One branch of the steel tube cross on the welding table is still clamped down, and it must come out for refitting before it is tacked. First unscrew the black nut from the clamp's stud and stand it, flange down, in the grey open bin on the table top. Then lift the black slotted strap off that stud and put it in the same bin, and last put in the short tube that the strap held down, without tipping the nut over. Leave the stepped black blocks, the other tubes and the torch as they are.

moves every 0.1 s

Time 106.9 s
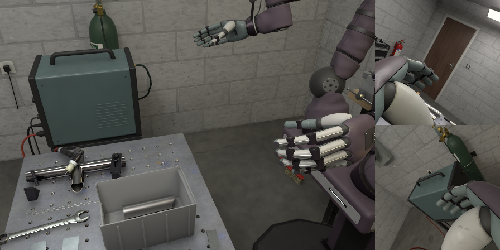C533 R514583512412532464467515593114t515476637i521609641m504609641r487610636l472611618e657538513 L544580369410530531539526588114t515524637i521391641m504391641r487390636l472389618e690558354

hold
R500497500e500497500 L500497500
R500490500e500490500 L500490500e500490500
R500481500e500482500 L500481500e500482500
R500474501e501477502 L500474501e500476501
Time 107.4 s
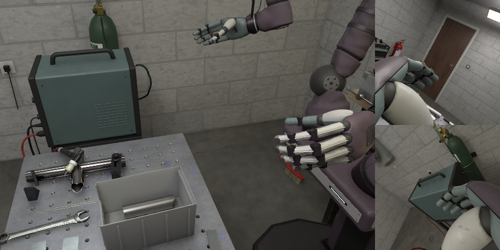C533 R514580512412532464467515593114t515476637i521609641m504609641r487610636l472611618e657535513 L544577369410530531539526588114t515524637i521391641m504391641r487390636l472389618e690555354

R500471501e501475502 L500471501e501474501
R500474501e500474500 L500474501e500474500
R500482501e499478498 L500481500e499479499
L500491500
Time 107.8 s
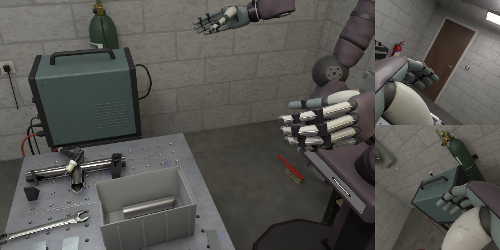C533 R514571512412532464467515593114t515476637i521609641m504609641r487610636l472611618e658526513 L544569369410530531539526588114t515524637i521391641m504391641r487390636l472389618e690546354

hold
hold
hold
R499499500
R497499499502499500500
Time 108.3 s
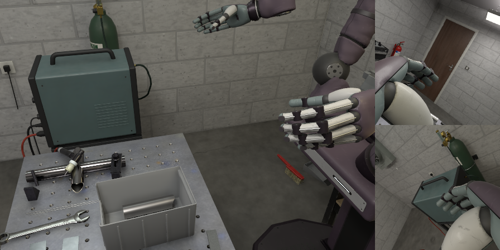C533 R514571512412532464467515593114t515476637i521609641m504609641r487610636l472611618e657525513 L544568369410530531539526588114t515524637i521391641m504391641r487390636l472389618e690546354

R494499496504496500500
R489498493508493499500
R484498489512489499500
R478499485516486499500
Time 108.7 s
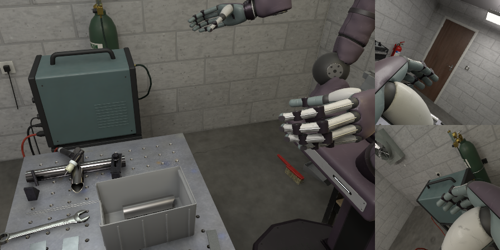C533 R510570509416538460459506591114t515476637i521609641m504609641r487610636l472611618e654524514 L544568369410530531539526588114t515524637i521391641m504391641r487390636l472389618e690546354

R474501481520483499500
R470502477523479499500
R467504473526476500500
R464507469529473501500
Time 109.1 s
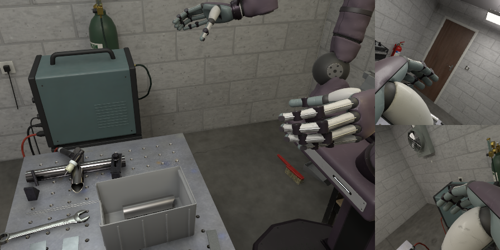C533 R500572500429551452437482576114t515476637i521609641m504609641r487610636l472611618e642521518 L544568369410530531539526588114t515524637i521391641m504391641r487390636l472389618e690546354

R463511465531471501500
R463515463532469502500
R463519461533467503500
R464523460534466504500
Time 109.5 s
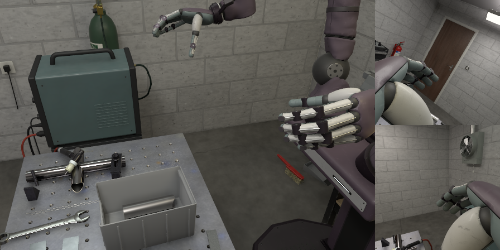C533 R488579488446570452416459535114t515476637i521609641m504609641r487610636l472611618e624519522 L544568369410530531539526588114t515524637i521391641m504391641r487390636l472389618e690546354

R466526460534465505500
R467530461533464506500
R469533462532464507500
R471536464531464508500
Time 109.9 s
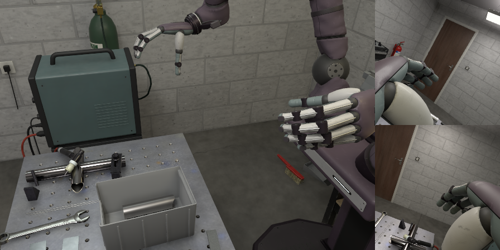C533 R477591475460584463415451479114t515476637i521609641m504609641r487610636l472611618e602522524 L544568369410530531539526588114t515524637i521391641m504391641r487390636l472389618e690546354

R473537466529465509500
R475538470527466510500e444523501
R477538474525468510500e448525501
R479538478523470510500e452526500
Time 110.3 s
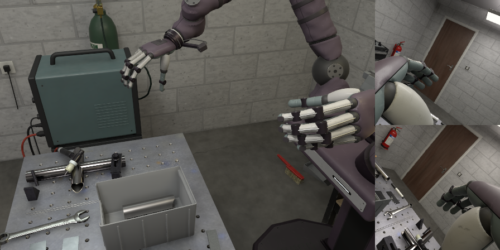C533 R468605466464590477439458433114t515476637i521609641m504609641r487610636l472611618e583529524 L543568369410530531539526588114t515524637i521391641m504391641r487390636l472389618e690546354

R481536480520473509500e457525498 L501499501
R483534483518475508500
R486531486515478508500
R488528489513481507500
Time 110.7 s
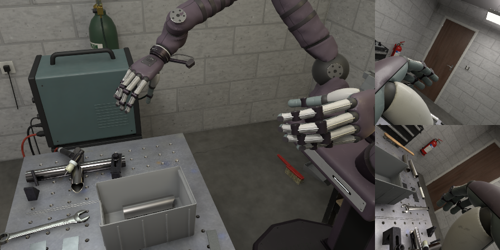C533 R461617460461591486466471411114t515476637i521609641m504609641r487610636l472611618e569537523 L543568369410530531539526588114t515524637i521391641m504391641r487390636l472389618e690545354

R491523491510485506500
R493518494508488505500
R495512496506492503500
R497507498504495502500
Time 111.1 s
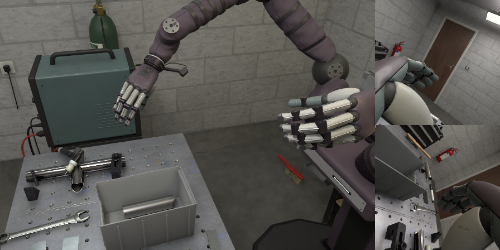C533 R458623458458590489480479404114t515476637i521609641m504609641r487610636l472611618e562542522 L543568369410530531539526588114t515524637i521391641m504391641r487390636l472389618e690546354

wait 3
R501499500
hold
hold
R502498500
hold
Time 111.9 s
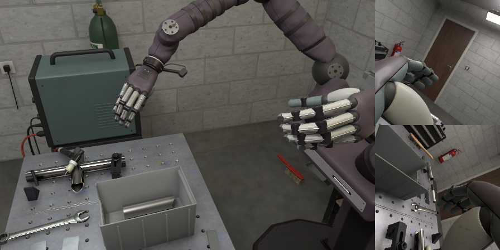C533 R458624458458590489481480404114t515476637i521609641m504609641r487610636l472611618e561543521 L543568369410530531539526588114t515524637i521391641m504391641r487390636l472389618e690546354

hold
hold
R499502500499503499500t500502501i500498500m500498500r500498500l500498501
R496505499499507497500t500511502i500488500m500488500r500488500l501490503
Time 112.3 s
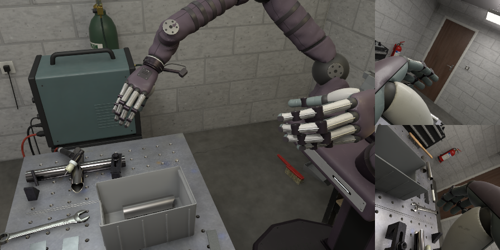C533 R458624458458590490479479404114t515477638i521608641m504608641r488609636l472609619e561543521 L543568369410530531539526588114t515524637i521391641m504391641r487390636l472389618e690546354

R493509497499511494500i500488500m500488500r500488500
R491511496499514493500t500513501i500488500m500488500r500488500l500487501
R489513496499516492500t500513500i500488500m500488500r500488500l500489499
R488514495498518491500t500512500i500488500m500488500r500488500l500490499
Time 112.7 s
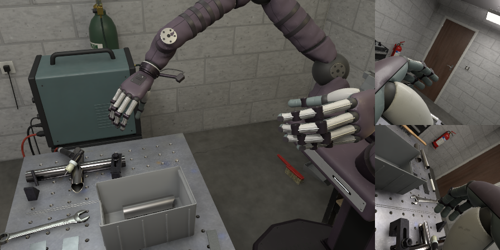C533 R455629457465594495461481410080t515495640i521590641m504590641r488591636l473592621e559543515 L543568369410530531539526588114t515524637i521391641m504391641r487390636l472389618e690546354

R487515495498518490500t500511500i500488500m500488500r500488500l500490500
R486516495498519490500t500505500i500497500m500498500r500494500l500494500
R486516495499519491500t500516500i500492499m500496499r500496500l500496500
R487516495499519491500t500503500i500497500m500498500
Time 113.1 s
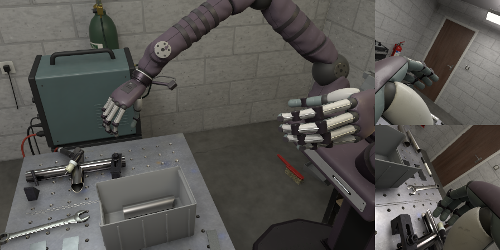C533 R451635455477597499440485421057t515509640i521580640m504583640r488582636l473584621e556544504 L543568369410530531539526588114t515524637i521391641m504391641r487390636l472389618e690546354

R487515495499519491500t500513499i500490499m500493499
R487515496499519491500t500498500i500499500m500499500
R486516496499519491500t500493500i500503500
R486516496499519491500m500502501
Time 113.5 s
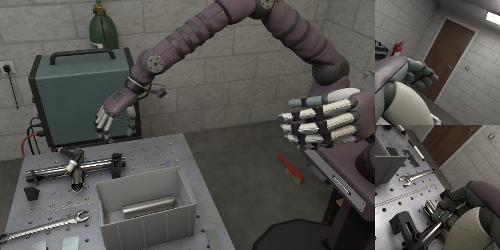C533 R446641454488599501422492438058t515507640i521579640m504580640r488581636l473584621e552548491 L543568369410530531539526588114t515524637i521391641m504391641r487390636l472389618e690546354

R487515496498518491500
R489513497499516492500
R491511498499513494500
R493508498499510495500
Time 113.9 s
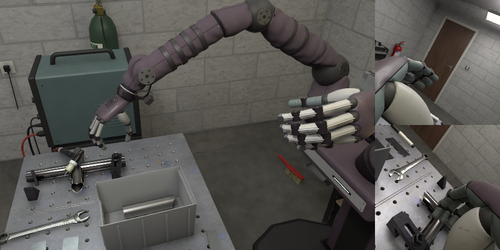C533 R443646453498600500412499453062t515503640i521580640m504581641r488581636l473584621e549554481 L543568369410530531539526588114t515524637i521391641m504391641r487390636l472389618e690546354

R496505499
R499502500500503499500
hold
R501499501
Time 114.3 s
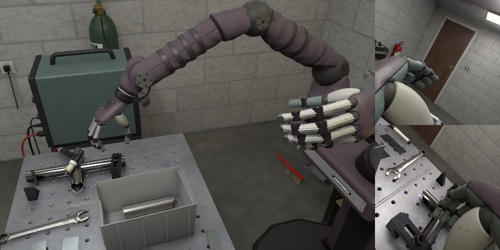C533 R442647452500600500410500457062t515503640i521580640m504581641r488581636l473584621e548557478 L543568369410530531539526588114t515524637i521391641m504391641r487390636l472389618e690546354

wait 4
R501499502
hold
hold
hold
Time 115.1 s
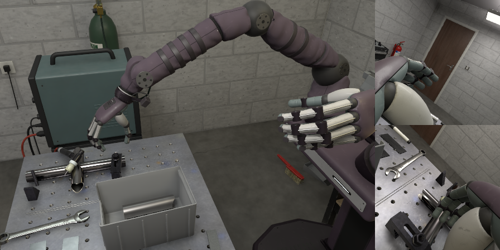C533 R442647453500600500410500457062t515503640i521580640m504581641r488581636l473584621e548557478 L543568369410530531540526588114t515524637i521391641m504391641r487390636l472389618e690546354

R501501501500518499500t500506500i500494500m500494500r500494500l500494500
R501501502500537499500t500512500i500488500m500488500r500488500l500488500
R501500500500551500500i500488500m500488500r500488500l500488500
R500496500501557501500t500507500i500490500m500489500r500489500l500489500
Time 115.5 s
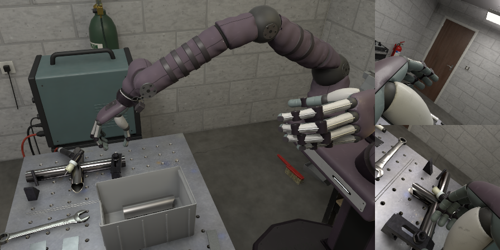C533 R442648453502600500401502489042t515513640i521569640m504570641r488570636l473573621e552559464 L543568369410530531539526588114t515524637i521391641m504391641r487390636l472389618e690546354

R499495499501558502500t500503500i500496500m500495500r500495500l500495500
R499496499501557502500t500503500i500497500m500496500r500497500l500496500
R500503498502541502500t500499500i500501500m500499500l500499500
R501511499t500504499i500495499m500497499
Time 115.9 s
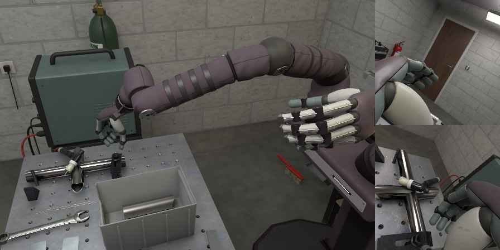C533 R442647453501600499414501550033t515517640i521565640m504564641r488565636l473567621e555574445 L543568369410530531539526588114t515524637i521391641m504391641r487390636l472389618e690546354

R501517499501508501500t500504500i500499500m500500499
R500519501t500509498i500496499m500498499
R500518500t500501501i500501501m500501501
R500515500t499499501i500501501m500501501
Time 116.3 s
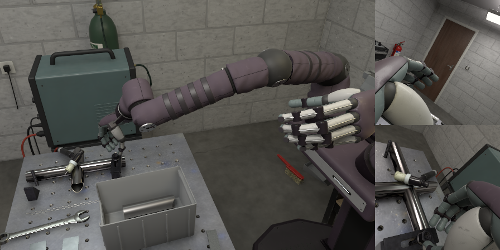C533 R441654453500600500417500556024t516523639i521562640m504562640r488565636l473567621e555579443 L543568369410530531539526588114t515524637i521391641m504391641r487390636l472389618e690546354

R501512500t499497501
R501510501t500499500
R501506502
R501503502
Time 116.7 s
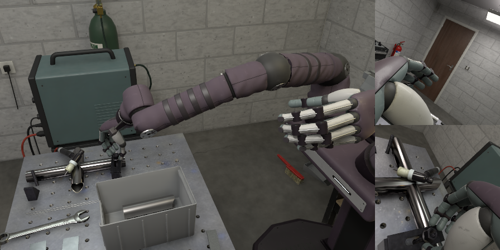C533 R441657452500600500417500556028t515520640i521563641m504564641r488565636l473567621e554581442 L543568369410530531539526588114t515524637i521391641m504391641r487390636l472389618e690546354

hold
hold
hold
Rt500506500i500494500m500495500r500495500l500495500
R501498501
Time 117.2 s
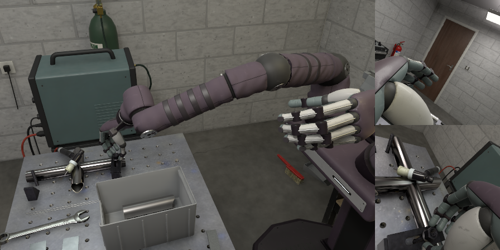C533 R442658452500600500417500556023t515523640i521560641m504561641r488562636l473564621e554582442 L543568369410530531540526588114t515524637i521391641m504391641r487390636l472389618e690546354

R501498501500499500500t500506500i500494500m500494500r500495500l500495500
Rt500505500i500494500m500494500r500495500l500495500
Rt500505500i500499500m500494500r500495500l500495500
R501499501500499500500t500500499i500499499m500494500r500495500l500495500
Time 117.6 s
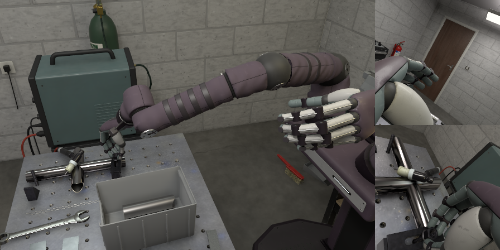C533 R442658453500600500417500556014t515527640i521558642m504554641r488555636l473558621e554581442 L543568369410530531540526588114t515524637i521391641m504391641r487390636l472389618e690546354

Rm500498499r500495500l500495500
Rt501512497i499490497m500497498r500494500l500494500
R500499500500499500500t501522495i499486496m500495497
R501499500500498500500t501523494i499486495
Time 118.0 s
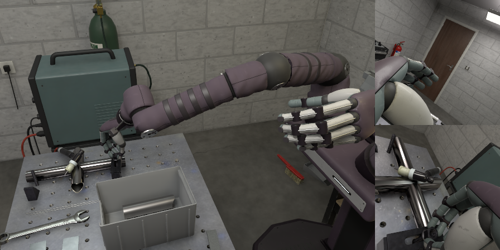C533 R442658453500600501416500555012t515528640i521557642m504554641r488549636l473551621e554581442 L543568369410530531539526588114t515524637i521391641m504391641r487390636l472389618e690546354

R500499501500492500500m501494497
R500499501499486500500t502523492i498484493m501493496
R500499501499481500500t502526491i498482493m500496498
R500499501499479500500t502529489i498481492m500496498
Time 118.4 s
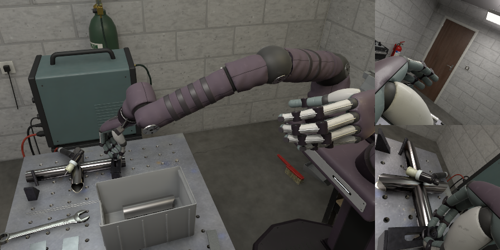C533 R442658453500600500409500541010t517529640i521558642m504550639r488549636l473551621e555577444 L543568369410530531540526588114t515524637i521391641m504391641r487390636l472389618e690546354

R500499500500480500500t501528489i499480491
R500499500500481500500
R499499499500482501500t498528490i498479491
R499499498499483501500
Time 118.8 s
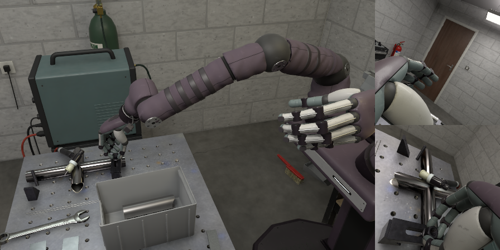C533 R442658453500600501402500520008t519530639i522557642m503550639r488549636l473551621e554571449 L544568369410530531540526588114t515524637i521391641m504391641r487390636l472389618e690546354

R499498497499484501500
R499498496499485500500
R499498495499485500500
R499498494499485500500t494526490m501499499
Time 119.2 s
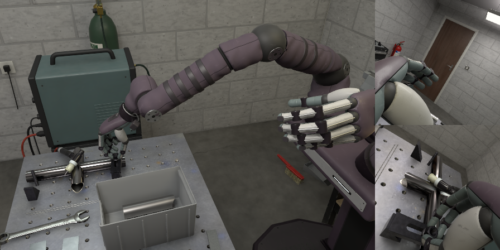C533 R442658453501600501400501503007t521531639i521557642m503548639r488549636l473551621e552567455 L543568369410530531540526588114t515524637i521391641m504391641r487390636l472389618e690545354

R500499494499484500500
R501499493499484501500
R501499493499484500500t491526490i498479491m501501500
R501499492499484500500
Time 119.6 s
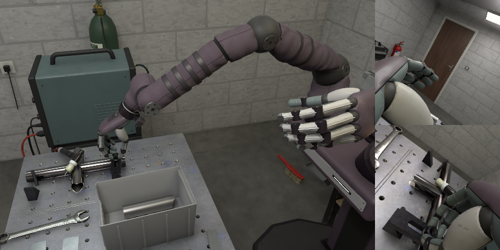C533 R442658453500600501401500486007t522531639i521557642m503548639r488549636l473551621e550563463 L543568369410530531540526588114t515524637i521391641m504391641r487390636l472389618e690546354

R502499492499484500500
R502499493499484500500t489526490
R502499494499483500500
R501499495499482500500i497480491m501497499
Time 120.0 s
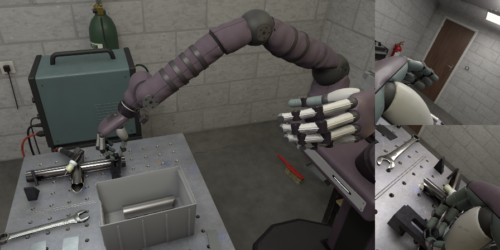C533 R442658452500600501405500468010t510531639i523555641m503555641r488549636l473551621e547561471 L543568369410530531539526588114t515524637i521391641m504391641r487390636l472389618e690546354

R500499499499484500500t498526490m502493497
R499499502499486500500t506526491i497485493
R499499503t510526491m501489496
Rt512526491 L501499501
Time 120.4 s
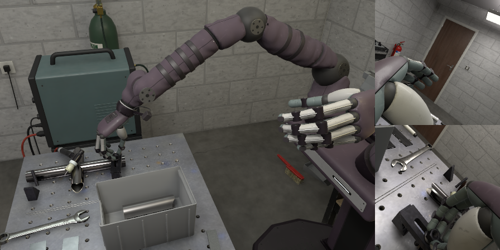C533 R442658452500600500411500454008t505530639i521553640m504555640r488549636l473551621e545561480 L543568369410530531539526588114t515524637i521391641m504391641r487390636l472389618e690546354

R500499504t513527491 L501499501
hold
R500499502
Rt512527490m501491496
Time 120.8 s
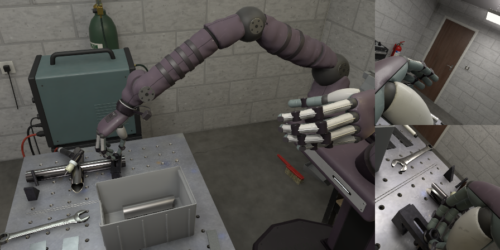C533 R442658452500600500411500454009t507530639i522554640m503554641r488549636l473551621e544561481 L543568369410530531540526588114t515524637i521391641m504391641r487390636l472389618e690546354

Rt506514496i499492497m501496498
Rt499500500i500499500m500501500
R500497502500503500500t499498500i500502500m500502500r500502500l500502500
R500494502500507500500t499496500i500504500m499504500r500505500l500505500
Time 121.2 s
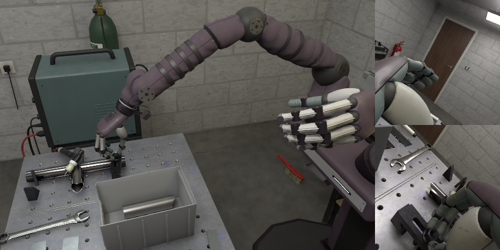C533 R441657452500600500410500456013t507528639i522556641m504555641r488550636l473552621e544561481 L543568369410530531540526588114t515524637i521391641m504391641r487390636l472389618e690546354

R500494502500518499500t502491500i500509500m500509500r500513500l500512500
R501497501500532499500t505493500i499509499m500507500r500510500l500509500
R501499500501544499500t506496500i499504500r500508500l500508500
R500497500501552501500t505500500i499499500l500504500
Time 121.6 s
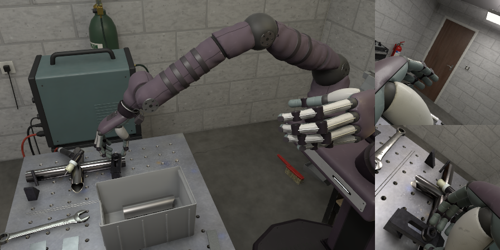C533 R442657453502600499400502493028t512520639i521564641m504563641r488562636l473564621e549562466 L543568369410530531539526588114t515524637i521391641m504391641r487390636l472389618e690546354

R499494500501555502500 L501499501
R499494499501556502500t502501500
R500495499502556501500
R501498499502556501500
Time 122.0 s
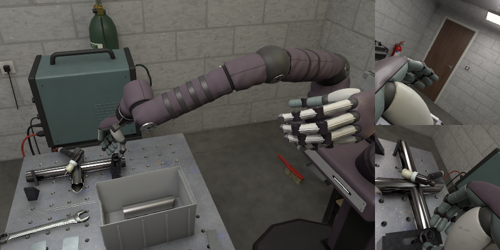C533 R441656453501600499417501556026t515521639i521562641m504563641r488563636l473566621e554577445 L543568369410530531539526588114t515524637i521391641m504391641r487390636l472389618e690546354

R501501499502551501500
R502504500501542500500
R502505502501529500500
hold
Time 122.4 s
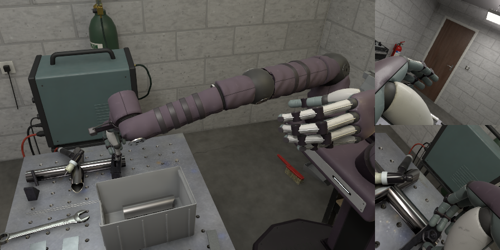C533 R441657452500600500451500587026t515521639i521562641m504563641r488563636l473566621e547595448 L543568369410530531539526588114t515524637i521391641m504391641r487390636l472389618e690546354

R502502502500506500500
hold
hold
hold
Rt500504500i500495500m500495500r500495500l500495500
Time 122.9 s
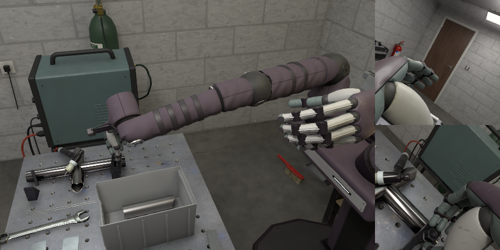C533 R441657452500600500453500588026t515522639i521562641m504563641r488563636l473565621e546597450 L543568369410530531539526588114t515524637i521391641m504391641r487390636l472389618e690546354

hold
R501499501500499500500t500504500i500495500m500495500r500495500l500495500
Rt500504500i500495500m500494500r500495500l500495500
R501499501500499500500i500499500r500495500l500495500
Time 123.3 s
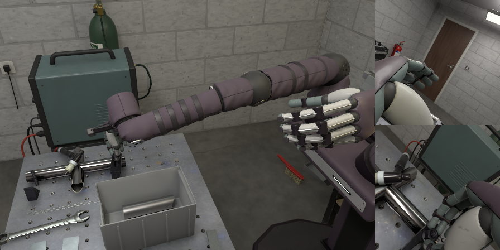C533 R441657452500600500453500588016t515526639i521558641m504556641r487557636l473559621e546597449 L543568369410530531540526588114t515524637i521391641m504391641r487390636l472389618e690546354

R501499502500497500500t500499500m500494499r500495500l500495500
R501499501500491500500t500504499i500496498m501499499r500495500l500495500
R501499501500483500500t501511497i500492497m501498498
R501499500499467500500m500499499
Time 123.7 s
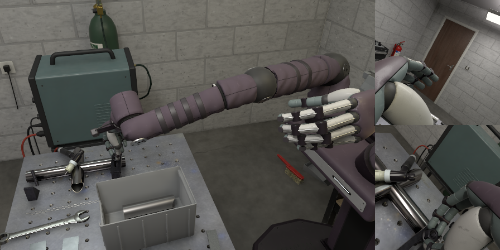C533 R441658452500600500441500581013t515527639i521555640m504555641r487550636l473552621e548593447 L543568369410530531539526588114t515524637i521391641m504391641r487390636l472389618e690546354

R501499501499453500500t501512498i499493498m500497499
R502498503500444500500t500513497i499494498m500496498e517446500
R502499503500441501500t500514497i499493498m501495498
R501500504500440501500t499515495i499492497
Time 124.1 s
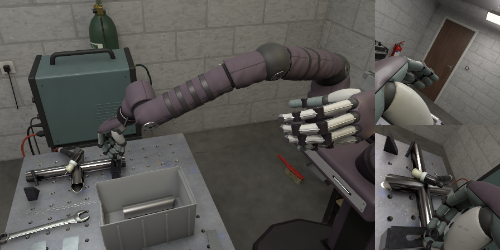C533 R441658452501600500404501529012t517528639i521555640m504555641r487550636l473552621e554576446 L543568369410530531540526588114t515524637i521391641m504391641r487390636l472389618e690546354

R501500504499441501500t499516495i499491496m500494497
R501500503499444501500
R501500502499446501500i499491497
R500499502499447501500
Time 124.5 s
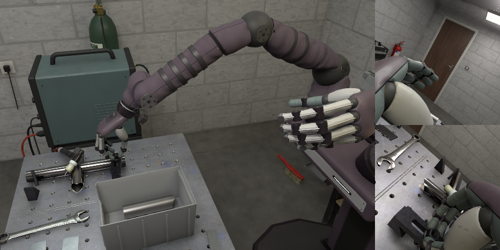C533 R442658452501600501404501470011t517529639i521554640m503554640r487550636l473552621e547562471 L544568369410530531540526588114t515524637i521391641m504391641r487390636l472389618e690545354

R500498502499446500500
R499498503499447500500
R499498503498452500500
R499497504497459500500t498516495i499494498m501495498
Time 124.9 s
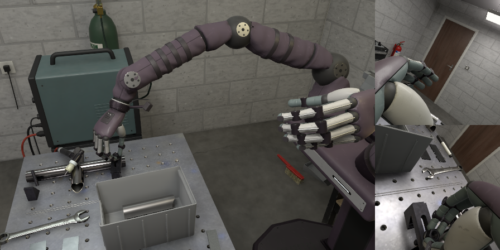C533 R442658452500600502445502417011t517528639i521553640m503554640r487550636l473552621e538571493 L543568369410530531540526588114t515524637i521391641m504391641r487390636l472389618e690545354

R499497503498467500500
R499497503498475500500
hold
R499498503499494500500
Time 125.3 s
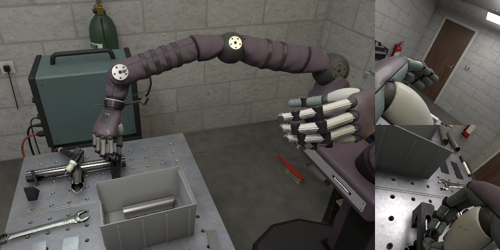C533 R442658452500600500469500405011t517528639i521554640m504554640r487550636l473552621e535583493 L543568369410530531540526588114t515524637i521391641m504391641r487390636l472389618e690546354

hold
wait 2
Rt498510498i500496499m500497499
R499497502500502500500t500502500i500499500m500499500
R499495502500506500500t500498500i500502500m500502500r500502500l500502500
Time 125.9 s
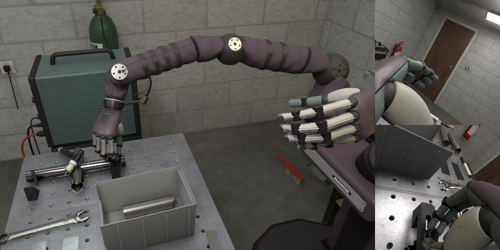C533 R442657452500600500470500405012t517527639i521554641m504554641r487550636l473552621e534584493 L543568369410530531539526588114t515524637i521391641m504391641r487390636l472389618e690545354

R499493502500512501500t500497500i500504500m500504500r500504500l500504500
R499494501500525501500t499494500i500507500m500508500r500510500l500507500
R501496501500539500500t498495500i500507500r500510500l500508500
R502499501500549500500i500504500r500509500l500508500
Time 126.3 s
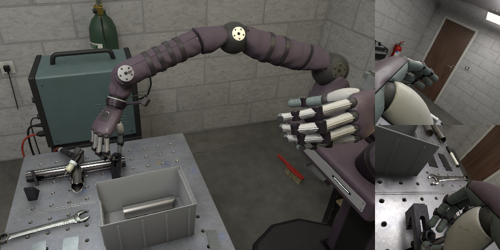C533 R441656452500600500447500415026t517521640i521561641m504561641r487559636l473559621e537574495 L543568369410530531539526588114t515524637i521391641m504391641r487390636l472389618e690546354

R502500503500553500500t499500500l500507500e525455456
R501500503500553500500r500502500l500504500
R500498504500553501500
R500497503501553501500
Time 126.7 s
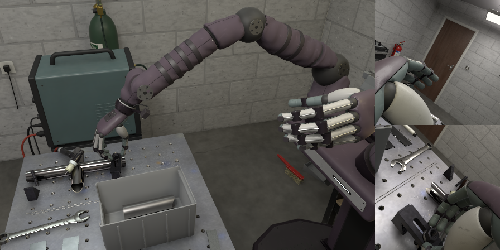C533 R442657452502600499407502463027t516521640i521563641m504563641r487563636l473566621e545561477 L543568369410530531539526588114t515524637i521391641m504391641r487390636l472389618e690545354

R499495502502555501500
R499494500502557502500
R498494498502559502500
R499495498502559502500
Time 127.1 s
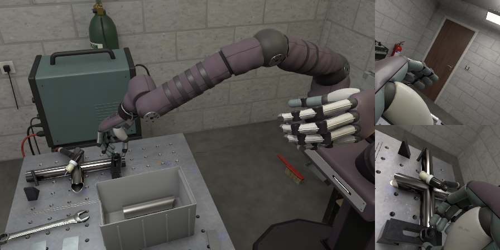C533 R441656453501600499404502528027t516521640i521563641m504563641r487563636l473566621e553571449 L543568369410530531539526588114t515524637i521391641m504391641r487390636l472389618e690545354

R500497498502560501500
R502501498502555500500
R502504500502545500500
R503506501501531500500
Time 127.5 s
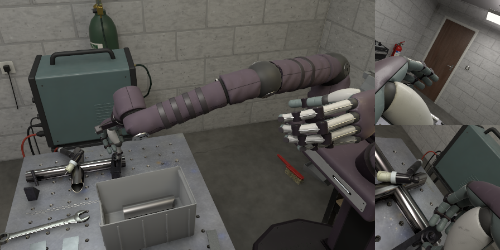C533 R441656452500600499441501581027t516521640i521563641m504563641r487563636l473566621e549590446 L543568369410530531539526588114t515524637i521391641m504391641r487390636l472389618e690545354

R503504502501517500500
hold
hold
R501500501
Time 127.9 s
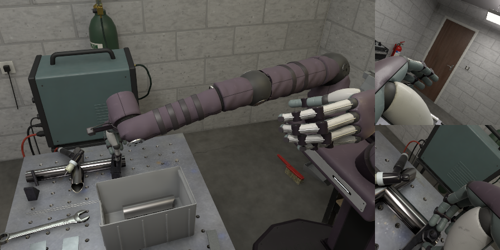C533 R441657452500600500454500589027t516521640i521563641m504563641r487563636l473566621e546597449 L543568369410530531539526588114t515524637i521391641m504391641r487390636l472389618e690545354

hold
hold
hold
Rt499504500i500496500m500496500r500496500l500496500
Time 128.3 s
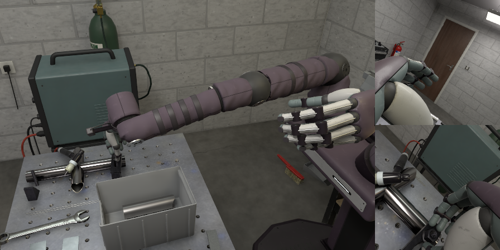C533 R441657452500600500454500589027t516521640i521563641m504562641r487563636l473566621e546598450 L543568369410530531540526588114t515524637i521391641m504391641r487390636l472389618e690545354

R501499501500499500500t499505500i500494500m500495500r500495500l500495500
Rt500505500i500494500m500495500r500495500l500495500
R501499501500499500500t500505500i500494500m500494500r500495500l500495500
R501499501500499500500t500499500i500494500m500494500r500495500l500495500
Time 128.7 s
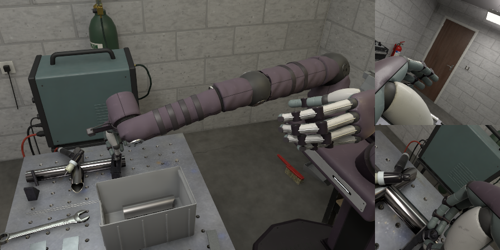C533 R441657452500600500453500588015t515526640i521556641m504555641r487556636l473559621e546597450 L543568369410530531539526588114t515524637i521391641m504391641r487390636l472389618e690545354

R501499501500497500500t500499500i500499500m500494500r500495500l500495500
R501499501500491500500t500505499i499497498m500499499r500494500l500494500
R502500500499483500500t501514497i499494497m500499498
R502499501499467500500t502520494i499490496m501497497
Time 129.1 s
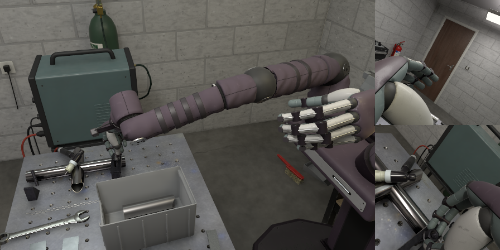C533 R441657452500600500441500581013t515527639i521555641m504555641r487550636l473552621e548593447 L543568369410530531539526588114t515524637i521391641m504391641r487390636l472389618e690545354

R502499502500453500500t501519494i499490496m501495497
R502498503500444501500i499490496m501494497r500499500l500499500
R501499503500441501500t500517495
R501500504500440501500
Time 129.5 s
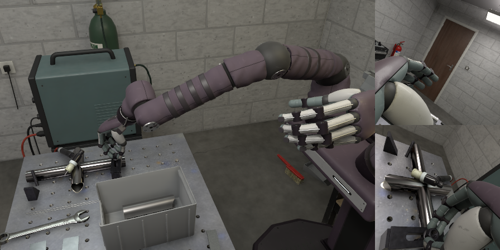C533 R441657452501600500404501529011t517529639i521554640m504555640r487549636l473551621e554575446 L543568369410530531540526588114t515524637i521391641m504391641r487390636l472389618e690545354

R501500503500441501500t499517495
R501500503499444501500
R501500503499446500500
R501499502499447500500e471503586
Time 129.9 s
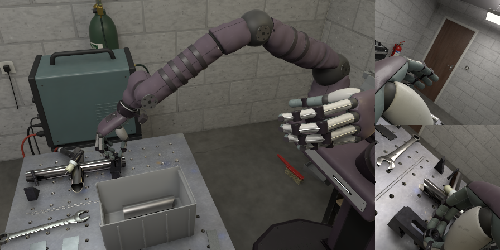C533 R442658452501600501407501463011t516529639i521554640m504555640r487549636l473551621e547562471 L544568369410530531540526588114t515524637i521391641m504391641r487390636l472389618e690545354

R500499502499446500500
R499498502498447500500
R499498503498452500500
R499498503497459501500
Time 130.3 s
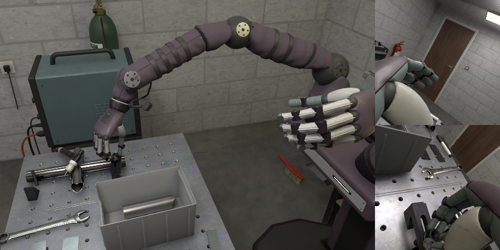C533 R442657452501600502445502417011t516528639i521553640m504554640r487549636l473551621e538571493 L543568369410530531540526588114t515524637i521391641m504391641r487390636l472389618e690545354

R499497503498466501500
R499497503498475500500
R499497503499485500500
hold
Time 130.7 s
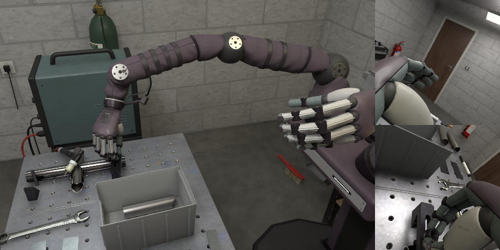C533 R442657452500600500470500405011t517528639i521554640m504554640r487549636l473551621e535583493 L543568369410530531539526588114t515524637i521391641m504391641r487390636l472389618e690545354

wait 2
R499498502
Rt498515496i499493497m500495498
Rt499506498i500497499m500498499
R499498502500502500500t500499500i500501500m500501500r500501500l500501500
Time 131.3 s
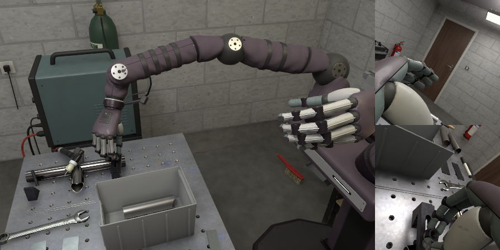C533 R442657452500600500471500404012t517527639i522554641m504554640r487549636l473551621e534584493 L543568369410530531539526588114t515524637i521391641m504391641r487390636l472389618e690545354

R499496502500505500500t500497500i500503500m500503500r500503500l500503500
R499493502500510500500t500496500i500505500m500505500r500505500l500505500
R500493501500522500500t499495500i500508500m500507500r500509499l500510500
R501496501500537500500t498495500i499506500r500510500
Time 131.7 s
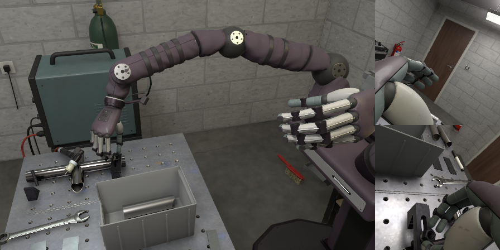C533 R441656452501600501455501411025t517522639i522561641m504561640r487556635l473559621e535579494 L543568369410530531540526588114t515524637i521391641m504391641r487390636l472389618e690545354

R502499501500547500500t498498500i499503500r500509500l500508500
R502500502500552501500t499500500l500505500
R502500503500553501500
R501499503500553501500t500501500
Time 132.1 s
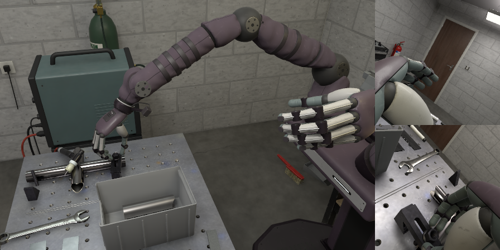C533 R442657452502600500412501453027t515521639i521563641m504562640r487563636l473566621e543563485 L543568369410530531539526588114t515524637i521391641m504391641r487390636l472389618e690545354

R500497503501553501500
R499496502501555501500
R498494500502557502500
R498494499502559502500
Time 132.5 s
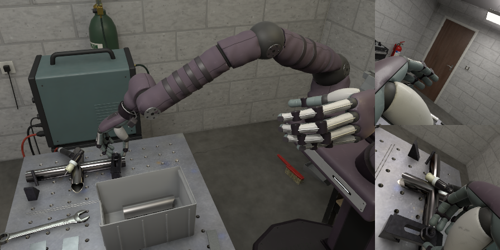C533 R442657453502600499401502517027t515521639i521563641m504562640r487563636l473566621e551565457 L543568369410530531539526588114t515524637i521391641m504391641r487390636l472389618e690545354

R499494498502559502500
R500496498502559501500
R502500498502556501500
R502503499502547500500
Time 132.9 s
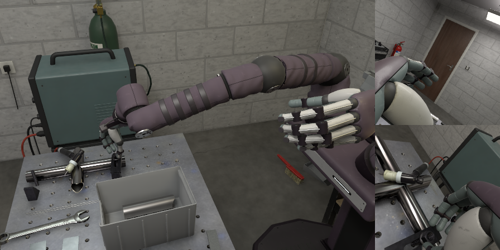C533 R441656453500600499434501575027t515521639i521563641m504562640r487563636l473566621e552584445 L543568369410530531539526588114t515524637i521391641m504391641r487390636l472389618e690545354

R502506500502534500500
R502504501501520500500
hold
hold
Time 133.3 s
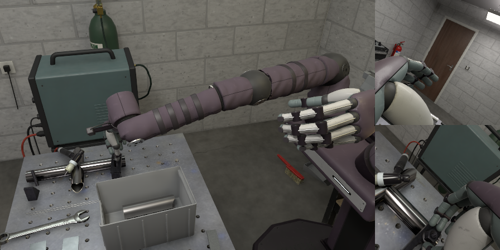C533 R441657452499600500454500589027t515521639i521563641m504562640r487563636l473566621e546597450 L543568369410530531539526588114t515524637i521391641m504391641r487390636l472389618e690545354

hold
hold
Rt500501500i500499500m500499500r500499500l500499500
R501500501500499500500t500505500i500495500m500496500r500495500l500495500
Rm500496500
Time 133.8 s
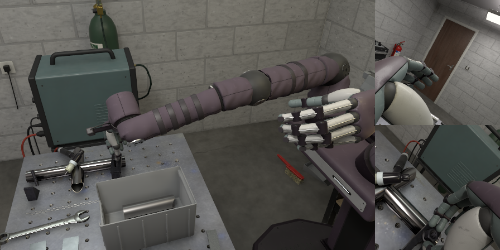C533 R441657452500600500453500588021t515524639i521560641m504560640r487560636l473563621e546597450 L543568369410530531539526588114t515524637i521391641m504391641r487390636l472389618e690545354

R501499501500499500500t500504500i500495500m500496500r500495500l500495500
R501499502500499500500t500504500i500495500m500496500r500495500l500495500
R501499502t500499500i500498500m500496500r500495500l500495500
R501499501500498500500i500500499m500496500r500495500l500495500
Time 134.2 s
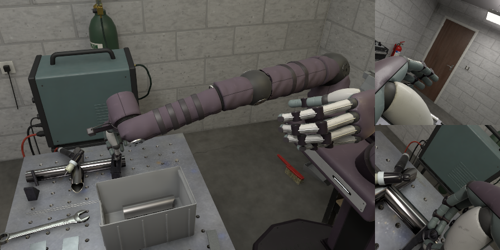C533 R441657452500600500452500588016t515525640i521557641m504555640r487554636l473556621e546596449 L543568369410530531539526588114t515524637i521391641m504391641r487390636l472389618e690545354

R501499501500491500500m500499500r500495500l500495500
R501499501500482500500t500508498i500495498m500499499r500497500l500497500
R502499501499467500500t501514497i499492498m500498498
R502499501499453500500t501516496i499491497m500497498e523452486
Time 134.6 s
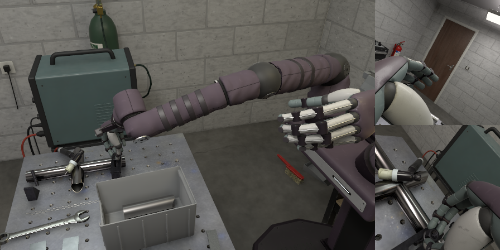C533 R441657452501600500431501572013t516528639i521555640m504555640r487550636l473553621e550589445 L543568369410530531539526588114t515524637i521391641m504391641r487390636l472389618e690545354

R502498503500444500500t500515496i499492497m500496498
R502499503500441501500t500516496i499490497m500495498
R501500504500441501500t499515496
R501500504500441501500t499516496
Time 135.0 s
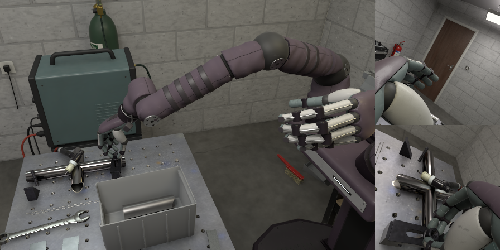C533 R441657452501600500401501511011t517529639i521555640m504555640r487550636l473553621e553570450 L544568369410530531540526588114t515524637i521391641m504391641r487390636l472389618e690545354

R501500503500443501500
R501500503499446501500
R500499502499448500500
R500499502499448500500
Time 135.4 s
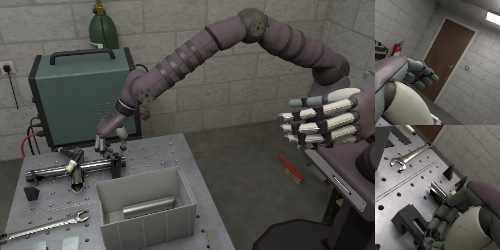C533 R442657452501600502414502449011t516529639i520554640m504555640r487550636l473553621e545562479 L543568369410530531540526588114t515524637i521391641m504391641r487390636l472389618e690545354

R499498503498448500500
R499498504498452500500
R498498504497459500500
R498498504498466500500t498517495
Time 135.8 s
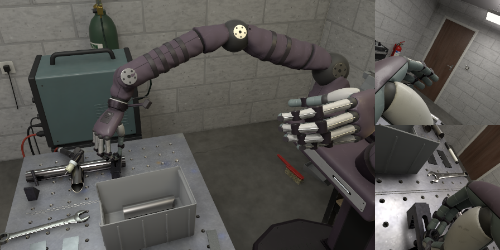C533 R442657452500600502449502414011t517528640i520553640m504554640r487550636l473553621e537574495 L543568369410530531540526588114t515524637i521391641m504391641r487390636l472389618e690545354

R499497503498474500500
R499498503
R499498503499493500500
hold
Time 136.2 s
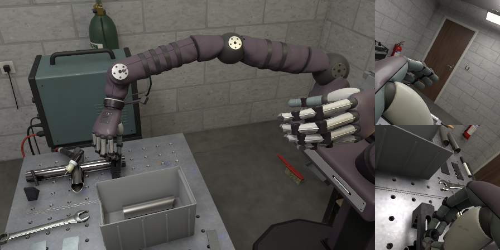C533 R442657452500600500470500405011t517528640i520554640m504554640r487550636l473553621e534584494 L543568369410530531540526588114t515524637i521391641m504391641r487390636l472389618e690545354

hold
Rt496517495i500491496m500497499
Rt496515495i500492496
R498498502500501501500t498507498i500496498m500498499
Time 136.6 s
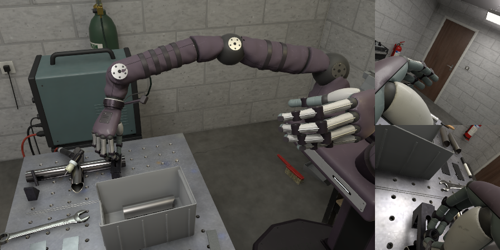C533 R442657452501600500471500404011t516528639i521553640m504554640r487550636l473553621e534585493 L543568369410530531539526588114t515524637i521391641m504391641r487390636l472389618e690545354

R498498502500502501500t501500500i499501500m500500499
R499496502500505501500t501498500i499503500m500502499r500503500l500503500
R499494502500509500500t500496500i499505500m500505500r500505500l500505500
R500493502500521500500t498494500i500507500m500507501r500510500l500513500
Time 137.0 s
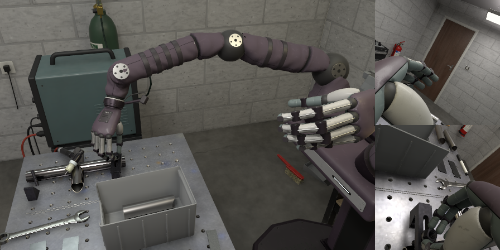C533 R441656452500600500464500407020t518524640i520558640m504558639r487554636l473557621e535582494 L543568369410530531539526588114t515524637i521391641m504391641r487390636l472389618e690545354

R501495501500535500500t497495500i500507500r500510500
R502498501500546500500t498498500i500504500l500507500e521447484
R502500502500552500500i500501500m500501500
R501500503500554500500t500501500i500499500r500501500
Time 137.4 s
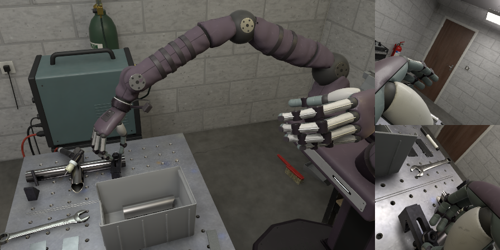C533 R442656452502600500422501438027t515521640i521563640m504562640r487563636l473566621e541566490 L543568369410530531539526588114t515524637i521391641m504391641r487390636l472389618e690545354

R500499503500553501500
R500498503501553501500
R499497502501555502500
R499494501502557502500
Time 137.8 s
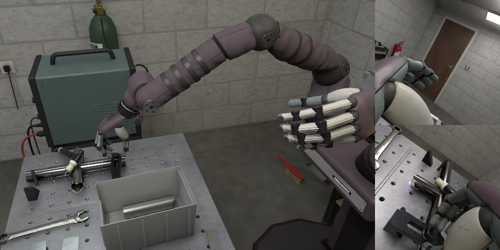C533 R442657453502600499400502498026t515521640i521563640m504562640r487563636l473566621e549562465 L543568369410530531540526588114t515524637i521391641m504391641r487390636l472389618e690545354

R499493500502558502500
R499494498502559502500
R500497498502559501500
R501500498502557501500
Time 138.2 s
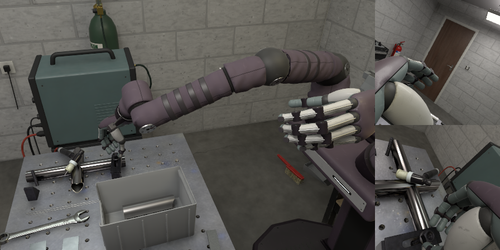C533 R441655453500600499422501563026t515521640i521563640m504562640r487563636l473566621e554579444 L543568369410530531539526588114t515524637i521391641m504391641r487390636l472389618e690545354

R502503500502548500500
R502505500501536500500
R502505501501521500500
L501499502
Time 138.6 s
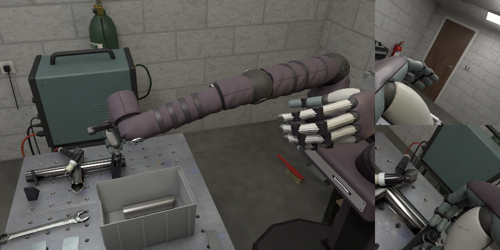C533 R441657452499600500453500588026t515521640i521563640m504562640r487563636l473566621e546595449 L543568369410530531539526588114t515524637i521391641m504391641r487390636l472389618e690545354

hold
hold
hold
hold
R501499501t500505500i500496500m500496500r500495500l500495500
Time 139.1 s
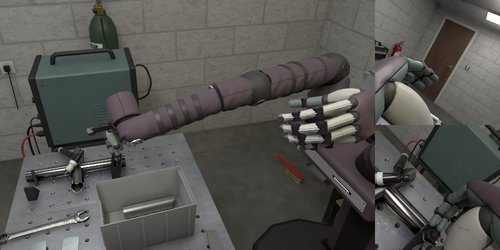C533 R441657452500600500453500589026t515521640i521562640m504562640r487563636l473566621e546597450 L543568369410530531539526588114t515524637i521391641m504391641r487390636l472389618e690545354

hold
R501499501500499500500t500505500i500496500m500496500r500495500l500494500
Rt499505500i500496500m500495500r500495500l500494500
R501499501500499500500t499499500i500496500r500495500l500494500
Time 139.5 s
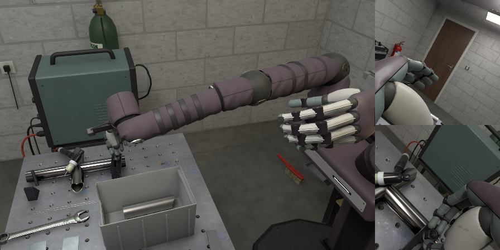C533 R441657452500600500453500588016t515526640i521558641m504556640r487556636l473558621e546597450 L543568369410530531539526588114t515524637i521391641m504391641r487390636l472389618e690545354

R501499502500497500500i501500500m500495500r500495500l500494500
R501499501499491500500t500505499i500498499m500500499l500498500
R502499501499482500500t501514497i500496498m500500499
R501499501500467500500t501517496i499493498m500499499
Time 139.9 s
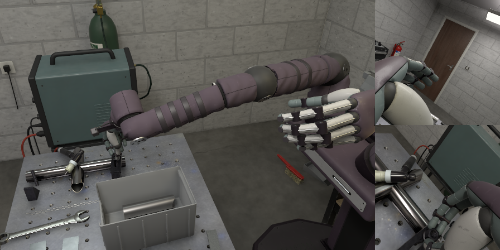C533 R441657452500600500441501581013t515528640i521556640m504556640r487552636l473554621e548592447 L543568369410530531539526588114t515524637i521391641m504391641r487390636l472389618e690545354

R501499502500454500500t501512497i499495498
R501499503500445500500t500512497i499495498m501496499
R501499504500441501500t500513496i500494498m501496498
R501500504500440501500t499515495i500493497m501496498
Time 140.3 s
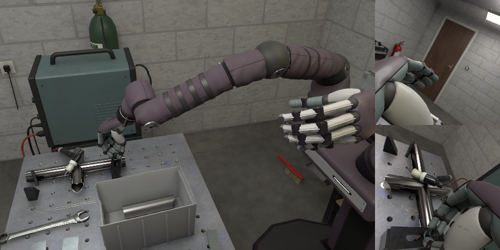C533 R441657452501600500404501529012t517529639i521555640m504555640r487552636l473554621e554575446 L543568369410530531540526588114t515524637i521391641m504391641r487390636l472389618e690545354

R501500504500441501500t499517495i499492497
R501500503499443501500t498517495m500496498
R500499503499446501500
R500499502499447501500t498516495m500495498
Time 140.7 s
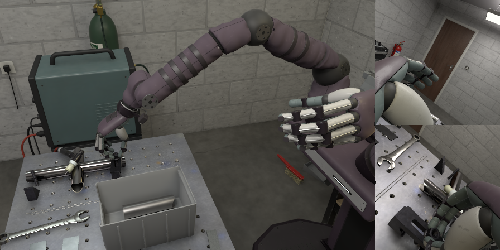C533 R442657452501600501407501463011t517529639i520555640m504555640r487552636l473554621e547561472 L544568369410530531540526588114t515524637i521391641m504391641r487390636l472389618e690545354

R499498502499447500500e473522576
R499498503498449500500
R498497503497453500500
R498497503497459500500
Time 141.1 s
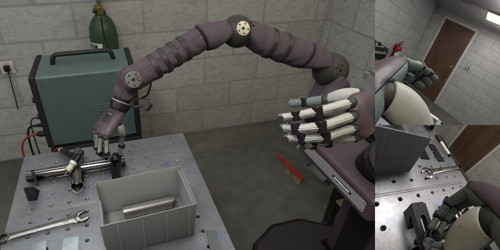C533 R442657452501600502444502417011t516528639i520554639m504555640r487552636l473554621e539570493 L543568369410530531540526588114t515524637i521391641m504391641r487390636l472389618e690545354

R498497503498466500500
R498497503498474500500t498517495i500494498
R499497503499484501500
hold
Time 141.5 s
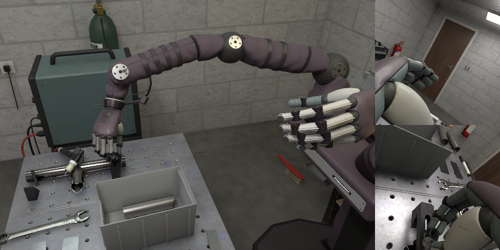C533 R442657452500600501470501405011t517529639i521555640m504554640r487552636l473554621e534583494 L543568369410530531539526588114t515524637i521391641m504391641r487390636l472389618e690545354

hold
R499497502499500500500t496517495
hold
hold
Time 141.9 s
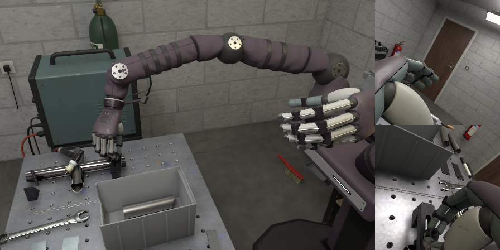C533 R442657452500600500471500404011t517529639i521555640m504555640r487552636l473554621e534584494 L543568369410530531539526588114t515524637i521391641m504391641r487390636l472389618e690545354

R499498501500501500500t496515496
R498497501500502500500t498507498i500497499m500498499
R498495501500506500500t500499500i500501500m500501500
R499493501500512501500t500498500i500503500m500503500r500503500l500503500
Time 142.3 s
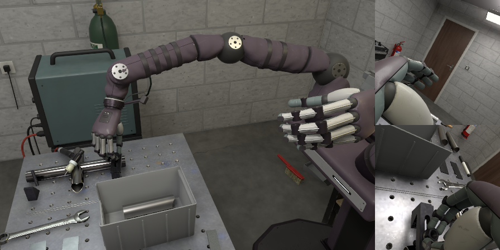C533 R441657452501600500467500406015t517526640i521556640m504555640r487552636l473555621e534584494 L543568369410530531539526588114t515524637i521391641m504391641r487390636l472389618e690545354

R499493501500526501500t500496500i500505500m500505500r500505500l500505500
R501495501500539500500t499496499i500506500m500506500r500510500l500508500
R502498501500548500500t498496500r500509500l500508500
R502500502500551500500t498498500m500502501l500506500
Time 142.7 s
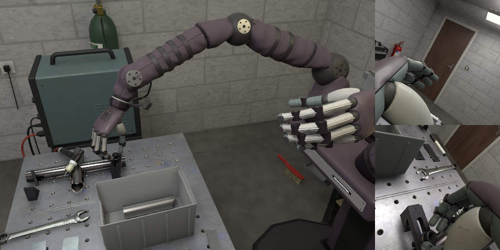C533 R441656452501600500429501429026t516521639i521562640m504562640r487562636l473564621e539569493 L543568369410530531539526588114t515524637i521391641m504391641r487390636l472389618e690545354

R501500503500552501500m500501501
R500499504500552501500
R499497503501553501500t500501500
R499496502501555501500
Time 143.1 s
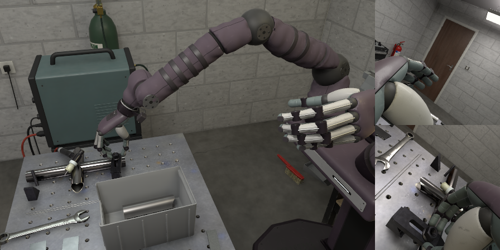C533 R442657453502600499401502484026t515521639i521562640m504562641r487563636l473566621e547561471 L543568369410530531540526588114t515524637i521391641m504391641r487390636l472389618e690545354

R499494500502557502500
R499494499502559502500
R499494498502559502500
R500497498502559501500
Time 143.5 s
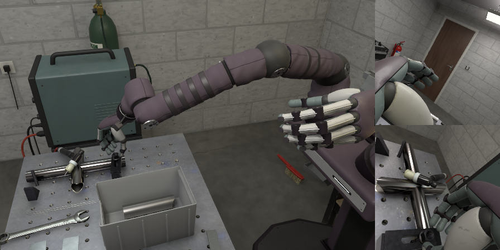C533 R441655453501600499414501551026t515522639i521562640m504562641r487563636l473566621e554574447 L543568369410530531539526588114t515524637i521391641m504391641r487390636l472389618e690545354

R501500498502556500500
R502504500502546500500
R502506501501533500500
R503505502501518500500
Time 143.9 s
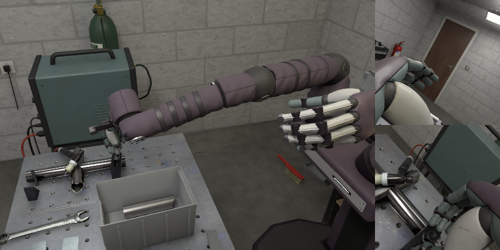C533 R441656452500600500450500587026t515522639i521562640m504562641r487563636l473566621e547593448 L543568369410530531539526588114t515524637i521391641m504391641r487390636l472389618e690545354

hold
R502500501
hold
hold
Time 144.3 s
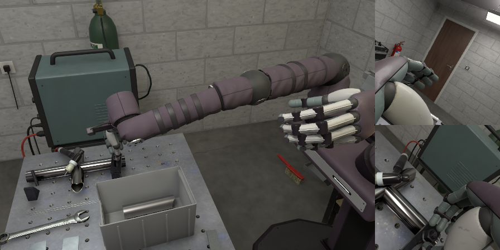C533 R441657452500600500454500589026t515522639i521562640m504562641r487563636l473566621e546597450 L543568369410530531539526588114t515524637i521391641m504391641r487390636l472389618e690545354

Rt500502500i500499500m500497500r500497500l500497500
Rt500505500i500496500m500495500r500495500l500494500
R501499501500499500500m500495500r500495500
Rt500504500i500496500m500495499r500495500l500494500
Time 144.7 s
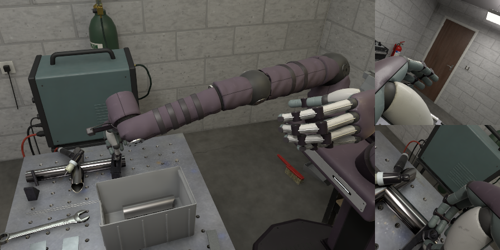C533 R441657452500600500453500588018t515525640i521559640m504557641r487558636l473560621e546597450 L543568369410530531539526588114t515524637i521391641m504391641r487390636l472389618e690545354

R501499501500498500500t500499500i500496501m500495500r500495500l500494500
R501499502499497500500i500496500m500495500r500495500l500494500
R501499501499492500500i500495500m500501500r500495500l500494500
R502500501500483500500t500505499i499498499m500499499r500496500l500498500
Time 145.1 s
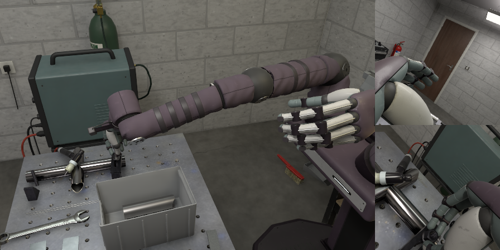C533 R441657452500600500448500585016t515524640i521555641m504555641r487552636l473552621e547594449 L543568369410530531540526588114t515524637i521391641m504391641r487390636l472389618e690545354

R502500500500467500500t500513497i499496498m500498498
R502499501500453500500t501518496i499492496m500495498
R502499502500444500500t501517496i499491496m500495498e517447501
R502499503500440501500t500516496i499490497m501494498r500499500l500499500
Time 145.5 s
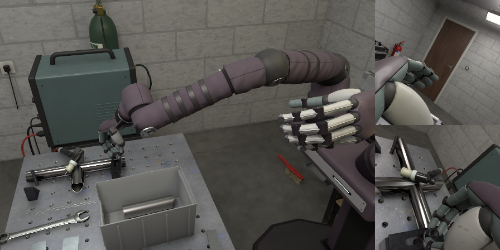C533 R441657452501600500411501545011t517528639i521555640m504554640r487550636l473553621e553579444 L544568369410530531539526588114t515524637i521391641m504391641r487390636l472389618e690545354

R501500504500440501500i499490496m501493497
R501500504499441501500i499489496r500499500
R501500503499444501500
R501500502499446501500t498516495i499490496m500494498
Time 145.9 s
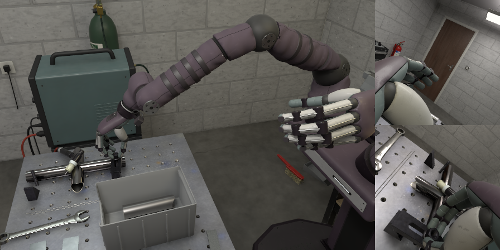C533 R441657452501600501402501478011t517528639i521555640m504554640r487549636l473552621e549563464 L544568369410530531540526588114t515524637i521391641m504391641r487390636l472389618e690545354

R501499502499447501500
R500499502499447500500
R500498503499448500500
R499498503498453500500
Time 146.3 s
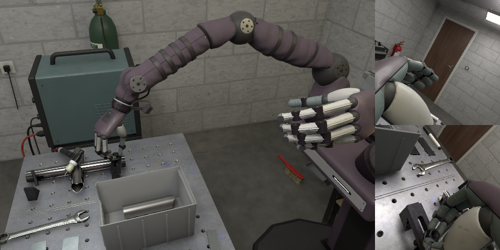C533 R442657452501600502433502425011t516528639i521554640m504554640r487549636l473552621e540567491 L543568369410530531540526588114t515524637i521391641m504391641r487390636l472389618e690545354

R499498503498459500500
R499497503498466500500
R499497503498474500500t497517495i500492497
R499498503498484500500
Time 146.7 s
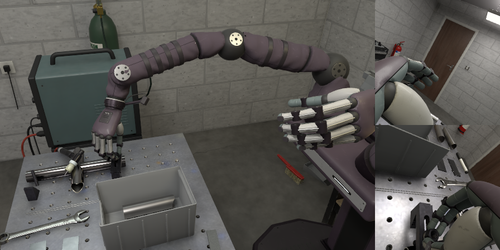C533 R442657452500600501464501407011t517527639i521554640m504553640r487549636l473552621e535581495 L543568369410530531540526588114t515524637i521391641m504391641r487390636l472389618e690545354

hold
hold
hold
R499498502
Rt497515495i499493497
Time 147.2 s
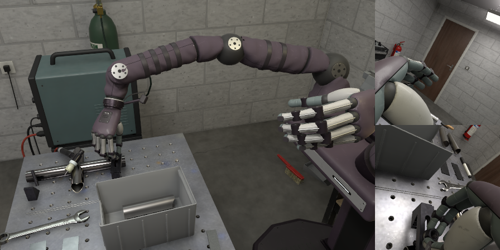C533 R442657452501600500470500404011t517527639i522553640m504553641r487549636l473552621e534585494 L543568369410530531539526588114t515524637i521391641m504391641r487390636l472389618e690545354

Rt498507499i499497499m500497499
R499498502500501501500t500499500i500501500m500501500
R499496502500504501500t500498500i500503500m500503500r500503500l500503500
R500494503500509501500t500496500i500505500m500505500r500505500l500505500
R500494501500521500500t498495500i500507500m500508500r500513500l500512500
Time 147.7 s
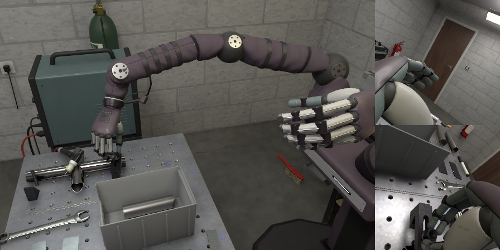C533 R441656452500600500466500406018t517524640i522557640m504556641r487552636l473554621e535582495 L543568369410530531539526588114t515524637i521391641m504391641r487390636l472389618e690545354

R501496500500535500500t498495500i499507500r500510500
R502498500500546500500t498499500i499504500r500508500l500508500
R502499502500551500500i500501500
R502500503500552500500i500499500
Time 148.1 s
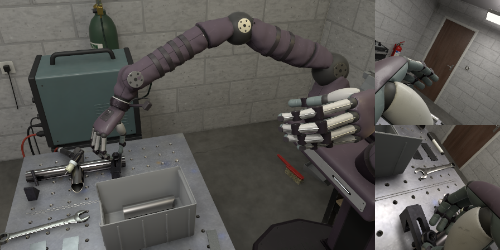C533 R441656452501600500427501432027t515521640i521563640m504562641r487563636l473566621e540566492 L543568369410530531539526588114t515524637i521391641m504391641r487390636l472389618e690545354

R501499503500552501500
R500498503501552501500
R499496502501554501500e530514405
R499495501502557501500e529533407
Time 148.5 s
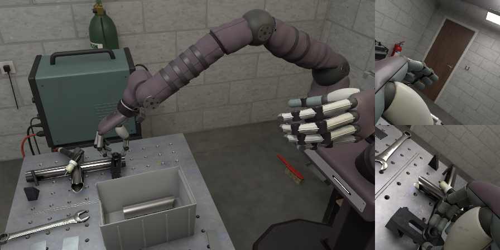C533 R442657453502600499401502488026t515521640i521563640m504562641r487563636l473566621e549562466 L543568369410530531539526588114t515524637i521391641m504391641r487390636l472389618e690545354

R499493499502558502500e523548420
R499493498502559502500e512556443
R500496497502559502500
R501499497502558501500
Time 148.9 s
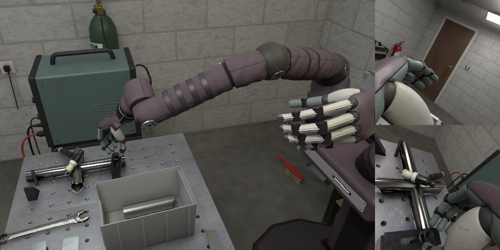C533 R441655453501600498416502554026t515521640i521562640m504562641r487563636l473566621e554578445 L543568369410530531539526588114t515524637i521391641m504391641r487390636l472389618e690545354

R502503499502549500500e477554511
R502505500502537500500
R502504502501522500500
hold
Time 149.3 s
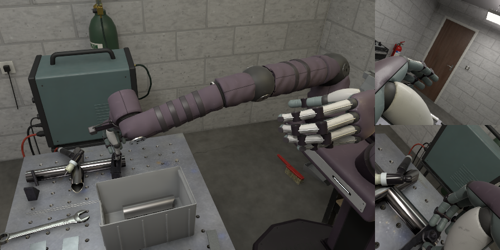C533 R441656452499600500451500587026t515521640i521562640m504562641r487563636l473566621e547594449 L543568369410530531539526588114t515524637i521391641m504391641r487390636l472389618e690545354

hold
hold
R501500501
hold
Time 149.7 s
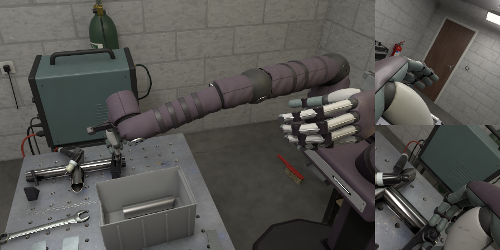C533 R441657452500600500454500589026t515521640i521562640m504562641r487563636l473566621e546595450 L543568369410530531539526588114t515524637i521391641m504391641r487390636l472389618e690545354

hold
Rt500505500i500496500m500495500r500495500l500494499
hold
R501499501500499500500t500505500i500496500m500495500r500495500l500494500
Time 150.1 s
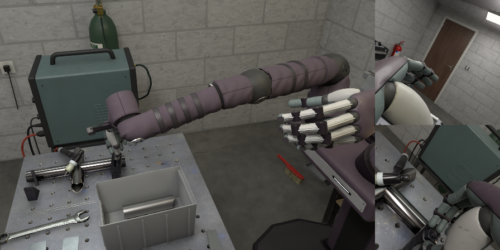C533 R441657452500600500453500588019t515525640i521559640m504559641r487560636l473561620e546596450 L543568369410530531540526588114t515524637i521391641m504391641r487390636l472389618e690545354

Rt500504500i500496500m500495500r500495500l500496500
R501499502500499500500t500499500i500496500m500495500r500495500l500496500
R501499502500497500500i500501500m500494500r500495500l500495500
R501500501500491500500t500507498i500498499m500499499r500496500
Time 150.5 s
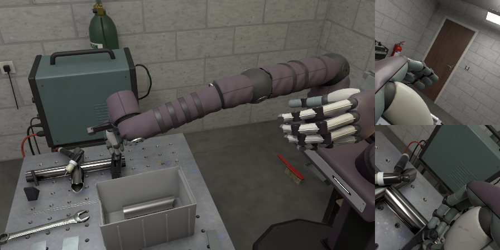C533 R441657453500600500452500588016t515524640i521557641m504554641r487554636l473556621e546595449 L543568369410530531540526588114t515524637i521391641m504391641r487390636l472389618e690545354

R501500500500483500500t501516496i499495498m500499498
R501499500500467500500i499493498
R501498502500453500500t500510497i499495498m501497498e523454486
R501498503500444500500t500511497i500495498m501496498
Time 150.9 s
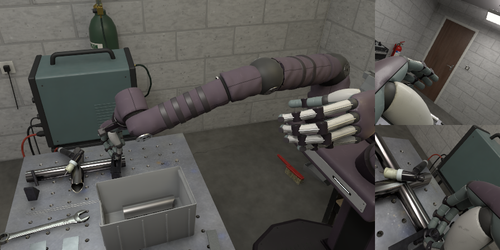C533 R441657452501600500425501567012t516529639i521556640m504555640r487551636l473554621e552584444 L543568369410530531539526588114t515524637i521391641m504391641r487390636l472389618e690545354

R501499504500441501500t499512497i500494498m501495498
R501499504499441501500t499515496
R501500503499441501500t499516496i499493498m500495498
R501500503499443501500i499493497
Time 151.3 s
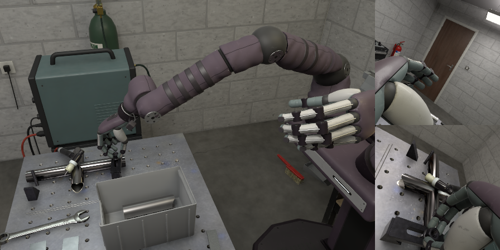C533 R442657452501600500400501503012t517529639i521556640m504555640r487551636l473554621e551566457 L544568369410530531540526588114t515524637i521391641m504391641r487390636l472389618e690545354

R500499502499446501500t498516496i499492497
R500499502499448501500
R499498502499448500500
R499497502498448500500
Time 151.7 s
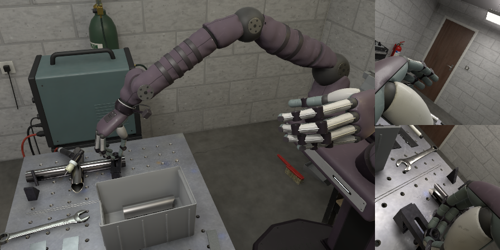C533 R442657452501600502418502443011t517529639i521555640m504555640r487551636l473554621e542563486 L543568369410530531540526588114t515524637i521391641m504391641r487390636l472389618e690545354

R498497503498453500500
R498497503497459500500
R498497503498466500500
R499497503498474500500t497517495i500495498
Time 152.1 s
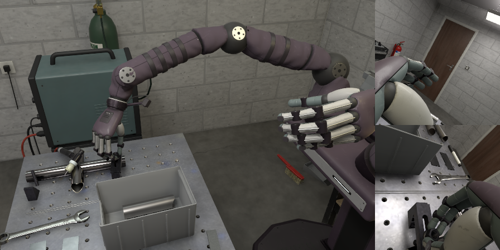C533 R442657452500600501457502410011t517528640i521554640m504554640r487551636l473554621e536578496 L543568369410530531540526588114t515524637i521391641m504391641r487390636l472389618e690545354

R499497503498484500500
hold
hold
hold
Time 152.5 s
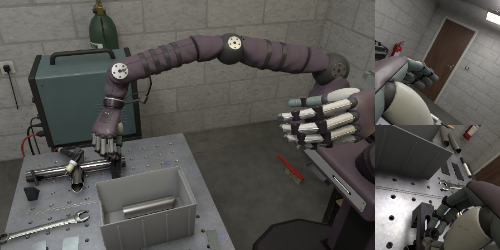C533 R442657452501600500471500404011t517529639i522555640m504554640r487551636l473554621e534585494 L543568369410530531539526588114t515524637i521391641m504391641r487390636l472389618e690545354

hold
R499498501500501501500t497511497i499496499m500497499
R499497501500503501500t499502500i500499500m500499500
R499495501500506501500t500499500i500502500m500502500r500502500l500502500
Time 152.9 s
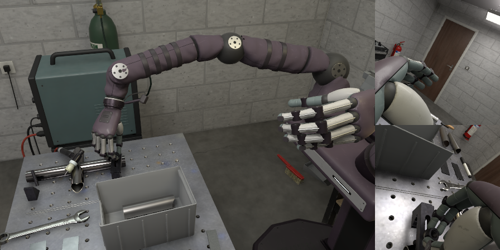C533 R442657452500600500470500405012t517528640i521555640m504555641r487551636l473554621e534584494 L543568369410530531539526588114t515524637i521391641m504391641r487390636l472389618e690545354

R499493501500512500500t500497500i500504500m500504500r500504500l500504500
R500494501500525500500t499494500i500507500m500507500r500509500l500509500
R501496501500539500500t498495499m500506500r500510500l500508500
R502498501500548500500t497496499i500503500l500507500
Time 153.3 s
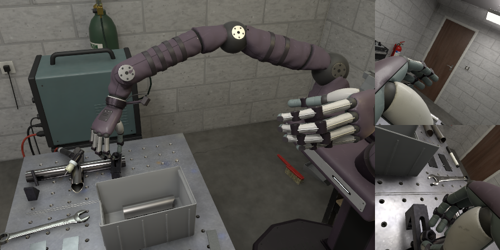C533 R441655452500600501447501415025t517522640i522562640m504561641r487560636l473562621e537573496 L543568369410530531539526588114t515524637i521391641m504391641r487390636l472389618e690545354

R502500503500552500500t498499500
R501500503500552501500t499501500l500502500
R500499503500552501500
R499497503500553501500
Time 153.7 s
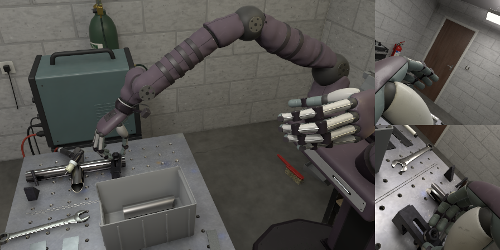C533 R442657452502600500408502461027t515521639i522562640m504562640r487563636l473566621e545561479 L543568369410530531539526588114t515524637i521391641m504391641r487390636l472389618e690545354

R499495502501555501500
R499494501502557502500
R499493499502558502500
R499495498502559502500
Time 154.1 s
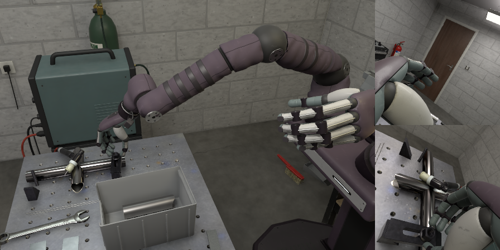C533 R442656453502600499404502527026t515521639i522562640m504562640r487563636l473566621e553569451 L543568369410530531539526588114t515524637i521391641m504391641r487390636l472389618e690545354

R500497498502560501500
R501500498502556500500
R502503499502546500500
R502505501502532500500
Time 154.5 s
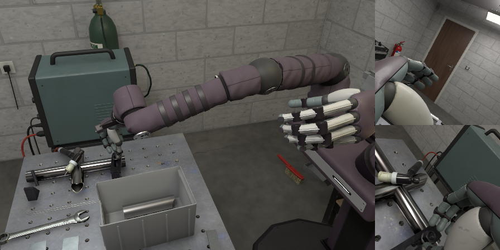C533 R441655452500600499440501580026t515521639i522562640m504562640r487563636l473566621e549588446 L543568369410530531539526588114t515524637i521391641m504391641r487390636l472389618e690545354

R502504502501518500500
hold
hold
R502500501
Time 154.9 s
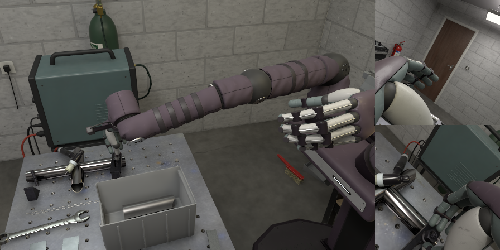C533 R441656452500600500453500588026t515521639i522562640m504562640r487563636l473566621e546596450 L543568369410530531539526588114t515524637i521391641m504391641r487390636l472389618e690545354

hold
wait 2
Rt500505500i499496500m500495500r500495500l500495500
hold
R501499501500499500500i500496500m500495500r500495500l500495500
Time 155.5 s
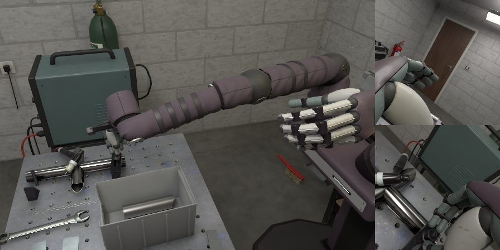C533 R441657452500600500453500588019t515525639i521559640m504558641r487559636l473562621e546596450 L543568369410530531540526588114t515524637i521391641m504391641r487390636l472389618e690545354

Rt500504500i500496500m500495500r500494500l500495500
R501499502500499500500t500499500i500496500m500495500l500495500
R501500502500498500500i500500501m500495500r500494500l500495500
R501500501500492500500t500507499i500498499m500499499r500497500
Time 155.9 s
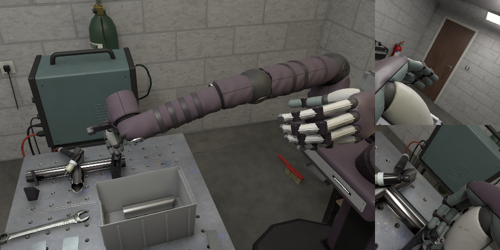C533 R441656453500600500452500588016t515524640i521557641m504554641r487553636l473556621e546595450 L543568369410530531540526588114t515524637i521391641m504391641r487390636l472389618e690545354

R501500500500482500500t501515496i500495497m500499498
R501499501500467500500i499494497
R501499502499453500500m501497498
R501498503499444501500t500513497i499494498m501495498e517445502
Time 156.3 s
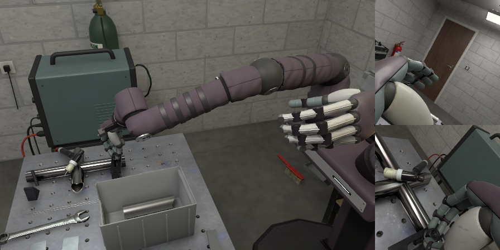C533 R441657452501600500426501567012t517528639i521555640m504555640r487551636l473554621e552583445 L543568369410530531539526588114t515524637i521391641m504391641r487390636l472389618e690545354

R502498504500440501500t499515496i500493498
R502499504500440501500t499516496
R501500503500441501500m500495498
R500500503499444501500
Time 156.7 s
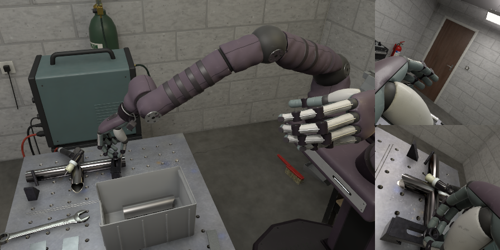C533 R442657452501600501400501502011t517529639i521556640m504555640r487551636l473554621e551565457 L543568369410530531540526588114t515524637i521391641m504391641r487390636l472389618e690545354

R500500502499446501500
R500499502499448500500
R499498502499448500500
R499498503498449500500
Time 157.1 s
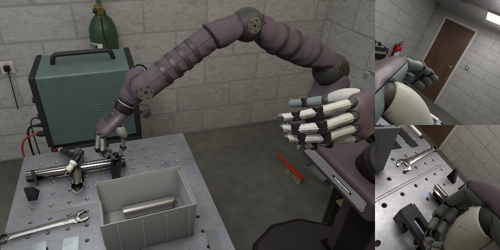C533 R442657452501600502418502443011t516529639i521555640m504555640r487551636l473554621e542564486 L543568369410530531540526588114t515524637i521391641m504391641r487390636l472389618e690545354

R499498503497453500500
R498497503497459500500
R498497503498466500500t498516495i499495498
R499497503498474500500
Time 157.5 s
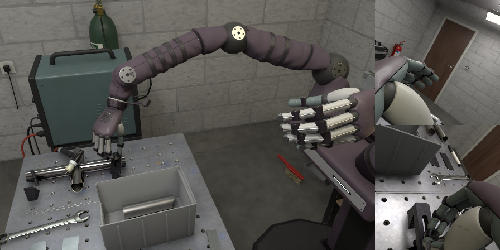C533 R442657452501600501457501410011t517528639i521554640m504554640r487551636l473554621e536578496 L543568369410530531540526588114t515524637i521391641m504391641r487390636l472389618e690545354

R499497503499484500500
hold
hold
R499497502499500501500t496516495
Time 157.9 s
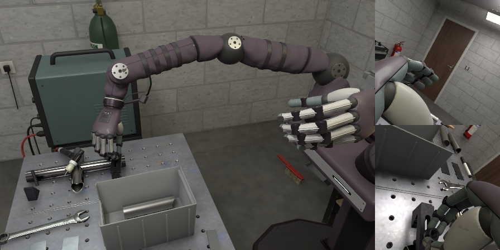C533 R442657452501600501471501404011t517529639i521555640m504554640r487551636l473554621e534584494 L543568369410530531539526588114t515524637i521391641m504391641r487390636l472389618e690545354

hold
hold
hold
R499498501500501500500t496514496
R499497501500502500500t498506498i500498499m500498499
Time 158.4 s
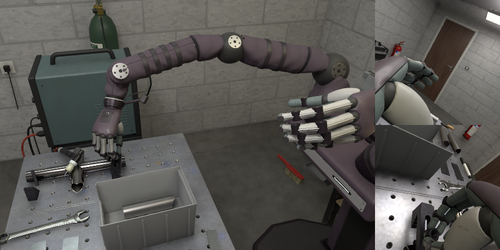C533 R442657452500600500470500404011t517529639i521555640m504554640r487551636l473554621e534584495 L543568369410530531539526588114t515524637i521391641m504391641r487390636l472389618e690545354

R498495501500506500500t500499500i500501500m500501500
R499493501500512500500t500498500i500503500m500503500r500503500l500503500
R499493501500525500500t500497500i500505500m500505500r500505500l500505500
R501495501500539500500t498496499i500506500m500507500r500510500l500511500
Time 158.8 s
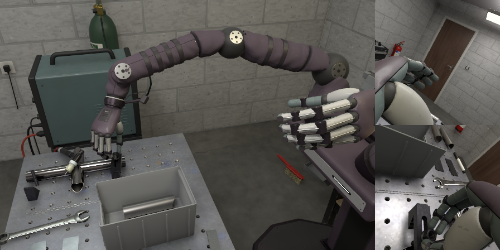C533 R441655452500600500458501409019t518524640i521558640m504557640r487554636l473557621e536578496 L543568369410530531539526588114t515524637i521391641m504391641r487390636l472389618e690545354

R502498501500548500500t498496499r500510500
R502500502500552501500t498497500
R501500504500552501500t499499501r500502500
R500499504500551501500t499501501i500500501
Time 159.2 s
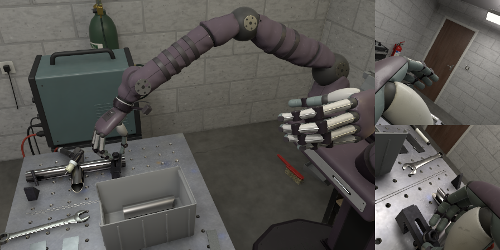C533 R442656452502600500415501448027t515520639i521562640m504562640r487563636l473566621e543562486 L543568369410530531539526588114t515524637i521391641m504391641r487390636l472389618e690545354

R499497503500551501500
R499496502501553501500
R499495501502556502500
R499494499502558502500
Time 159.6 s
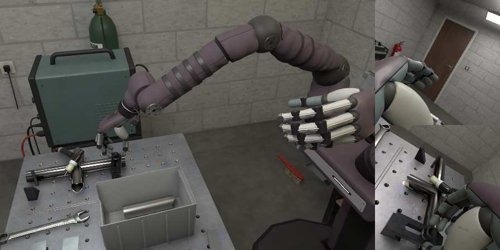C533 R442656453502600499400502508026t515522640i521562641m504562640r487563636l473566621e551564458 L543568369410530531540526588114t515524637i521391641m504391641r487390636l472389618e690545354

R499494498502559502500
R500496498502560501500
R501500498502557500500
R502504499502547500500
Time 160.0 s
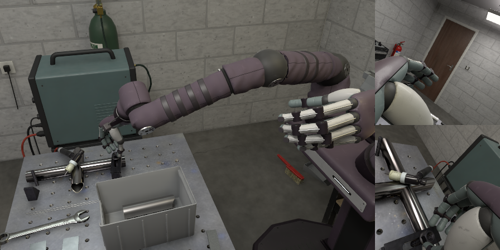C533 R441655452500600499429501570026t515522640i521562641m504562640r487563636l473566621e552583445 L543568369410530531539526588114t515524637i521391641m504391641r487390636l472389618e690545354

R502506501502534500500
R502504502501519500500
R502502502
hold
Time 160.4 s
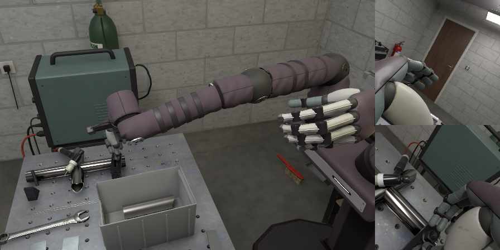C533 R441656452499600500453500588026t515522640i521562641m504562640r487563636l473566621e546595450 L543568369410530531539526588114t515524637i521391641m504391641r487390636l472389618e690545354

R502500501500501499500
hold
hold
hold
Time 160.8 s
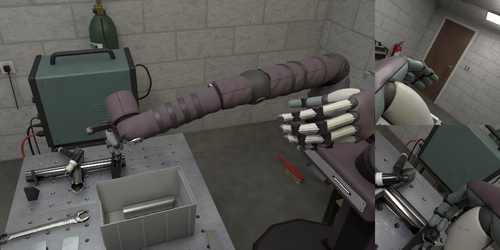C533 R441656452500600500454500589026t515522640i521562641m504562640r487563636l473566621e545596451 L543568369410530531540526588114t515524637i521391641m504391641r487390636l472389618e690545354

Rt500502500i500498500m500499501r500498500l500499500
Rt500506500i500494500m500495501r500495500l500495500
R501499501500499500500m500495500r500494500
Rt500505500i500494500m500494500r500494500l500495500
R501499501500498500500t500500499i500498500m500494500r500494500l500495500
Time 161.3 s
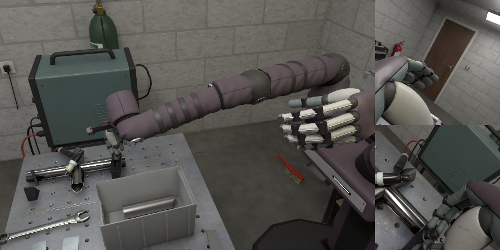C533 R441656452500600500453500588017t515526640i521558641m504558641r487557636l473561621e545596450 L543568369410530531540526588114t515524637i521391641m504391641r487390636l472389618e690545354

Ri500499499m500494499r500494500l500495500
R501499501500497500500t500502499i500497499m500499499r500494500l500493500
R501500501500492500500t501510498i499494498m500499498
R501499501499483500500t501515497i499491497m501498498l500496500
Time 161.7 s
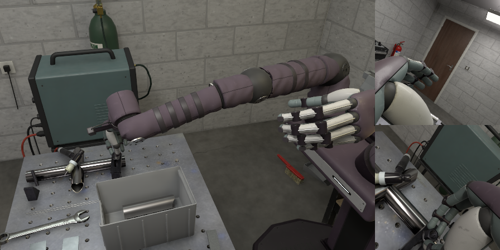C533 R441657452500600500449500586014t515526639i521555641m504555641r487549636l472553621e547594449 L543568369410530531540526588114t515524637i521391641m504391641r487390636l472389618e690545354

R501499502499468500500t501515497m501496498
R502499502499453501500
R502499503500444501500t500515496i499492497m500495498
R502499503500440501500t500517495i499491497
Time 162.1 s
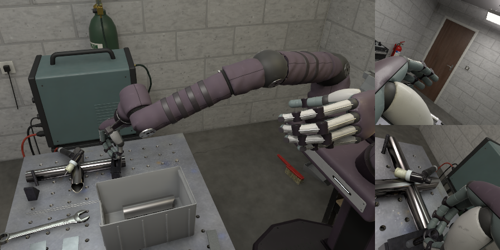C533 R441657452501600499415501553012t516528639i521555641m504555640r487549636l472551621e553578445 L544568369410530531539526588114t515524637i521391641m504391641r487390636l472389618e690545354

R502500503500440501500t500518495i499490496m500494498
R501501503500441501500
R501501503499444501500t499517495
R501500503499447500500e472487587
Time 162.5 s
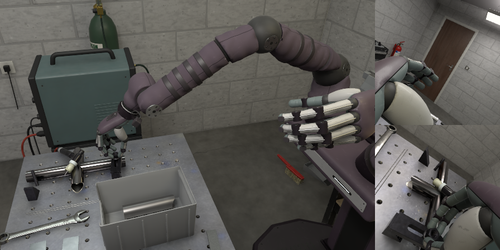C533 R442657452501600501401501486011t517529639i521554640m504554640r487549636l472551621e549562466 L544568369410530531540526588114t515524637i521391641m504391641r487390636l472389618e690545354

R500500502499449500500
R500499502499450500500
R500499503498450501500
R499498503498453501500
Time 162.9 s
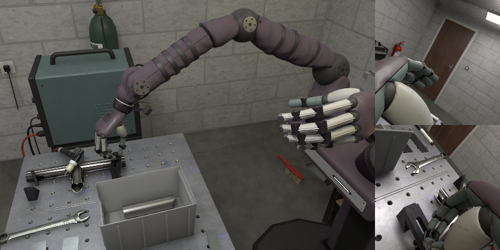C533 R442657452501600502426502432011t516528639i521553640m504554640r487549636l472551621e541566491 L543568369410530531540526588114t515524637i521391641m504391641r487390636l472389618e690545354

R499498503498458500500
R498498503498465500500
R499498503498472500500t498518495i499493497
R499498503498483500500
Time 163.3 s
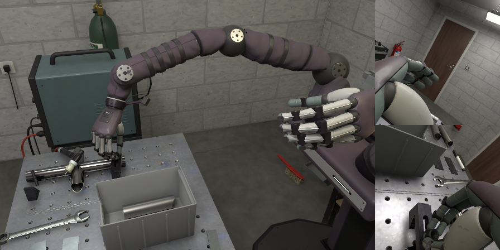C533 R442657452500600501463501407011t517528640i521553640m504553640r487549636l472551621e535580496 L543568369410530531540526588114t515524637i521391641m504391641r487390636l472389618e690545354

R499498503499492500500
hold
hold
hold
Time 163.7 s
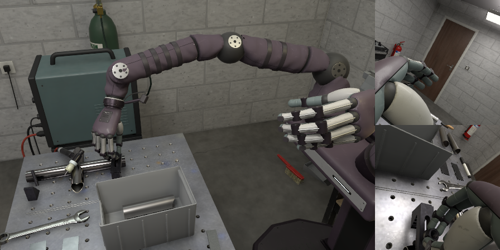C533 R442657452500600500470500405011t517528639i521554640m504554641r487549636l472551621e534584495 L543568369410530531539526588114t515524637i521391641m504391641r487390636l472389618e690545354

Rt497513496i499494498m500496498
R499498502500502500500t499505499i500498499m500499499
R499496502500506500500t500499500i500501500m500501500r500501500l500501500
R499493502500512500500t500497500i500503500m500503500r500504500l500504500
R499494501500525500500t500495500i500505500m500505500r500506500l500506500
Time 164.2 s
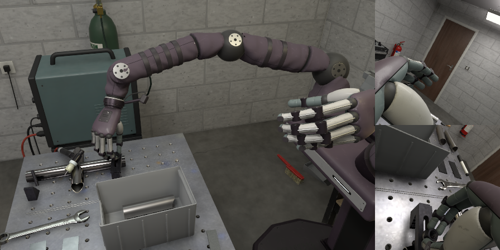C533 R441656452500600500465500406016t518525640i521556641m504555641r487550636l472553621e535581495 L543568369410530531539526588114t515524637i521391641m504391641r487390636l472389618e690545354

R500496501500539500500t498494500i500507500m500508500r501510499l500509500
R502499501500548500500r500510500l500508500
R502499502500551501500t498499500m500503500r500508500l500508500
R502499503500552501500i499500500
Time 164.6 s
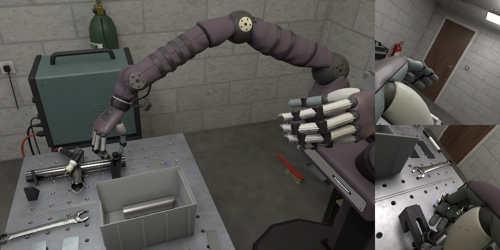C533 R442656452501600500424501435028t516520640i521563641m504563641r487562636l472563621e541565491 L543568369410530531539526588114t515524637i521391641m504391641r487390636l472389618e690545354

R501499503500551501500i500499500
R500497503501551501500t500501500
R499496502501553501500
R498495501502556502500
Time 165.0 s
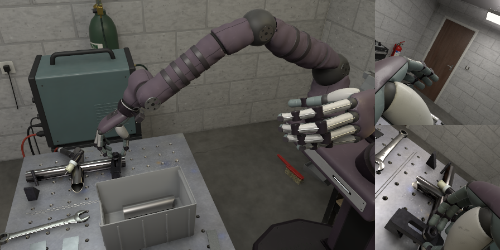C533 R442656453502600499400502491026t515521640i521562641m504563641r487563636l472566621e549561465 L543568369410530531540526588114t515524637i521391641m504391641r487390636l472389618e690545354

R498494499502558502500
R499494498502559502500
R500496498502559501500
R501500498502557500500
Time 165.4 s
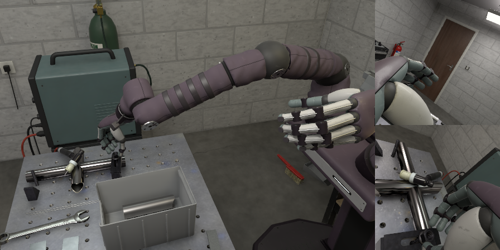C533 R441655453500600498418501557026t515521640i521562641m504563641r487563636l472566621e553577446 L543568369410530531539526588114t515524637i521391641m504391641r487390636l472389618e690545354

R502504499502547500500
R502506500502534500500
R503504501501519500500
hold
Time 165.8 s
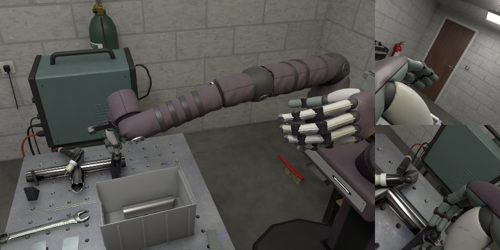C533 R441656452500600500451500587026t515521640i521562641m504563641r487563636l472566621e546594449 L543568369410530531539526588114t515524637i521391641m504391641r487390636l472389618e690545354

R502500501500503500500
hold
hold
Rt500502500i500498500m500499500r500499500l500498500
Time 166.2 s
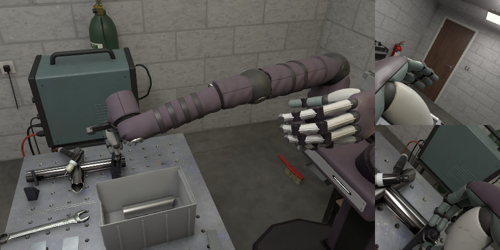C533 R441656452500600500454500589026t515521640i521562641m504563641r487563636l472566621e546596450 L543568369410530531539526588114t515524637i521391641m504391641r487390636l472389618e690545354

Rt500505500i500495500m500495500r500495500l500495500
R502499501500499500500t500505500i500495500l500495500
Rt500505500i500494500m500495500r500495500l500495500
R501499502500499500500t499500500i500494500m500495500r500495500l500495500
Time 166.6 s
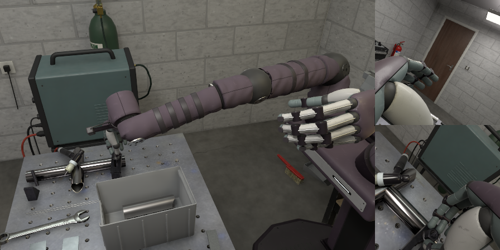C533 R441656452500600500453500588017t515526640i521557641m504558641r487558636l472560621e546595450 L543568369410530531540526588114t515524637i521391641m504391641r487390636l472389618e690545354

R501499502500499500500i500499500m500495500r500495500l500495500
R501499502500497500500m500495500r500495500l500495500
R501499501500491500500t500505499i499496499m500500499r500494500l500494500
R501500501499483500500t501512497i499491497m500499498l500496500
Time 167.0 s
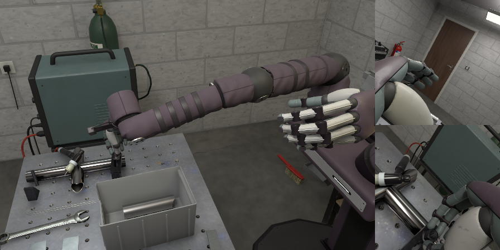C533 R441656452500600500450500586015t515525640i521556641m504554641r487551636l472553621e547593449 L543568369410530531540526588114t515524637i521391641m504391641r487390636l472389618e690545354

R501499501499467500500t501513497
R502499501500453500500t501513497i499492497m501497499
R502498502500444500500t500514497i499492497m501496499
R502499503500441500500t500515496i499491497
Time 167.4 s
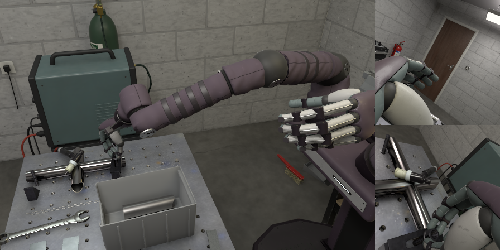C533 R441656452501600500415501553012t516528640i521554641m504555640r487549636l472551621e553578445 L543568369410530531539526588114t515524637i521391641m504391641r487390636l472389618e690545354

R502500503500440501500t500517495i499490496m500495498
R502501503500441501500i499489496
R502500503499444501500t499517495i499489495
R501500503499447500500
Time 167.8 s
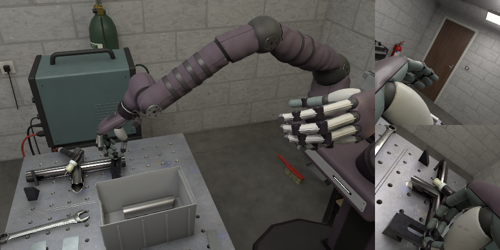C533 R442657452501600501401501486011t517529639i522555641m504554640r487549636l472551621e549562465 L544568369410530531540526588114t515524637i521391641m504391641r487390636l472389618e690545354

R500499502499449500500
R500498502499449500500e474522576
R499498502498450501500
R499497503498453501500
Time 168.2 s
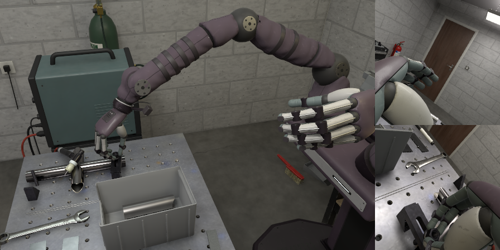C533 R442657452501600502426502432011t517528639i522554641m504554640r487549636l472551621e541566491 L543568369410530531540526588114t515524637i521391641m504391641r487390636l472389618e690545354

R499497503497458500500
R499495503498465500500
R498493503498472500500
R499493503499482500500t497517495i498490496
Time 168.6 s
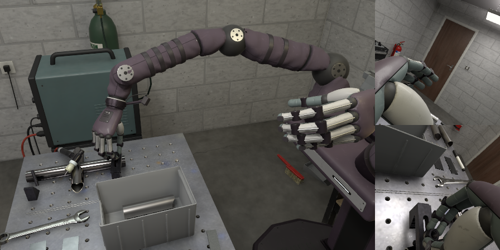C533 R442656452500600501463501407011t517528639i522553640m504554640r487549636l472551621e535580496 L543568369410530531540526588114t515524637i521391641m504391641r487390636l472389618e690545354

hold
hold
hold
hold
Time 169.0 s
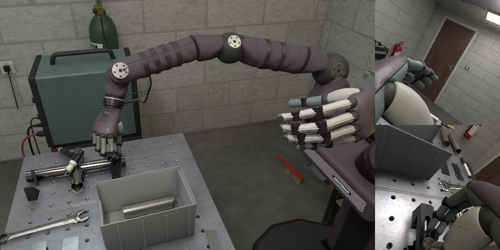C533 R442656452501600501471501404011t517528639i521554641m504554641r487549636l472551621e534584495 L543568369410530531539526588114t515524637i521391641m504391641r487390636l472389618e690545354

R498494502499501501500t498512496i499492497m500496498
R498494502499502501500t499504499i500497499m500499499
R498494502500506501500t500499500i500501500m500501500r500501500l500501500
R499494502500512501500t500497500i500503500m500504500r500504500l500504500
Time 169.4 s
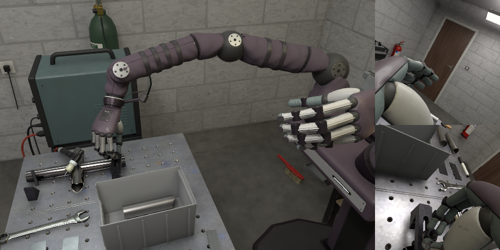C533 R441655452500600500467500406015t517526640i521555641m504555640r487549636l472552621e535583496 L543568369410530531539526588114t515524637i521391641m504391641r487390636l472389618e690545354

R499496501500526500500t499496499i500505499m500505500r500506500l500506500
R500498501500539500500t498494499i500508499m500507500r500513500l500509500
R502500501500547500500t498495500l500508500
R502500502500550500500t499499500i500503500l500508500
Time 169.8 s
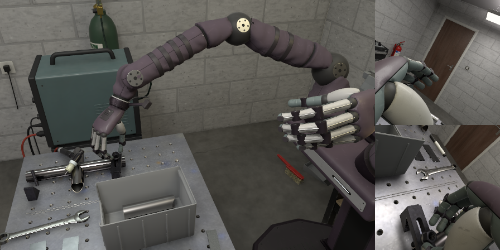C533 R441655452501600500430501429028t515520639i521563640m504562640r487562636l472562621e539569495 L543568369410530531539526588114t515524637i521391641m504391641r487390636l472389618e690545354

R502499503500550501500
R501498503500550501500t500502500i500499500
R500497502501550501500
R499497502501553501500
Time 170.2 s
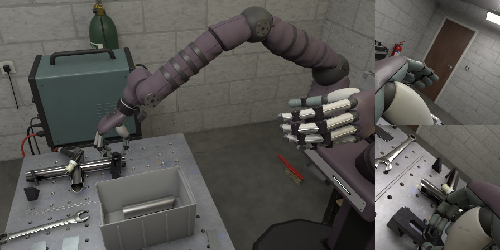C533 R442656453502600499402502481026t516521639i521563640m504563640r487563636l472566621e547560474 L543568369410530531539526588114t515524637i521391641m504391641r487390636l472389618e690545354

R498495501502556502500
R498494500502558502500
R499494498502559502500
R500496498502559501500
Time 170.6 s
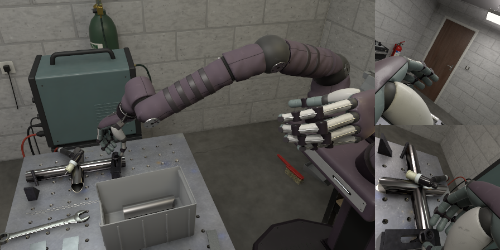C533 R441655453501600499412501548026t516522639i521563640m504563640r487563636l472566621e554572449 L543568369410530531539526588114t515524637i521391641m504391641r487390636l472389618e690545354

R501499498502558500500
R502503499502548500500
R503506500502536500500
R503504501501521500500
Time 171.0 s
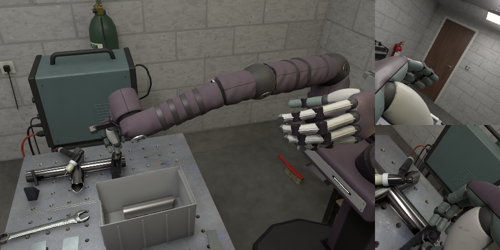C533 R441656452500600500449500586026t516522639i521563640m504563640r487563636l472566621e548591448 L543568369410530531539526588114t515524637i521391641m504391641r487390636l472389618e690545354

hold
hold
hold
hold
R501500501
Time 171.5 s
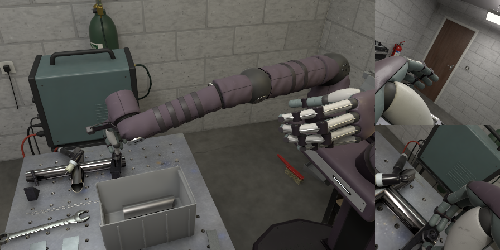C533 R441656452500600500454500589026t516522639i521563640m504563640r487563636l472566621e546595450 L543568369410530531539526588114t515524637i521391641m504391641r487390636l472389618e690545354

hold
Rt499504500i500496500m500495500r500495500l500495500
R501499501500499500500
Rt500504500i500496500m500495500r500495500l500494500
R501499501t500503500i500496500m500495500r500495500l500494500
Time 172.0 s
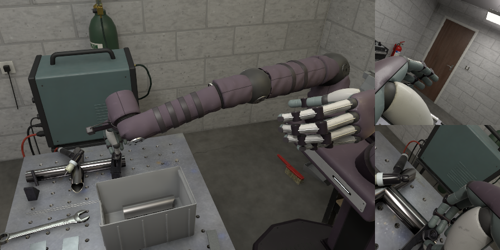C533 R441656452500600500453500588018t515525639i521559640m504558640r487558636l472560621e546595450 L543568369410530531540526588114t515524637i521391641m504391641r487390636l472389618e690545354

R501499502500499500500t500503500i500496500m500495500r500495500l500494500
Rt500499500i500499500m500495500r500495500l500494500
R501500501500495500500t500503499i499499499m500499499l500497500
R501500501500488500500t501511497i499496498m501499498r500498500
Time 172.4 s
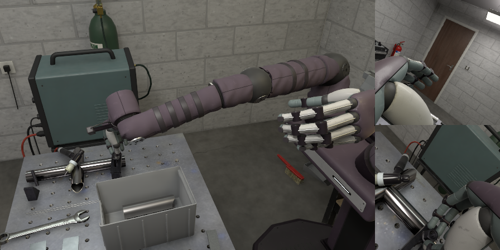C533 R441656452500600500451500587016t515525639i521557640m503554641r487552636l472553621e546594450 L543568369410530531540526588114t515524637i521391641m504391641r487390636l472389618e690545354

R501499501499475500500t501514497i499494498m501499498
R501499501499460500500m500497499
R501498502500448500500t500512497i500494498
R502499503500442501500t500513496m500495498
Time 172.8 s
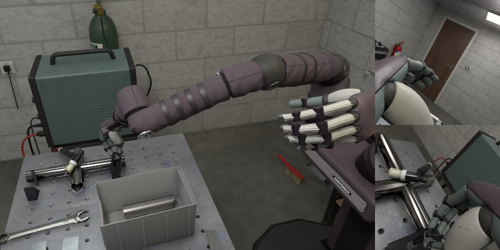C533 R441656452501600500421501561012t516528639i521555640m504555640r487551636l472553621e552580445 L544568369410530531539526588114t515524637i521391641m504391641r487390636l472389618e690545354

R502500504500440501500t499515496i499493498
R501500504499441501500
R501500503499443501500t498516496i499491497m501494498r500499500l500499500
R501500503499447501500
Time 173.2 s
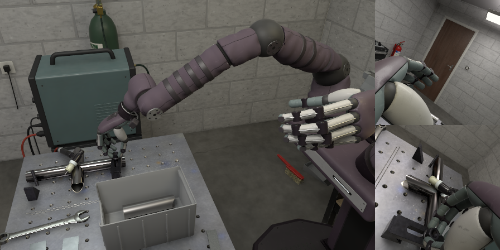C533 R442656452501600500400501495011t517529639i521555640m504555640r487551636l472553621e550563462 L544568369410530531540526588114t515524637i521391641m504391641r487390636l472389618e690545354

R500500502499449501500r500499500
R500499502499450500500
R499499502499450500500e474529570
R499497504498454500500
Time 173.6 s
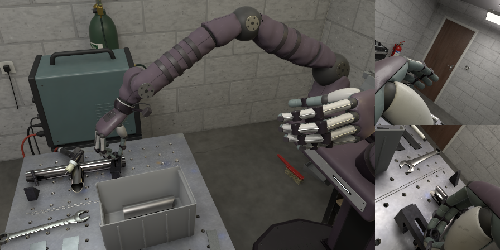C533 R442657452501600502421502439011t516528639i521554640m504555640r487550636l472552621e542564489 L543568369410530531540526588114t515524637i521391641m504391641r487390636l472389618e690545354

R499494504497462501500
R499493504497474500500t499517495i499494498
hold
R499496503499495500500
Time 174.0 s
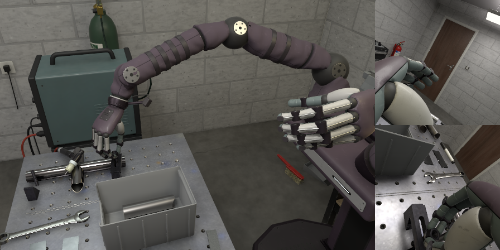C533 R441655452500600500447500415011t515529639i521555640m504556641r487550636l472552621e537573498 L543568369410530531540526588114t515524637i521391641m504391641r487390636l472389618e690545354

Rt500515495m500492496
hold
hold
hold
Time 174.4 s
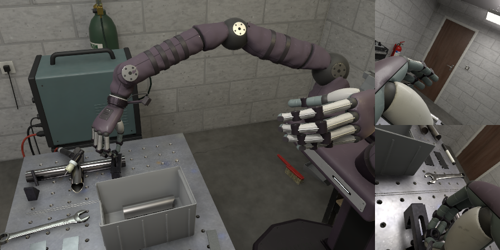C533 R441655453500600500448500415011t514529639i521555640m504556641r487550636l472552621e537574498 L543568369410530531540526588114t515524637i521391641m504391641r487390636l472389618e690545354

hold
R501499499
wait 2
R501498500
hold
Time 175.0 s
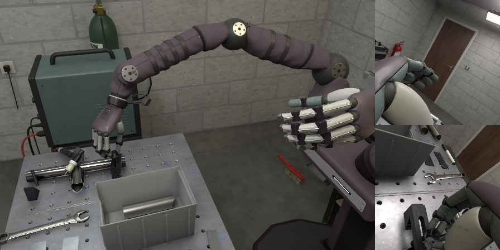C533 R441655452500600500448500415011t514529639i521555640m504556641r487550636l472552621e537574498 L543568369410530531539526588114t515524637i521391641m504391641r487390636l472389618e690545354

hold
R502490499
R502481498500502500500
R504470493500505500500
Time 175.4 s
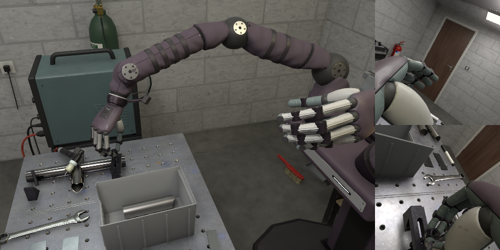C533 R441652452500600500447500415011t514529639i521555640m504556641r487550636l472552621e538572498 L543568369410530531539526588114t515524637i521391641m504391641r487390636l472389618e690545354

R507464487500509500500
R511458478500513500500
R514457468500515500500
R518467458500517500500
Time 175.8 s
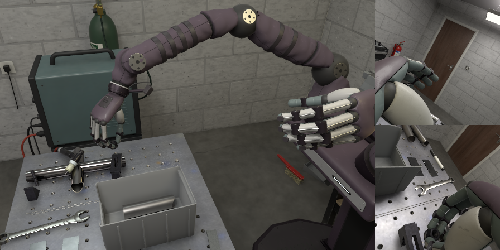C533 R444639445500600500437500423011t514529639i521555640m504556641r487550636l472552621e543561494 L543568369410530531539526588114t515524637i521391641m504391641r487390636l472389618e690545354

R522480449500517500500
R524492444500517500500
R525497442501516501500
R526500442501516501500
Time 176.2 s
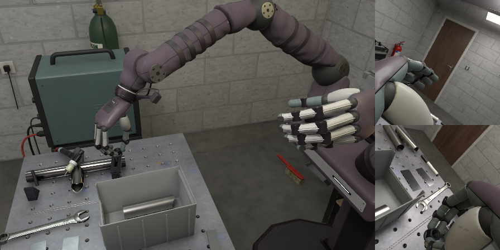C533 R451635426501600500422500437011t514529639i521555640m504556641r487550636l472552621e551553479 L543568369410530531539526588114t515524637i521391641m504391641r487390636l472389618e690545354

R526500441500516501500t501514496m501491495
R526501441500516500500
R525501441500516500500
R524501443500515501500
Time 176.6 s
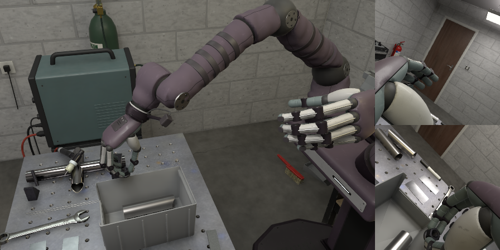C533 R459635405501600500412501453011t515529639i521555640m504555641r487550636l472552621e560552459 L543568369410530531539526588114t515524637i521391641m504391641r487390636l472389618e690545354

R523500447500514501500
R520500455500512501500
R516500465500510500500
R510500479
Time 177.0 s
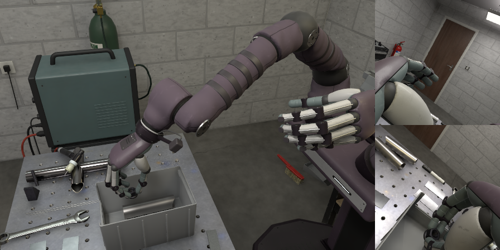C533 R466636388500600500406500467011t515529639i521555640m504555641r487550636l472552621e567557444 L543568369410530531539526588114t515524637i521391641m504391641r487390636l472389618e690545354

hold
R502499499500501501500
hold
hold
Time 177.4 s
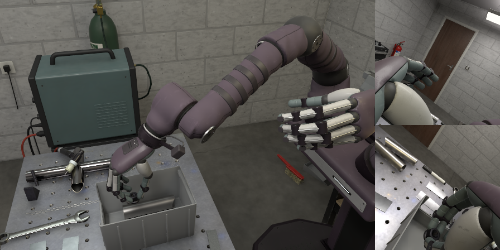C533 R467636386500600500405500470011t515529639i521555640m504555641r487550636l472552621e569558442 L543568369410530531539526588114t515524637i521391641m504391641r487390636l472389618e690545354

hold
R501511500
R502523499
R502537498
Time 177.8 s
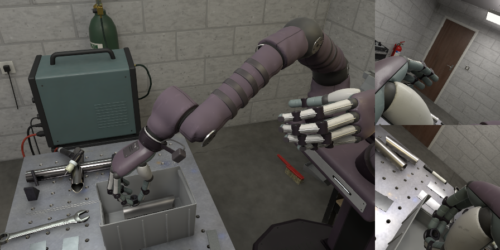C533 R467639385500600500405500470011t515529639i521555640m504555641r487550636l472552621e569559441 L543568369410530531539526588114t515524637i521391641m504391641r487390636l472389618e690545354

R503544497
R503547497
R503545496500500500500
R503540495
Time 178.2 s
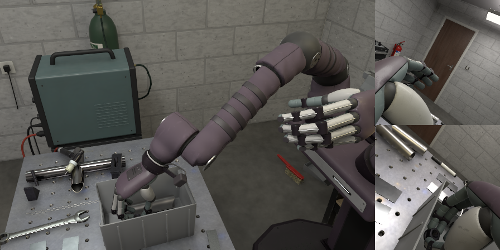C533 R468655384500600500405500469011t515529639i521555640m504555640r487550636l472552621e568567436 L543568369410530531539526588114t515524637i521391641m504391641r487390636l472389618e690545354

R503536495
R502530497
R502524500
R501518501
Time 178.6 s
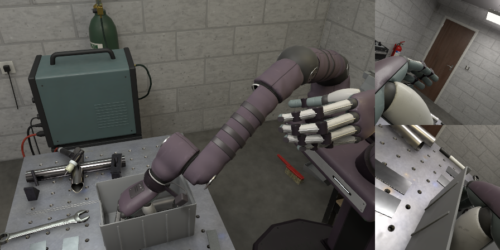C533 R468667382500600500405500469011t515529639i521555640m504555640r487550636l472552621e567574433 L543568369410530531539526588114t515524637i521391641m504391641r487390636l472389618e690545354

R501513501
R501508501
hold
hold
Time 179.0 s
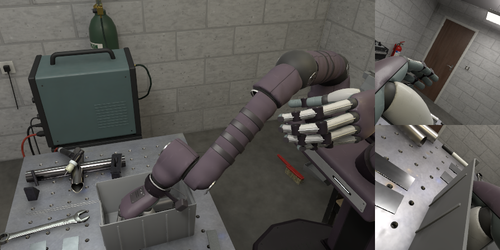C533 R468670382500600500405500469011t515529639i521555640m504555640r487550636l472552621e566576432 L543568369410530531539526588114t515524637i521391641m504391641r487390636l472389618e690545354

hold
Rt500507498i500496498m500495498
Rt500499500i500499500m500499500
Rt500498500i500502500m500502500r500502500l500502500
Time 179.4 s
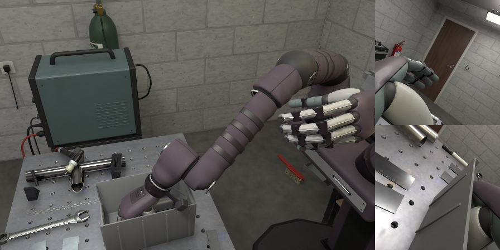C533 R468670382500600500405500469013t515528639i521555640m504555640r487550636l472552621e566576432 L543568369410530531539526588114t515524637i521391641m504391641r487390636l472389618e690545354

Rt500497500i500505500m500505500r500505500l500505500
hold
Rt500498500
hold
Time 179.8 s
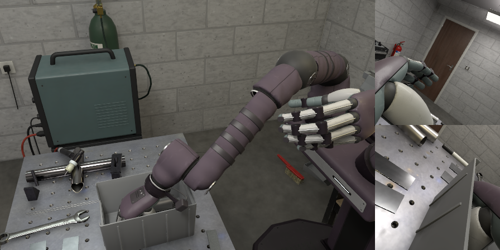C533 R468670382500600500405500469021t515524639i521559640m504560640r487555636l472557621e566576432 L543568369410530531539526588114t515524637i521391641m504391641r487390636l472389618e690545354

hold
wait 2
R500493501
R500483501
R500472502t501499500
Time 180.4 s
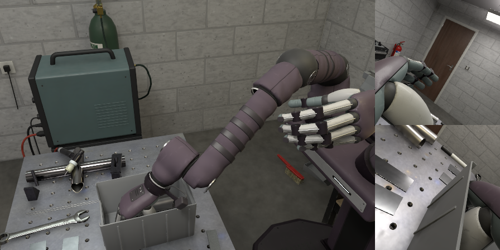C533 R468667382500600500405500469021t515524639i521560640m504560640r487555636l472557621e567575433 L543568369410530531539526588114t515524637i521391641m504391641r487390636l472389618e690545354

R500465504
R500457506
R499449507r500506500l500507500
R498441508t499500500i500501500
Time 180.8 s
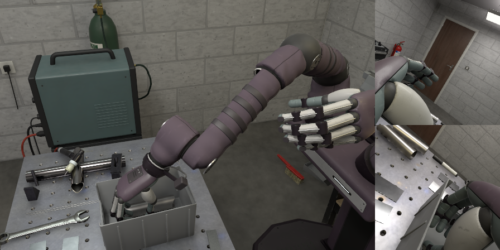C533 R468653384500600500405500469022t516523639i521560640m504560640r487558636l472561621e568567436 L543568369410530531540526588114t515524637i521391641m504391641r487390636l472389618e690545354

R497436511
R493443521500501500500
R486458537
R480475551500502499500
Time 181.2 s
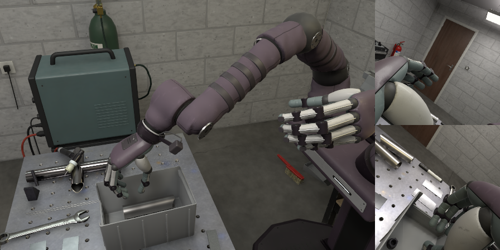C533 R465635392499600500405499470022t515523639i521560640m504560640r487561636l472564621e568556443 L543568369410530531540526588114t515524637i521391641m504391641r487390636l472389618e690545354

R476488559500503499500
R475495562t500500501
R475498563500503500500
R475501563500503500500
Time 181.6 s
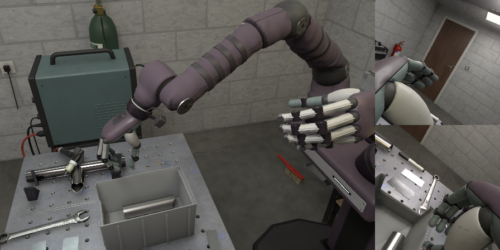C533 R457633410500600500404500473022t515523640i521560640m504560640r487561636l472564621e564551454 L543568369410530531540526588114t515524637i521391641m504391641r487390636l472389618e690545354

R475506563500503500500
R476513561500503500500
R476519560500503500500
R478524556500503500500
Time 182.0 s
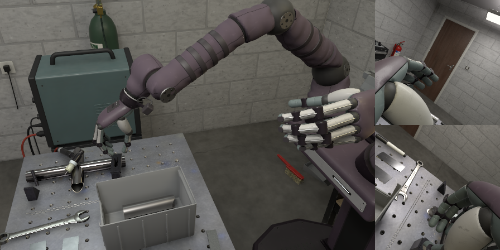C533 R448638434500600500403500477022t515523640i521560640m504560640r487561636l472564621e557551464 L543568369410530531540526588114t515524637i521391641m504391641r487390636l472389618e690545354

R479526553500503500500
R482524546500503501500
R486520537500503501500
R491513525
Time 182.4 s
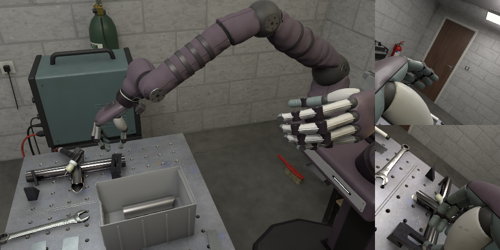C533 R442646449500600500402500480022t515523640i521560640m504560640r487561636l472564621e551555471 L543568369410530531540526588114t515524637i521391641m504391641r487390636l472389618e690545354

R496507514
hold
hold
hold
R501508500t500494500i500506501m500506500r500506500l500505500
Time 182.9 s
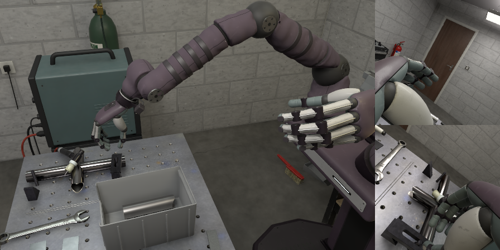C533 R441648451500600500402500481022t515523640i521560640m504560640r487561636l472564621e550556472 L543568369410530531539526588114t515524637i521391641m504391641r487390636l472389618e690545354

R501518500t500487500i500513501m500513500r500512500l500510500
R501525500r500512500l500510500
R501526500l500507500
R501523501
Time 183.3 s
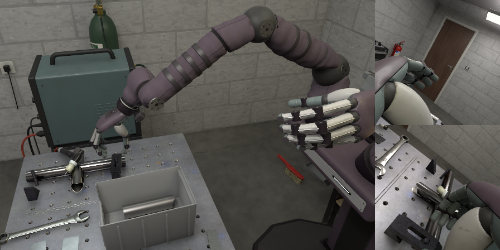C533 R441655451500600500402500481047t515511640i521573641m504573641r487574636l472575621e549559471 L543568369410530531539526588114t515524637i521391641m504391641r487390636l472389618e690545354

R501519501
R501516501
R501513501
R501509501
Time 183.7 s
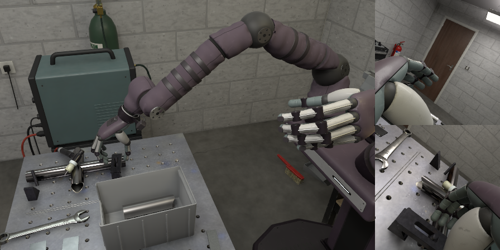C533 R441661451500600500402500481048t515511640i521573641m504573641r487574636l472576621e547562470 L543568369410530531539526588114t515524637i521391641m504391641r487390636l472389618e690545354

hold
hold
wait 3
R500499502
hold
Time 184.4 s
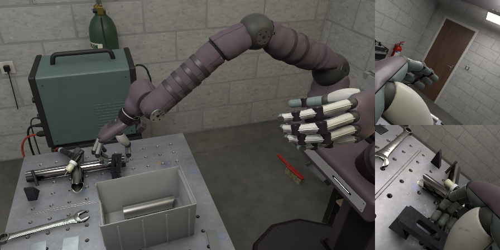C533 R441662451500600500402500481048t515511640i521573641m504573641r487574636l472576621e547563469 L543568369410530531539526588114t515524637i521391641m504391641r487390636l472389618e690545354

hold
hold
Rt500507500i500494500m500495500r500495500l500495500
hold
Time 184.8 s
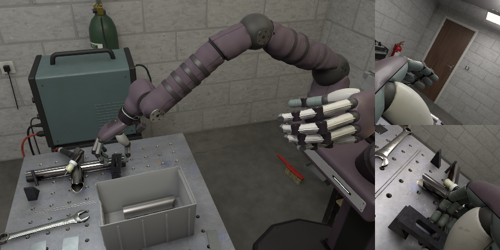C533 R441662451500600500402500481041t515514640i521570641m504571641r487572636l472573621e547563469 L543568369410530531539526588114t515524637i521391641m504391641r487390636l472389618e690545354

Rt500506500i500493500m500495500r500495500l500495500
Rt500504500i500493500m500495500r500495500l500495500
Rt500504500i500493500m500495500r500495500l500494500
Rt500504500i500493500m500495500r500495500l500494500
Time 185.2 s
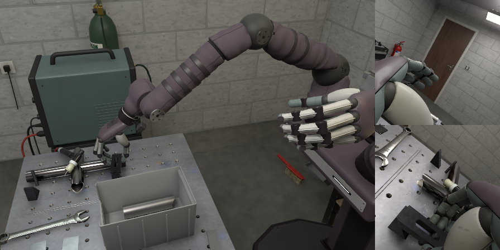C533 R441662451500600500402500481030t515519640i521563642m504564641r487565636l472566621e547563469 L543568369410530531539526588114t515524637i521391641m504391641r487390636l472389618e690545354

Rt500499499i500498499m500495500r500495500l500494500
R501499501m500495500r500495500l500494500
Rm500495500r500495500l500494500
Rt501509499i499494498m500500499r500494500
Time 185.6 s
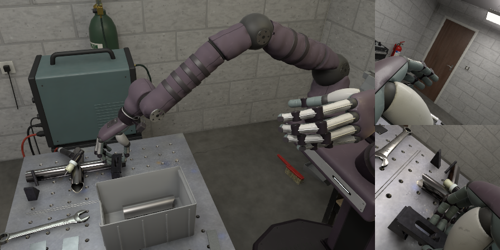C533 R441662451500600500402500481029t515517639i521562641m504560641r487559636l472559621e547563469 L543568369410530531540526588114t515524637i521391641m504391641r487390636l472389618e690545354

Rt501517497i499490497m500498498
Rt502523495i499488496m500496497r501496499
Rr501495498
hold
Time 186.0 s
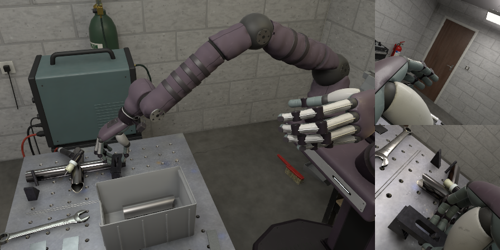C533 R441662451500600500402500481026t516520639i521561641m504560640r487558637l472558621e547563469 L543568369410530531539526588114t515524637i521391641m504391641r487390636l472389618e690545354

Rt501520496
Rt500520496
hold
hold
R501498501
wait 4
R501496501
R501492501
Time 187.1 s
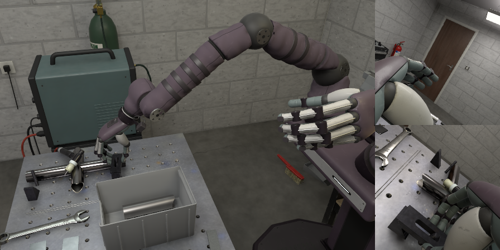C533 R441662451500600500402500481026t516520640i521561641m504560640r487558637l472558621e547563470 L543568369410530531539526588114t515524637i521391641m504391641r487390636l472389618e690545354

R501487500
R501482500
R501479500500499500500
R502476499500498500500
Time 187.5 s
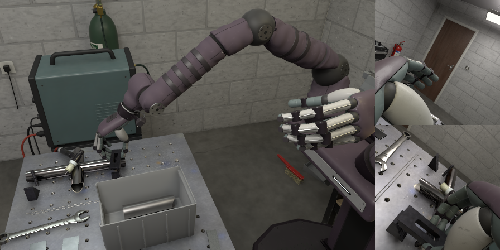C533 R441658451500600500402500481026t516520640i521561641m504560640r487558637l472558621e548561470 L543568369410530531539526588114t515524637i521391641m504391641r487390636l472389618e690545354

R504471497500494500500t499520496r501495497
R507467493500489500500
R509460490500484500500
R513457486499481499500t498520495i500488497r500497498
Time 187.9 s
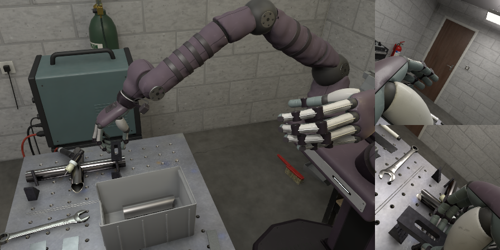C533 R443646448500600501406500467026t516520640i521561641m504560640r488558636l472558621e550555476 L543568369410530531540526588114t515524637i521391641m504391641r487390636l472389618e690545354

R516458482499479500500
R519465478499478500500
R523476472500477500500
R527486468500477500500
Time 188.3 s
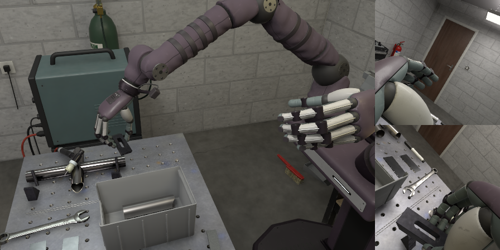C533 R450635440500600500417500443026t514520640i522561641m504561640r487559635l472558621e552549485 L543568369410530531540526588114t515524637i521391641m504391641r487390636l472389618e690545354

R530494464500477500500
R530498464499477500500
R531500463499477499500
R531500463499477499500
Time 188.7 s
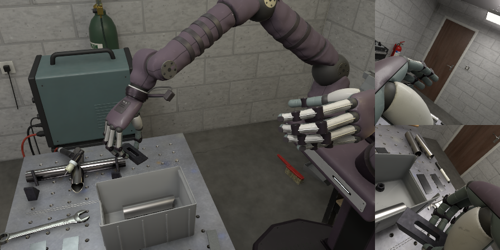C533 R460635427500600500436500423026t514520640i522561641m504561640r487559635l472558621e552549488 L543568369410530531540526588114t515524637i521391641m504391641r487390636l472389618e690545354

R531500462500477499500
R531500462500478500500
R531500463500478500500
R531499463499478500500
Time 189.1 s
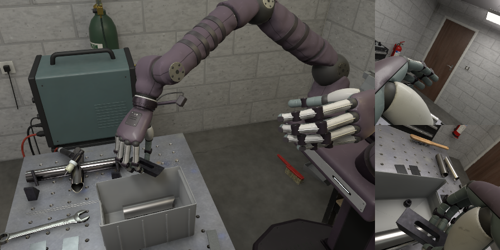C533 R470635413500600501459501409026t514520640i522561641m504561640r487559635l472558621e550551487 L543568369410530531539526588114t515524637i521391641m504391641r487390636l472389618e690545354

R530499464499478499500
R528500467499479499500
R524499472500482499500t500520495m501497499r501497499
R520499478500486500500
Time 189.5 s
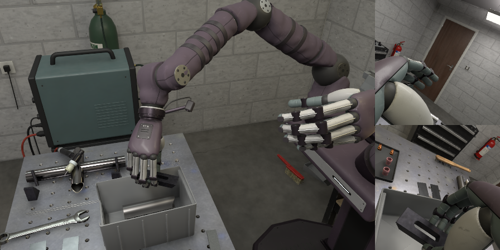C533 R479636401500600500482500402026t514520640i522561642m504561640r488560636l472558621e548554484 L543568369410530531539526588114t515524637i521391641m504391641r487390636l472389618e690545354

R513499486
R506499494499496500500
hold
hold
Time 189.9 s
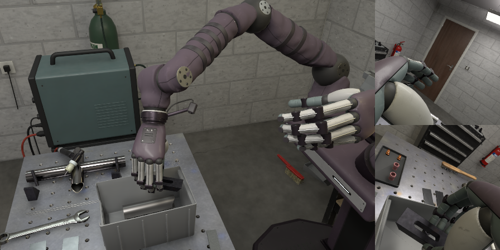C533 R481636399500600500487500401026t514520640i522561642m505561640r488560636l472558621e548556483 L543568369410530531539526588114t515524637i521391641m504391641r487390636l472389618e690545354

hold
R502507501500500499500
R502518500500500498500
R503530500500500497500
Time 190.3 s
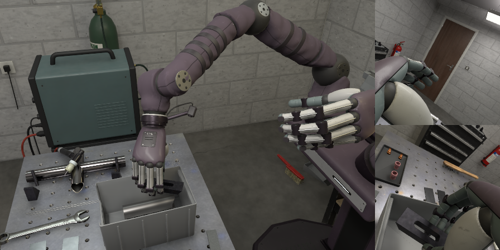C533 R481640398502600500488500401026t514520640i522561642m505561640r488560636l472558621e547557483 L543568369410530531539526588114t515524637i521391641m504391641r487390636l472389618e690545354

R502537500499500496500t501520495
R503540499499500496500
R505541499499500496500
R507539498
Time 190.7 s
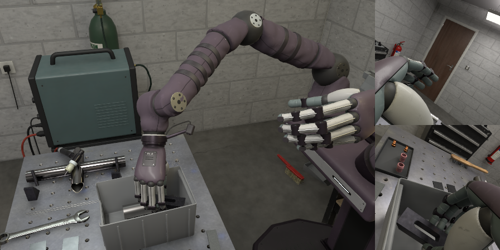C533 R482654398506600499488500401026t515520640i522561642m505561640r488560636l472558621e543564482 L543568369410530531539526588114t515524637i521391641m504391641r487390636l472389618e690545354

R509535498
R509530498
R507526499
R503521500
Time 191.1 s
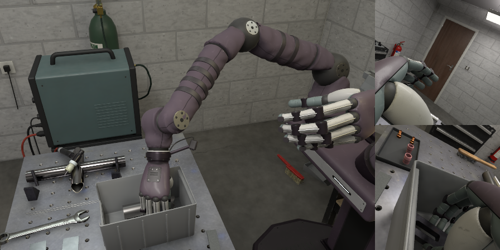C533 R485665397507600499488500401026t515520640i522561642m505561640r488560636l472558621e541569480 L543568369410530531539526588114t515524637i521391641m504391641r487390636l472389618e690545354

R502517501
R501513501
R500509501
R501505501
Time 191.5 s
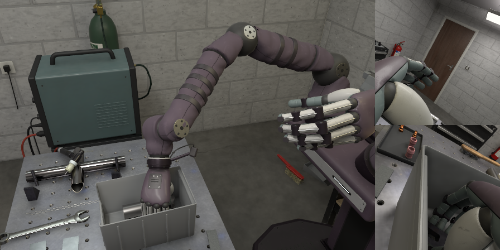C533 R485670397507600499488500401026t515520640i522561642m505561640r488560636l472558621e540572480 L543568369410530531539526588114t515524637i521391641m504391641r487390636l472389618e690545354

R501502501
hold
Rt502520495i499488495
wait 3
R501500501t501515497i499491497m500497500r500498499
Rt500505499i500497499m500499500r500499500
R501499501t500499500i500501500m500501500r500501500l500501500
Rt500497500i500503500m500503500r500503500l500504500
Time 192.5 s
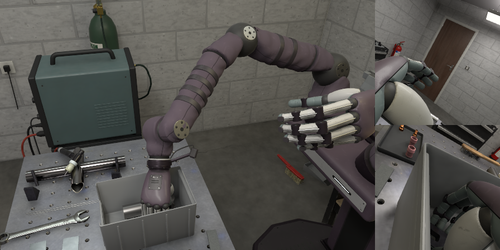C533 R485671397507600499488500401029t515518640i522562641m505562640r488561636l472558621e540573480 L543568369410530531539526588114t515524637i521391641m504391641r487390636l472389618e690545354

Rt500496500i500504500m500504500r500504500l500505500
hold
Rt500499500m500503500r500502500
Rm500503500
hold
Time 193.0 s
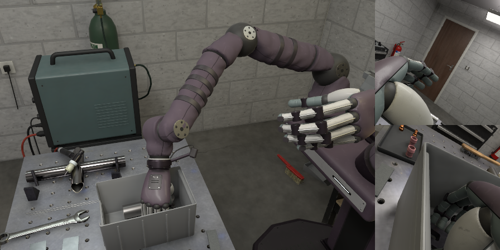C533 R485671397507600499487500401034t515516640i522566641m505564640r488565636l472563621e539573480 L543568369410530531540526588114t515524637i521391641m504391641r487390636l472389618e690545354

Rt500499500m500504500
R501497500
R501489500m500504500
R501479500
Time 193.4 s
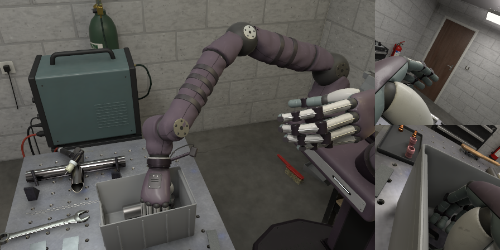C533 R485669397507600499487500401036t515515640i522566641m504566640r488565636l472563621e540572480 L543568369410530531540526588114t515524637i521391641m504391641r487390636l472389618e690545354

R500469502
R500462505
R499453507500500500500
R498446509t500501500i500501500m500499501r500501500l500504500
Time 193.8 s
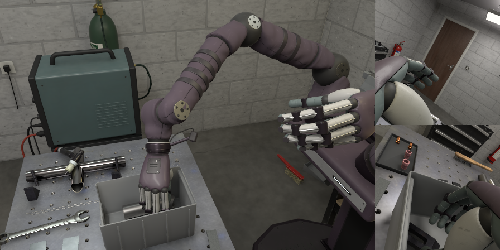C533 R484656398507600499487500401037t515515640i522566641m505568640r488565636l472563621e542566482 L543568369410530531539526588114t515524637i521391641m504391641r487390636l472389618e690545354

R497439509t500502500m500498501r500502500l500507500
R494438511500499501500i499500499m500498500
R484448520500497504500
R473462531500495506500t500501500
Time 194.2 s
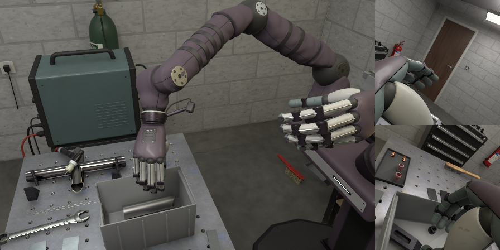C533 R481637403504600499489499401034t515517640i521566640m505566640r488567636l472570621e546557486 L544568369410530531540526588114t515524637i521391641m504391641r487390636l472389618e690545354

R462478541500493508500
R457489545500493510500
R456497547500492511500
R456499547500492511500
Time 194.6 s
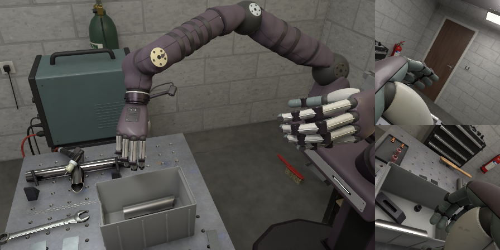C533 R466633418492600499498499400033t515518640i521566640m505566640r488567636l472570621e544560492 L543568369410530531540526588114t515524637i521391641m504391641r487390636l472389618e690545354

R455502547500492511500
R455504546500492511500
R457512546500492511500
R459519544500491512500
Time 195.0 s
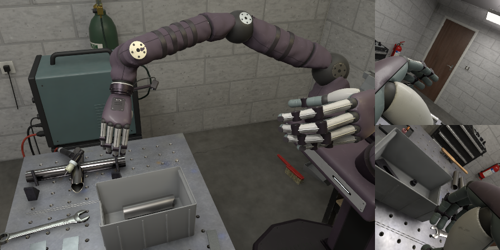C533 R450635434479598498508499400033t515518640i521566640m505566640r488567636l472570621e540568496 L543568369410530531539526588114t515524637i521391641m504391641r487390636l472389618e690545354

R461527543500491512500
R462532540500491512500
R465534538500492512500
R468532534500492511500
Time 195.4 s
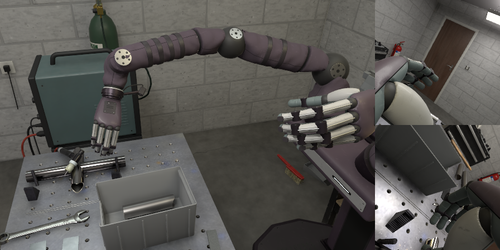C533 R436646448466594495519501402033t515518640i521566640m505566640r488567636l472570621e535581498 L543568369410530531539526588114t515524637i521391641m504391641r487390636l472389618e690545354

R474526529500494509500
R481521522500495507500
R489513514
hold
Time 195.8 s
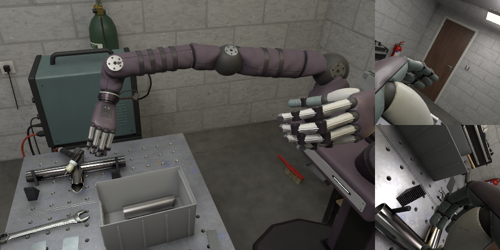C533 R429653455460591492525503403033t515518640i521566640m505566640r488567636l472570621e533593492 L543568369410530531539526588114t515524637i521391641m504391641r487390636l472389618e690545354

R500501502500500501500
hold
hold
hold
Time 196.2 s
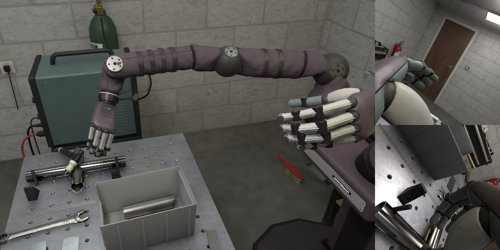C533 R429653455459591492524503403033t515518640i521566640m505566640r488567636l472570621e533594491 L543568369410530531540526588114t515524637i521391641m504391641r487390636l472389618e690545354

hold
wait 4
R502507500t500491500i500509500m499510500r500510500l500509500
R503515500
R503522501
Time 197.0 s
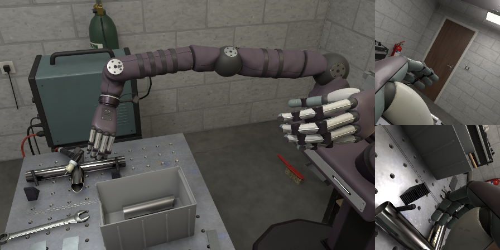C533 R429656455459591493524503403050t515510640i521574640m504575640r488576636l472578621e533594492 L543568369410530531539526588114t515524637i521391641m504391641r487390636l472389618e690545354

R502523501t500497500m500502500
R502522501i500501500
R502520501
R502517501
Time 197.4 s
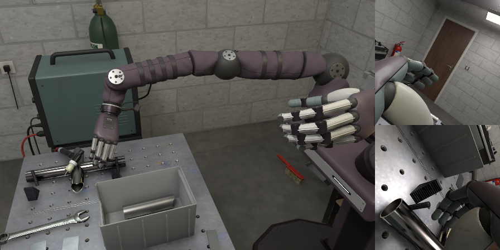C533 R429664455459591492524503403053t515508640i521575640m504576640r488577636l472579621e532597493 L543568369410530531539526588114t515524637i521391641m504391641r487390636l472389618e690545354

R501514500
R501512500
R501511500
R502507501
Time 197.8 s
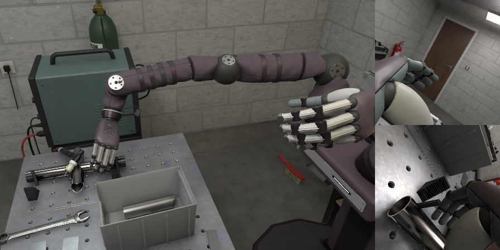C533 R429669455459591492524503403053t515508640i521575640m504576640r488577636l472579621e532601492 L543568369410530531539526588114t515524637i521391641m504391641r487390636l472389618e690545354

hold
hold
hold
R501499500
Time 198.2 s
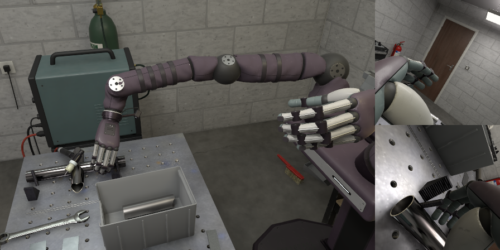C533 R429669455459591493524503403053t515508640i521575640m504576640r488577636l472579621e532601492 L543568369410530531539526588114t515524637i521391641m504391641r487390636l472389618e690545354

hold
hold
hold
hold
Rt500505500i500495500m500495500r500495500l500496500
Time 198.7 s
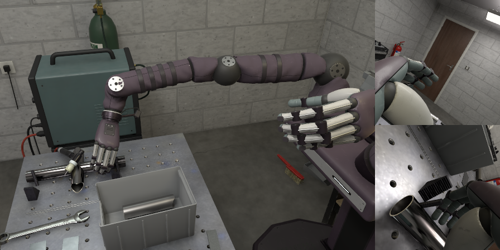C533 R429669455459591492524503403053t515508640i521575640m504576640r488576636l472578621e532602491 L543568369410530531539526588114t515524637i521391641m504391641r487390636l472389618e690545354

hold
Ri500495500m500495500r500495500l500495500
Ri500495500m500495500r500495500l500495500
Rt500501500i500495500m500495500r500495500l500495500
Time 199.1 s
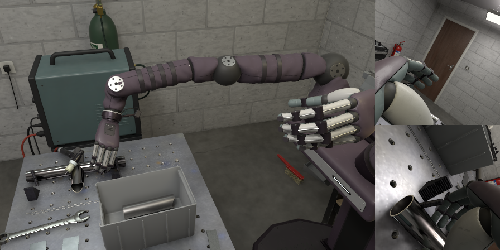C533 R429669455459591492524503403040t515513640i521568640m504568640r488569636l472572621e532602491 L543568369410530531539526588114t515524637i521391641m504391641r487390636l472389618e690545354

Rt500502500i500495500m500495500r500495500l500495500
Rt500504500i500495500m500495500r500495500l500494500
Rt500505500i500495500m500495500r500495500l500494500
Rt500504499i500498499m500499499r500495500l500495499
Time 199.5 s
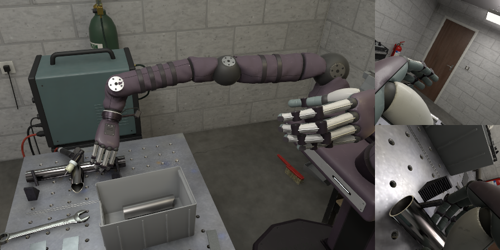C533 R429669455459591492524503403035t515514640i521564641m504564641r488563636l472564621e532602491 L543568369410530531539526588114t515524637i521391641m504391641r487390636l472389618e690545354

Rt501514497i499494497m500498498
Rt501524495i499489496m500495498l500499500
Rt502526494i499487496m500493498
Rt502526494i499485495m501491497r500497499l500499500
Ri499484495m501490497r500496499l500498500
hold
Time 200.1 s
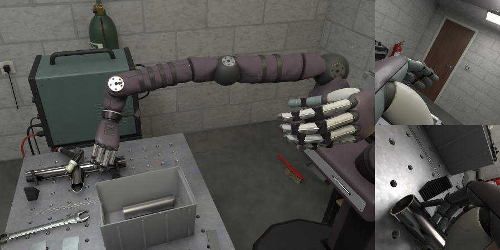C533 R429669455459591492525503403032t515517639i521564640m504564640r487560636l472561621e532602491 L543568369410530531539526588114t515524637i521391641m504391641r487390636l472389618e690545354

R502498500m500491497
hold
hold
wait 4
R502496499
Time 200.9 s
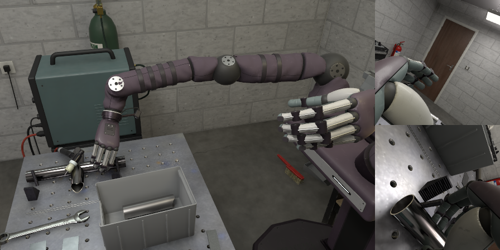C533 R429669455459591492525503403032t515517639i521564640m504564640r487559636l472561621e532601492 L543568369410530531539526588114t515524637i521391641m504391641r487390636l472389618e690545354

R506495500500499501500e500485512
R511496503500500500500e501475522
R514496506
R514492506
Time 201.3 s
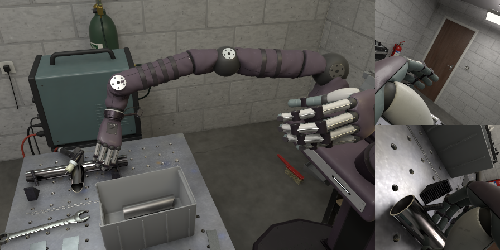C533 R432668455459591492525503403032t515516639i521564640m504564640r487559636l472561621e532595498 L543568369410530531540526588114t515524637i521391641m504391641r487390636l472389618e690545355

R510484504
R507475503
R505469501
R505465499500501500500
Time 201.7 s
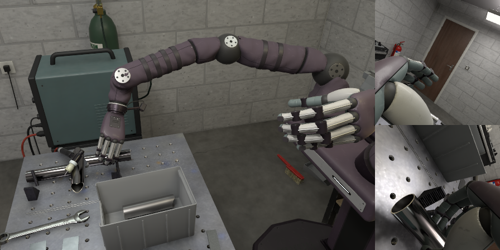C533 R434662456459591493525503403032t516517639i521564641m504563640r487559636l472561621e534587503 L543568369410530531540526588114t515524637i521391641m504391641r487390636l472389618e690545354

R506462495500502500500
R507455491500504500500
R509447486500506500500t500526494r501497499
R512444478500508500500
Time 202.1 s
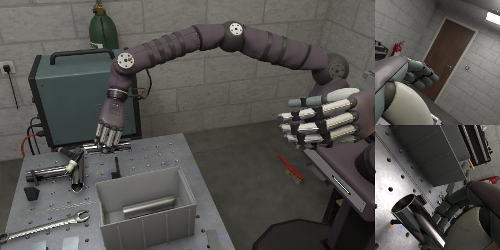C533 R436650454459591494522503402032t516517639i521564641m504563640r487559636l472561621e537576504 L543568369410530531540526588114t515524637i521391641m504391641r487390636l472389618e690545354

R518447468500510500500
R524459456500511500500
R529475447500512500500
R532489442500511500500
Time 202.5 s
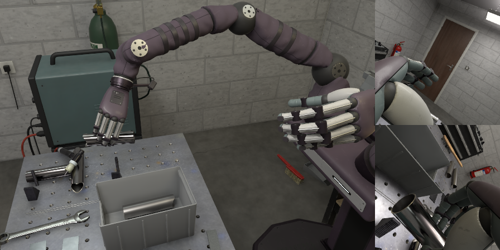C533 R443633440459591500508503400032t516517639i521564641m504563640r488559636l472561621e543561499 L543568369410530531539526588114t515524637i521391641m504391641r487390636l472389618e690545355

R532497440500511500500
R533499439500511500500
R533500438500511500500
R533500439500511501500
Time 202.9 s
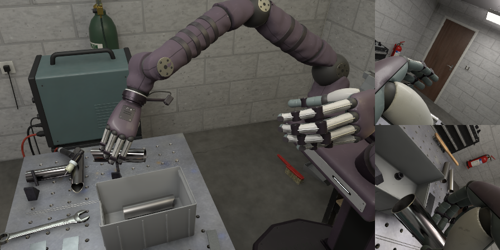C533 R452633421459591505496503400032t516517639i521564641m504563640r488559636l472561621e549552486 L543568369410530531539526588114t515524637i521391641m504391641r487390636l472389618e690545355

R531500442500511501500
R528500448500510501500
R524500456500508500500t499526494
R517499469500505500500
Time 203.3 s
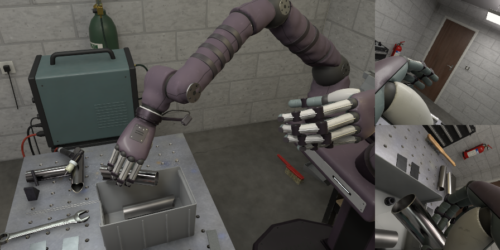C533 R463634400460591510482503402032t516517639i521564641m504563640r488559636l472561621e557549470 L543568369410530531539526588114t515524637i521391641m504391641r487390636l472389618e690545355

R509498484
R504499495500501501500
hold
hold
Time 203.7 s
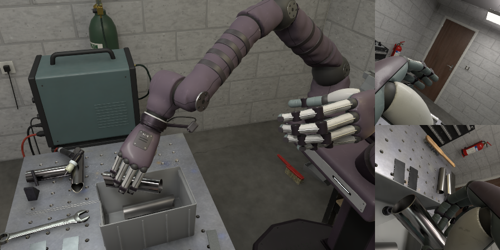C533 R465634396460591511480504402032t515517639i521564641m504563640r488559636l472561621e559549465 L543568369410530531539526588114t515524637i521391641m504391641r487390636l472389618e690545355

hold
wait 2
R500498502
R500498503
hold
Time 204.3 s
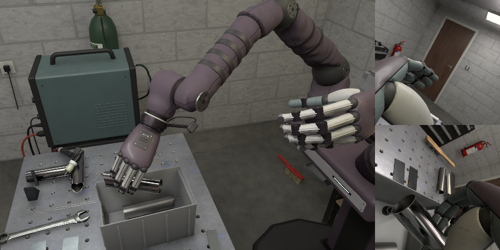C533 R464634396460591511480504402032t515517639i521564641m504563640r488559636l472561621e559549465 L543568369410530531539526588114t515524637i521391641m504391641r487390636l472389618e690545355

hold
hold
R501508500
R500518499500499500500
R500531499501499501500
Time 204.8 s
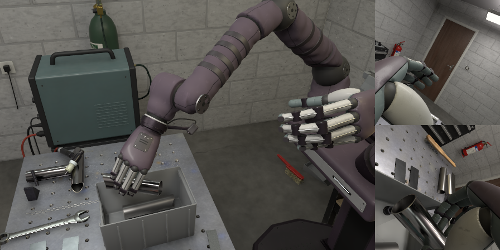C533 R464636395460591511480504402032t515517639i521564641m504563640r488559636l472561621e558550465 L543568369410530531539526588114t515524637i521391641m504391641r487390636l472389618e690545355

R499537498501498501500
R499541498501498501500
R498541497501498501500
R497539496
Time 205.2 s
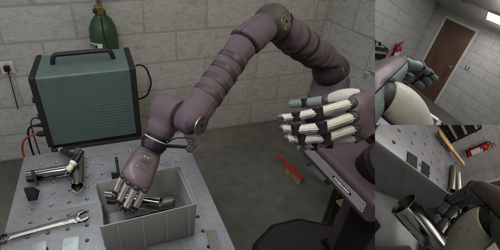C533 R463650394459590512482505402032t515517639i521564641m504563640r488559636l472561621e555556462 L543568369410530531539526588114t515524637i521391641m504391641r487390636l472389618e690545355

R497536494
R498531495
R499526497
R500521499
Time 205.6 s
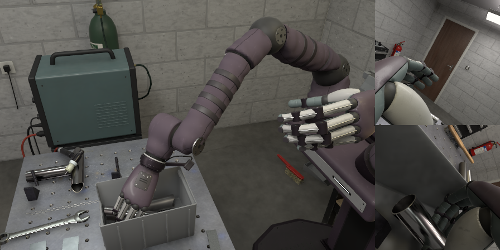C533 R462662392459590512483505402032t515517639i521564641m504563640r488559636l472561621e552563458 L543568369410530531539526588114t515524637i521391641m504391641r487390636l472389618e690545355

R500516500
R501513501
R501509501
R501506501
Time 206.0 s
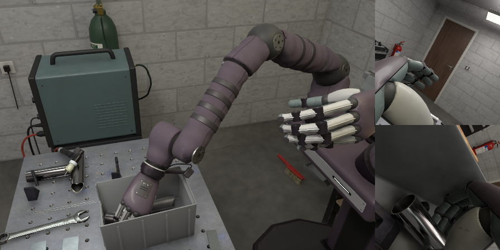C533 R462667392458590512483505402032t515517639i521564641m504563640r488559636l472561621e551567456 L543568369410530531539526588114t515524637i521391641m504391641r487390636l472389618e690545355

hold
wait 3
Rt500520496i500489496m500494498r500498499
Rt500507499i500496499m500498499r500499500
Rt500499500i500501500m500501500r500501500l500501500
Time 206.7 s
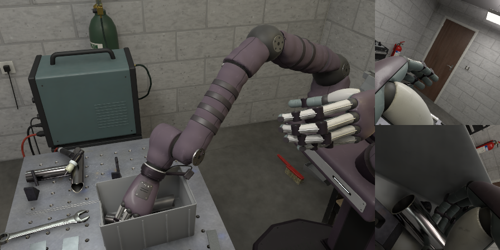C533 R462668392458590512483505402034t515516640i521565641m503564640r488559636l472561621e551567456 L543568369410530531539526588114t515524637i521391641m504391641r487390636l472389618e690545355

Rt500497500i500503500m500503500r500503500l500504500
Rt500496500i500504500m500504500r500505500l500505500
hold
Rt500499500m500503500
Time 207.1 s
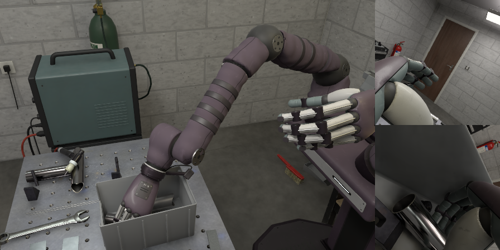C533 R462668392459590512483505402039t515514639i521569641m503567640r488564636l472566621e551567456 L543568369410530531540526588114t515524637i521391641m504391641r487390636l472389618e690545355

Rm500503500
Rt500498500m500504500
Ri499501500
R501497500
R501488500t500497500m501504500
R501478501
R500467503t499496500i501500500m501504501
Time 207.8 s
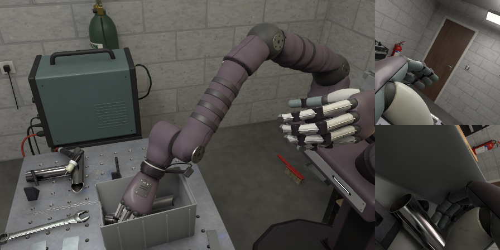C533 R462666392459590512483505402042t515512639i520569641m504569640r488564636l472566621e551565457 L543568369410530531539526588114t515524637i521391641m504391641r487390636l472389618e690545355

R499461505t499500500m500503501
R498452508t500501500
R498444510t500502500m499500500r500505500l500505500
R498438512499501500500t500502500m500498500r500506500l500507500e511472516
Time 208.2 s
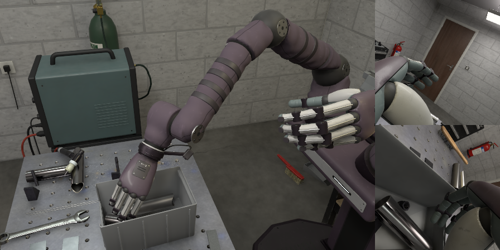C533 R462650394458590512483505402044t515512639i521569641m504571641r488565636l472567621e554558462 L543568369410530531539526588114t515524637i521391641m504391641r487390636l472389618e690545355

R498436515497502500500t500502500
R495441525492505501500t500502500
R493449535487508501500
R491458544483511501500
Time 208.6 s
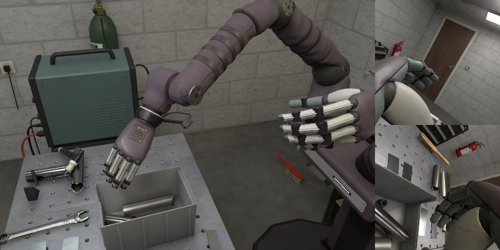C533 R460630401458590507478497403041t515514639i521569641m504569641r488570636l472573621e558547471 L543568369410530531540526588114t515524637i521391641m504391641r487390636l472389618e690545354

R491465546481512502500
R492473545480512502500
R492481543480512502500
R493490539481511501500
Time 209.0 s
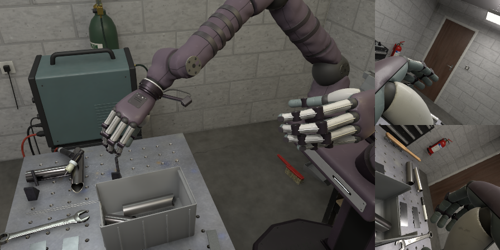C533 R457620415455589492465474410041t515514639i521569641m504569641r488570636l472573621e560540488 L543568369410530531540526588114t515524637i521391641m504391641r487390636l472389618e690545354

R494496534482511501500
R496499528485509501500
R497499521489507501500
R498499513493504501500
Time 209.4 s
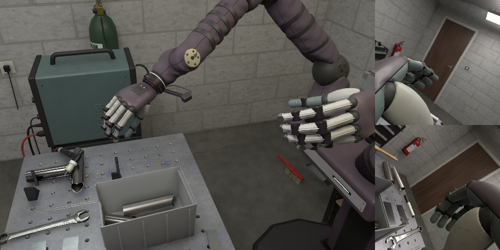C533 R455619425452586481456458421041t515514639i521569641m504569641r488570636l472573621e559540502 L543568369410530531540526588114t515524637i521391641m504391641r487390636l472389618e690545354

hold
hold
R501499501
hold
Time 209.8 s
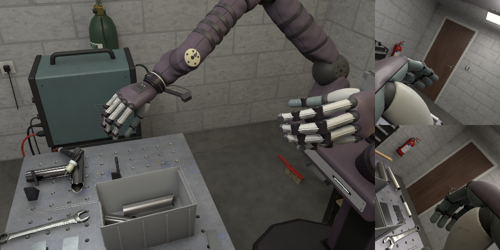C533 R455619426451585479455455423041t515514639i521569641m504569641r488570636l472573621e559541504 L543568369410530531540526588114t515524637i521391641m504391641r487390636l472389618e690545354

hold
hold
hold
hold
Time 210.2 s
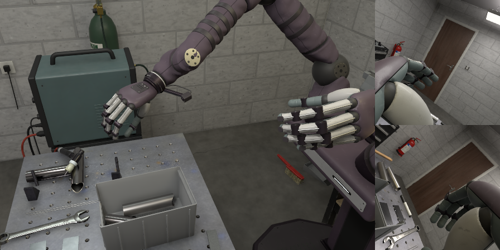C533 R455619426451585479455455423041t515514639i521569641m504569641r488570636l472573621e559541504 L543568369410530531540526588114t515524637i521391641m504391641r487390636l472389618e690545354

hold
hold
hold
hold
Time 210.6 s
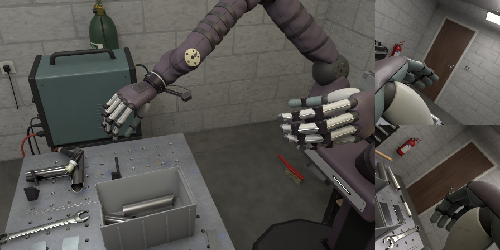C533 R455619426451585479455455423041t515514639i521569641m504569641r488570636l472573621e559541504 L543568369410530531540526588114t515524637i521391641m504391641r487390636l472389618e690545354

done
